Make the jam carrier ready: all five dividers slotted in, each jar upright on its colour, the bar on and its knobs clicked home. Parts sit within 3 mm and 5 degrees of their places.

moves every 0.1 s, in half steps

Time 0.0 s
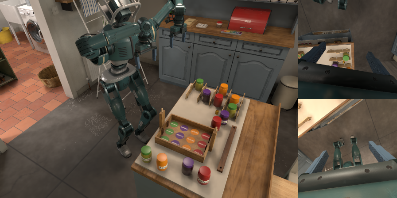C539 R487638496500600499427499432110e418598473 L538642567500600500573500569110e541587642

hold
R500494500 L500494500
R500480500e500482500 L500480500e500482500
R500464500e500464500 L500464500e500464500
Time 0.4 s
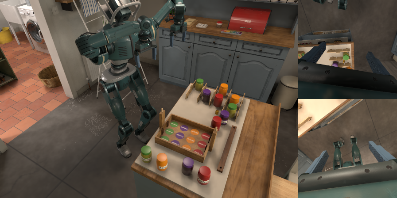C539 R487634496500600499427499432110e418597474 L538639567500600500573500569110e541586642

R500456500e500456500 L500456500e500456500
R500460500e500458500 L500460500e500458500
R500470500e499466497 L500470500e500466500
hold
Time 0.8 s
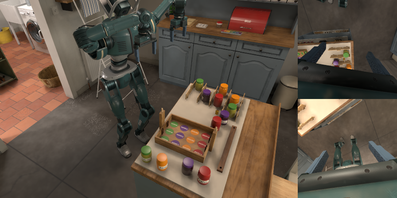C539 R487627496500600499427499432110e418588474 L538631567500600500573500569110e541577642

hold
hold
hold
hold
hold
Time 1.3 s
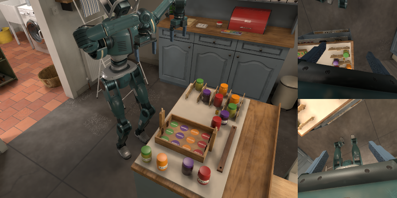C539 R487627496500600499427499432110e418588473 L538631567500600500573500569110e541577642

B504497498
B510492495
B517487492
B524482489
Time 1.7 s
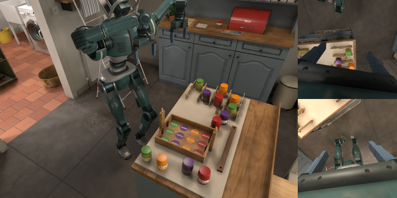C539 R486627491500600499426499433110e417588469 L538631561500600499573501568110e542577636

B530477486
B535473483
B539470481
B542467479
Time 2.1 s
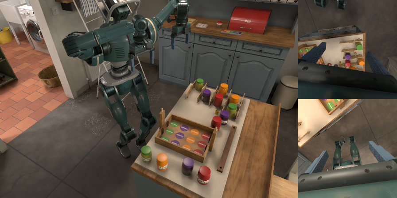C539 R483627467500600499422499437110e413588452 L538631534500600499577500564110e546577613

B545464478
B548462477
B549462476
B549462475
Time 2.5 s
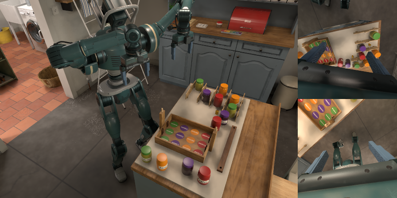C539 R476627437500600499418499443110e405588428 L536631501500600500581500558110e549577580

B548462476
B546463478
B543466479
B540469480
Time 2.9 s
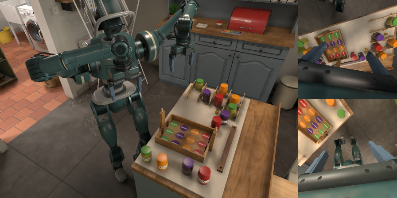C539 R469627413500600499415499448110e396588405 L533631473500600500585500553110e550577547

B536472482
B531476485
B525481488
B519486491
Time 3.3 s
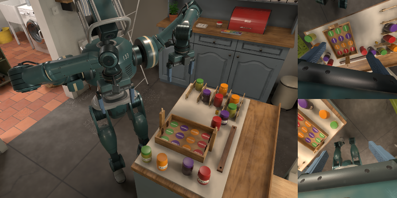C539 R461627393500600499412499452110e390588390 L528631450500600500587500549110e550577524

B512490494
B506495497
hold
hold
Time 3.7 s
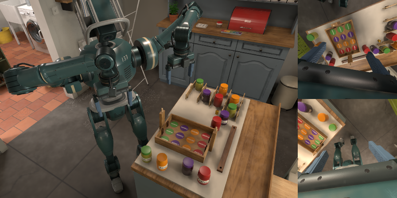C539 R460627390500600499412499453110e388588386 L528631446500600500588500548110e549577518

hold
hold
hold
hold
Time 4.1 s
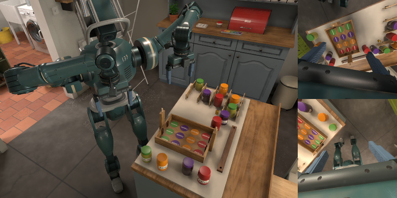C539 R460627390500600499412499453110e388588387 L528631447500600500588500548110e550577519

L504500500500498500500
L509498501498494499500
L518494502497490501500
L527492502496486500500e498502518
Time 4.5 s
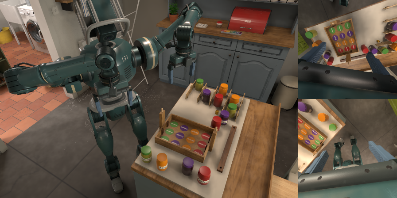C539 R460627390500600499412499453110e388588387 L530630447500600498585501553110e550578520

L535492505494482501500e495502523
L541488506493480500500e498504527
L547488508492476502500e498508529
L555488510490470501500e498510534
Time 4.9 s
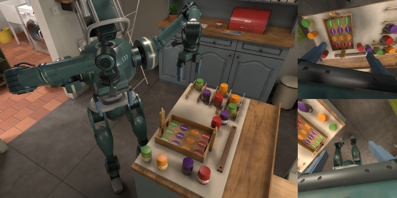C539 R460627390500600499412499453110e388588386 L540628448499600492575506566110e549579526

L563488516489466503500e497516538
L569486522489464503500e498518541
L573490526488462504500e500522542
L575494530489460507500e500524542
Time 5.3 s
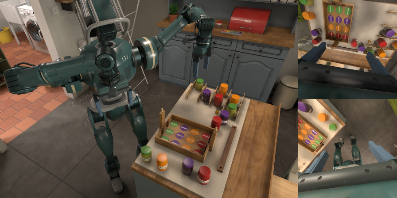C539 R460627390500600499412499453110e388588386 L553626452499599484557513581110e549583534

L579498535489458507500e500530542
L582504539488456509500e500534542
L583512544488456511500e501538540
L581520548490456513500e503542537
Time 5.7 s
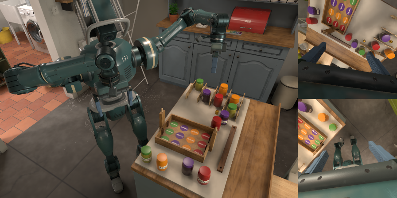C539 R460627390500600499412499453110e388588386 L572627461498596474523526594110e550590543

L580530550489454514500e504548535
L575538549491456515500e504548531
L570548546491458518500e509552524
L564558542495458520500e511554516
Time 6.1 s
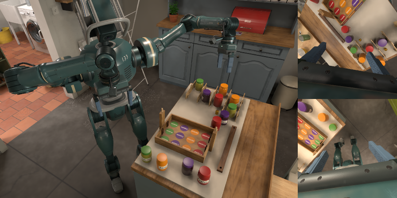C539 R460627390500600499412499453110e388588387 L587634470495594466493533594110e551601550

L559566537497460520500e513556510
L554570531499464521500e514554504
L546574524499466521500e514554500
L539580517502468520500e517552492
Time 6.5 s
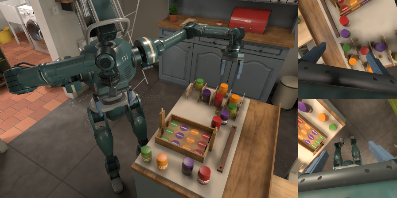C539 R460627390500600499412499453110e388588386 L600651477490592462459531586110e554613551

L534580509505470519500e518548486
L530578505508474517500e520542479
L524574499509476515500e520534475
L520570494512478515500e521530470
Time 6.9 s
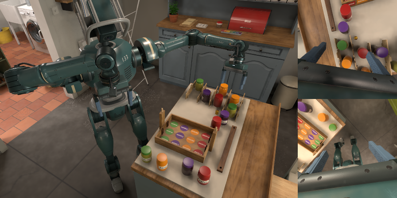C539 R460627390500600499412499453110e388588387 L605666477485592464441521578110e558622547

L520562491514480511500e521526466
L521556489514482508500e519522465
L521550489516482505500e518518464
L521540489517484503500e517516466
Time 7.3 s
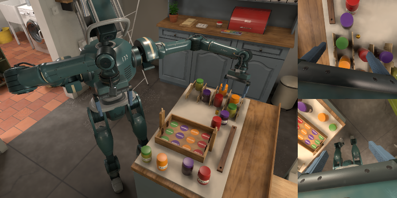C539 R460627390500600499412499453110e388588386 L610679475483595473429507570110e562627539

Re497498501 L521530492516486501500e515500465
L525522494515486498500e514492466
Re499498502 L528516496518484494500e513486463
Re498498503 L529510499518486494500e511486467
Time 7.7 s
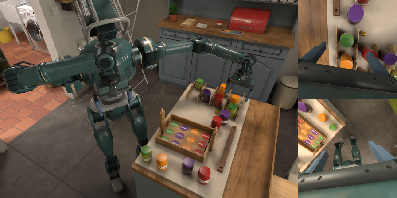C539 R460627390500600499412499453110e387587387 L615684473487598483422500562110e565627532

Re500506500 L527504502516488493500e508488472
L527496505514488492500e507486474
L525492506514490492500e505486477
L525492506512490491500e504484479
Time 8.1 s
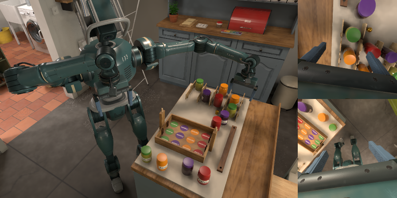C539 R460627390500600499412499453110e388587387 L621683474493599492417498555110e566624526

L524490508510492492500
L521488508509492494500
L517488506509492494500
L516490505506494494500e502490489
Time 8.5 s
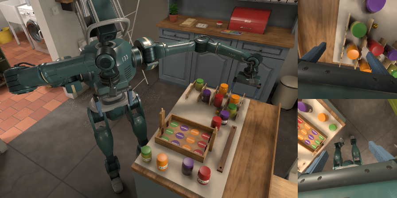C539 R460627390500600499412499453110e388588387 L625680476498600498413499550110e567622523

L511492505505496496500e500488493
L507494504e498488496
L503498502501500498500e501498498
L502498501501500498500e499500502
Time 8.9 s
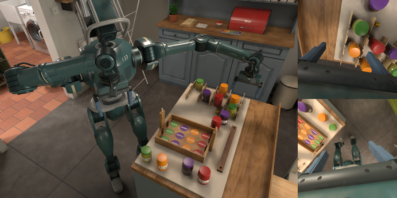C539 R460627390500600499412499453110e388588387 L627679476500600500413500549110e567620522

hold
hold
hold
R487506502 L500512500500500500460
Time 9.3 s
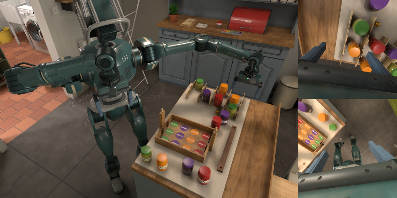C539 R460627390500600499412499453110e388588387 L627679476500600500413500549110e567620522

R472514504 L500524500500500500460
R449526506 L498540499500500500460
R429536508 L498550499500500500460
R414544510 L500544500500500500460
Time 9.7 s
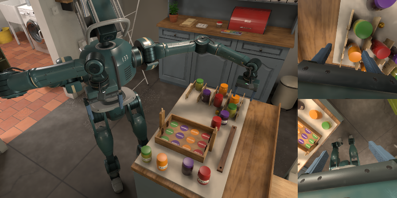C539 R448633392500600499412499453110e377591386 L627689476500600500413500549077e567622521

R405546512 L500528500500500500460
R403548513e403538515 L500514500500500500460
R404548511e404540523 L500504500498500499460
R405548512e407548529 L500500500500500500460
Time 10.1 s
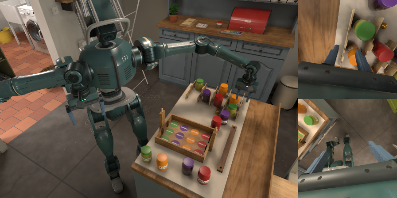C539 R427644395500600499412500453110e357600389 L627691476500600500413500549041e567623521

R405548512e406554538 L500500500500500500500
R404548511
R407546510
R411546511
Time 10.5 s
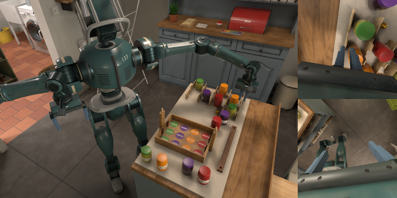C539 R407654398500600499412500453110e336613399 L627691476500600500413500549014e567623521

R419542509
R439530507
R462518505
R483508501
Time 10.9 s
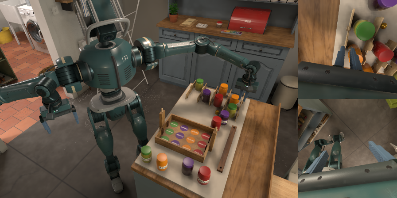C539 R396660400500600500412500453110e325624411 L627691476500600500413500549014e567623521

hold
hold
L508500514
L519500530
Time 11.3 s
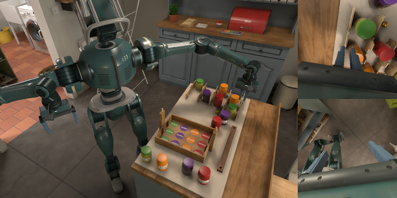C539 R396660399500600500412500453110e325624412 L628691478500600500413500549014e567623521

L534506552
L541512563497500501500
L532522551
L516526527
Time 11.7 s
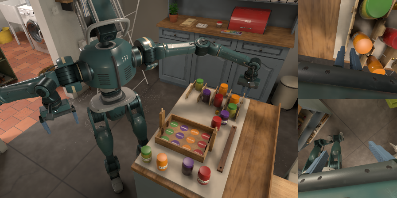C539 R396660400500600500412499453110e325624412 L635695489500600499413500549014e568625520

R500500500 L506518509
hold
hold
hold
L502514501
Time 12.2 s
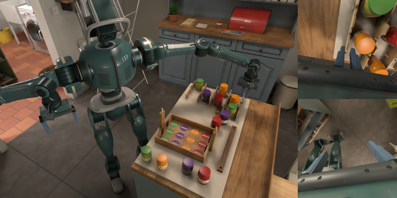C539 R396660400500600500412499453110e325624412 L635696489500600499413501549014e568626519

L502530501501500498500
L500550500
L498562499
L500552500
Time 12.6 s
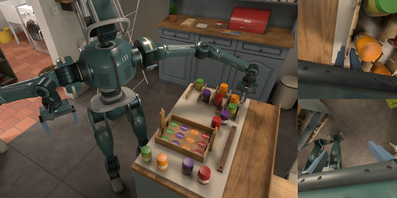C539 R396660400500600500412499453110e325624412 L635706490501600499413501549014e568630516

L500534500
hold
L498510499500500500486
hold
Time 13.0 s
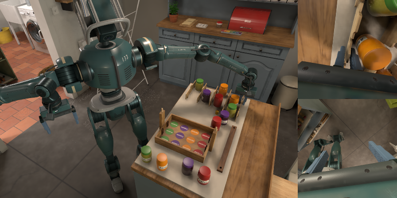C539 R396660400500600500412499453110e325624412 L636710490501600499413501549012e568632514

hold
hold
L502492501
L502478501
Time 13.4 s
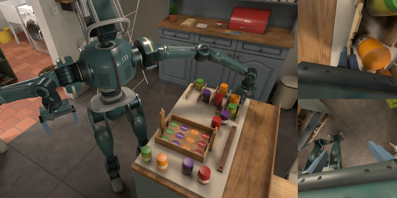C539 R396660400500600500412499453110e325624412 L635710490501600499413501549004e568632515

L500456500
L498432499
L494414494500498500500
L489408488500494500500
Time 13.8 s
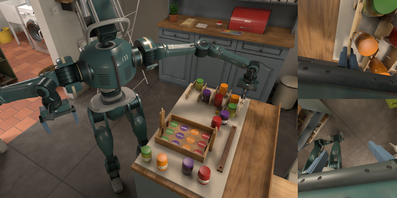C539 R396660400500600500412499453110e325624412 L635696489501600499412501548003e568626520

L470416472500486500500
L448430451500476500500
L432444435500468500500
L426454430499464502500e495488516
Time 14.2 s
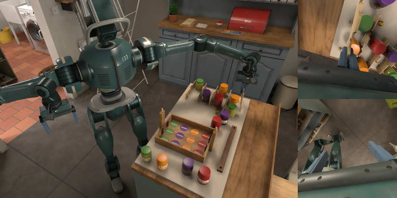C539 R396660400500600500412499453110e325624412 L627682482502600499407502537003e566622528

L421462430501462503500e496484507
L417468430501462503500
L414470430500460500500
L413472432500460500500
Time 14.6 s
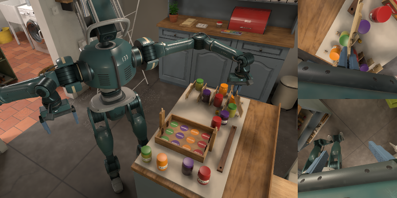C539 R396660400500600500412499453110e325624412 L607673466501600500400501506003e566620528

L412476434499460502500
L411478435501460503500
L410480437501460503500
L406482439499460502500e504476467
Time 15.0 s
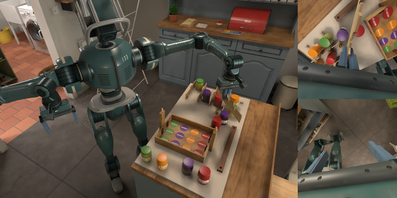C539 R396660400500600500412499453110e325624412 L588668452500600501403500477003e566617523

L405486441500460500500
L405486444500460500500
L403488447501460503500
L402490449501460503500
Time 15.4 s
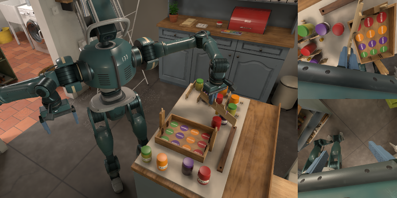C539 R396660400500600500412499453110e325624412 L567665440499600501413500450003e567612515

L401494451501460503500e496472446
L400498452499460502500e493468444
L399502454500460500500
L398508456500460500500
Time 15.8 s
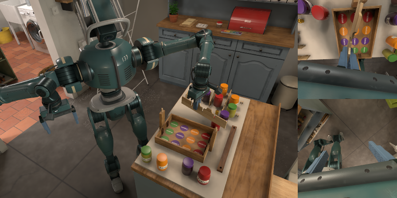C539 R396660400500600500412499453110e325624412 L545664430498600501431500427003e565606502

L403518459499464502500
L412532467501468503500
L437554477501476503500
L470582488499488502500e496518465
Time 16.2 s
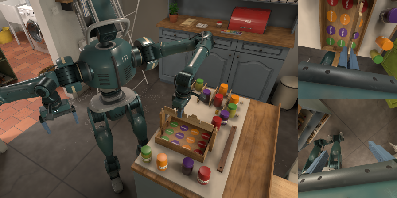C539 R396660400500600500412499453110e325624412 L528670424497600502448500414003e563605488

L493598496
L502600501
L502586501
L502558501
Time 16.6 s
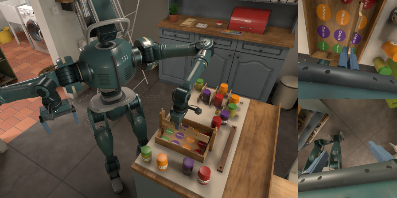C539 R396660400500600500412499453110e325624412 L526692423496600501451499413003e563612484

L500532500
L500512500
hold
hold
hold
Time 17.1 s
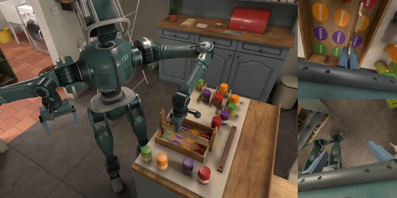C539 R396660400500600500412499453110e325624412 L526696423496600501451499413003e563614483

hold
L500500500
L499504502500498500500
L499506502
L502508501
L503508499
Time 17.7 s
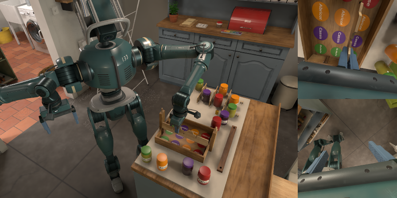C539 R396660400500600500412499453110e325624412 L526697423496600501452499412003e563614483

L503510499499500497500
L500512500
L500512500499500497500
L500512500
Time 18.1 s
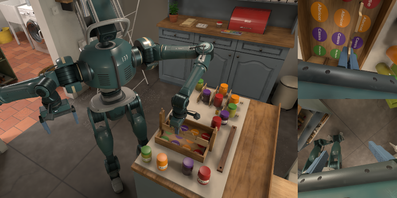C539 R396660400500600500412499453110e325624412 L526699423498600501452499412003e563615482

L500510500498500496500
L500510500
L500512500
L500512500
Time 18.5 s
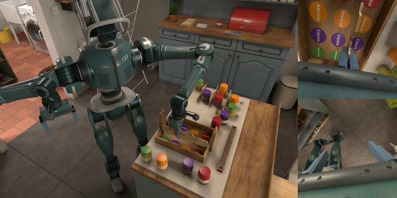C539 R396660400500600500412499453110e325624412 L526702423499600500452499412003e563616481

L500512500
L500510500
L500512500
L500512500
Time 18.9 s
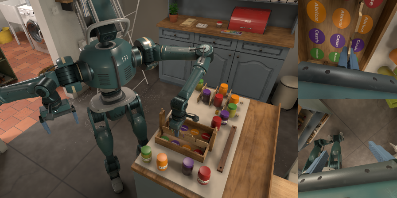C539 R396660400500600500412499453110e325624412 L526704423499600500452499412003e563617481

L500512500
L500510500
L500510500
L500512500e497498493
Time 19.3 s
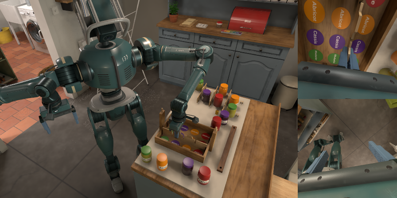C539 R396660400500600500412499453110e325624412 L526707423499600500452499412003e563619480

L500512500
L500508500
L500506500
L500500500500500500500
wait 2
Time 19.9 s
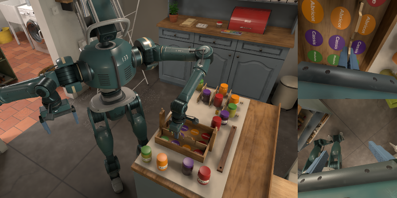C539 R396660400500600500412499453110e325624412 L526708423499600500452499412003e562618479

hold
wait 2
L502500501498500499511
hold
hold
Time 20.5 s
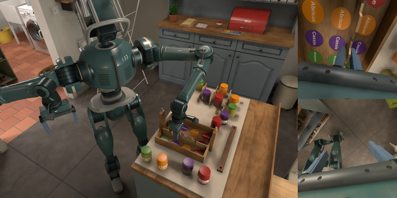C539 R396660400500600500412499453110e325624412 L526708423499600499452499412014e563618480

hold
L497498501
L499488502
L500470500
L500444500
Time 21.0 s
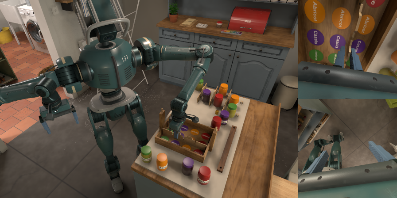C539 R396660399500600500412499453110e325624412 L526706423499600499452499412014e563617481

L502422501
L518424516500508500500
L539438536502520501500
L559458553502530501500
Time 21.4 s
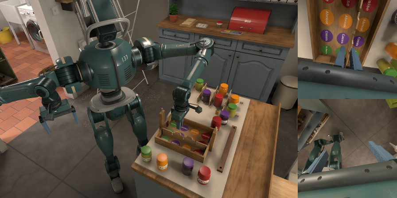C539 R396660399500600500412500453110e325624412 L530690427499600499446499416014e565612490

L571474563500536500500e514500596
L576486568501538498500
L577490566501540498500
L577496566500540500500
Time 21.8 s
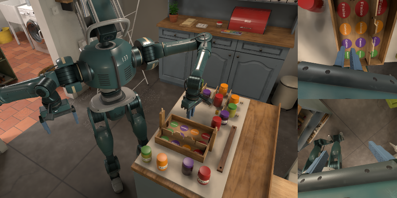C539 R396660400500600500412500453110e325624412 L546686440500600499425499434014e567614511

L577500566500540500500
L576502568503540499500
L577502566501538498500
L577502566501538498500
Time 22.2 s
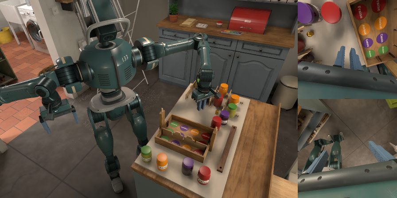C539 R396660399500600500412500453110e325624412 L563686455499600499409499458014e565622530

L576504568501540498500
L577506566500540500500
L577508566500540500500
L578508567501540498500
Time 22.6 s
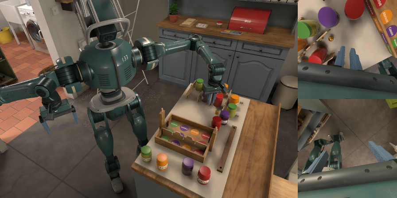C539 R396660400500600500412500453110e325624412 L579687469499600498401499486014e561628542

L576508568501540498500
L577508566501540498500
L577510566501540498500
L577510566500540500500
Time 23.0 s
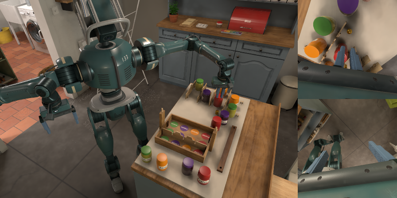C539 R396660400500600500412500453110e325624412 L596689483500600498401500515014e557631548

L576510568500538500500
L573510564501538498500
L567510558501536498500
L551508543501526498500
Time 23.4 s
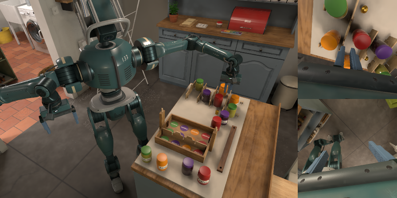C539 R396660400500600500412500453110e325624412 L612691497500600498409501541014e557631548

L533504527501516498500
L516502512501510498500
L505500503500504500500
hold
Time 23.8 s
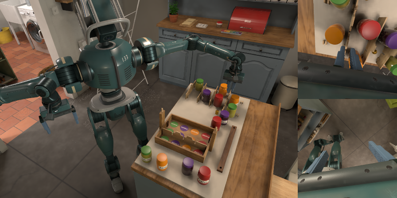C539 R396660400500600500412500453110e325624412 L617692500501600498413501549014e558630548

hold
L505502510
L512504519
L512510522500502500500
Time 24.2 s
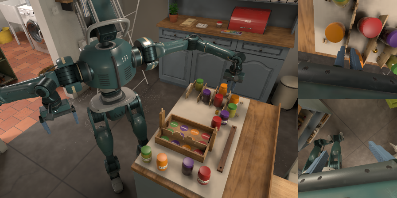C539 R396660400500600500412500453110e325624412 L618692502500600498412501548014e558630548

L510512518
L505510510
hold
hold
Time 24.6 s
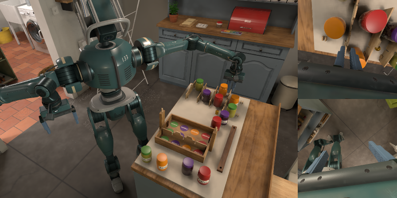C539 R396660400500600500412499453110e325624412 L619694505500600498413501549014e558630548

hold
hold
L501512498
L501528498502498501500
L500546500
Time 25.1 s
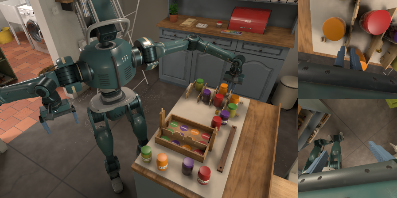C539 R396660400500600500412499453110e325624412 L619698504500600499413500549014e558630547

L500556500
L500548500
L500530500
L500514500
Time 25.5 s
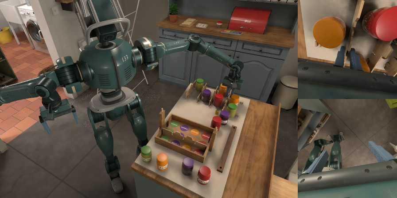C539 R396660400500600500412499453110e325624412 L619707504500600499412500548014e559629544

hold
hold
L500500500500500500485
hold
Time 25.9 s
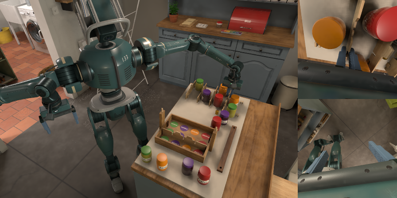C539 R396660400500600500412499453110e325624412 L619707504500600499412500548005e560629544

hold
hold
L500496500
L500486500
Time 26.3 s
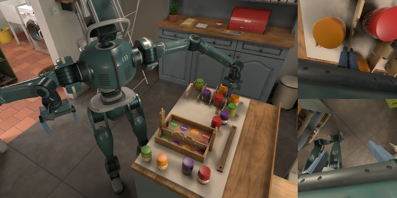C539 R396660400500600500412499453110e325624412 L619706504500600499413500548003e560629544

L500470500
L500448500
L498426499
L487412494500496500500
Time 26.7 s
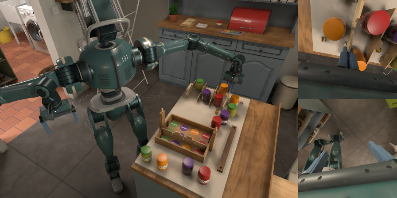C539 R396660400500600500412499453110e325624412 L619694504500600499412501548003e558630547

L472410488500488500500
L448424477500478500500
L428442467500468500500e480518525
L418460461502464501500
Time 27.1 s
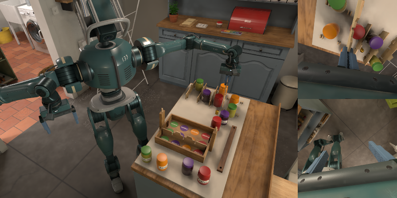C539 R396660400500600500412499453110e325624412 L607678499501600499405502531003e554632552

L416474457502462501500
L414484456501462503500
L415488455499462502500
L417490451499462502500
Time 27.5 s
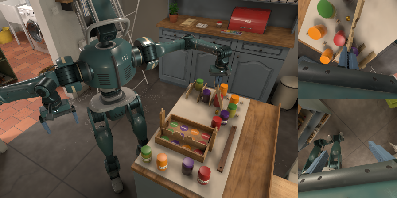C539 R396660400500600500412499453110e325624412 L589675490501600500400501504003e553633555

L418496449501462503500e508498491
L422498447501462503500e513498482
L423500445502462501500
L425502446500462500500
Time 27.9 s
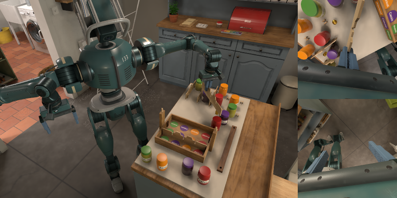C539 R396660399500600500412499453110e325624412 L574674480500600501402500480003e555632551

L424506444499462502500
L428506441499462502500
L429508440502460501500
L430510438502460501500
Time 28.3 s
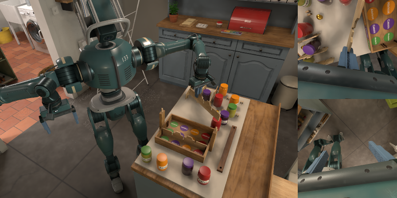C539 R396660400500600500412499453110e325624412 L556676467499600502414500450003e561627542

L431514436499462502500
L434516436499462502500e525470426
L435520434499462502500e522466415
L436524432500462500500
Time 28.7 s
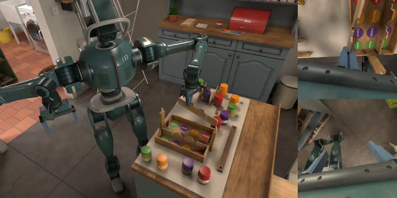C539 R396660400500600500412499453110e325624412 L541680453497600502431499428003e566621525

L439532432500462500500
L446542436500464500500
L453550443499470502500
L470546465499480502500
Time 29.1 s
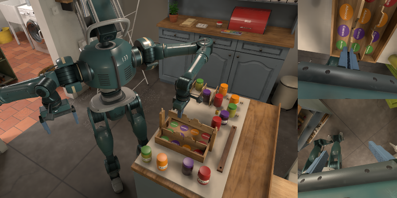C539 R396660399500600500412499453110e325624412 L530689440496600502449500414003e568619505

L490534486
L499518497
hold
hold
hold
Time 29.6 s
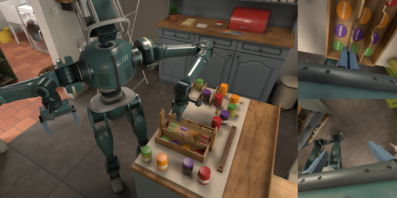C539 R396660399500600500412499453110e325624412 L530692439496600502451499413003e568620502

L502502501
L502506501
L502508501
L503508499
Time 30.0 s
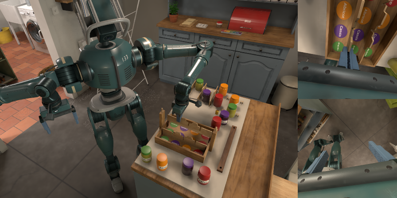C539 R396660400500600500412499453110e325624412 L530694439496600502451499413003e568621502

L503510499498500499500
L501510498
L500510500499500497500
L500512500499500497500
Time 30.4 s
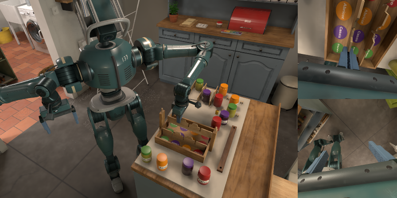C539 R396660400500600500412500453110e325624412 L530696439497600501451499413003e568621502

L500512500498500496500
L500512500
L500512500499500497500
L500512500
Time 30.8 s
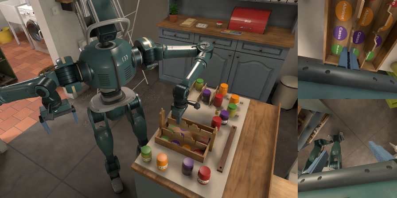C539 R396660400500600500412500453110e325624412 L530698440500600500451500413003e568622501

L500510500
L500510500
L500512500
L500512500
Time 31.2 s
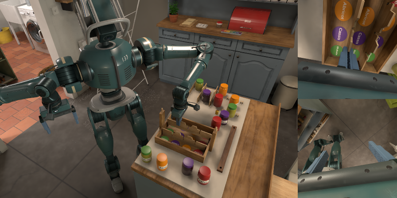C539 R396660400500600500412499453110e325624412 L530701439500600500451500413003e568623500

L500512500e501496498
L500510500
L500510500
L500512500
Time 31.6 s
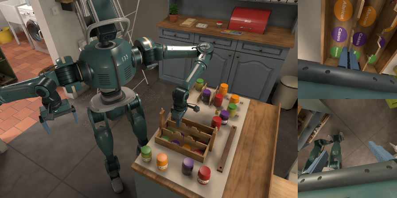C539 R396660400500600500412499453110e325624412 L530703440500600500451500413003e568623499

L500512500
L500510500
L500510500
L500508500
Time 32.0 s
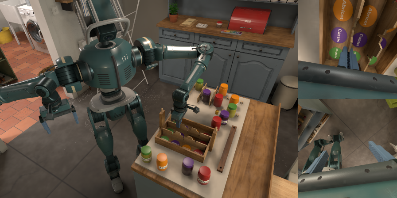C539 R396660400500600500412500453110e325624412 L530705439500600500451500413003e568624499

L500500500
hold
hold
hold
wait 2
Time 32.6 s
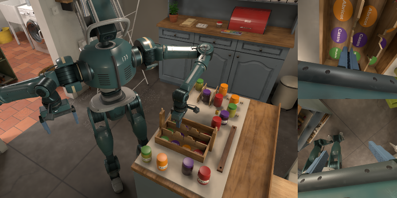C539 R396660400500600500412500453110e325624412 L530705439500600500451500413003e568624499

L500500500500500500512
hold
hold
hold
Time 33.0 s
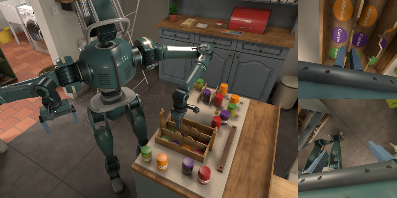C539 R396660400500600500412499453110e325624412 L530705439500600500451500413015e568624499

L500496500
L500484500
L500468500
L501446503
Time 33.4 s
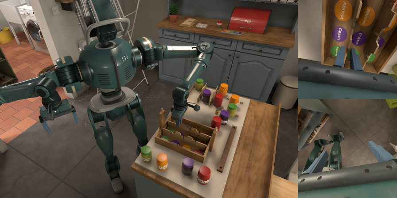C539 R396660400500600500412499453110e325624412 L530700439500600500451500413015e568623500

L507432511500506500500
L522440530500518500500
L534460552500528500500
L543478564500534500500
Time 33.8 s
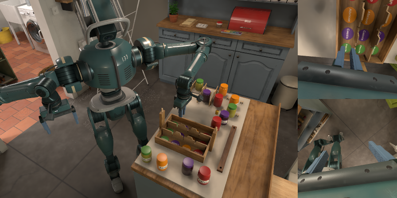C539 R396660399500600500412500453110e325624412 L534689446500600499441499419015e568620511

L544488570500536500500
L541494570500538500500
L538498571500538500500
L536502572503538499500
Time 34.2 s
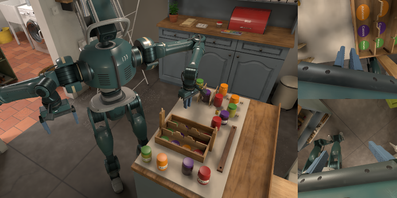C539 R396660400500600500412500453110e325624412 L543688460499600498422499438015e564625533

L535504573503538499500
L532506574500538500500
L531506576500538500500e446532587
L528508576500540500500e442534575
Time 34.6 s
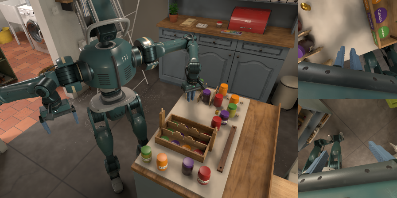C539 R396660400500600500412500453110e325624412 L551689478500600499406499465015e555631552

L526508575500540500500e438530570
L524508576501538498500e435522568
L523510578501538498500e432518561
L521510576500538500500e430514556
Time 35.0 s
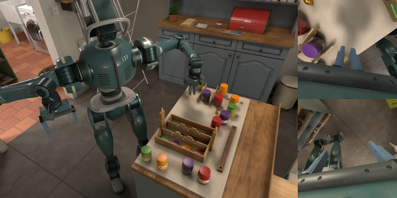C539 R396660400500600500412500453110e325624412 L556691494500600498400500493015e541636567

L518510577502538501500e430514548
L515512578503538499500
L514514579501540498500
L510514582500540500500e426502536
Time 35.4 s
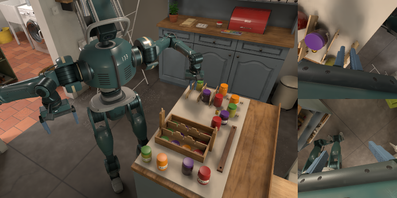C539 R396660399500600500412499453110e325624412 L560693509500600499402501518015e525638577

L509512581500538500500
L506512577500536500500
L504512569500532500500
L503508552500524500500e460498511
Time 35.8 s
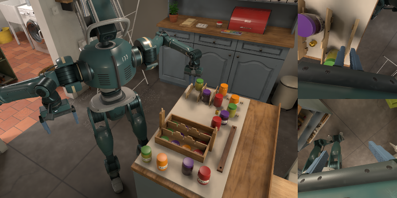C539 R396660400500600500412500453110e325624412 L561696527500600498410501544015e511636582

L503504530501516498500
L502502513
L500502504502502501500
hold
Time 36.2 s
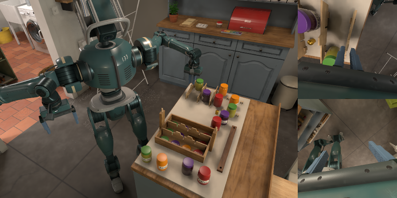C539 R396660400500600500412500453110e325624412 L562697530500600499413501549015e508637583

hold
L499512497e504490500
L498528499e508470503
L500548500e519458500
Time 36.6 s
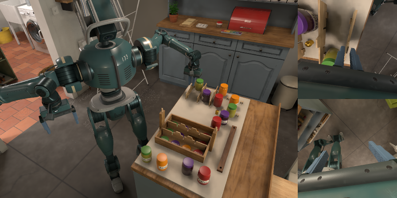C539 R396660400500600500412499453110e325624412 L561701529500600499413501549015e509634583

L500560500e525462497
L500550500e525474494
L500532500e515480498
L499514502
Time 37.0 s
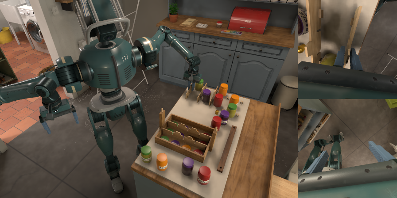C539 R396660400500600500412499453110e325624412 L562710529500600499413501549015e515627582

hold
hold
L501500498500500500485
hold
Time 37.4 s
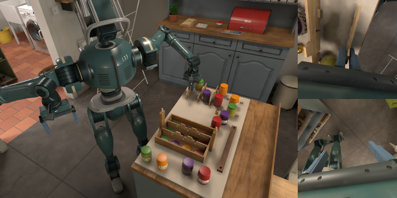C539 R396660400500600500412499453110e325624412 L562710529500600499413501549006e515627582

L500500500
hold
hold
hold
L500492500
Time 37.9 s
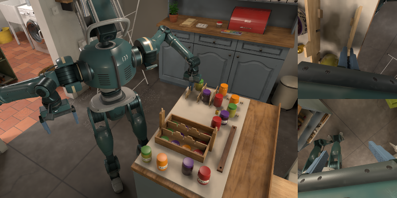C539 R396660400500600500412499453110e325624412 L561710529500600499413501549003e515627582

L500480500
L500460500
L500438500e480486506
L499420494e481486505
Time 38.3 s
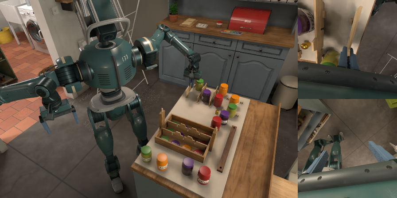C539 R396660399500600500412499453110e325624412 L562702529500600499413501549003e512625583

L499410483e492488502
L498416461500500500500
L496430431
L493448409
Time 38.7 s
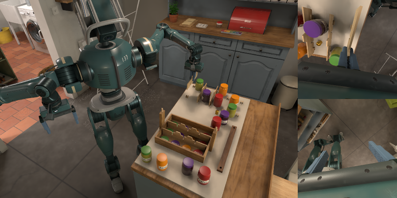C539 R396660400500600500412499453110e325624412 L561684521501600499413501549003e515622582

L493462397
L494474395e598508452
L493484394e600514442
L492488391
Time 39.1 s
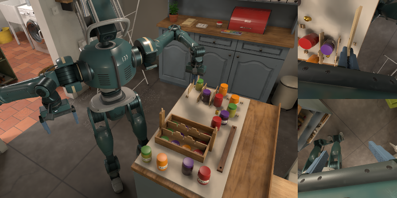C539 R396660400500600500412499453110e325624412 L559678499500600499413500549003e536623571

L492492391
L492496391
L494500393
L494504393
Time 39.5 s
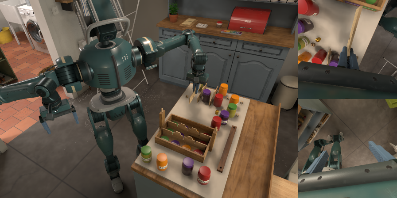C539 R396660400500600500412499453110e325624412 L557677479500600499413500549003e555625552

L492506391
L491508393
L493512394
L493516394
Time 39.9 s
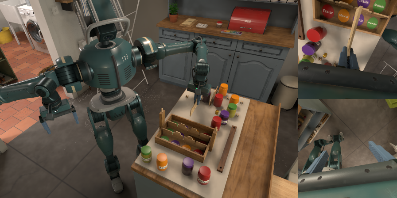C539 R396660400500600500412499453110e325624412 L555679453500600500413500549003e566628528

L491518393
L493524394e511510391
L493530397
L495536405
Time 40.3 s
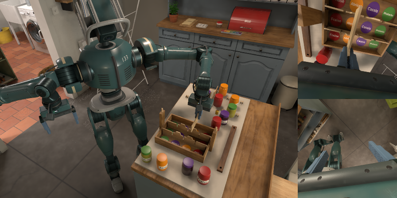C539 R396660400500600500412499453110e325625412 L553684431499600500413500549003e568631504

L495546417
L497550440
L499542471
L501526491
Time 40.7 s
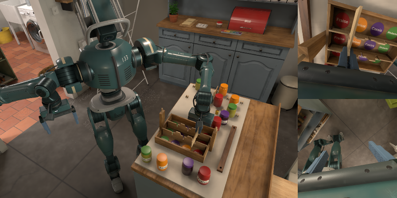C539 R396660399500600500412499453110e325624412 L552693417500600499413500549003e566635491

hold
L502502501
hold
hold
L500502500
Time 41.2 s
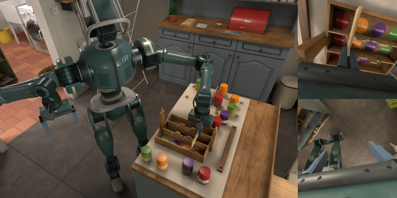C539 R396660400500600500412499453110e325624412 L552695417500600499413500549003e566636492

L502506501
L502508501
L501510503502498501500
L499512502
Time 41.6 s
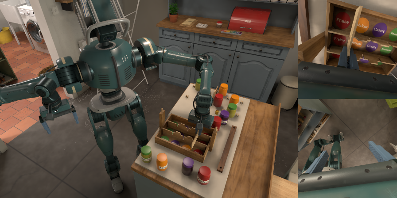C539 R396660400500600500412499453110e325624412 L552696418499600499413500548003e566636492

L500512500
L500510500
L500510500
L498512499
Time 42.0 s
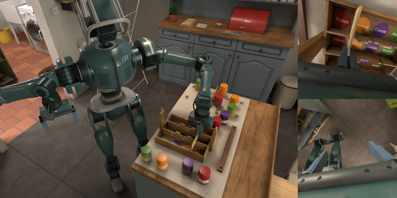C539 R396660400500600500412499453110e325624412 L552698418499600500412499548003e566637491

L498512499
L500510500
L502510501
L500512500
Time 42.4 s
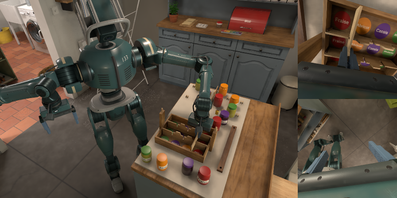C539 R396660400500600500412499453110e325624412 L552701418499600500412499548003e566638491

L500512500
L500510500
L500510500
L500510500
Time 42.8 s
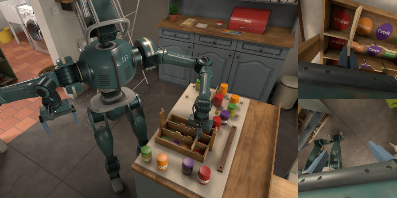C539 R396660400500600500412499453110e325624412 L552703418499600500412499548003e566639491

L500510500
L500512500
L500512500
L500512500
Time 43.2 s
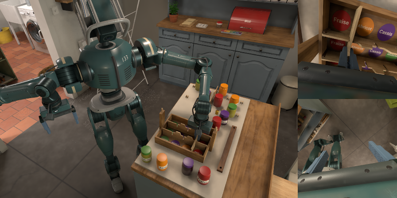C539 R396660400500600500412499453110e325624412 L552706418499600500412499548003e565640491

L500510500
L500510500
L500510500
L500508500
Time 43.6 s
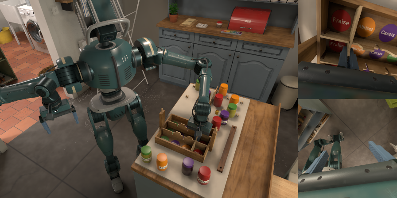C539 R396660400500600500412499453110e325624412 L552708417499600500412499548003e565641491

L500500500
hold
hold
hold
hold
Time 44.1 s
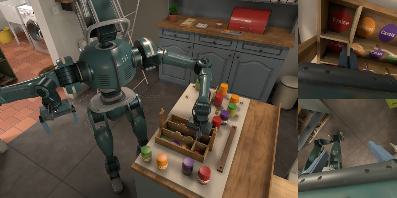C539 R396660400500600500412499453110e325625412 L552708417499600500412499548003e565641491

hold
L500500500500500500511
hold
hold
hold
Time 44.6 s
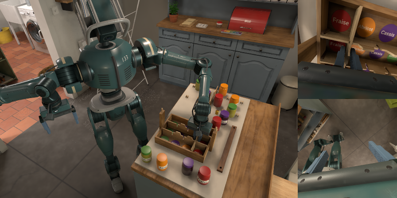C539 R396660400500600500412499453110e325624412 L552708417499600500412499548014e565641491

L500496500
L500484500
L500466500
L500440500
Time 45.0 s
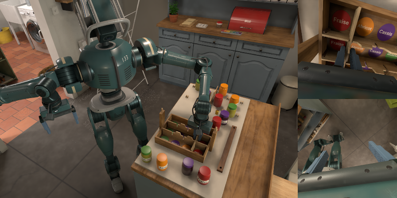C539 R396660400500600500412499453110e325624412 L552704417499600499412500548014e566639491

L501424506
L512428526
L523442550
L535462576
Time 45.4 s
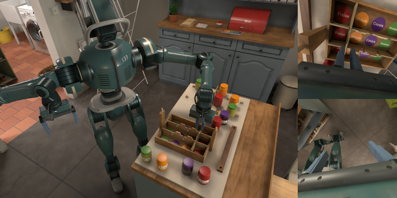C539 R396660399500600500412500453110e325624412 L555690423499600499412500548014e568634497

L543476590
L547488599
L545494598500502500500
L545498598
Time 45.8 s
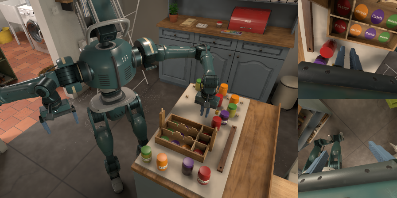C539 R396660400500600500412500453110e325624412 L564686443500600499413500549014e568631519

L545502598
L547504599
L547506599
L545506598
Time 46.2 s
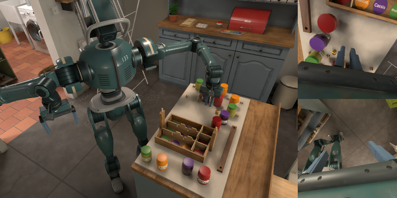C539 R396660400500600500412500453110e325624412 L575687464500600499413500549014e562628539

L544508600
L547508599
L547510599e461490558
L547512599e460494553
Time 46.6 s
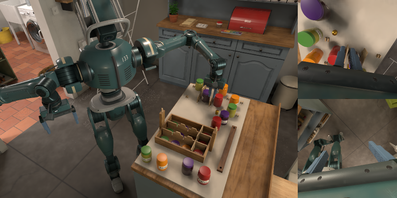C539 R396660400500600500412500453110e325625412 L585689485500600499413500549014e554624554

L545512598
L544512593
L538510583
L527508559
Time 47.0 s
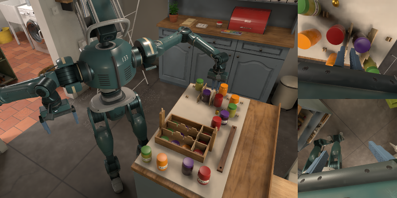C539 R396660400500600500412500453110e325625412 L593691503500600499413501549014e547622562

L516506538
L508502517
hold
hold
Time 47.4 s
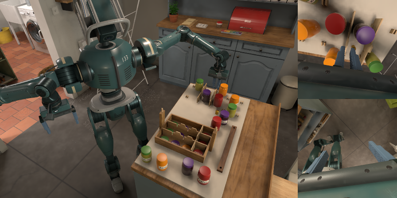C539 R396660400500600500412500453110e325625412 L596692510500600499413501549014e545622563

L501502498
L501510498
L501524498
L500542500
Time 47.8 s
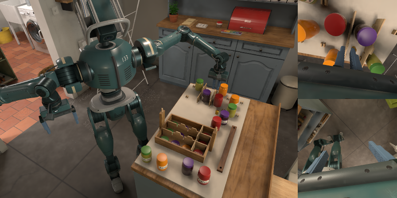C539 R396660400500600500412499453110e325625412 L596694510500600499413501549014e546622563

L500558500
L500562500e511510490
L500556500
L500540500
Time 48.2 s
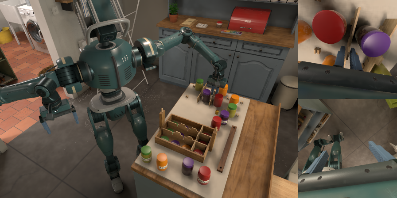C539 R396660400500600500412499453110e325625412 L597707510500600499413501549014e548623560

L500524500
L500510500
hold
L498500499
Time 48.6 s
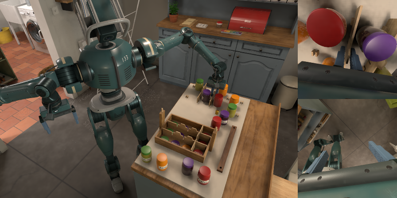C539 R396660400500600500412500453110e325625412 L597710510500600499413501549014e549623559

L498500499500500500485
L500500500
hold
hold
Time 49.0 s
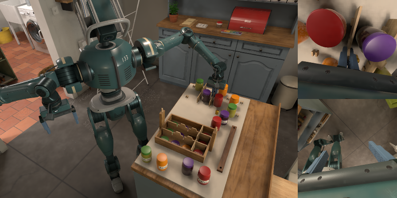C539 R396660400500600500412499453110e325625412 L596710510500600499413501549004e549623559

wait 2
L500498500
L500486500
L500470500
L500446500
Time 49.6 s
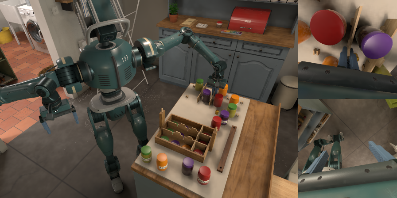C539 R396660400500600500412499453110e325625412 L596707510500600499413501549003e548623560

L499428497
L492420486
L484426469e493502507
L469440443e506506494
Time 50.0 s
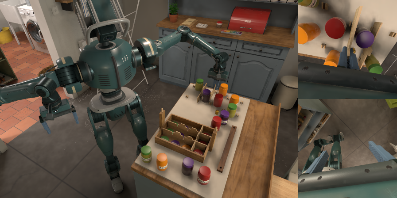C539 R396660400500600500412499453110e325625412 L595691507500600499413501549003e546622563

L457456422e519506481
L447468411e530512471
L444476409
L441484409
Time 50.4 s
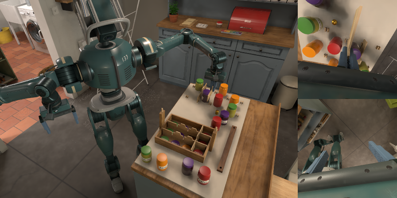C539 R396660399500600500412499453110e325624412 L585683491500600499413501549003e551624557

L435490411
L433492411
L430494416
L427498417
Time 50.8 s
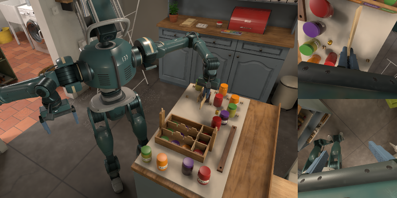C539 R396660400500600500412499453110e325624412 L569681470500600499413500549003e559626545

L426500419
L422504421
L420506424
L418510428
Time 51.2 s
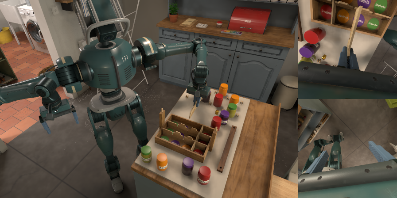C539 R396660400500600500412499453110e325624412 L555682456500600499413500549003e566629528

L417514432
L415518433
L417524437e505514402
L422536444e498520409
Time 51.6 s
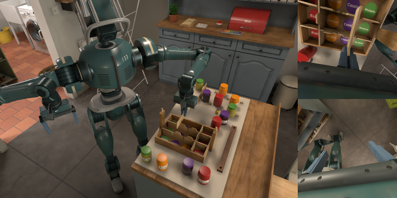C539 R396660400500600500412499453110e325624412 L534686440500600500413500549003e568633507

L433544456e493524425
L458542474
L483534489
L497518498
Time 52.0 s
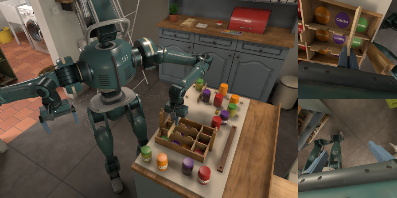C539 R396660399500600500412499453110e325624412 L524694434499600500413500549003e567638496

L500506500
hold
hold
hold
L500504500
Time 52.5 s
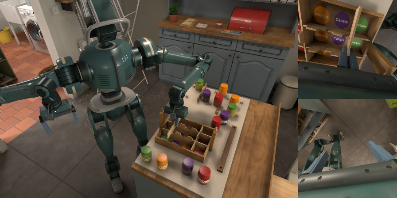C539 R396660400500600500412499453110e325624412 L524695433499600499413500549003e567638496

L500508500
L500510500
L500510500
L500510500
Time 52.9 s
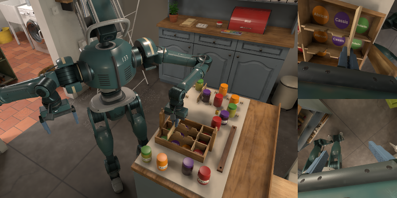C539 R396660400500600500412499453110e325624412 L524697433499600499413500549003e567639496

L500510500
L500510500
L500512500
L500512500
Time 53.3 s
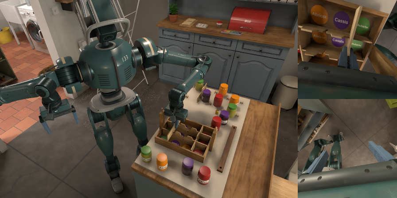C539 R396660400500600500412499453110e325624412 L524699433499600499413500549003e567640496

L500510500
L499510502
L499512502
L500512500
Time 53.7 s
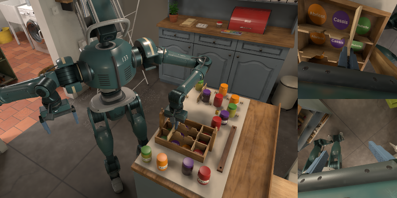C539 R396660400500600500412499453110e325624412 L524702434499600500413500549003e566641496

L501510498
L500510500
L500510500
L500510500
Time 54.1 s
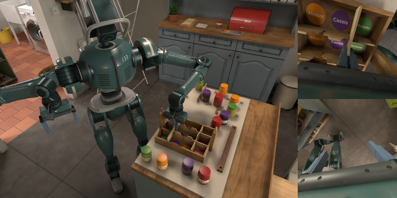C539 R396660400500600500412499453110e325624412 L524704433499600499413500549003e566642496

L500510500
L500512500
L500512500
L500510500
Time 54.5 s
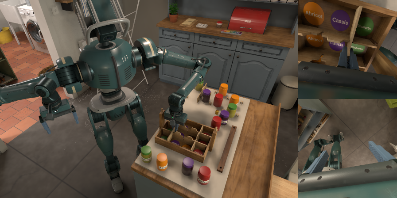C539 R396660400500600500412499453110e325624412 L524707433499600499413500549003e566643496

L500510500
L500510500
L500508500
hold
L500500500
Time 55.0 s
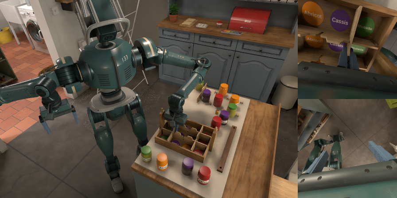C539 R396660400500600500412500453110e325624412 L524708433499600499413500549003e566643496

hold
hold
hold
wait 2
L500500500500500500511
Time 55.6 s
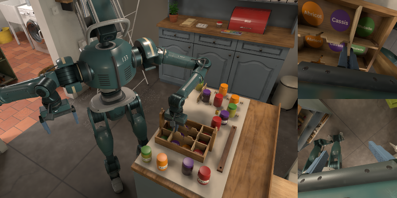C539 R396660400500600500412499453110e325624412 L524708433499600499413500549003e566643496

hold
hold
hold
L500492500
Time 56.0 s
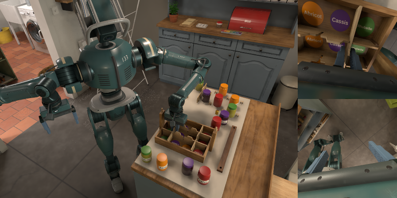C539 R396660400500600500412499453110e325624412 L524708433499600499413500549014e566643496

L500480500
L500456500
L500430500
L507422511
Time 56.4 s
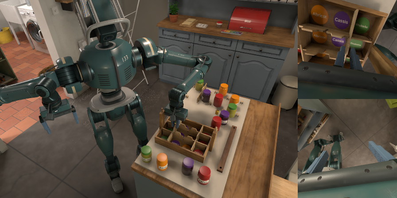C539 R396660400500600500412499453110e325624412 L524699434499600499413500549014e567640496

L519432533
L535452557
L548468579
L553482589
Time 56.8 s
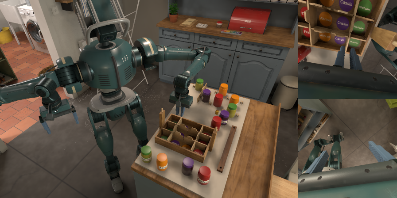C539 R396660400500600500412500453110e325624412 L533687447500600499413500549014e568634511

L555490593
L558496592
L558500592
L557502594
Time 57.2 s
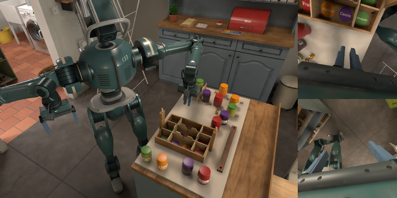C539 R396660400500600500412500453110e325624412 L545686467499600499413500549014e563628538

L557504594
L557506594e436474599
L557508594e433478585
L556508591e434480572
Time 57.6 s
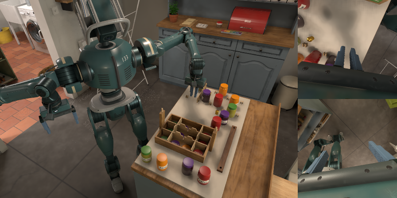C539 R396660400500600500412500453110e325624412 L556687484500600499413500549014e549622559

L558510592e436480562
L558510592e441482550
L557510594e446486542
L555510590
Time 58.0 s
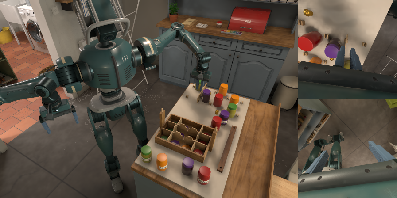C539 R396660400500600500412500453110e325624412 L570690506500600499413500549014e536619570

L552512584
L542510569
L530508547
L516504527
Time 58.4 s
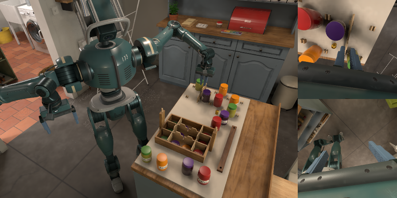C539 R396660400500600500412500453110e325624412 L578692518500600499413501549014e531617574

L505502510
L501500503
hold
hold
L501510498
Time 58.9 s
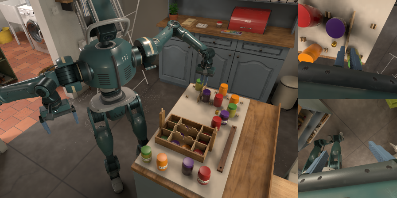C539 R396660400500600500412499453110e325624412 L579692520500600499413501549014e530617574

L501524498e503506499
L501542498e510512495
L501556498e513510494
L501562498e517508492
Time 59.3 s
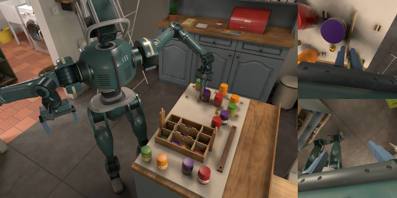C539 R396660400500600500412500453110e325625412 L579702520500600499413501549014e533618573

L500558500
L500540500
L499524502
L500512500
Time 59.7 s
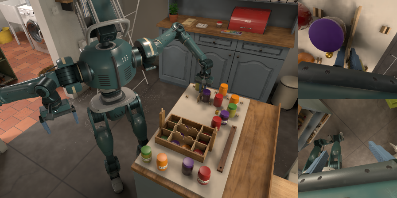C539 R396660399500600500412499453110e325625412 L579710520500600499413500549014e536620571

hold
hold
L500498500500500500485
hold
hold
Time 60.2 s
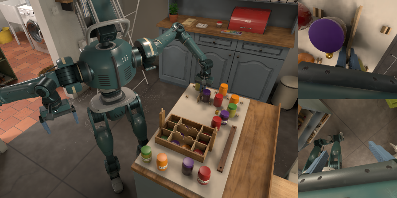C539 R396660400500600500412499453110e325625412 L579710519500600499413501549008e536620571

hold
L500498500
L500488500
L500472500
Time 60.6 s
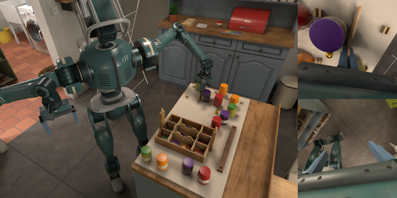C539 R396660400500600500412499453110e325625412 L579709519500600499413501549003e536619571

L500446500
L498426499e472490518
L495416492e477494514
L493418481500500500500e485494509
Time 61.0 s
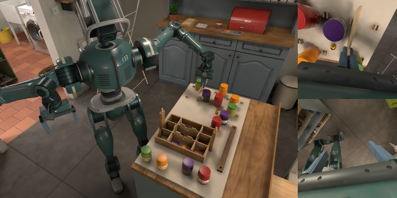C539 R396660400500600500412499453110e325624412 L579694519500600499413501549003e531618574

L480432452e508500495
L468450426
L463466409
L460476402
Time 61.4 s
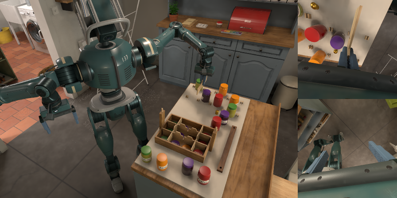C539 R396660400500600500412499453110e325624412 L572683505500600499413501549003e536618571

L459484399
L459490399
L459494399
L457498398
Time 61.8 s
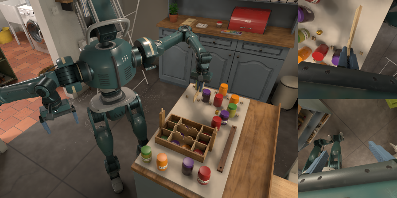C539 R396660400500600500412499453110e325624412 L563680484500600499413500549003e550621558

L457500398
L457502398
L459504399
L459508399
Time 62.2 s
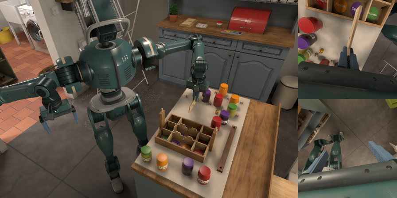C539 R396660400500600500412499453110e325624412 L554680462500600499413500549003e563628537

L459512399
L459516399e524524385
L458520401e515518389
L461526403
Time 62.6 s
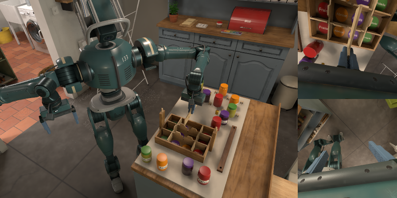C539 R396660400500600500412499453110e325624412 L546683444500600500413500549003e568634513

L464538414
L470546427
L481544455
L493534481
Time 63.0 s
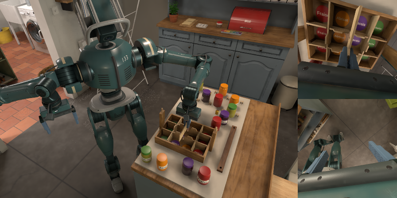C539 R396660399500600500412499453110e325625412 L538692426500600500413500549003e567639496

L499518497
hold
hold
hold
L502502501
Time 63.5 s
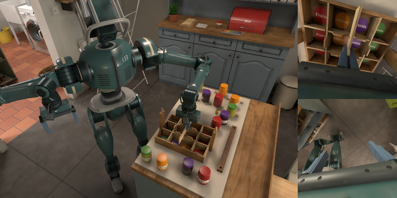C539 R396660399500600500412499453110e325625412 L538695425500600499413500549003e566640495

L501504503
L501508503
L501510503
L502512501
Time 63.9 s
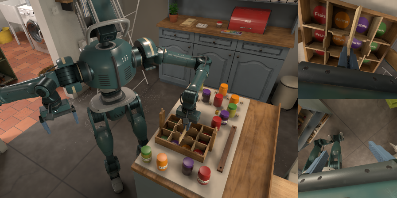C539 R396660400500600500412499453110e325625412 L538696426500600499413500549003e566641496

L500512500
L498510499
L500510500
L500510500
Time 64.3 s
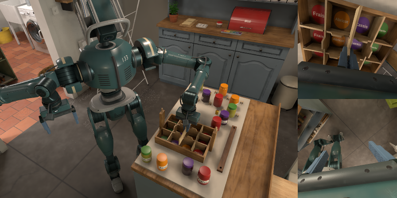C539 R396660400500600500412500453110e325625412 L538698426500600499413500549003e566641496

L500512500
L500512500
L500510500
L500510500
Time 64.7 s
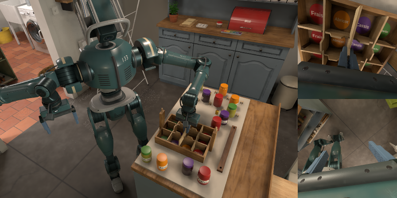C539 R396660400500600500412499453110e325625412 L538701426500600499413500549003e566642496

L500512500
L500512500
L498510499
L498510499
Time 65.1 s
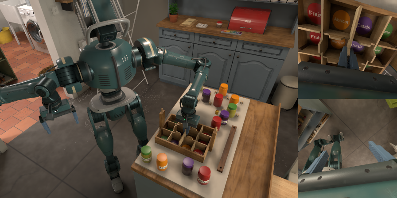C539 R396660400500600500412499453110e325625412 L538703426500600499413500549003e566643496

L500512500
L500512500
L500510500
L500510500
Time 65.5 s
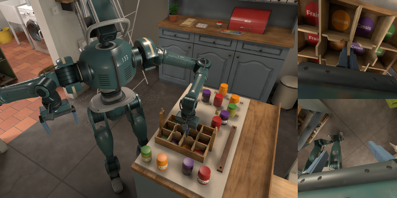C539 R396660400500600500412499453110e325625412 L538706426500600499413500549003e566644496

L500512500
L500512500
L500510500
L500508500
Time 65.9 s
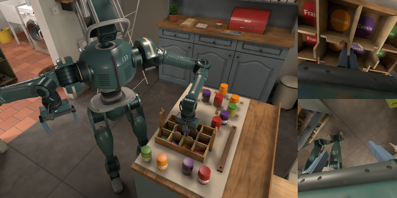C539 R396660400500600500412500453110e325624412 L538708426500600499413500549003e565645496

L500500500
hold
hold
hold
hold
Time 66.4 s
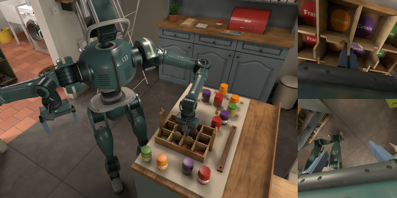C539 R396660400500600500412500453110e325625412 L538708426500600499413500549003e565645496

hold
L500500500500500500511
hold
hold
hold
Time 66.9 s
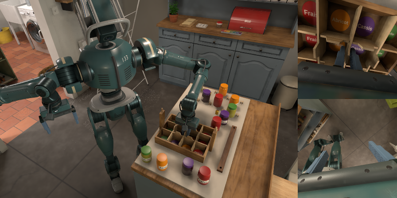C539 R396660400500600500412499453110e325625412 L538708426500600499413500549014e565645496

L500498500
L500486500
L501468498500500500540
L500444496500500500540
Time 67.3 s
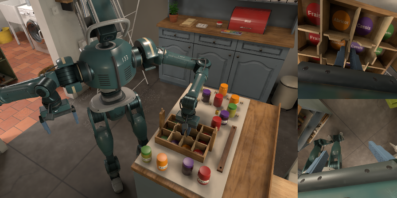C539 R396660400500600500412499453110e325625412 L538703426500600499413500549020e566644496

L498426487500500500540
L497428456500500500538
L494446423
L491468400
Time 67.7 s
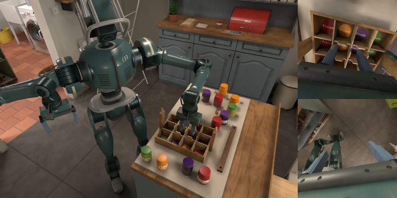C539 R396660400500600500412499453110e325625412 L537689414500600499413500549055e565640487

L491486393
L490498390
L490506390
L491514393
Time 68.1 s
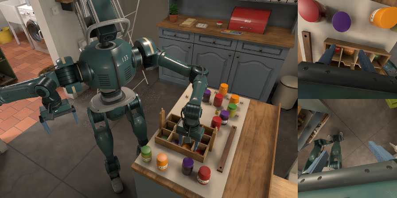C539 R396660400500600500412499453110e325624412 L535689391499600500413499549062e555639466

L495516402
L496514427
L497510456
L501504479
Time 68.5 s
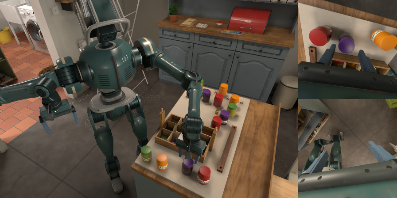C539 R396660399500600500412499453110e325624412 L534691377499600500413500549062e544639452

hold
hold
L500502500
hold
hold
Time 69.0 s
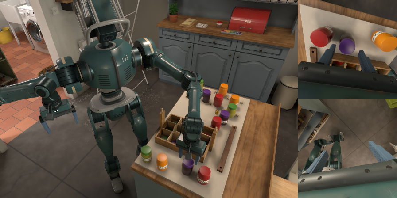C539 R396660400500600500412499453110e325625412 L534691377500600499413500549062e543639452

L500508500
L500516500
L500526500
L500532500
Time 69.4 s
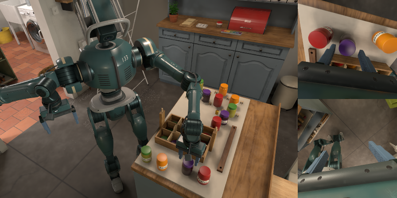C539 R396660400500600500412499453110e325625412 L534694377500600499413500549062e543640452

L500528500
L500518500
L501508498
hold
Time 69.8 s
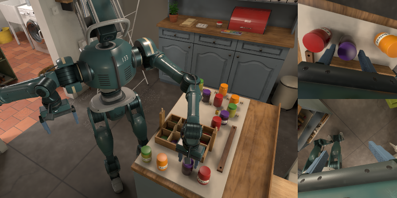C539 R396660400500600500412499453110e325625412 L534699377500600499413500549062e542642452

hold
L500500500498500499474
hold
hold
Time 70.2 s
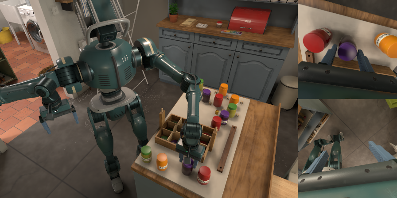C539 R396660400500600500412499453110e325625412 L534699377500600498413501549054e543642452

hold
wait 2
L500498500
L500488500
L501472503
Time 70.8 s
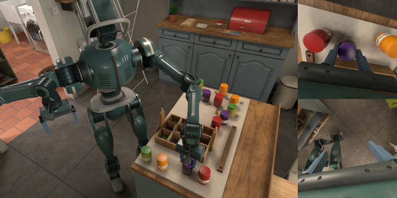C539 R396660399500600500412499453110e325625412 L534698377500600499413501549047e543642452

L501448517
L501428536
L504428559
L505438576
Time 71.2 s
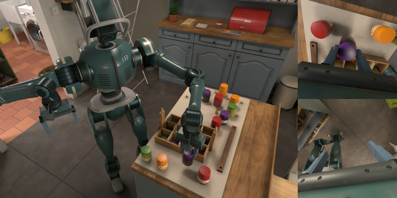C539 R396660399500600500412500453110e325625412 L534685384500600498413501549047e550637458

L505448590
L507456596
L506466600
L508472601
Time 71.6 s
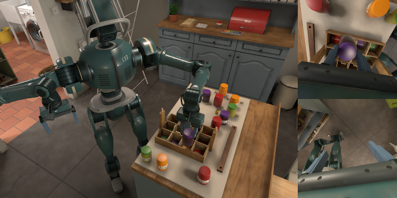C539 R396660400500600500412500453110e325625412 L536677401500600498413501549047e561634475

L507480603
L506484605
L507492606
L507502603
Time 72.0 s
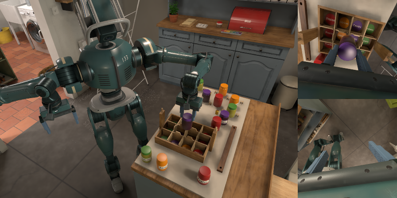C539 R396660399500600500412500453110e325625412 L538673426501600498413502549047e567633495

L505516595
L504526580
L503528552
L501526524502500501500
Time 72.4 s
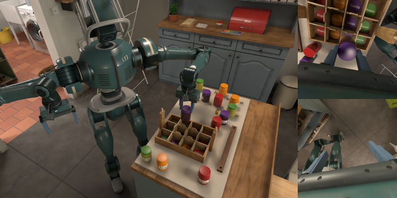C539 R396660400500600500412500453110e325625412 L539678443500600498413501549047e568633512

L500516507
hold
hold
L501510498
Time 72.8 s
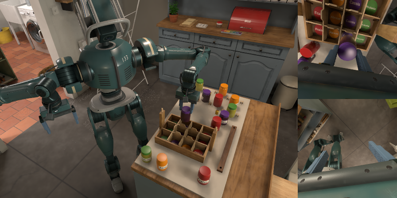C539 R396660400500600500412499453110e325625412 L539680444500600499413500549047e568634513

L501524498
L501546498
L500560500
L498562499
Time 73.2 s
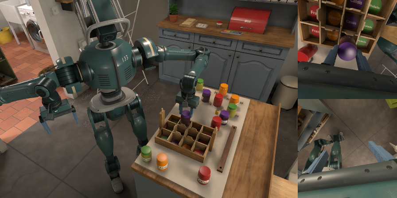C539 R396660400500600500412499453110e325625412 L539689443500600499413500549047e568637513

L498552499e501506503
L500534500e500500500
L500518500e499506502
L499508502e499506502
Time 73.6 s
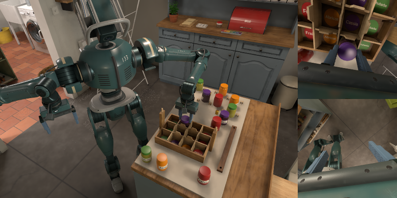C539 R396660399500600500412499453110e325624412 L539697443500600499413501549047e568638513

hold
hold
hold
L500500500
hold
hold
hold
L500498500
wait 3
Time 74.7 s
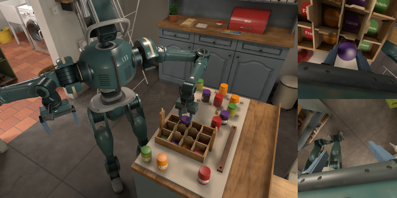C539 R396660399500600500412499453110e325624412 L539697443500600499413500549047e568638513

L500498500500500500510
L500500500500500500508
hold
L500496500
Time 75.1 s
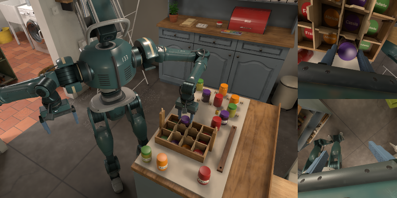C539 R396660400500600500412499453110e325624412 L539697443500600499413500549055e568638513

L500484500
L498466496
L494448491500498500507
L482448468
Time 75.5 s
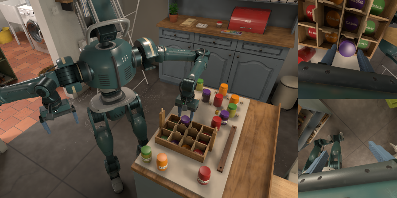C539 R396660400500600500412499453110e325624412 L539690442500600499413500548059e568637512

L467462439
L455480418
L450492410
L448502409
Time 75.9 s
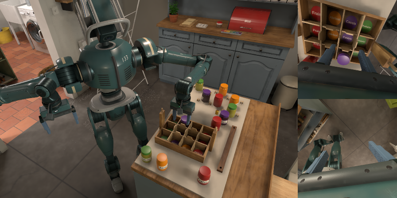C539 R396660399500600500412499453110e325624412 L530685427500600499412500548062e566639493

L448506409
L450510410
L450514410
L450516410
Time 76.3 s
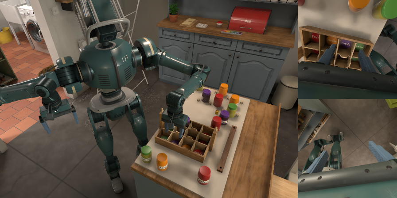C539 R396660400500600500412499453110e325624412 L519687408500600500412500548062e558641471

L448516409
L452516414
L456518419
L466514437
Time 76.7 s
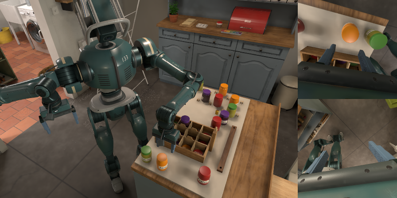C539 R396660399500600500412499453110e325624412 L508690389500600500412500548062e545642455

L477510457
L489506477
hold
hold
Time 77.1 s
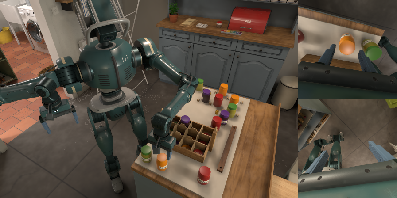C539 R396660400500600500412499453110e325624412 L504692383500600499412500548062e540642450

L502502501
L501516498500502500500
L501530498
L500536500
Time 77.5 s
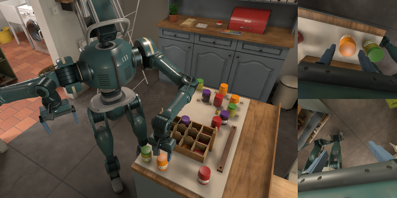C539 R396660400500600500412499453110e325624412 L505695383500600499413500549062e540643450

L500530500
L500516500
hold
hold
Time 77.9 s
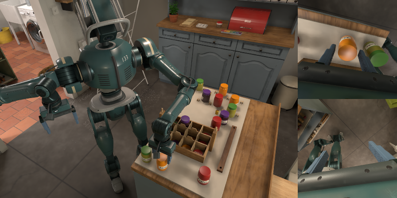C539 R396660400500600500412499453110e325624412 L505699383500600499413500549062e539645450

L500500500500500500474
hold
hold
hold
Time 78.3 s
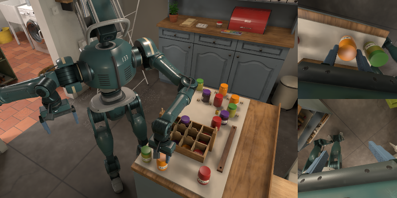C539 R396660400500600500412500453110e325624412 L505699383500600499413500549047e539645450

hold
hold
L502492501
L502478501
L513456510
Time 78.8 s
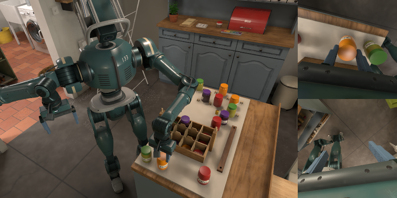C539 R396660399500600500412499453110e325624412 L505696383500600499413500549047e540644450

L532438524
L553428540
L569432552
L576442559
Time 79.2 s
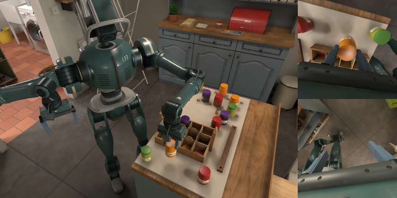C539 R396660399500600500412500453110e325624412 L517682392500600499413500549047e549638458

L582454565
L583466563
L580482561
L562500548
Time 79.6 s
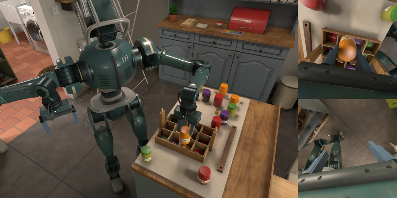C539 R396660400500600500412500453110e325624412 L533676404500600498413501549047e560635473

L536518529
L514520511
L503510502
L500502500
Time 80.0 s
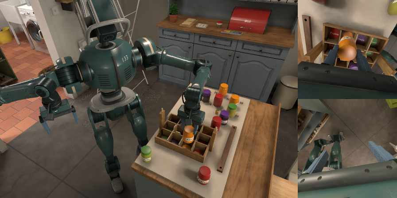C539 R396660399500600500412500453110e325624412 L538679408500600499413500549047e562637479

hold
hold
L498510499
L495524497
L498544496
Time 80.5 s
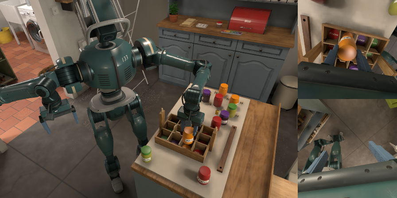C539 R396660400500600500412499453110e325624412 L537682408500600499413500549047e562638478

L499560497
L500562500
L500552500
L500534500
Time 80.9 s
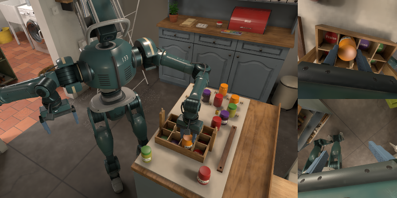C539 R396660400500600500412499453110e325624412 L537694407500600499413500549047e561643479

L499520502
hold
L500502500
hold
hold
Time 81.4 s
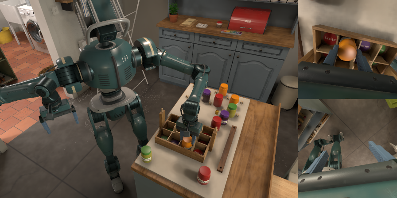C539 R396660400500600500412499453110e325624412 L537697407500600499413501549047e561644479

L500500500
hold
hold
hold
L500498500
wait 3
L500500500500500500510
L500500500500500500508
hold
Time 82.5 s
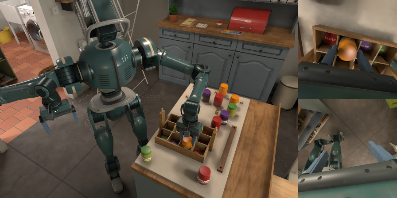C539 R396660400500600500412499453110e325624412 L537697407500600499413500549055e561644479

hold
L500498500
L500488500
L500474500500498500500
L506456506499496502500
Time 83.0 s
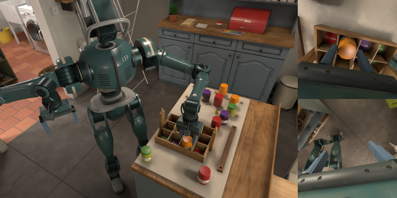C539 R396660400500600500412499453110e325624412 L537694407500600499413500549055e561643479

L517448515497494501507
L543458534496486502500
L563476551493480503500
L575492561492476505500
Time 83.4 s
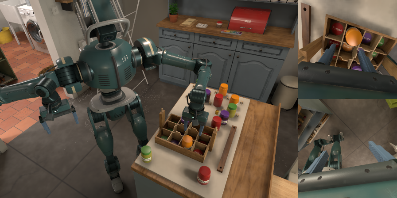C539 R396660399500600500412500453110e325624412 L543686412499600496409500542062e565639488

L579502563492474505500
L580508564493472503500
L580514564492472502500
L580516564492474502500
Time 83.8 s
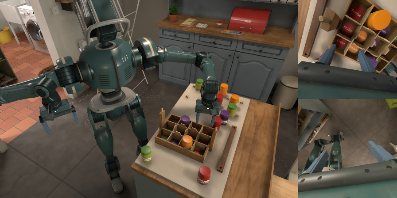C539 R396660399500600500412500453110e325624412 L563687427497599489402500521062e568638508

L579518563492474502500
L575518558493476500500
L566516553493478500500
L547512538496484500500
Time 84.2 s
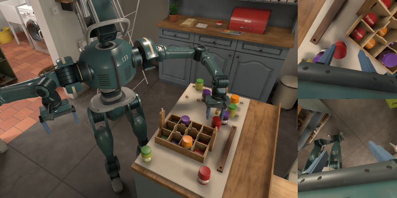C539 R396660400500600500412500453110e325624412 L579690439499598483400499503062e567635523

L528508522498490499500
L512504507498496499500
L503502502
hold
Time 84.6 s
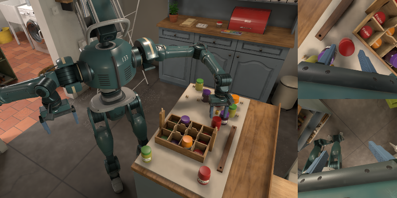C539 R396660399500600500412500453110e325624412 L583692442500598481400499498062e566635526

hold
L500516500
L502532501
L502536501
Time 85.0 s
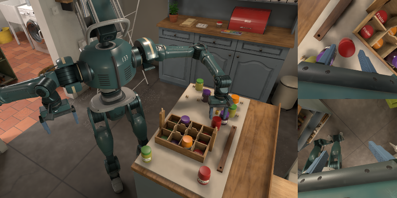C539 R396660400500600500412500453110e325624412 L583695442500598481400500499062e566635526

L502528501
L500516500
hold
hold
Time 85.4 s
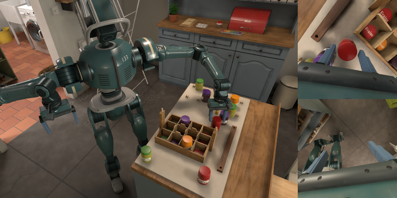C539 R396660400500600500412499453110e325624412 L583699442500598481400500499062e566636525

L500500500502500501474
hold
L500500500500500500500
hold
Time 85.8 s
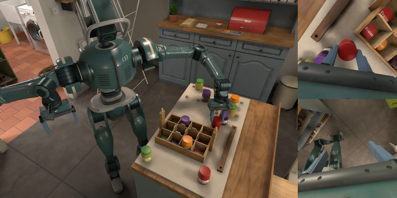C539 R396660400500600500412499453110e325624412 L583699442499598482400499499047e566636525

hold
hold
L500498500
L500486500
L500470500
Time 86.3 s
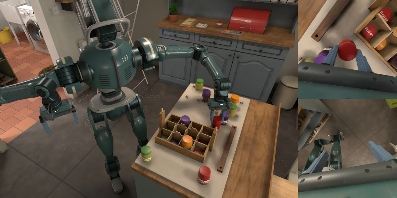C539 R396660399500600500412499453110e325624412 L583698443499598482400499499047e566636525

L494444499500498500500
L484424495500494500500
L460420485500486500500
L437428473500476500500
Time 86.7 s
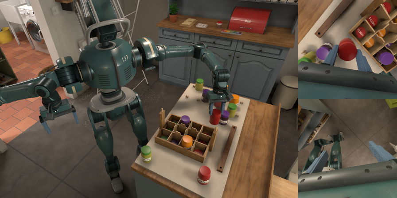C539 R396660400500600500412499453110e325624412 L577682441501598482400499491047e566634525

L426444456500470500500e509494463
L430458442500466500500
L443472429500462500500
L455486420500462500500
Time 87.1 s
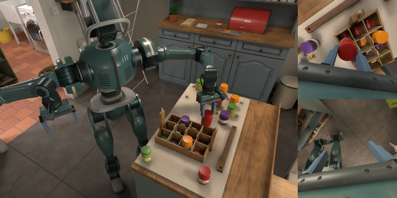C539 R396660400500600500412499453110e325625412 L563674428505598483406499466047e568634513

L470502416500466500500
L481516420498470499500
L492524445498480499500
L499524476
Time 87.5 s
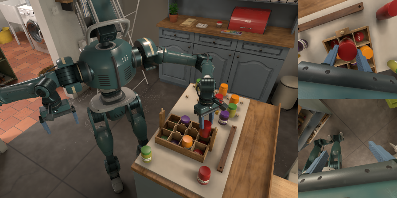C539 R396660399500600500412499453110e325625412 L559678414508598485414499449047e567637496

L501514494499498502500
hold
L500498500500500500500
L500498500
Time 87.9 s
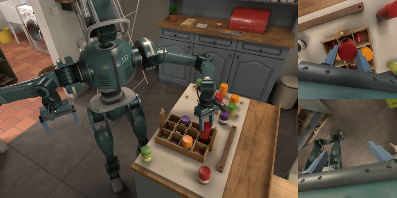C539 R396660399500600500412499453110e325625412 L559679413508598484414499449047e567638495

L500500500
L498510499
L497524501
L497544501
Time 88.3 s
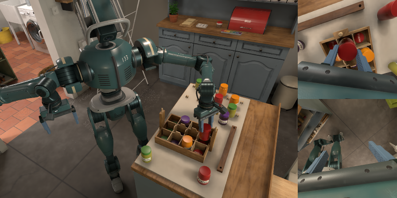C539 R396660399500600500412499453110e325625412 L559683413508598484414499449047e567639495

L499560502
L500562500
L500552500
L500534500
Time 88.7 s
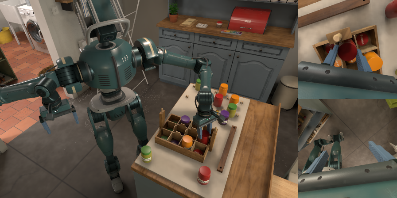C539 R396660399500600500412499453110e325625412 L559695413508598484414499449047e566643496

L500520500
hold
hold
L500502500500500500510
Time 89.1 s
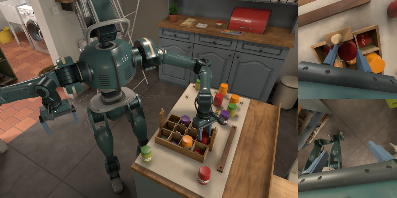C539 R396660400500600500412499453110e325625412 L559697413508598484414499449047e566644496

L500502500500500500508
hold
hold
L499498502
L500486500
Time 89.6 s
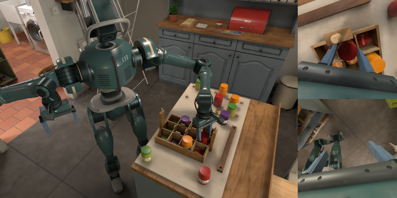C539 R396660400500600500412499453110e325625412 L559697413508598484414499449055e566644496

L498472499
L492456495
L481448488500502500507
L457456471500506500500
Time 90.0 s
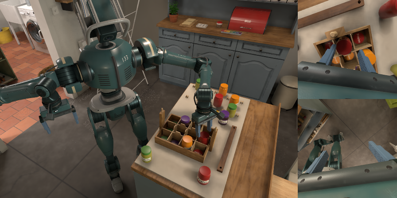C539 R396660400500600500412499453110e325625412 L556687412508598484414499450062e566642495

L436474451500510500500
L429490432500512500500e479498421
L435500419500514500500e471498414
L455508409500514500500
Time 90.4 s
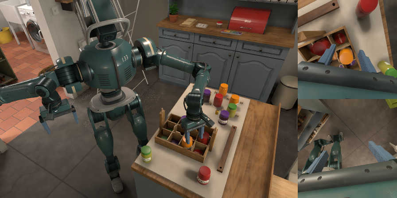C539 R396660400500600500412499453110e325624412 L543685399507598484410499457062e562641479

L476514403500516500500
L501516400498516499500
L523518402498514499500
L540518412498512499500
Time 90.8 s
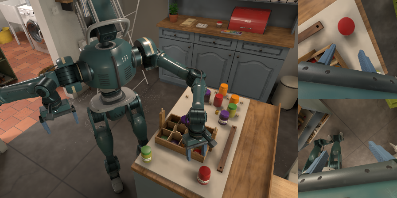C539 R396660400500600500412499453110e325624412 L543689375505598483405499468062e551641461

L546516425498510499500
L540510447498508499500
L529506469
L516504486
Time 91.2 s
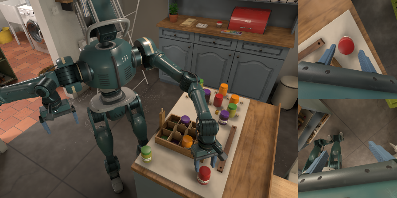C539 R396660399500600500412499453110e325624412 L549691366504598483404499473062e541639450

hold
hold
hold
L503516499
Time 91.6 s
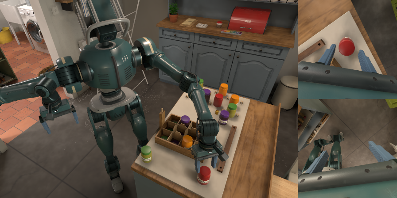C539 R396660400500600500412499453110e325624412 L550691365505598482404499473062e541639450

L504532498
L504536498
L503528499
L500516500
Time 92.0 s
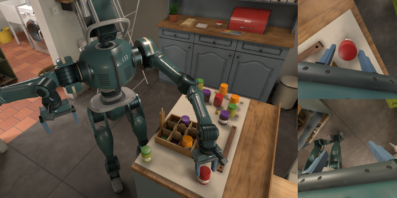C539 R396660400500600500412499453110e325624412 L551698365505598482404499472062e539641449

hold
hold
L500500500500502500474
hold
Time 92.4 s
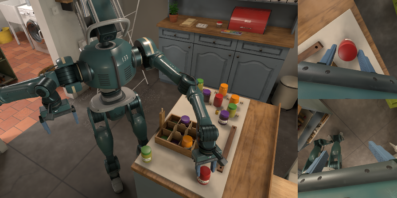C539 R396660400500600500412499453110e325624412 L551698365504598482404499473053e539642449

L500500500
hold
L500498500
L500486500
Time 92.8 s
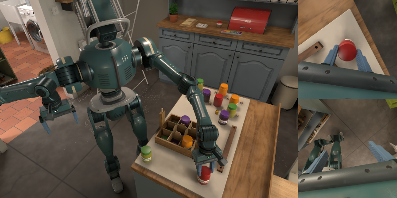C539 R396660400500600500412499453110e325624412 L551698365504598482404499473047e539642449

L500470504
L496446518
L493428538500504500500
L494426562500508500500
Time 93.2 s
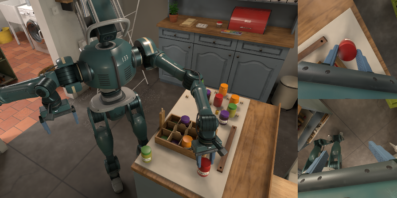C539 R396660399500600500412500453110e325624412 L550686370505598482403500475047e545638454

L494434581499510502500
L499446593499510502500
L504454599502510501500
L512462602502512501500
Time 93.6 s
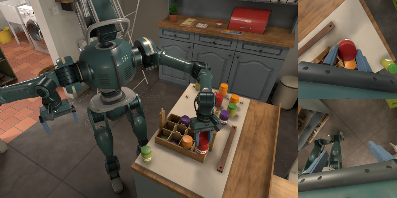C539 R396660400500600500412500453110e325624412 L550677388503598481402500481047e559636471

L519468601502512501500
L528476602502512501500
L537482600502512501500
L545492598502514501500
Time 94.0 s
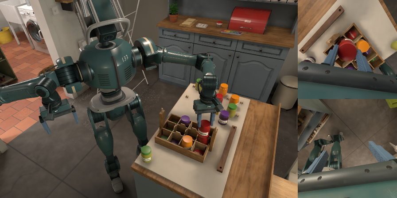C539 R396660400500600500412500453110e325624412 L557671412501598481400500491047e566635492

L550502594500512500500
L549518577500510500500
L541530559500508500500
L525536532
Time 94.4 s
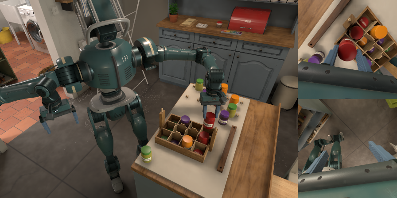C539 R396660400500600500412500453110e325624412 L566675426500598481400500498047e568634510

L509532512
L500518500
hold
L500498500
hold
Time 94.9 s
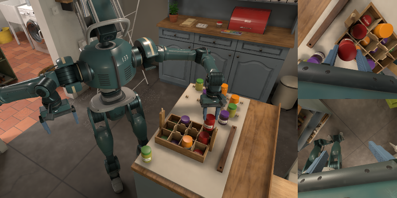C539 R396660400500600500412499453110e325624412 L567679427500598481400500498047e568635512

L500500500
L498510499
L499522497
L498542499
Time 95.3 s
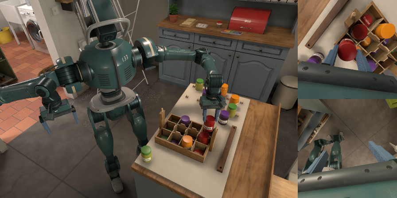C539 R396660400500600500412499453110e325624412 L567683427500598481400500498047e568636512

L498560499
L500562500500502500500
L500550500
L500532500
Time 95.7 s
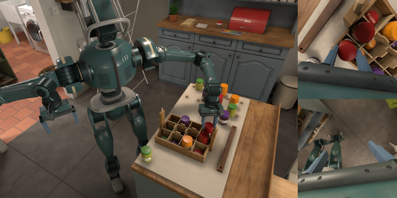C539 R396660399500600500412499453110e325624412 L567694427500598481400500499047e567639512

L500520500
hold
hold
L499500502
hold
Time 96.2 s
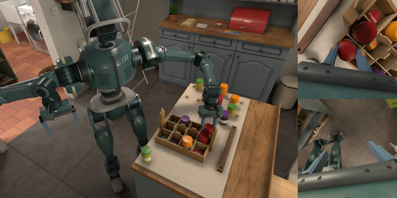C539 R396660399500600500412499453110e325624412 L567697427500598481400500499047e567640512

L499502502500500500510
L500502500502500501508
L500500500
hold
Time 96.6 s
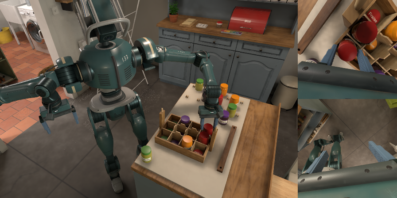C539 R396660400500600500412499453110e325624412 L567697427500598482400500499055e567640512

L500496500
L500486500
L498472499500498500500
L490454496500496500500
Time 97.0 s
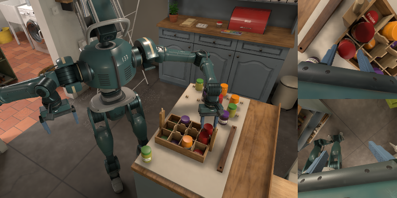C539 R396660400500600500412499453110e325624412 L567693427500598482400500498055e567639512

L476442490502494501507
L445450478507486500500
L418468466512476500500
L403486459513472501500e495502417
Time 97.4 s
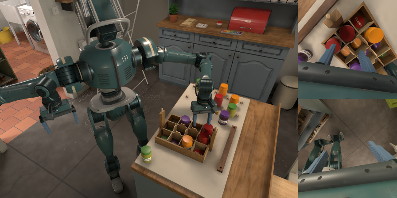C539 R396660400500600500412499453110e325624412 L553684421502599487401500486062e568639504

L400498459512472503500
L399502458512472503500
L399506458511470505500
L399510458513470506500
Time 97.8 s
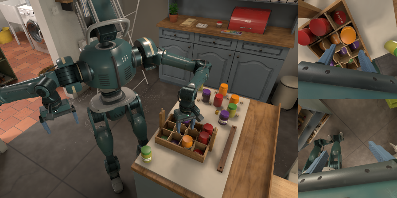C539 R396660400500600500412499453110e325624412 L534684414501600496405500468062e564640484

L398512460513472506500
L396512459510472506500
L397514457510472506500
L397516457510472506500
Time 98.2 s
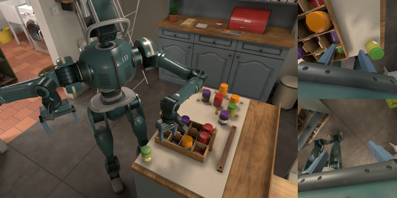C539 R396660400500600500412499453110e325624412 L509687404496600506416500446062e554644466

L399516458509472508500
L402516461509472508500
L412516464507474507500
L434514473506482506500
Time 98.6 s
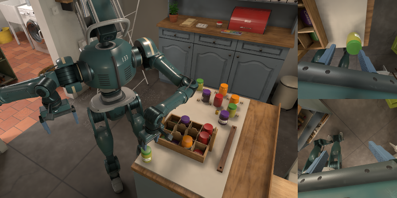C539 R396660399500600500412499453110e325624412 L489691396489599511428500431062e540647452

L461508483502490504500
L482504491501494503500
hold
hold
hold
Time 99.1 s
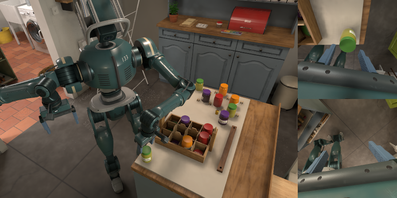C539 R396660400500600500412499453110e325624412 L486691395487598512430500428062e536648449

L500506500
L500516500
L500526500
L500532500
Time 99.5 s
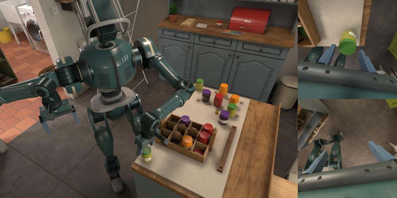C539 R396660400500600500412499453110e325624412 L486694395487598512430499428062e536649449

L499528502
L500518500
hold
hold
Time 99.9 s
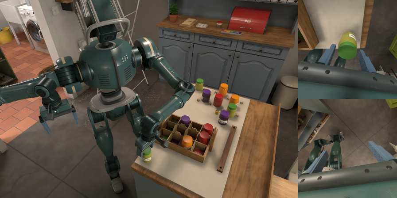C539 R396660400500600500412499453110e325624412 L486699395487598512430499428062e536651450

L500500500498500499474
hold
hold
hold
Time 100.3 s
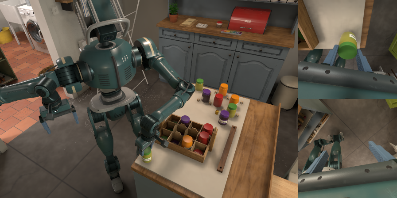C539 R396660400500600500412499453110e325624412 L486699395488599511430499428047e536651450

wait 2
L500498500
L500488500
L503474502
L520454510
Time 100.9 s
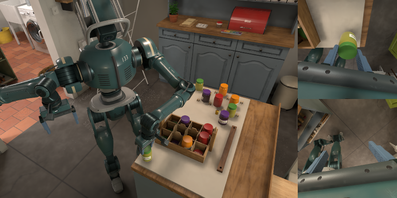C539 R396660399500600500412500453110e325624412 L486695395488599511430499428047e536650450

L537440520
L556440535e553460535
L569446545e562456548
L571452556502500501500e563460558
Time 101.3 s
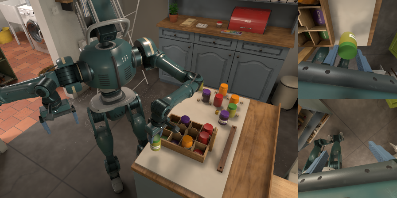C539 R396660399500600500412500453110e325624412 L499683403487599511430499428047e547643456

L566458564e562454567
L561464573e556462573
L555470579e551480581
L545478587e543490583
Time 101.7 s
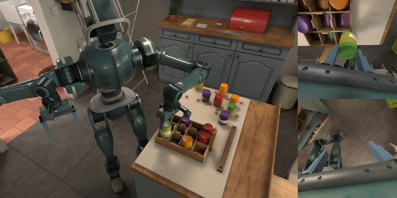C539 R396660400500600500412500453110e325624412 L512676419487599511430499428047e559636472

L537486591
L528498588
L518512577
L509520550
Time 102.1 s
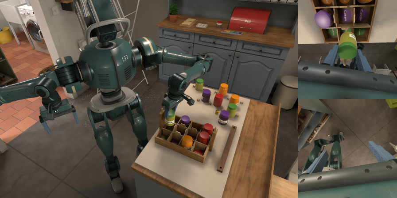C539 R396660400500600500412500453110e325624412 L517677436487599511430499428047e566635490

L504522524
L501514506
hold
L500500500
hold
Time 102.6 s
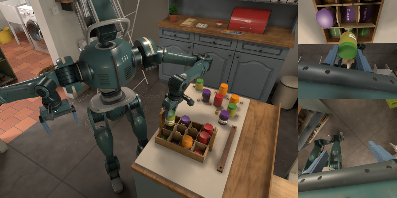C539 R396660400500600500412499453110e325624412 L517679438487599511430499428047e566636493

L500500500
L498510499
L497524501
L497544501
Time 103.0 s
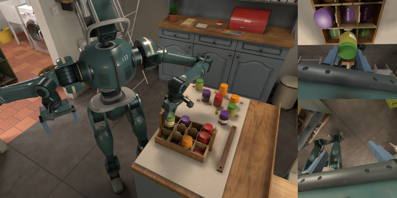C539 R396660400500600500412499453110e325624412 L517683438487599511430499428047e566638493

L500558500
L500560500
L500552500
L500536500
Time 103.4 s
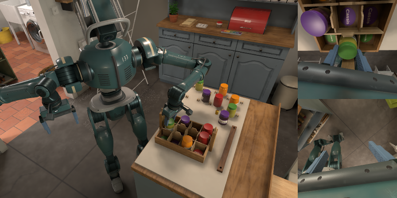C539 R396660400500600500412499453110e325624412 L517695438487599511430499428047e566643494

L501518498
L499506497
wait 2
L500498500
hold
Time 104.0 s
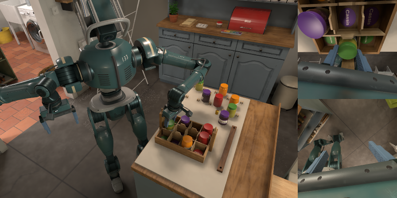C539 R396660400500600500412499453110e325624412 L517697438487599511430499428047e565643494

hold
hold
L500500500500500500510
L500500500500500500508
hold
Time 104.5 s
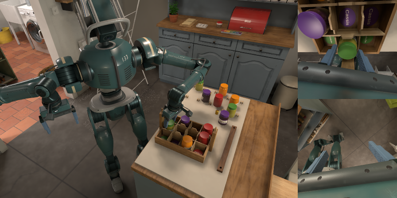C539 R396660400500600500412499453110e325624412 L517697438487599511430499428055e565643494

hold
L500496500
L500484500
L503466502500502500500
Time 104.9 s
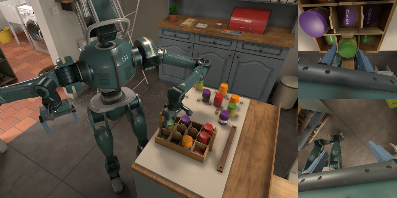C539 R396660400500600500412499453110e325624412 L517694438487599511430499428055e566643494

L514448504498504499500
L535444512498508499507
L567456525498516499500
L592474534497522498500
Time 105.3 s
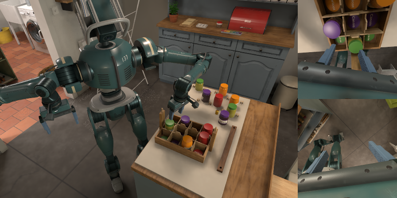C539 R396660399500600500412500453110e325624412 L525685440489599511426499433062e567638500

L603488535495524497500
L604496536496524495500
L606502538496526495500
L607506536495526497500
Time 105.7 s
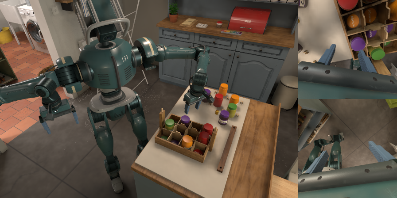C539 R396660400500600500412500453110e325624412 L550684449494599508413498450062e568634516

L607508536495526497500
L606510538497526498500
L604512536495526497500
L605512535495526497500
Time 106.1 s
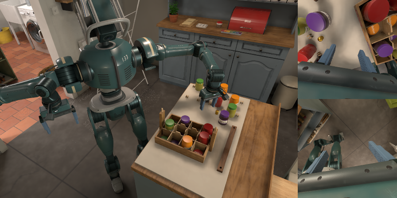C539 R396660400500600500412500453110e325624412 L570685455496600506406498465062e566632527

L605514535495526497500
L603516535495524497500
L603516535495524497500
L603516535495526497500
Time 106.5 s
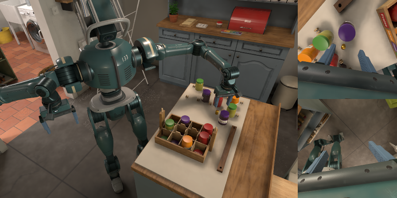C539 R396660400500600500412500453110e325624412 L596689464499600502401499485062e565631531

L598516532494524499500
L582516527496520500500
L557512519497516498500
L534506509
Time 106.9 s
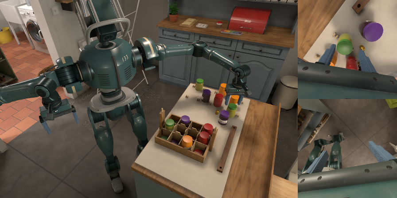C539 R396660400500600500412500453110e325624412 L611692469500600498400500498062e565632529

L514502504498504499500
L503500499500502500500
L500500500
hold
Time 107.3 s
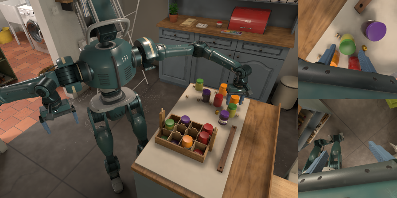C539 R396660400500600500412499453110e325624412 L612692469500600498400500499062e566633528

L500506500
L499522502
L496534502
L499534502e501498498
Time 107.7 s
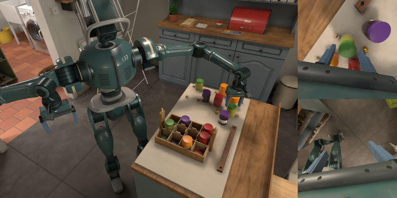C539 R396660400500600500412499453110e325624412 L612696469500600498400500499062e566633528

L500526500501500498500
hold
hold
hold
L500500500500500500474
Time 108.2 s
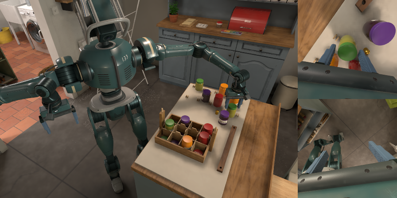C539 R396660400500600500412499453110e325624412 L612699469500600499400500499062e566633528

hold
hold
hold
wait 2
L500494500
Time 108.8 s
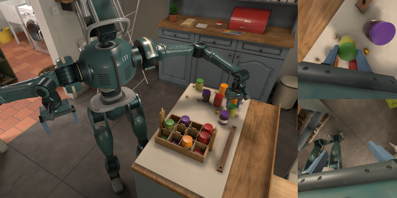C539 R396660400500600500412499453110e325624412 L612699469501600499400501499047e566633528

L500480500
L500458500
L498428499
L485408493
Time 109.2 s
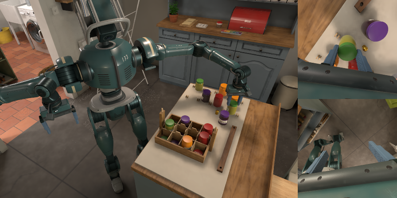C539 R396660400500600500412499453110e325624412 L612691469500600499400500499047e566631529

L461408483
L436420470
L418436461
L407452456
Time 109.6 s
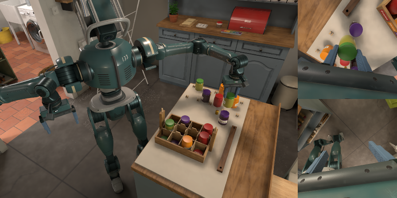C539 R396660400500600500412499453110e325624412 L600674464501600499400501499047e565629531

L403464456
L399472454
L398478451
L397482450
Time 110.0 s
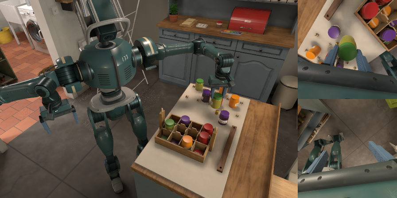C539 R396660400500600500412499453110e325624412 L581668456501600499400501499047e566629527

L397486450e511502460
L396490452e510500450
L396492452e510502443
L396496452e508504434
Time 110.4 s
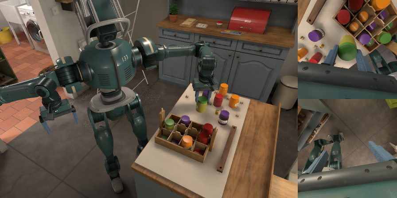C539 R396660400500600500412499453110e325624412 L556665445500600499400500499047e568629517

L397500453
L398504451
L397508453
L397512453
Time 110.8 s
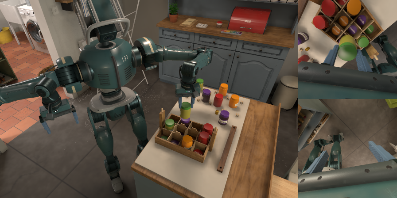C539 R396660400500600500412499453110e325624412 L534666435500600500400500499047e568631499

L398518451
L404528454e480494415
L415544462e477494427
L440548472e479508447
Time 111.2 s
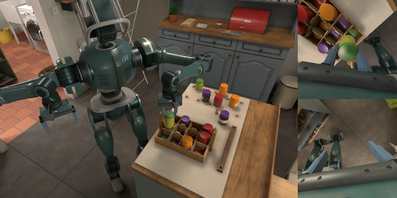C539 R396660399500600500412499453110e325625412 L515671426500600500400500499047e563631480

L469544485e490520478
L492532495e498514496
L500516500
hold
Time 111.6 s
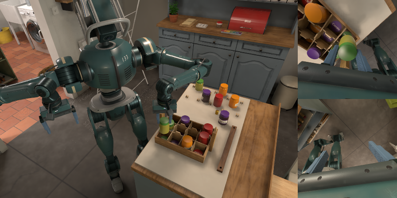C539 R396660400500600500412499453110e325624412 L509680424500600500400500499047e562634477

hold
L502510501
L503524499500498500500
L500544500
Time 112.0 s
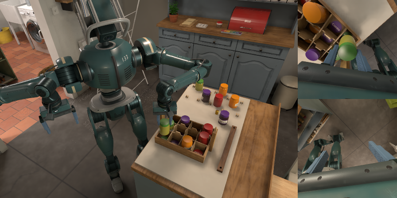C539 R396660400500600500412499453110e325624412 L510683424500600500400500498047e562635477

L500560500
L500562500
L500552500
L500534500
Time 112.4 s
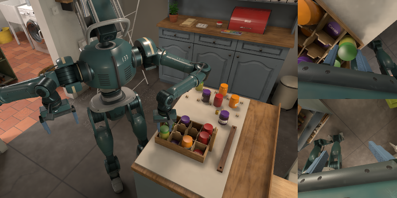C539 R396660399500600500412499453110e325624412 L510696423500600500400500498047e561641478

L500520500
hold
hold
hold
L499502502500500500510
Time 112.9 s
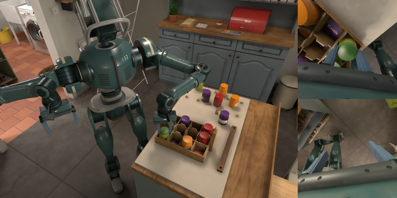C539 R396660400500600500412499453110e325624412 L510697423500600500400500498047e561642478

L499502502500500500508
hold
hold
L500492500
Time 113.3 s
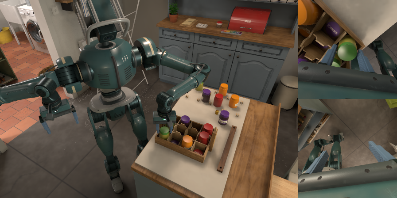C539 R396660400500600500412499453110e325624412 L509698424500600500400500498055e561643479

L500478500
L505458503
L514442511
L534444528500498500507
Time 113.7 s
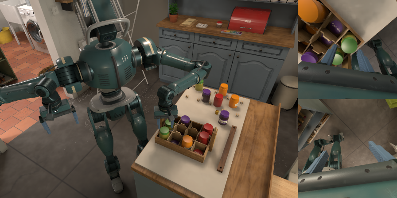C539 R396660399500600500412500453110e325624412 L512688425500600499400500498056e562639480

L561458550500494500500
L580474564500492500500
L588486571502492501500
L587496573502494501500
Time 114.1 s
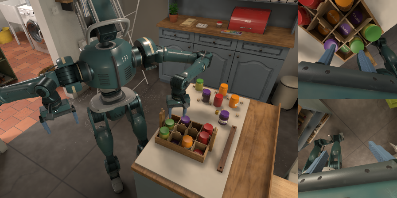C539 R396660400500600500412500453110e325624412 L529683439499600499400499493062e568635500

L588500571500494500500
L588504571500492500500
L588506571500492500500
L588508571500492500500
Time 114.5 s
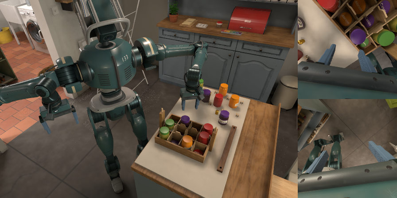C539 R396660400500600500412500453110e325624412 L548684454499600499401499487062e567631525

L588510571501492498500
L588512571501492498500
L588512571500492500500
L588512571500492500500
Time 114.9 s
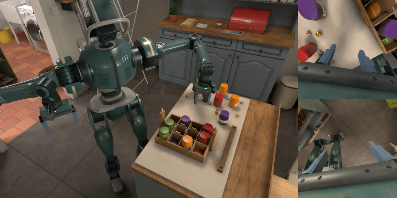C539 R396660400500600500412500453110e325624412 L567686469499600498402499481062e561627542

L587514573500494500500
L588516571501494498500
L586516570501492498500e483498532
L584514566500492500500
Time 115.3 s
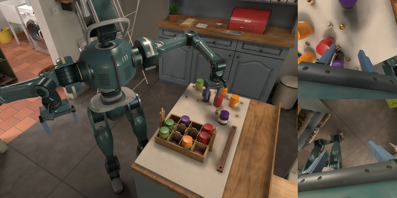C539 R396660400500600500412500453110e325624412 L583689482500600499403499477062e555624551

L580514564500494500500
L567514556501494498500
L545510537
L523506519500498500500
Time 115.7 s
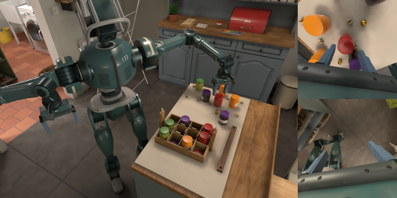C539 R396660400500600500412500453110e325624412 L598692493500600498404499473062e554623553

L509502508
hold
hold
L499516497
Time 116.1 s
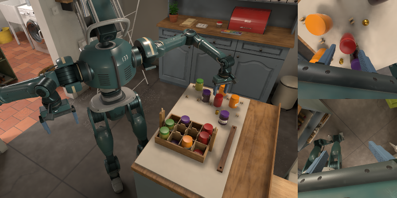C539 R396660400500600500412500453110e325624412 L599692494500600498404499472062e554623553

L499530497501500498500
L501534498
L500528500
L500518500
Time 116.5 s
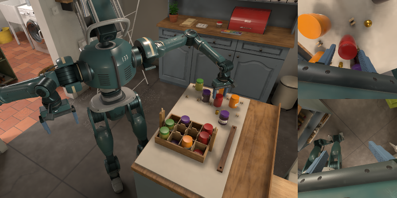C539 R396660400500600500412499453110e325624412 L599699494500600499404500472062e555624552

hold
hold
L500498500500500500474
hold
hold
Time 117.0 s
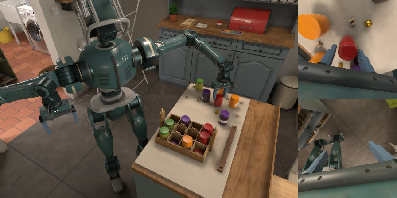C539 R396660400500600500412499453110e325624412 L599699493500600499404500472052e555624552

hold
hold
hold
L500498500
L500486500
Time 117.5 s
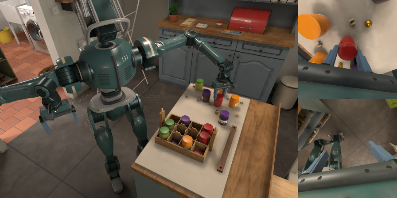C539 R396660400500600500412499453110e325624412 L599699493500600499404500472047e555624552

L499468497
L494446487
L485430472
L473430445
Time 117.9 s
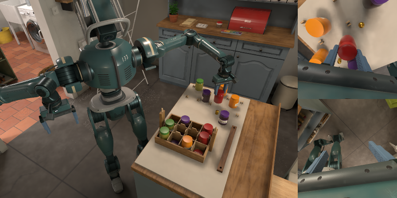C539 R396660400500600500412499453110e325624412 L597687489500600499404500472047e555623552

L461440422
L455452409
L453462405
L452468402
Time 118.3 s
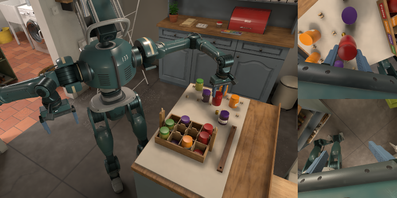C539 R396660400500600500412499453110e325624412 L587677470500600499404500473047e560626543

L452470402
L451474401
L451478401e527508415
L451480401e522500408
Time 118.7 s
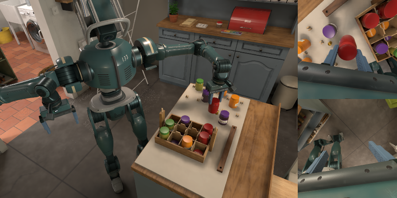C539 R396660400500600500412499453110e325624412 L576672449500600499404500473047e566629526

L452482399
L451486401
L452490399
L452492399
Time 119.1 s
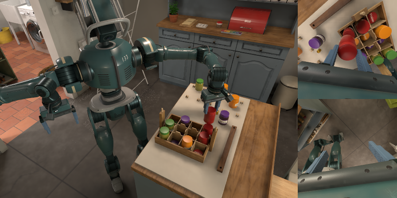C539 R396660400500600500412499453110e325624412 L566670428500600500404500473047e568629504

L449496400
L449504400
L452512402
L458526413
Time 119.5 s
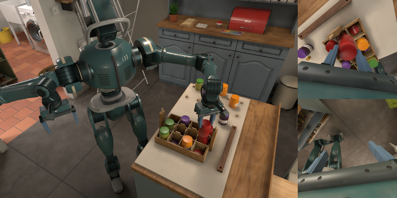C539 R396660400500600500412499453110e325624412 L556671409500600500404500473047e564630483

L466538430
L479542461
L494534487
L502518501
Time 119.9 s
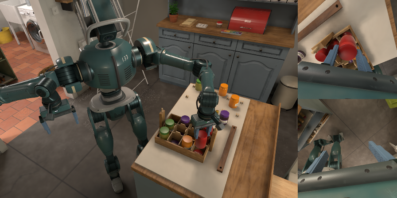C539 R396660399500600500412499453110e325624412 L551679399500600499404500473047e560633474

hold
hold
hold
L499510502
L501524503
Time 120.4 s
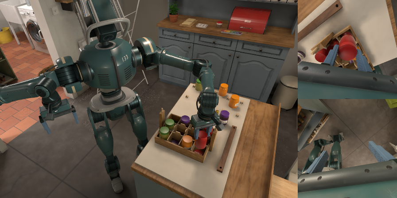C539 R396660400500600500412499453110e325624412 L551680400500600499404500473047e560634474

L501546503
L500560500
L500562500
L500552500
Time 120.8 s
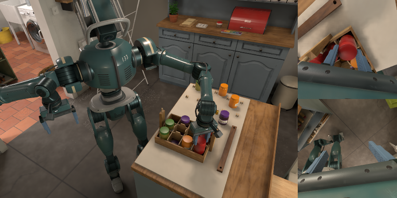C539 R396660399500600500412499453110e325624412 L551692400500600499404500473047e560639475

L500534500
L500520500
hold
hold
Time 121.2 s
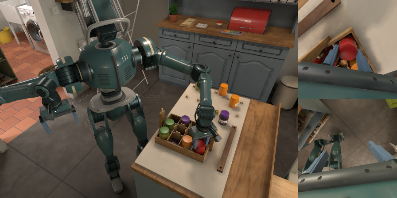C539 R396660400500600500412500453110e325624412 L551697400500600499404500473047e560641475

hold
L500502500500500500510
L500502500500500500508
hold
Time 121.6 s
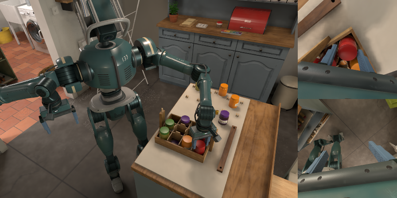C539 R396660400500600500412499453110e325624412 L551697400500600499404500473055e560641475

hold
L499492502
L500480500
L499458502
L500436504
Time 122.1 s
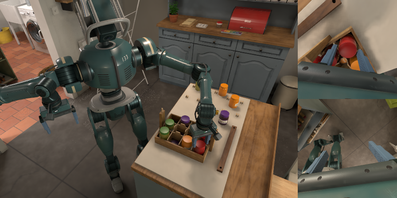C539 R396660400500600500412499453110e325624412 L551694400500600499404500473055e560640475

L502428523498500499507
L502440553494500499500
L504460580489500498500
L514478596489500498500
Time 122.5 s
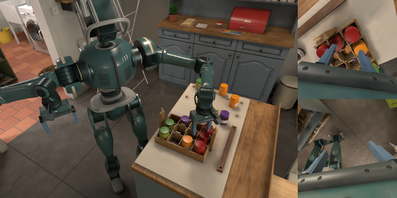C539 R396660399500600500412500453110e325624412 L552680410501600494404500473062e565635486

L522494601488500497500
L532506600488500497500
L543514595488500497500
L555518586488500497500
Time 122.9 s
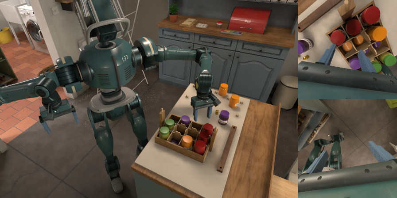C539 R396660400500600500412500453110e325624412 L559681431504599485404500473062e568634513

L566520579486500496500
L576522571486500496500
L582526561488500497500
L589526550488500497500
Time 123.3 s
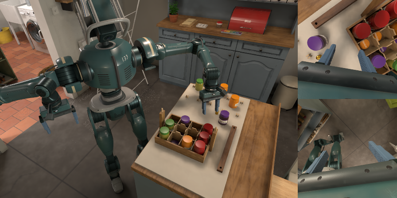C539 R396660400500600500412500453110e325624412 L574685446506597475404499473062e564630534

L591526542489500495500
L590524533489500495500
L575520523492500497500
L551514513494500499500
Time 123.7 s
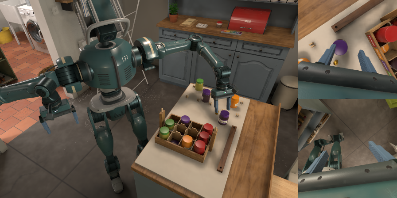C539 R396660400500600500412500453110e325624412 L593690453509594467404499473062e562628540

L527508505
hold
hold
hold
L500500500
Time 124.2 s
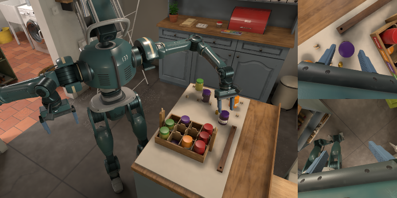C539 R396660400500600500412500453110e325624412 L597691454509594466404499473062e562628540

L500504500
L500510500
L498520499
L500530500
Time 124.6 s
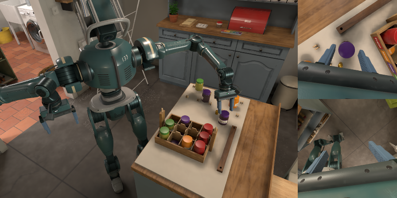C539 R396660400500600500412499453110e325624412 L597693453509594466404499473062e562628540

L500532500
L500522500
L500512500
hold
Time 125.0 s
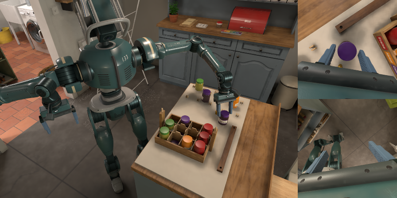C539 R396660400500600500412499453110e325624412 L597698454509594466404499473062e562629539

hold
L500500500500500500474
hold
hold
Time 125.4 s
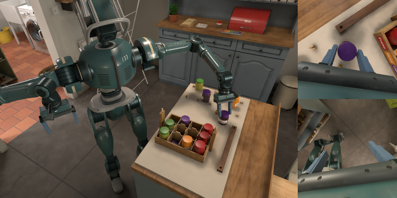C539 R396660400500600500412499453110e325624412 L597699454509594466404499473053e562629539

hold
L498498499
L498486499
L496470500
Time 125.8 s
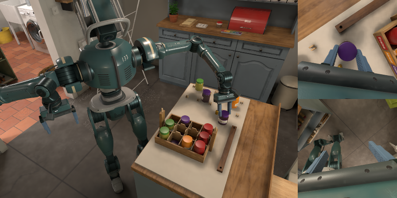C539 R396660400500600500412499453110e325624412 L596698453509594466404499473047e562629539

L480444497
L458426493
L434426485
L417438479
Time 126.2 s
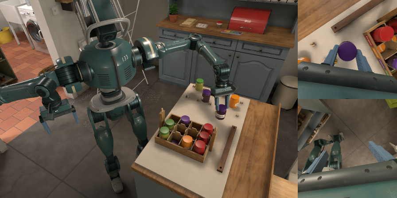C539 R396660400500600500412499453110e325624412 L588685452509594466404500473047e561626542

L405450474
L403458470
L401466462
L403472456
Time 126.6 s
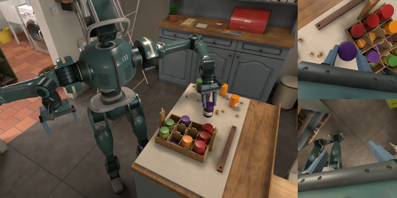C539 R396660400500600500412499453110e325624412 L567675446509594466404500473047e562627540

L403478452e525514440
L403482447e526512424
L407488442e524516409
L410492437e521516398
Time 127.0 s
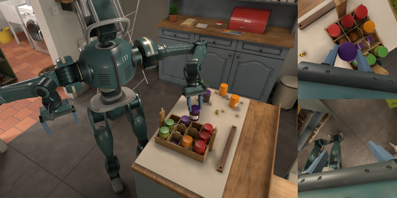C539 R396660400500600500412499453110e325624412 L547672435509594466404500473047e567630524

L413498432
L418506428
L426518430
L436530439
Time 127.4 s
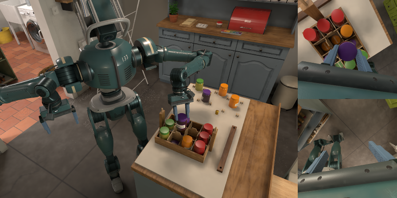C539 R396660399500600500412499453110e325624412 L529673421509594467404499473047e568634499

L460532461
L483528482
L496516495
hold
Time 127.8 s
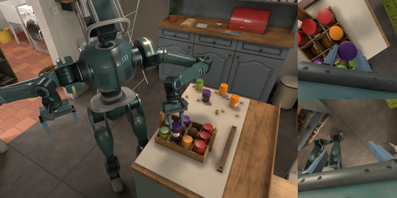C539 R396660399500600500412499453110e325624412 L523679415509594467404499473047e566638491

L500500500
hold
hold
L500510500
L499524502
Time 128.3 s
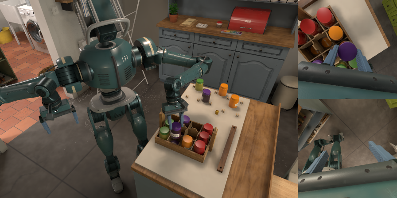C539 R396660400500600500412499453110e325624412 L523680415508594466404499473047e566638491

L499544502
L502560501
L500562500
L500552500e498514503
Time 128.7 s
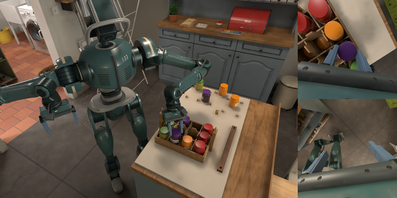C539 R396660400500600500412499453110e325624412 L523693415508594467404499473047e565643493

L500534500
L500518500
hold
hold
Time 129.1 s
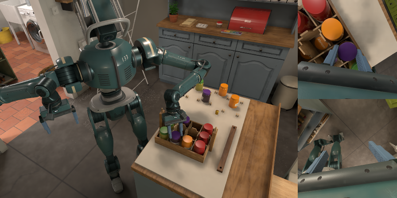C539 R396660400500600500412499453110e325624412 L523697415509594466404499473047e565645493

L499502502500500500510
L499502502500500500508
hold
hold
L500498500
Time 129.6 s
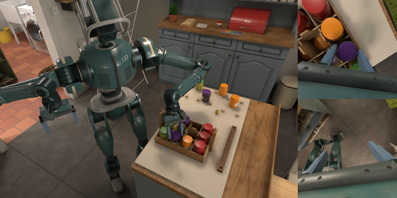C539 R396660400500600500412499453110e325624412 L523697415508594466404499473055e565645493

L500486500
L502470501
L505452508
L512440519500500500507
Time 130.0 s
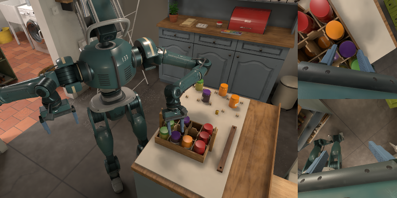C539 R396660399500600500412500453110e325624412 L524689416509594466404499473055e566642493

L529448544
L546466571
L555482586
L559490591
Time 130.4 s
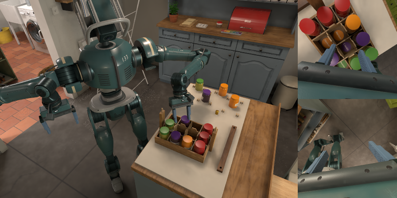C539 R396660400500600500412500453110e325624412 L534683431509594466404499473062e568636511

L559498591
L558502592
L558506592
L558506592
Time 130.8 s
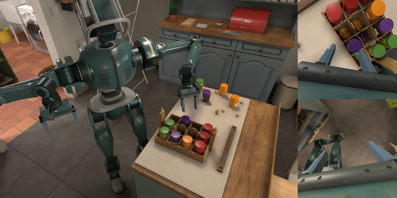C539 R396660400500600500412500453110e325624412 L545683448509594466404499473062e562628539

L558508592
L559510591e433460593
L559514591e432466580
L559512591e431468570
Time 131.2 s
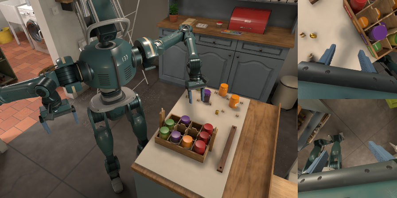C539 R396660400500600500412500453110e325624412 L558685467509594466404499473062e548619560

L558514592e434470558
L556516591e440476547
L559516591e449484537
L558516588e457490528
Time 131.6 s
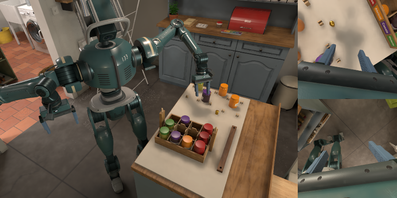C539 R396660400500600500412500453110e325624412 L572689489509593465404499472062e535614570

L555516586e467498519
L549514577
L537510558
L523508535
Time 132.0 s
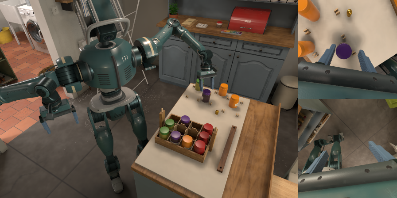C539 R396660400500600500412499453110e325624412 L582691504509593465404499472062e529613574

L509504515
hold
L500500500
hold
L500502500
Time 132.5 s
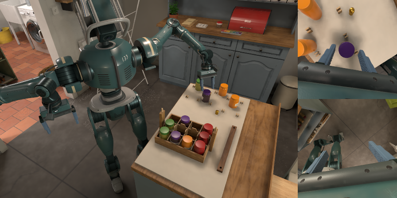C539 R396660400500600500412499453110e325624412 L583692505509593466404500472062e529614574

L500516500
L500530500
L500532500
L500528500
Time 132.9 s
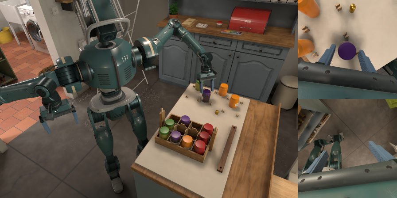C539 R396660400500600500412499453110e325624412 L583697505509593466404499473062e531614574

L500516500
hold
hold
L500500500500500500474
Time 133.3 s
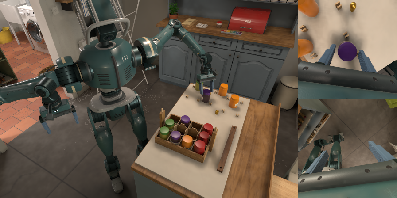C539 R396660400500600500412499453110e325624412 L583699505509593466404500472060e532614573

hold
hold
hold
L500498500
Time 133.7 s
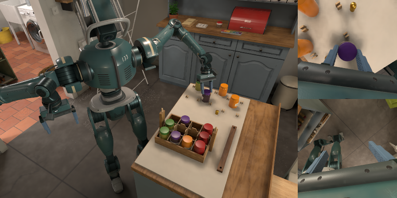C539 R396660400500600500412499453110e325624412 L583699505509593466404500472047e532614573

L500486500
L499468497e490500505
L493446489e482494510
L483428475e484490507
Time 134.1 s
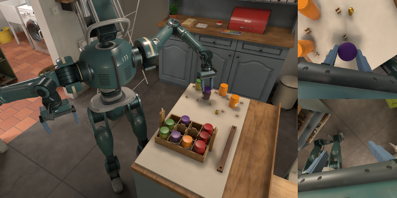C539 R396660400500600500412499453110e325624412 L582690503509594466404500472047e530614574

L468428452e496488500
L456436430e510492492
L447448418e524496484
L443456413e534500479
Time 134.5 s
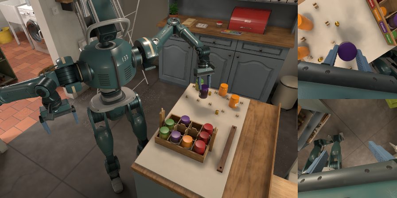C539 R396660400500600500412499453110e325624412 L573679491509594466404500473047e531612573

L442462412e547508470
L442468412
L443470410
L439476408
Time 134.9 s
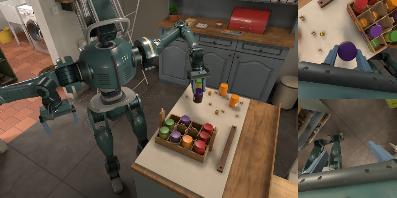C539 R396660400500600500412499453110e325624412 L559671470509594466404500473047e543614565

L440478407
L442484408
L439488408
L439494408
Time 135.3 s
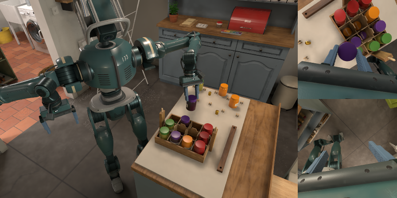C539 R396660400500600500412499453110e325624412 L545668451509594467404500473047e560624544

L440502407
L441514409
L446532420e519544385
L456546435
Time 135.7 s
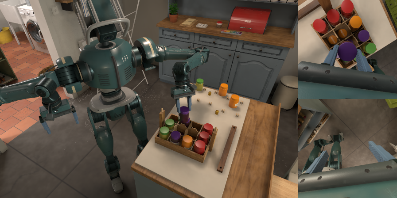C539 R396660399500600500412499453110e325624412 L534673433509594467404499473047e568636516

L472544462
L488536485
L498520499
hold
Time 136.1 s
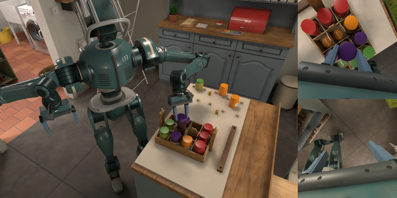C539 R396660400500600500412499453110e325624412 L531679429509594466404499473047e567641509

L500498500
hold
L500500500
L502510501
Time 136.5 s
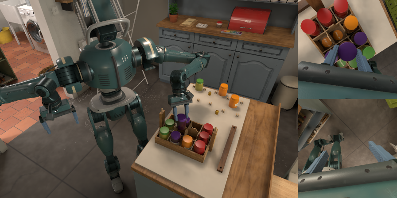C539 R396660399500600500412499453110e325624412 L531679429509594466404499473047e567641509

L501524503
L499544502
L500560500
L500562500
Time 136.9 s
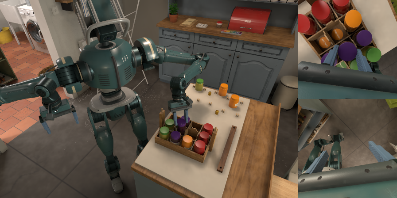C539 R396660400500600500412499453110e325624412 L531690429509594466404499473047e567644511

L499552502
L499534502
L500518500
L500506500
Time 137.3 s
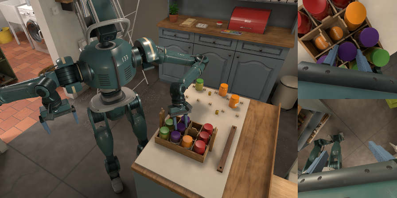C539 R396660400500600500412499453110e325624412 L531697429509594466404499473047e566646512

hold
hold
L500502500500500500510
L500502500500500500508
hold
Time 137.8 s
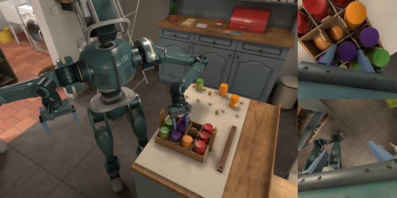C539 R396660400500600500412499453110e325624412 L531697429509594466404499473055e566646512

hold
L500492500
L500480500
L502462504
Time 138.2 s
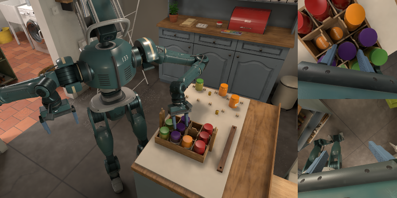C539 R396660400500600500412499453110e325624412 L531694429509594466404499473055e566646512

L504446509502500501500
L512444533506500501507
L524456564511500502500
L535472588514500504500
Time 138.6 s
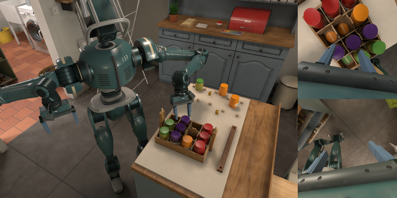C539 R396660399500600500412500453110e325624412 L535684439508595471404500473062e567640518

L539484597514500504500
L539494600514500504500
L541500601514500504500
L541502601514500504500
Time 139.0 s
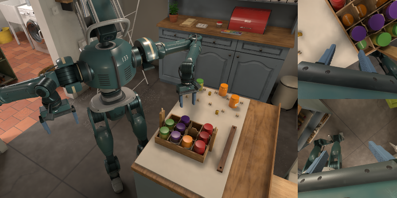C539 R396660400500600500412500453110e325624412 L543682457505598479404500473062e561627541

L541504601514500504500
L541508601512500503500e438442581
L541508601510500504500e431446573
L541508601510500504500e432454561
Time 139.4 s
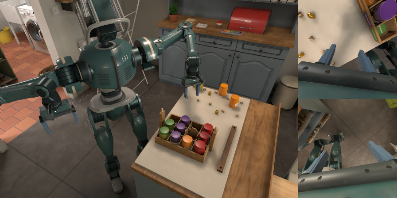C539 R396660400500600500412500453110e325624412 L553684481502599488404499473062e548614559

L542510599511500502500e435458552
L542512599509500501500e437466545
L542512599508500503500
L540512598506500501500
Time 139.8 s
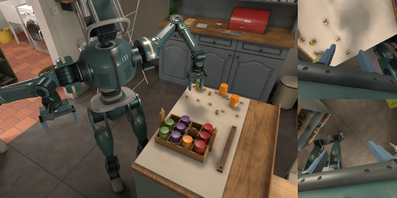C539 R396660400500600500412500453110e325624412 L562687502501600494404499472062e535606569

L540514598506500501500
L540514598506502501500
L540516598e463494517
L540516595504500500500e472502515
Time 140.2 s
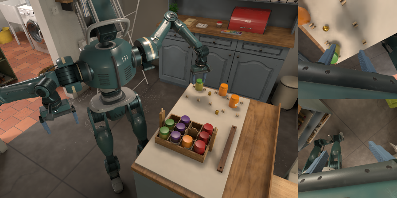C539 R396660400500600500412500453110e325624412 L571690523500600497404499473062e525603573

L538514590
L531512571
L520508548
L510504525
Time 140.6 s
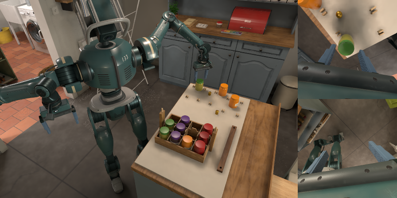C539 R396660400500600500412500453110e325624412 L577692537500600498404500473062e522603575

L505502510
hold
hold
hold
L498506499
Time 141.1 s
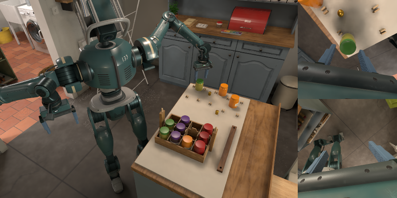C539 R396660400500600500412500453110e325624412 L578692537500600498404500473062e522604575

L497514501502500501500
L497526501
L500532500
L500528500
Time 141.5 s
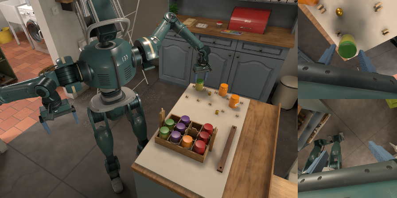C539 R396660400500600500412499453110e325624412 L577698537500600499404500473062e524605575

L500516500
L500508500
hold
hold
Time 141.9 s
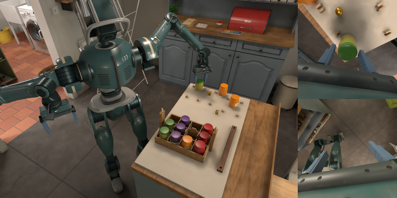C539 R396660400500600500412499453110e325624412 L577700537500600499404500473062e525605574

L500500500500500500474
hold
hold
hold
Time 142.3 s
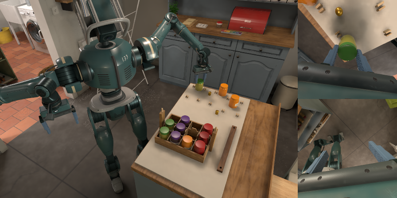C539 R396660400500600500412500453110e325624412 L577700537500600499404500473047e525605574

L500496500
L500484500
L499468497e484496507
L495448485
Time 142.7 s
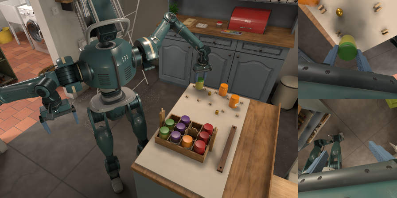C539 R396660400500600500412499453110e325624412 L577695537500600499404500473047e524605575

L491436469
L483442440
L475456411
L467470397e533502485
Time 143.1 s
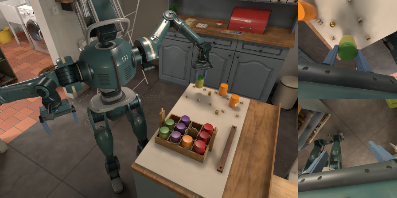C539 R396660400500600500412499453110e325624412 L573684522500600499404500473047e524601574

L461478396e543512480
L458482396
L456486397
L450490398
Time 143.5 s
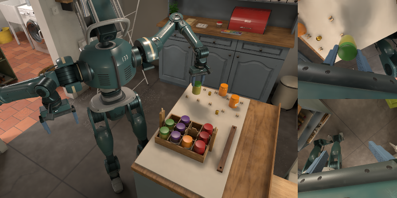C539 R396660400500600500412499453110e325624412 L564681503500600500404500473047e534604568

L446494401
L443494401
L440496404
L438498407
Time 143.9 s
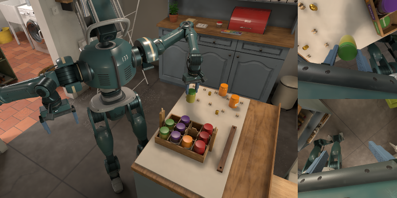C539 R396660400500600500412499453110e325624412 L552680482500600500404500473047e550612556

L434498410
L431498410
L427500413
L426500419e539586369
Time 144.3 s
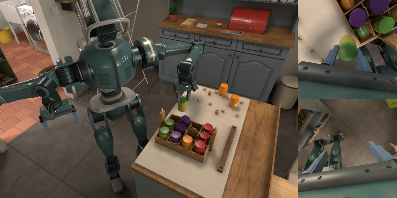C539 R396660400500600500412499453110e325624412 L535679462499600500404499473047e564632534

L430500426e523566375
L448500447
L466502467
L483500485
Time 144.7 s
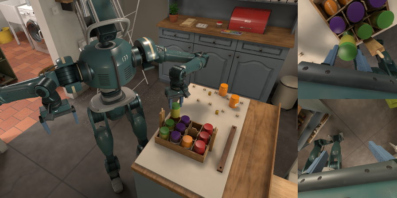C539 R396660399500600500412499453110e325624412 L525680452499600500404499473047e567643513

hold
hold
hold
L500512500
L500526500501500498500
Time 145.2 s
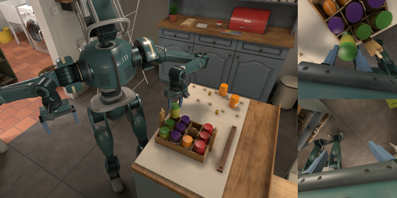C539 R396660400500600500412499453110e325624412 L525681451499600500404499473047e567643512

L500546500
L500560500
L499562502
L499552502
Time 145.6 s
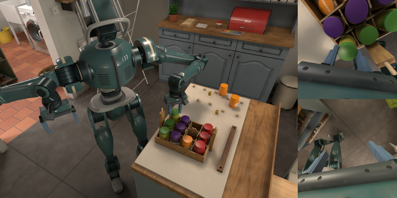C539 R396660400500600500412499453110e325624412 L525692451500600500404500473047e566647514

L500534500
L500518500
L500506500
hold
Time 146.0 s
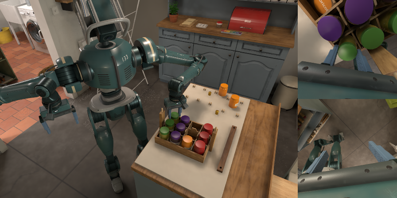C539 R396660400500600500412499453110e325624412 L525697451500600500404500473047e565648515

hold
L500502500500500500510
L500502500500500500507
hold
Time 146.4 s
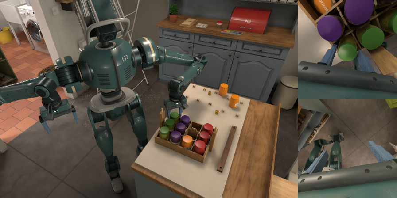C539 R396660400500600500412499453110e325624412 L525698451500600500404500473054e565648515

hold
L500492500
L500480500
L504464500
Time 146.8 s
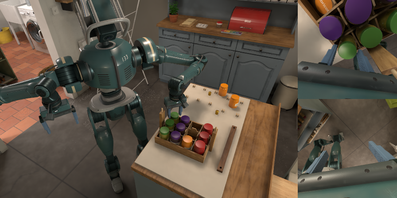C539 R396660400500600500412499453110e325624412 L525695451500600500404500473054e565648515

L511446505502500501500
L533444516503500502508
L563458527506500501500
L586474537508500503500
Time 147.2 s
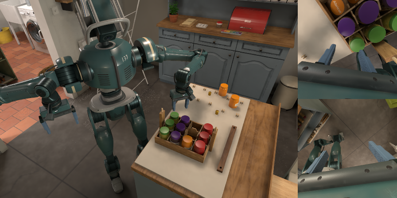C539 R396660400500600500412500453110e325624412 L535685455499600503404500473062e566641520

L593486539510500504500
L597494541511500502500
L597498541511500502500
L599502542511500502500
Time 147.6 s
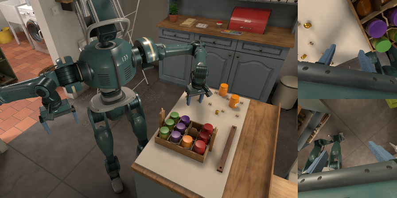C539 R396660400500600500412500453110e325624412 L556683464496599510404499473062e564633532

L599504542511500502500
L599508542511500502500
L597508541509500501500
L597510541509500501500
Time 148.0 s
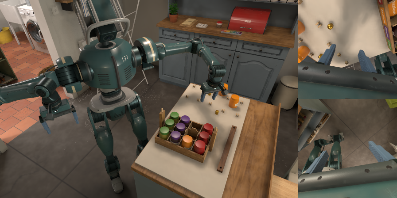C539 R396660400500600500412500453110e325624412 L574685471495599516404500473062e563631536

L599510542511500502500
L597512541511500502500
L598514539509502501500
L598514539509502501500
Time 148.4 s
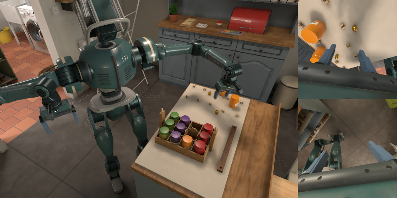C539 R396660400500600500412500453110e325624412 L598688481493597524404500473062e564633534

L598514539511500502500
L593514536511500502500
L588514533509500501500
L572512528507500500500
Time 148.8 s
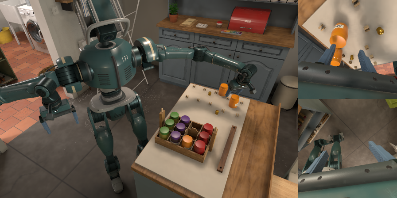C539 R396660400500600500412500453110e325624412 L616690488491595530404499472062e566638524

L549508519506502499500
L527504510
hold
hold
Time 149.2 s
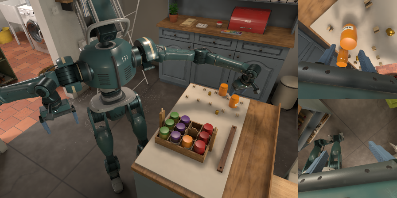C539 R396660400500600500412500453110e325624412 L623691491491594532404500473062e567639518

hold
L501500498
hold
hold
L500508500
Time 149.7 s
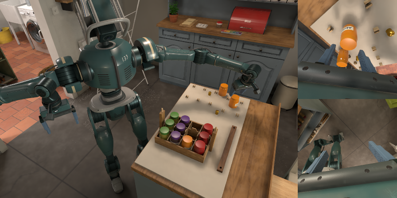C539 R396660400500600500412499453110e325624412 L623691491492594532404501473062e567639518

L501518498
L501528498
L500532500500498500500
L500528500
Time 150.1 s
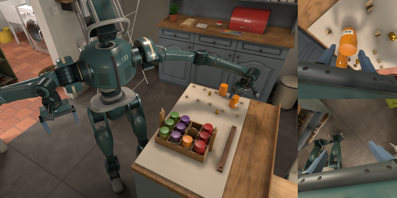C539 R396660400500600500412499453110e325624412 L623697491491594532404501472062e567641517

L500518500
L500508500
hold
hold
L500500500500500500474
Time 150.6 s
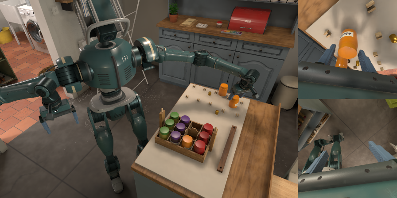C539 R396660400500600500412499453110e325624412 L623699491491594532404501472062e567642517

hold
hold
hold
hold
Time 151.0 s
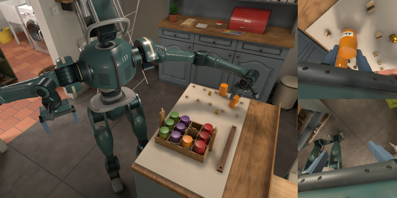C539 R396660400500600500412499453110e325624412 L623699491491594532404501472047e567642517

hold
L500498500
L500488500
L498472496
L482452484
L465438469
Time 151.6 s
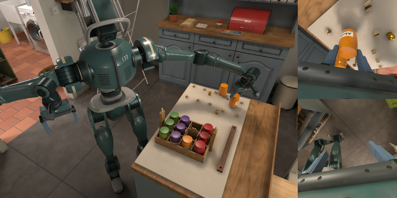C539 R396660400500600500412499453110e325624412 L621694489491594532404501472047e567640518

L448440451
L436450439e502484504
L428458434
L425462435e503486492
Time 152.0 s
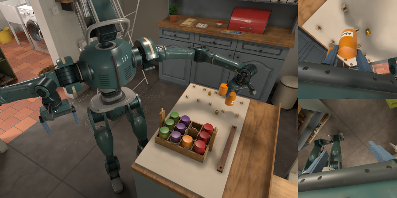C539 R396660399500600500412499453110e325624412 L608683478492594532404501473047e567637520

L424468432e504476486
L424472432e505472480
L424476429e506478468
L422476428e505480461
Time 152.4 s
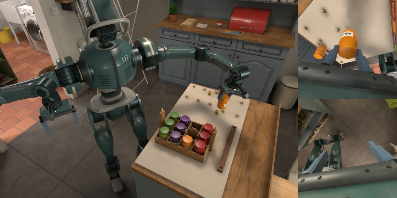C539 R396660400500600500412499453110e325624412 L592677464491594532404501473047e568632515

L424480429e504480460
L424482429e503486450
L422484428e501484444
Re499500502 L422488428e498474442
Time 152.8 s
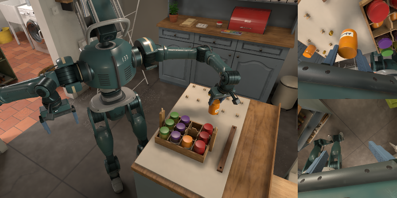C539 R396660400500600500412499453110e325624412 L575673449491594532404500472047e568629505

Re497500501 L424490429e495464440
L422494428e491462435
L422500428e486458432
L424506432e481466427
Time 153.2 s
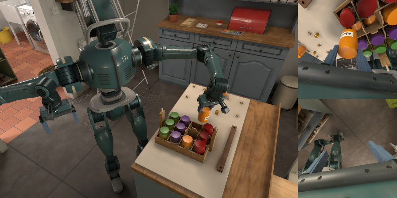C539 R396660400500600500412499453110e325624412 L558672434491594533404500472047e566621491

L431516436e481486436
L441528447
L463532465
L483526485
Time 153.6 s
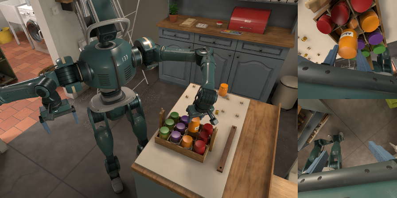C539 R396660399500600500412499453110e325624412 L546676423491594533404500472047e563620479

L496514495
L500504500
hold
hold
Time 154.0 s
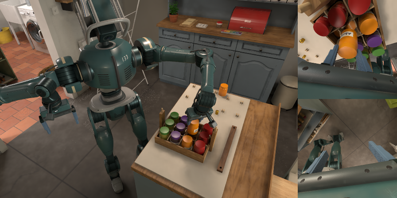C539 R396660399500600500412499453110e325624412 L545679422491594532404500472047e562621478

L500510500500502500500
L499524502
L497546501
L500560500
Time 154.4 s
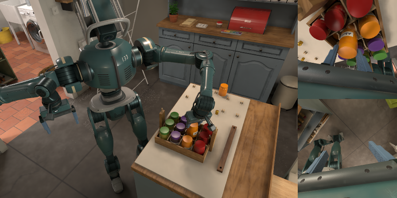C539 R396660400500600500412499453110e325624412 L545686422491594532404500473047e562623478

L500562500
L500552500
L500536500
L498520499
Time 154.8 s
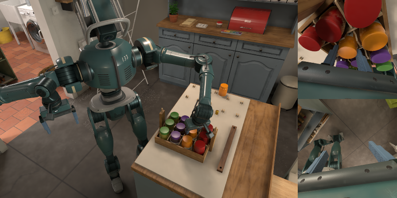C539 R396660399500600500412499453110e325624412 L545697422491594532404500473047e562628477

L500508500
hold
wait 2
L500502500500500500510
L500502500500500500507
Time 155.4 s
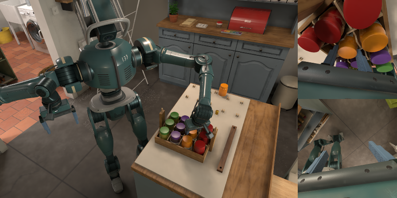C539 R396660400500600500412500453110e325624412 L545697422491594532404500473047e562629477

hold
hold
L500492500
L500478500
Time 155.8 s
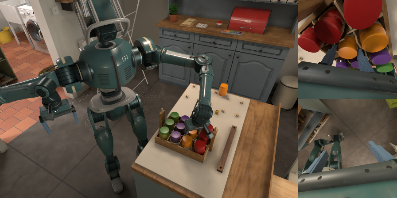C539 R396660400500600500412499453110e325624412 L545697422491594532404500473054e562629477

L502460504
L507442511
L522440530498500499508
L541454559497500501500
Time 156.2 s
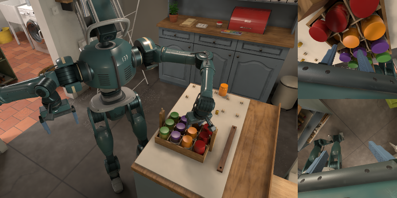C539 R396660399500600500412500453110e325624412 L547686425491594532404500473056e564624481

L555472581497500501500e523482587
L562484590496500500500
L562492590
L562498590497500498500
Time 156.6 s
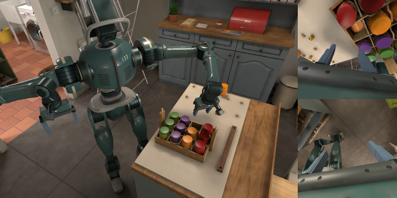C539 R396660400500600500412500453110e325624412 L560682443491595529404499473062e568622502

L562504590497500498500
L564506591496500500500
L562506590496500500500
L562508590497500498500
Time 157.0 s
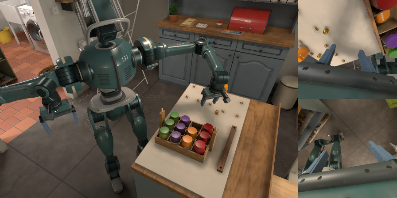C539 R396660400500600500412500453110e325624412 L573683463492597525404499473062e567625523

L562510590497500498500
L562510590
L562512590497500498500
L562512590497500498500
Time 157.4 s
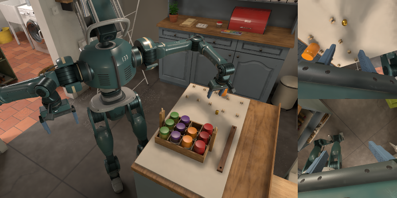C539 R396660400500600500412500453110e325624412 L585685479493597523404499473062e562627539

L563512588497500498500
L563514588496500500500
L562516590496500500500
L562516590497500498500e479510530
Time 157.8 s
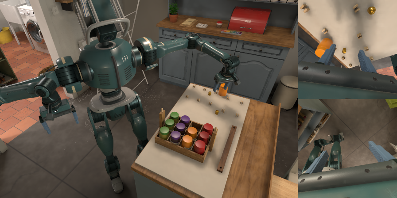C539 R396660400500600500412500453110e325624412 L601688501494598519404499473062e557628549

L559516586497500498500e482510522
L557516582497500498500e488508516
L548512567497500498500
L533508546
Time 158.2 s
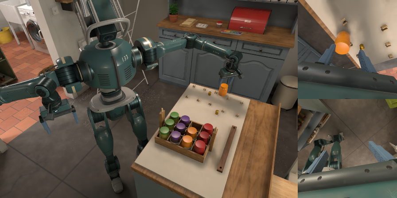C539 R396660400500600500412499453110e325624412 L612691516495599516404499473062e555629552

L517504525
hold
hold
hold
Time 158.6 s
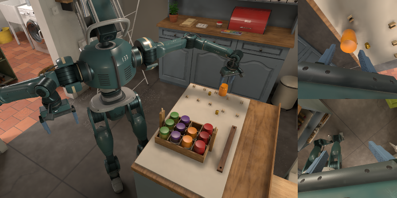C539 R396660400500600500412500453110e325624412 L615692521495599516404500473062e555629552

L499516502498500499500
L498532503
L497536501
L498530499
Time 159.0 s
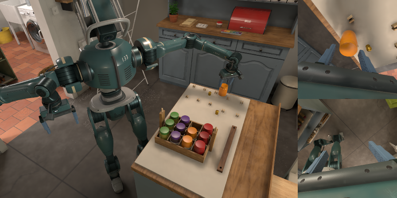C539 R396660400500600500412499453110e325624412 L615697521495599515404500473062e555629552

L500516500
hold
hold
L501500498500500500474
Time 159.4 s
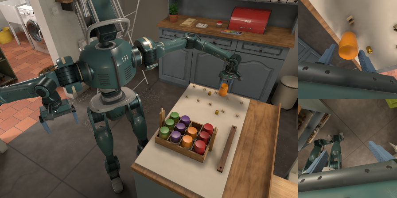C539 R396660400500600500412499453110e325624412 L615699521496599515404500473061e555629552

hold
hold
hold
L500498500
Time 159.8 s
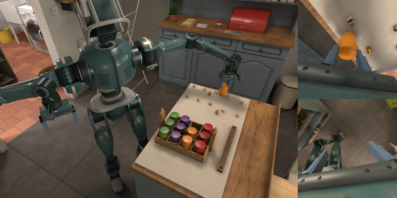C539 R396660400500600500412500453110e325624412 L615699521495599515404500473047e555629552

L500486500
L498470499
L492448490
L483430478
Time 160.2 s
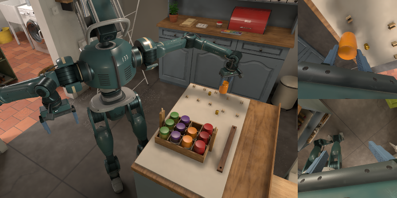C539 R396660400500600500412499453110e325624412 L614691520496599515404500473047e554629553

L468430452
L452442430
L443454418
L439462415
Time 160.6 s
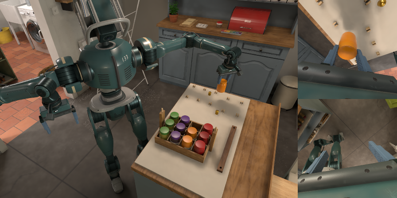C539 R396660400500600500412499453110e325624412 L603680505496599515404500473047e554628553

L439470413
L439474413
L437476412500500500500
L437478412
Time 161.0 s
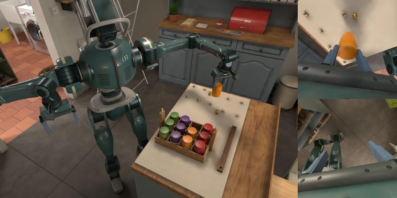C539 R396660400500600500412499453110e325624412 L591675489496599515404500473047e558627547

L437482412
L438486410
Re498500499 L436488409e527484437
L436490409
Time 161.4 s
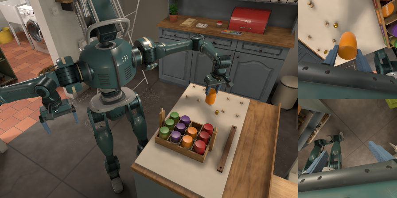C539 R396660400500600500412499453110e325624412 L576671468496599516404500473047e564625535

L438492410
L435500411
L437504412
L439508413
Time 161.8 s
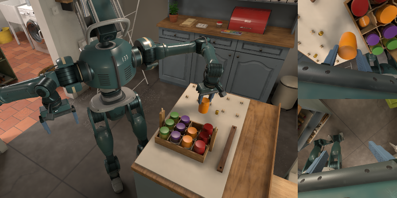C539 R396660400500600500412499453110e325624412 L562672449495599516404500473047e568622517

L443520418
L450530429e500494427
L469534455
L487528480
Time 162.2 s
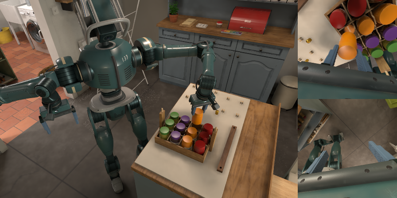C539 R396660399500600500412499453110e325624412 L553678436495599516404500473047e568621502

L498516496
L500504500
hold
hold
L501510498
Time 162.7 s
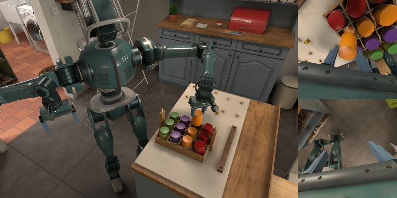C539 R396660399500600500412499453110e325624412 L553680436495599516404500473047e568622501

L503524499
L503546499
L501560498
L500562500
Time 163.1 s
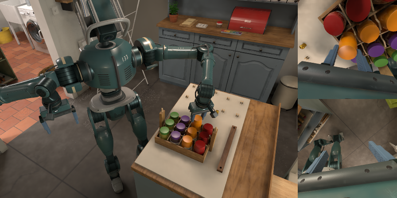C539 R396660400500600500412499453110e325624412 L553690436495599516404500473047e568625500

L500552500
L499536502
L500520500
hold
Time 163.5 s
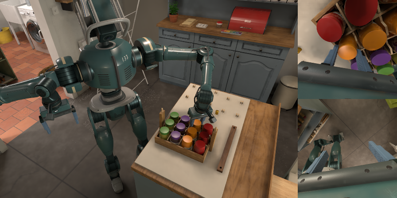C539 R396660400500600500412499453110e325624412 L553697436495599516404500473047e568628500

hold
L500500500500500500500
hold
L500502500500500500510
L500502500500500500508
hold
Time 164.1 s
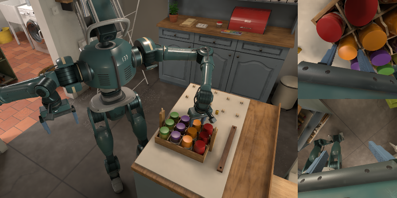C539 R396660400500600500412499453110e325624412 L553697436495599516404500473057e568628499

hold
L500498500
L500488500
L500474500
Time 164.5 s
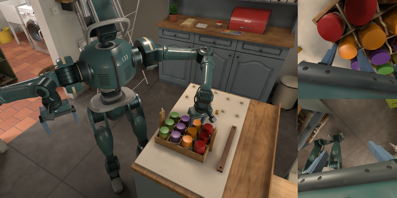C539 R396660400500600500412499453110e325624412 L553696436495599516404500473055e568628500

L507458500500502500500
L521450501500504500487
L548460502498510499500
L577478501496518500500
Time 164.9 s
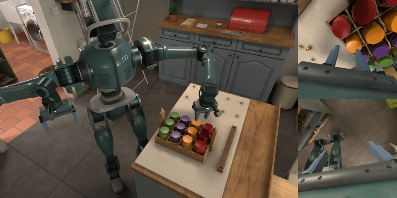C539 R396660400500600500412500453110e325624412 L560687436497599515402500478042e568625502

L596492496496524500500e500494507
L602500488494528499500e500496493
L596508475492530497500e498500480
L588514465493534500500e496502465
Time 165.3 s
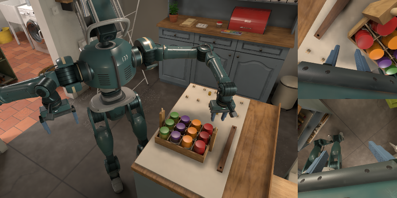C539 R396660400500600500412499453110e325624412 L581687432500599510400500499042e568625501

L569518449493536500500e494510445
L548522433491536499500e490512433
L525524419491534499500
L505524409493534500500
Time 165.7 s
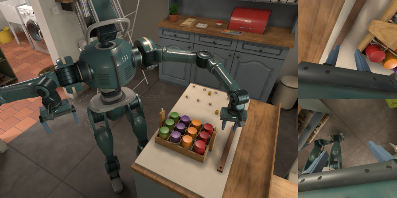C539 R396660400500600500412499453110e325624412 L590692417501600505403500524042e566627487

L486524402493532500500
L471524399493530500500
L463520409494526501500
L462516420496522502500
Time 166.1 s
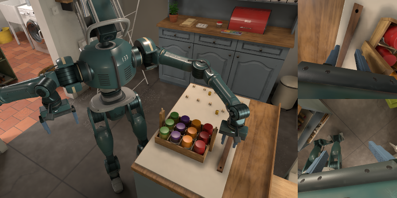C539 R396660399500600500412499453110e325624412 L584696397500600501410500544042e557631468

L471512444496514502500
L480508464497508501500
L492502483
hold
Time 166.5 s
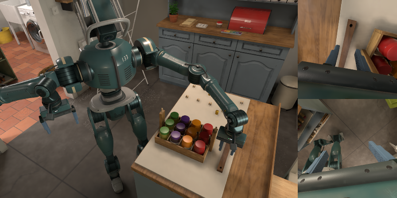C539 R396660400500600500412499453110e325624412 L580697391499600499413500549042e551633460

hold
L507502511
L515504526
L525510546
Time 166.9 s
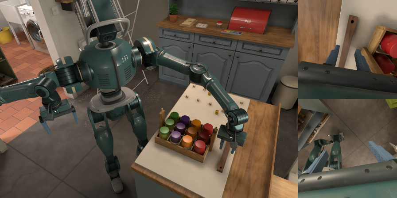C539 R396660399500600500412499453110e325624412 L582698394500600499413500549042e553633463

L534518559
L535530564
L532540558
L523552543
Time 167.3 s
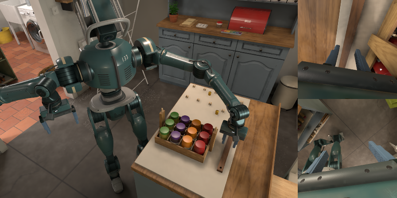C539 R396660400500600500412499453110e325624412 L590705407500600499413500549042e560635474

L515558526
L507550511
L501532503
L498514499
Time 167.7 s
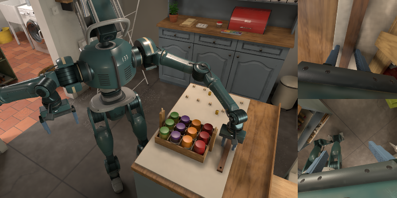C539 R396660399500600500412499453110e325624412 L591714409500600499413500549042e560639475

hold
hold
L500498500498500499473
hold
hold
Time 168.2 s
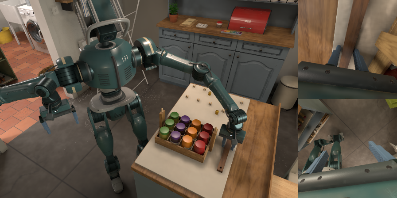C539 R396660400500600500412499453110e325624412 L591714409500600498413501549030e560639476

hold
hold
hold
L500498500
L500486500
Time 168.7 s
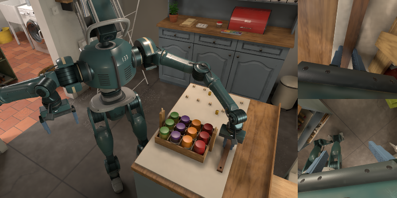C539 R396660400500600500412499453110e325624412 L591714409500600498413501549025e560639476

L500468500
L498438503500498500500
L497412508500494500500
L489400521502486501500
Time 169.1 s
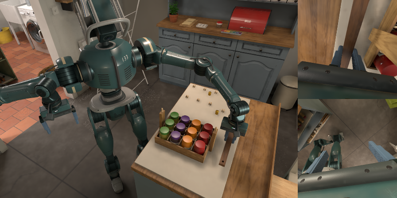C539 R396660399500600500412499453110e325624412 L590699410500600498411501546025e563633479

L481400535502478501500
L473410544500470500500
L468424548499464502500
L465440549501460503500e511472558
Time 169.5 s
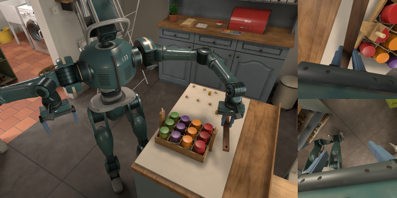C539 R396660400500600500412499453110e325624412 L584681420500600498403501524025e567625493

L463450545502460501500e507478554
L461458540502460501500e504482547
L460464534500462500500
L459470529500462500500
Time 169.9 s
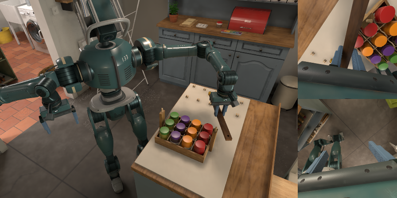C539 R396660400500600500412499453110e325624412 L576672428501600498400501495025e568621503

L457472523501462503500
L457476520501460503500
L456480515500460500500
L453482511500462500500
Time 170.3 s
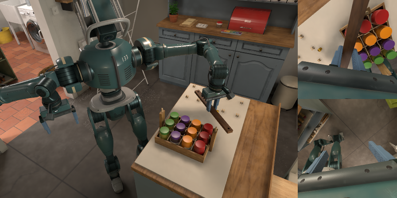C539 R396660400500600500412499453110e325624412 L567668433500600499406500467025e568620508

L454484507500462500500
L452488501500462500500
L450490497501462503500
L448492493501460503500
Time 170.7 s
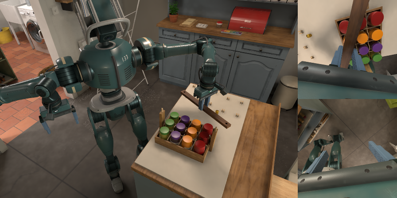C539 R396660400500600500412499453110e325624412 L556665433500600499419499442025e568619507

L446496488500460500500
L445502482500462500500e498488473
L445506478500462500500
L446512476500462500500
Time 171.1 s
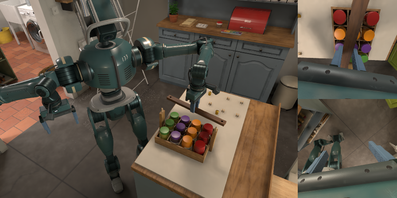C539 R396660400500600500412499453110e325624412 L544666429500600499439499421025e568617502

L451520477500466500500
L467526482500478500500
L483526489499488502500
L493516496
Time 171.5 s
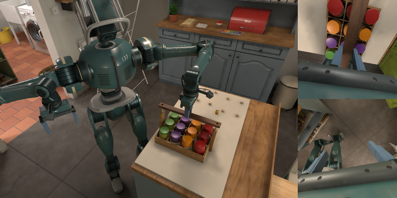C539 R396660399500600500412499453110e325624412 L538671426500600499451499413025e567618496

L498506499
hold
L500500500
hold
L500502500
L500506500
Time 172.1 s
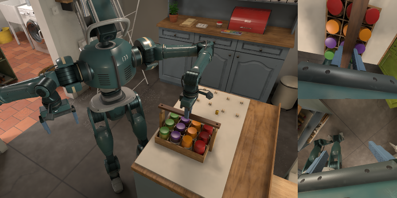C539 R396660400500600500412499453110e325624412 L538672426499600499451499413025e567618496

L500508500501500498500
L500510500
L500510500
L500510500
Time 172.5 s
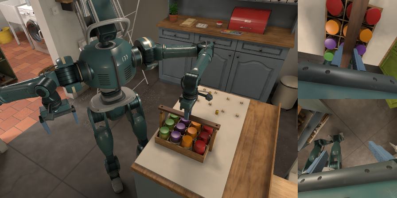C539 R396660400500600500412499453110e325624412 L538674426500600499451500413025e567619495

L500510500
L500510500
L500510500
L500510500
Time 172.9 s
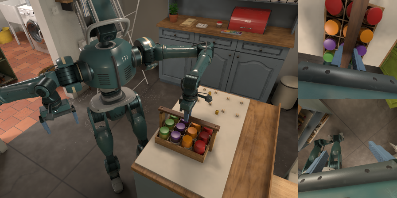C539 R396660400500600500412499453110e325624412 L538676426500600499451500413025e567620495

L500512500
L500510500
L500510500
L500510500
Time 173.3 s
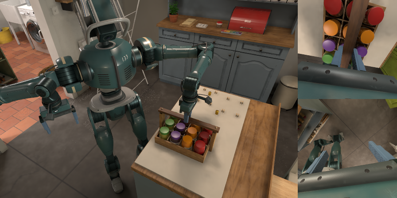C539 R396660400500600500412499453110e325624412 L538678426500600499451499413025e567621495

L500512500
L500510500
hold
L500508500
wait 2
L500500500
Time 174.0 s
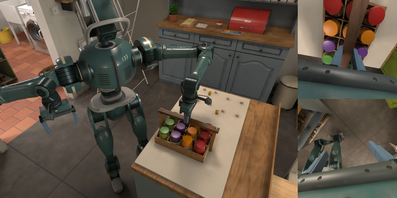C539 R396660400500600500412499453110e325624412 L538679426500600499451500413025e567621495

hold
hold
hold
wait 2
L500500500500500500511
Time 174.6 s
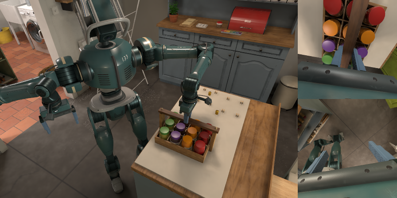C539 R396660400500600500412499453110e325624412 L538679426500600499451500413025e567621495

hold
hold
hold
L500494500
L500482500
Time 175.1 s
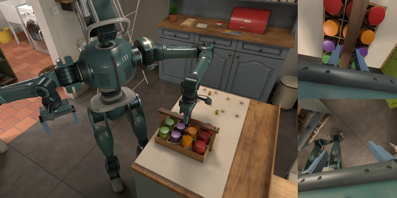C539 R396660400500600500412499453110e325624412 L538679426500600499451500413036e567621495

L504468505
L511458512500500500497
L527468524
L549494542
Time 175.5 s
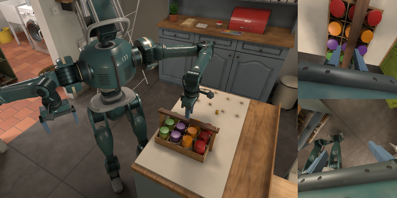C539 R396660399500600500412500453110e325624412 L541672428500600499451499413033e568619499

L565518559
L570530565
L570538565
L570542562
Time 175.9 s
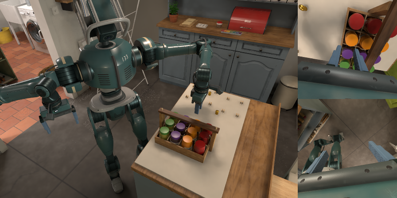C539 R396660400500600500412500453110e325624412 L555677441500600499451499413033e568623516

L570546562
L570548562
L568548561
L569550559
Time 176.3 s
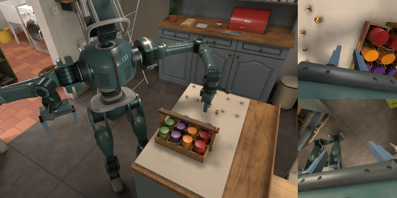C539 R396660400500600500412500453110e325624412 L570687454500600499451499413033e566626529

L569550559
L568552561
L565550559
L559546553
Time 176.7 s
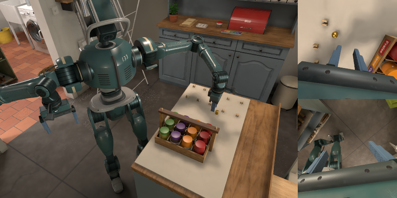C539 R396660400500600500412500453110e325624412 L585698466500600499451499413033e563628537

L549538542
L531526529500500500500
L517514515
hold
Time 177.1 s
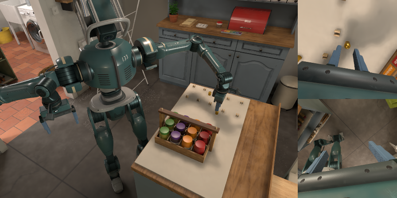C539 R396660400500600500412499453110e325624412 L593704473500600499451499413033e562628539

L502500501
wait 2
L499510497
L499520497
L501534498
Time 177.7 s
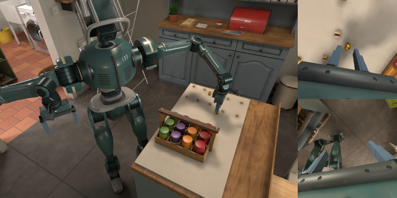C539 R396660400500600500412499453110e325624412 L593706473500600499451499413033e562628538

L500540500
L500534500
L500522500
hold
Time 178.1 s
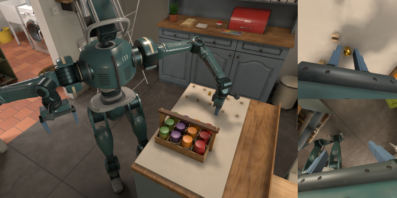C539 R396660400500600500412499453110e325624412 L593713473500600499451499413033e563629536

hold
L500500500
L500500500500500500475
hold
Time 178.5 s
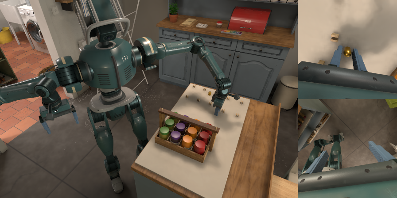C539 R396660400500600500412499453110e325624412 L593714473500600499451499413023e563630536

hold
hold
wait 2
L500492500
L500478500
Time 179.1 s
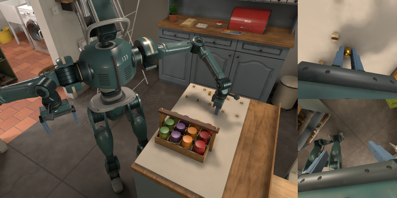C539 R396660400500600500412499453110e325624412 L593713473500600499451499413019e563629536

L497454493
L494428482
L487416464
L478420441
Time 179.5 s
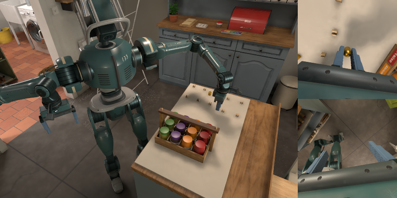C539 R396660400500600500412499453110e325624412 L592700469500600499451499413019e563628537

Re498500499 L473428422e519486451
L469436413
L468442407
L466450406
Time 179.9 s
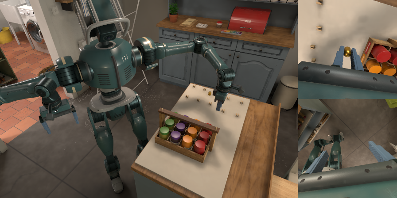C539 R396660400500600500412499453110e325624412 L585685452500600499451499413019e567625525

L466452403
L466456403
L465460401
L465462401
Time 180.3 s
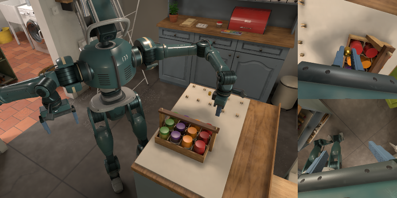C539 R396660400500600500412499453110e325624412 L577676431500600499451499413019e568622506

L464464402
L466468406
L473474422e481478425
L482482446e484484446
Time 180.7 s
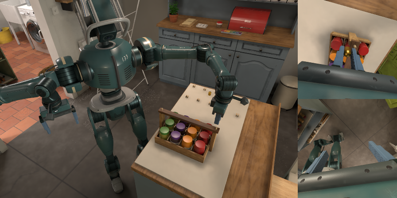C539 R396660399500600500412499453110e325624412 L570669412500600500451500413019e565618487

L491490473
L496498491
hold
L500500500
hold
L500502500
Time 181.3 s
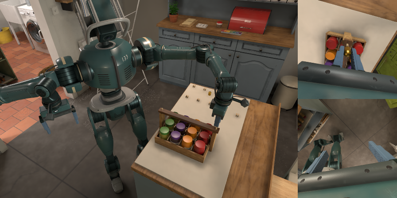C539 R396660399500600500412499453110e325624412 L569668408500600499451499413019e564617483

L500504500
L502508501
L500510500
L500512500
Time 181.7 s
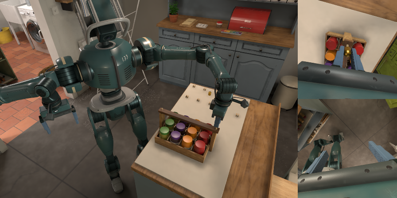C539 R396660400500600500412499453110e325624412 L569669408500600499451499413019e564618483

L500510500
L500510500
L500510500
L500510500
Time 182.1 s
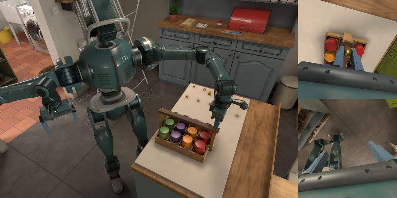C539 R396660400500600500412499453110e325624412 L569672408500600499451499413019e564619483

L500510500
L500512500
L500512500
L500512500
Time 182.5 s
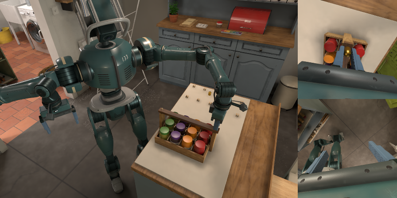C539 R396660400500600500412499453110e325624412 L569674408500600499451499413019e564620483

L500510500
L500510500
L500514500
L500516500
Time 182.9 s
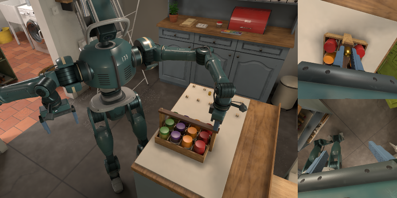C539 R396660400500600500412499453110e325624412 L569675408500600499451499413019e564620483

L501502498
L500502500
hold
hold
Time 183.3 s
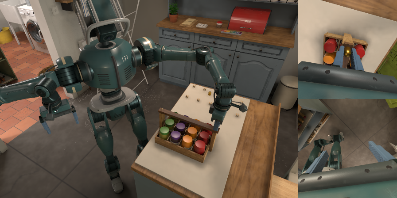C539 R396660400500600500412499453110e325624412 L569675408500600499451499413019e564620483

hold
hold
L500502500500500500510
L499502502500500500509
hold
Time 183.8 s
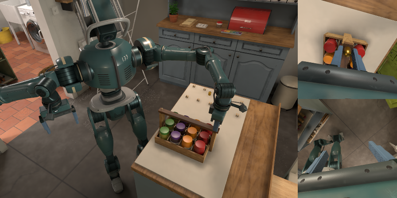C539 R396660400500600500412499453110e325624412 L569675408500600499451499413029e564621483

hold
L500496500
L501486498
L501474498
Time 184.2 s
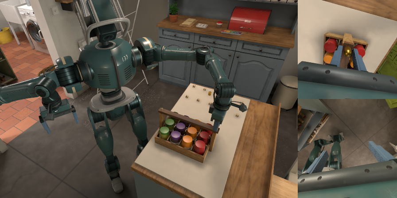C539 R396660400500600500412499453110e325624412 L569674408500600499451499413028e564620483

L498470499
L497472501
L500482500
hold
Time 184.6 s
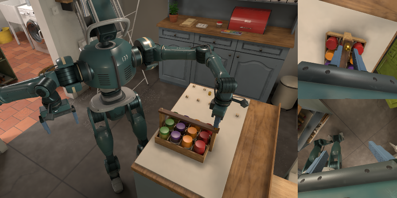C539 R396660400500600500412499453110e325624412 L569668408500600499451499413028e564618483

hold
L500502500500500500472
hold
hold
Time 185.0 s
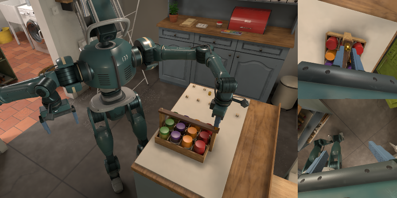C539 R396660400500600500412499453110e325624412 L569668408500600499451499413015e564618483

hold
hold
hold
hold
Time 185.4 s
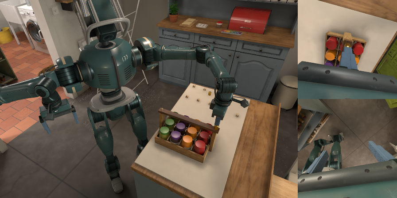C539 R396660400500600500412499453110e325624412 L569668408500600499451499413000e564618483

L500506500
L500512500
L500516500
L500520500
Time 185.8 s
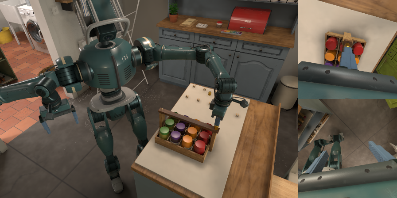C539 R396660400500600499412500453110e325624412 L569669408500600498451499413000e564618483

L500526500
L500532500
hold
hold
L500522500
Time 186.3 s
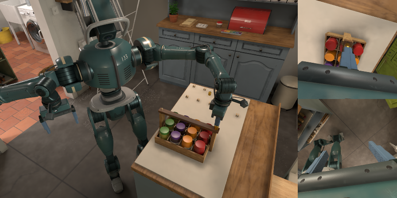C539 R395660400500600499412500453110e325624412 L569669408501600498451498413000e564619483

L500514500
L500506500
L500498500501500503528
hold
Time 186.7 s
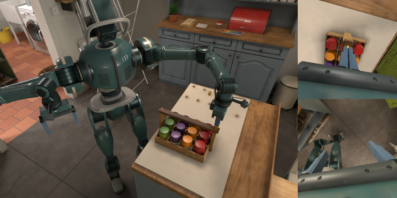C539 R396660399500600500412499453110e325624412 L569669408499600499451499413006e564619483

L500498500500500500500
hold
hold
hold
L498502499
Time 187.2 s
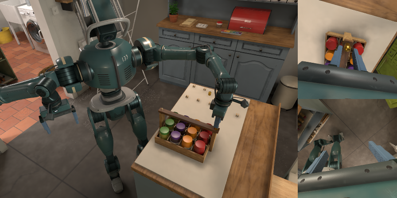C539 R396660399500600500412499453110e325624412 L569669408500600499451499413028e564618483

L498512499
L500522500
L502528501
L501528503
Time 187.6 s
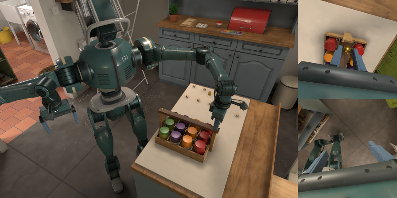C539 R396660400500600500412499453110e325624412 L569673408500600499451499413028e564620483

L500518500
hold
L500500500
L499500502500500500480
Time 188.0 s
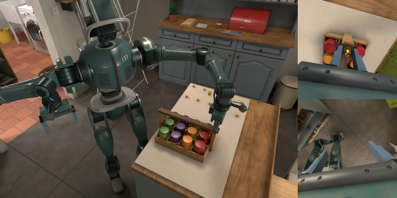C539 R396660400500600500412499453110e325624412 L569675408500600499451499413028e564621483

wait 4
L501498498
L501496498
hold
hold
hold
L500500500
hold
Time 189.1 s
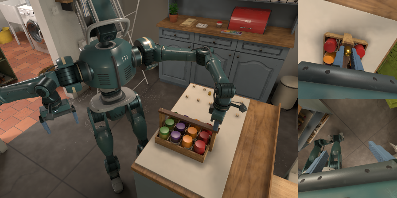C539 R396660400500600500412499453110e325624412 L569675408500600499451499413019e564621483

hold
hold
L500500500500500500510
L500500500500500500509
hold
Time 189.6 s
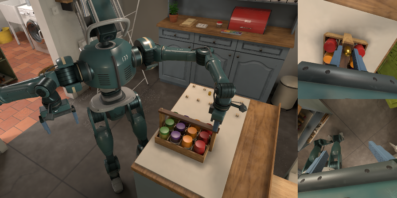C539 R396660400500600500412499453110e325624412 L569675408500600499451499413028e564621483

hold
L500494500
L500478500
L501462503500500500506
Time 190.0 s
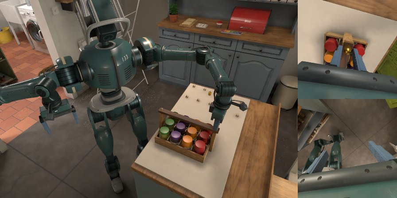C539 R396660400500600500412499453110e325624412 L569673408500600499451499413028e564620483

L504448509
L507450530
L511470561
L517496590
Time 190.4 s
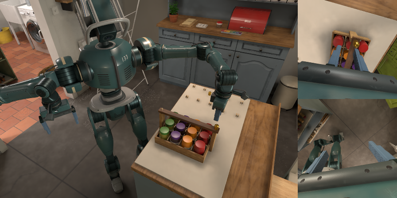C539 R396660399500600500412500453110e325624412 L570664415500600499451499413034e566617490

L521514603
L522526605
L520532604
L520536604
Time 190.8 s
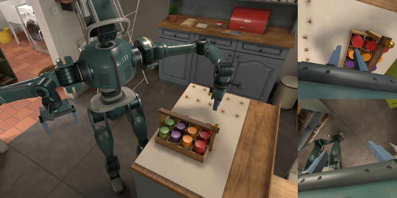C539 R396660399500600500412500453110e325624412 L575669440500600499451499413034e568621512

L520538604
L521540603
L521540603
L519540601
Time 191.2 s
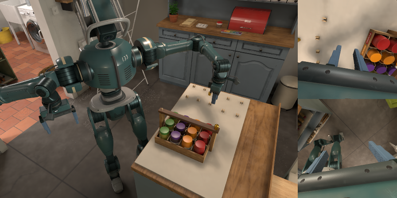C539 R396660400500600500412500453110e325624412 L580678462500600499451499413034e564625533

L519542601
L521542600
L521544600e455510573
L521544600e451512568
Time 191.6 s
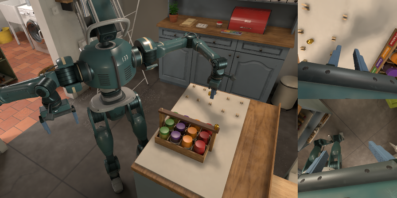C539 R396660400500600500412500453110e325624412 L585688483500600499451499413034e556628551

L519544601e452510562
L521544600e451508557
L521546600
L520546597
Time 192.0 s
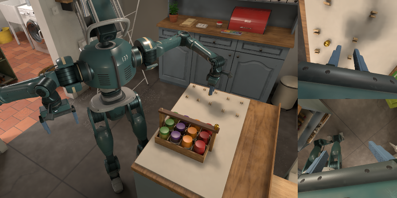C539 R396660400500600500412499453110e325624412 L589697505500600499451499413034e546630563

L518544593
L514538579
L512526557
L506516532
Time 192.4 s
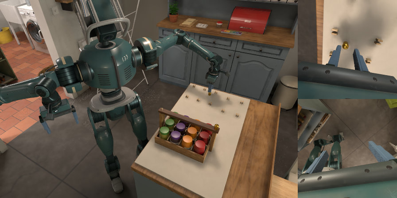C539 R396660400500600500412499453110e325624412 L593704519500600499451499413034e539629569

L503506514
hold
L500500500
hold
L499504497
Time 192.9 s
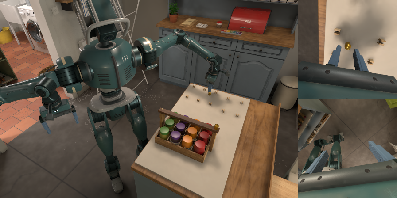C539 R396660400500600500412499453110e325624412 L593705520500600499451499413034e539629569

L499512497e501510498
L501522498
L503534499
L500538500
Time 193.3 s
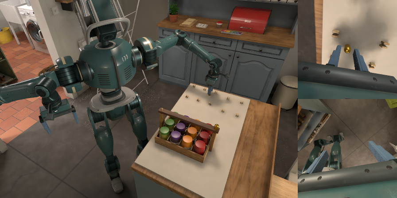C539 R396660400500600500412499453110e325624412 L593710520500600499451499413034e540630568

L500530500
L500518500
hold
hold
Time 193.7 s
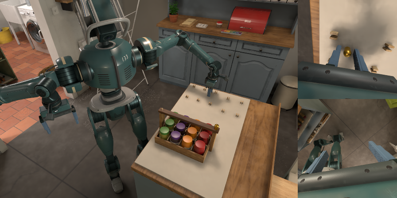C539 R396660400500600500412499453110e325624412 L593714520500600499452499413034e541630567

L500500500500500500474
hold
hold
hold
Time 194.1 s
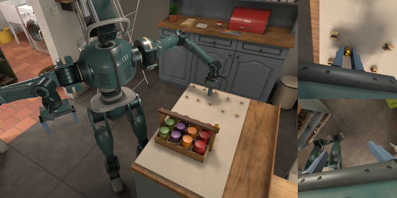C539 R396660400500600500412499453110e325624412 L593714520500600499452499413019e541630567

hold
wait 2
L500490500
L499476497
L489456484
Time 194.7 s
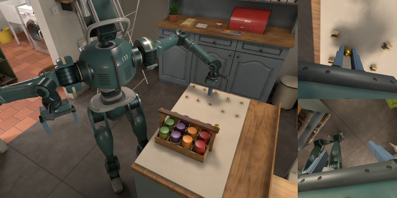C539 R396660400500600500412499453110e325624412 L593712520500600499451499413019e541630568

L475442464e490500508
L462438444e495504504
L452444430
L444452423
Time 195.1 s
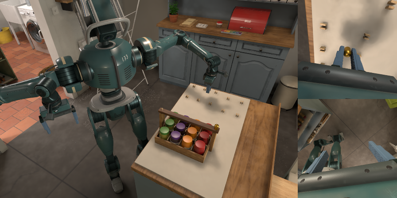C539 R396660400500600500412499453110e325624412 L585699509501600499451499413019e540630568

L441458424
L440460423
L435462422e531506470
L431464425
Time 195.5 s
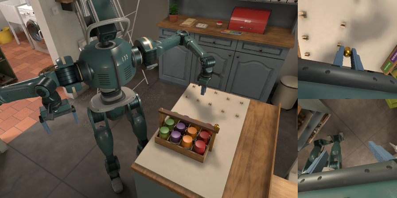C539 R396660400500600500412499453110e325624412 L573691495500600499451500413019e545629563

L433466426
L429468428
L429470428
L424470429
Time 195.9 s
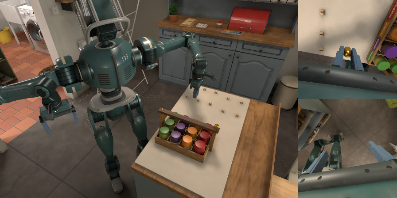C539 R396660400500600500412499453110e325624412 L556683478500600499451499413019e554628553

L423470431
L422472433
L421474434
L419474438
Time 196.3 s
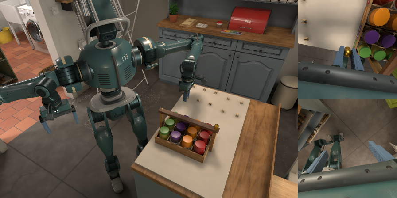C539 R396660400500600500412499453110e325624412 L542678465500600500451500413019e564625535

L418474439
L416474441e519474385
L414474442e509468379
L415476447e501470385
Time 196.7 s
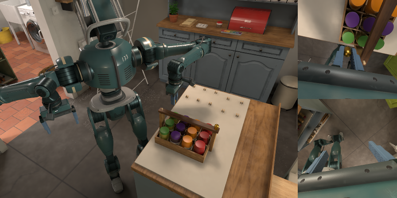C539 R396660400499600500412499453110e325624412 L521672451500600500451500413019e568620510

L421478453
L439484465
L462490479
L481496488
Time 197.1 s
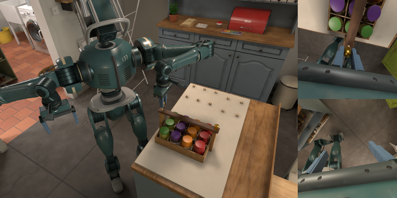C539 R396660399500600500412499453110e325624412 L508668444500600500451500413019e566616492

hold
hold
hold
hold
L502502501
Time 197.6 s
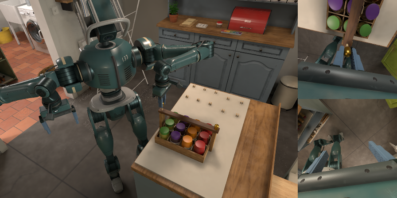C539 R396660400500600500412499453110e325624412 L507668443499600500451500413019e566616491

L502506501
L501508503
L499510502
L500510500
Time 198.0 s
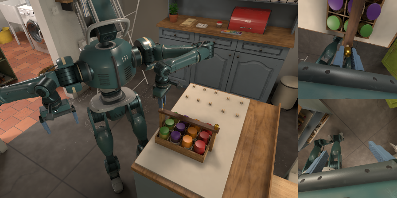C539 R396660400500600500412499453110e325624412 L507670444499600500451500413019e566617491

L500510500
L500510500
L500510500
L500510500
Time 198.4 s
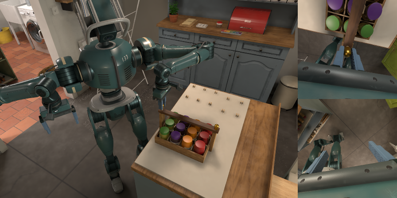C539 R396660400500600500412499453110e325624412 L507672444499600500451500413019e566618491

L500510500
L500510500
L500510500
L500510500
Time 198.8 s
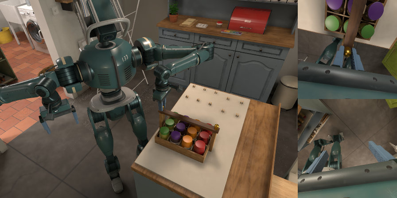C539 R396660400500600500412499453110e325624412 L507674444499600500451500413019e566619491

L500510500
L500508500
L500504500
hold
hold
L500500500
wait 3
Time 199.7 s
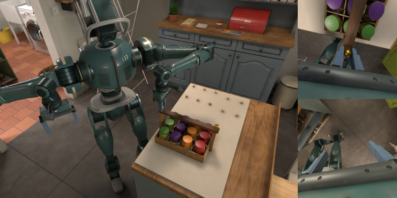C539 R396660400500600500412499453110e325624412 L507675444499600500451500413019e566619491

L500500500500500500510
L500500500500500500509
hold
hold
L500498500
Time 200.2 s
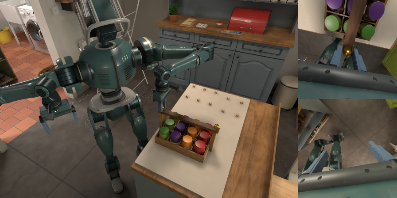C539 R396660400500600500412499453110e325624412 L507675444499600500451500413028e566619490

L500486500
L500474500
L500468500
L500472500
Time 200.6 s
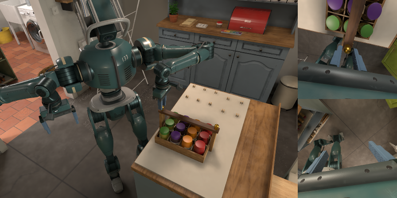C539 R396660400500600500412499453110e325624412 L507671444499600500451500413028e566617491

L500482500
hold
hold
L500500500500500500472
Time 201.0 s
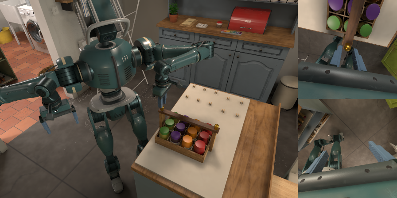C539 R396660400500600500412499453110e325624412 L507668444499600500451500413028e566616491

hold
hold
hold
hold
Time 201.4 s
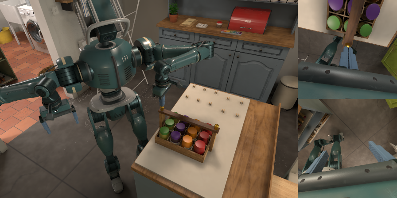C539 R396660400500600500412499453110e325624412 L507668444499600500451500413000e566616491

hold
L500502500
L500508500
L500512500
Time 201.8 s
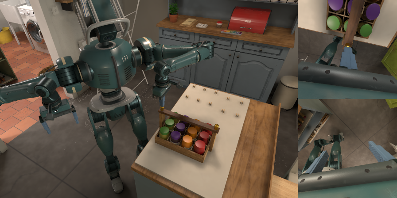C539 R396660400500600500412499453110e325624412 L507669444500600500451500413000e566617491

L500516500
L500520500
L500524500500500500500
L500528500
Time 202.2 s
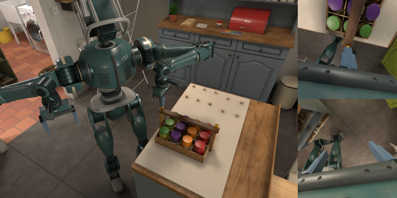C539 R396660400500600499412499453110e325624412 L507670444500600499451499413000e566617491

hold
L500530500
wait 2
L500522500
L499512502
L499504502
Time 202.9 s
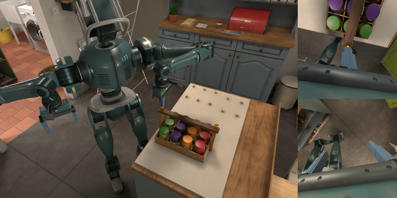C539 R396660400500600500412499453110e325624412 L507670444500600499451499413000e566617491

L499498502502500501528
L500496500
L500496500
hold
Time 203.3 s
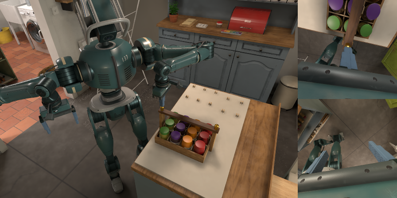C539 R396660400500600500412499453110e325624412 L507669444500600500451500413000e566617491

hold
hold
hold
hold
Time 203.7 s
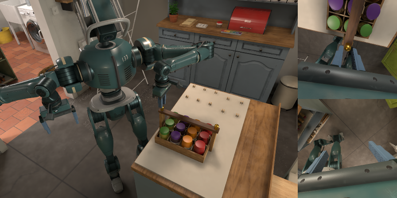C539 R396660400500600500412499453110e325624412 L507669444500600500451500413027e566617491

hold
hold
L500502500
L500512500
L500524500
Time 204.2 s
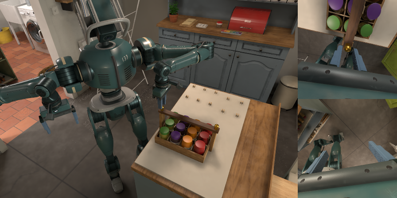C539 R396660400500600500412499453110e325624412 L507671444500600500451500413028e566617491

L500528500
L500526500
L500516500
hold
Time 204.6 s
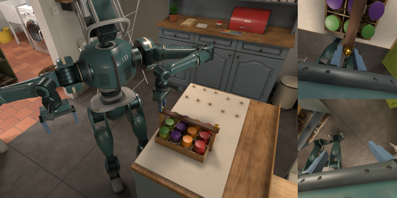C539 R396660400500600500412499453110e325624412 L507675444500600500451500413028e566620490

L500502500
L500502500500500500480
hold
hold
hold
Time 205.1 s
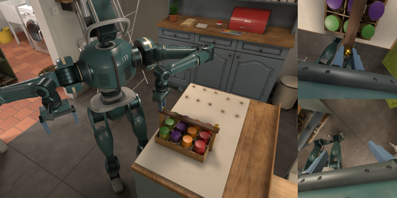C539 R396660399500600500412499453110e325624412 L507675444500600500451500413019e566620490

hold
L500498500
L500496500
hold
hold
hold
L500500500
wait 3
L500500500500500500510
L500500500500500500509
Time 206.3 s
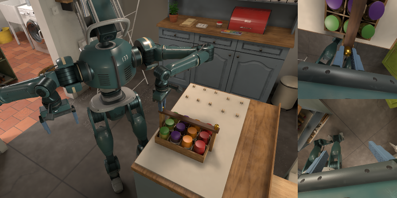C539 R396660400500600500412499453110e325624412 L507675444500600500451500413019e566620490

hold
hold
L497496501
L488488500
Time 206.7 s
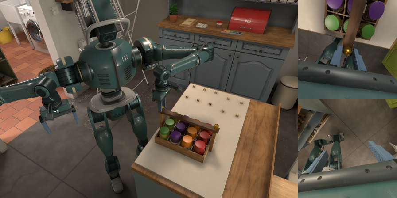C539 R396660400500600500412499453110e325624412 L507674444499600500451500413028e566620490

L474478500498500499540
L453466499498500499540
L437454499500500500539
L426446499
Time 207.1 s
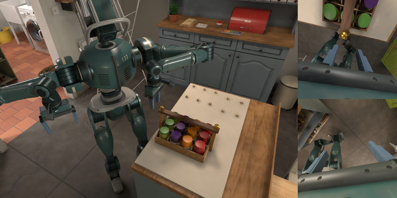C539 R396660400500600500412499453110e325624412 L498668444500600499451499413049e563615482

L424444498
L427448500
L439456500
L458470500
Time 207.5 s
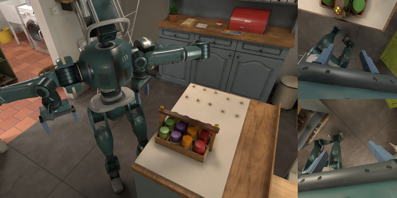C539 R396660400500600500412499453110e325624412 L482656444500600500451500413070e554606468

L477484500
L491494499
L497498501
hold
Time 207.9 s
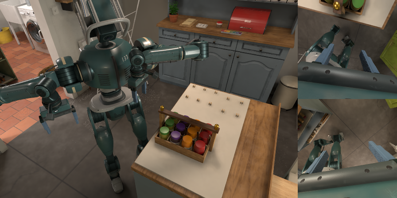C539 R396660400500600500412499453110e325624412 L480655444500600500452500413070e552604465

L500500500
hold
hold
hold
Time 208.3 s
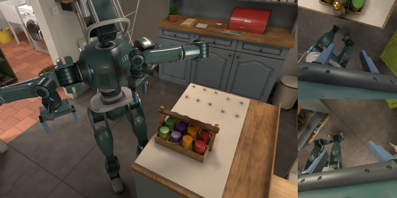C539 R396660400500600500412499453110e325624412 L480655444500600500451500413070e552604465

hold
hold
hold
hold
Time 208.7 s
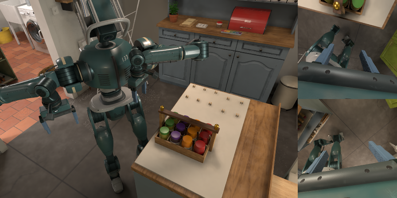C539 R396660400500600500412499453110e325624412 L480655444500600500451500413070e552604465

done
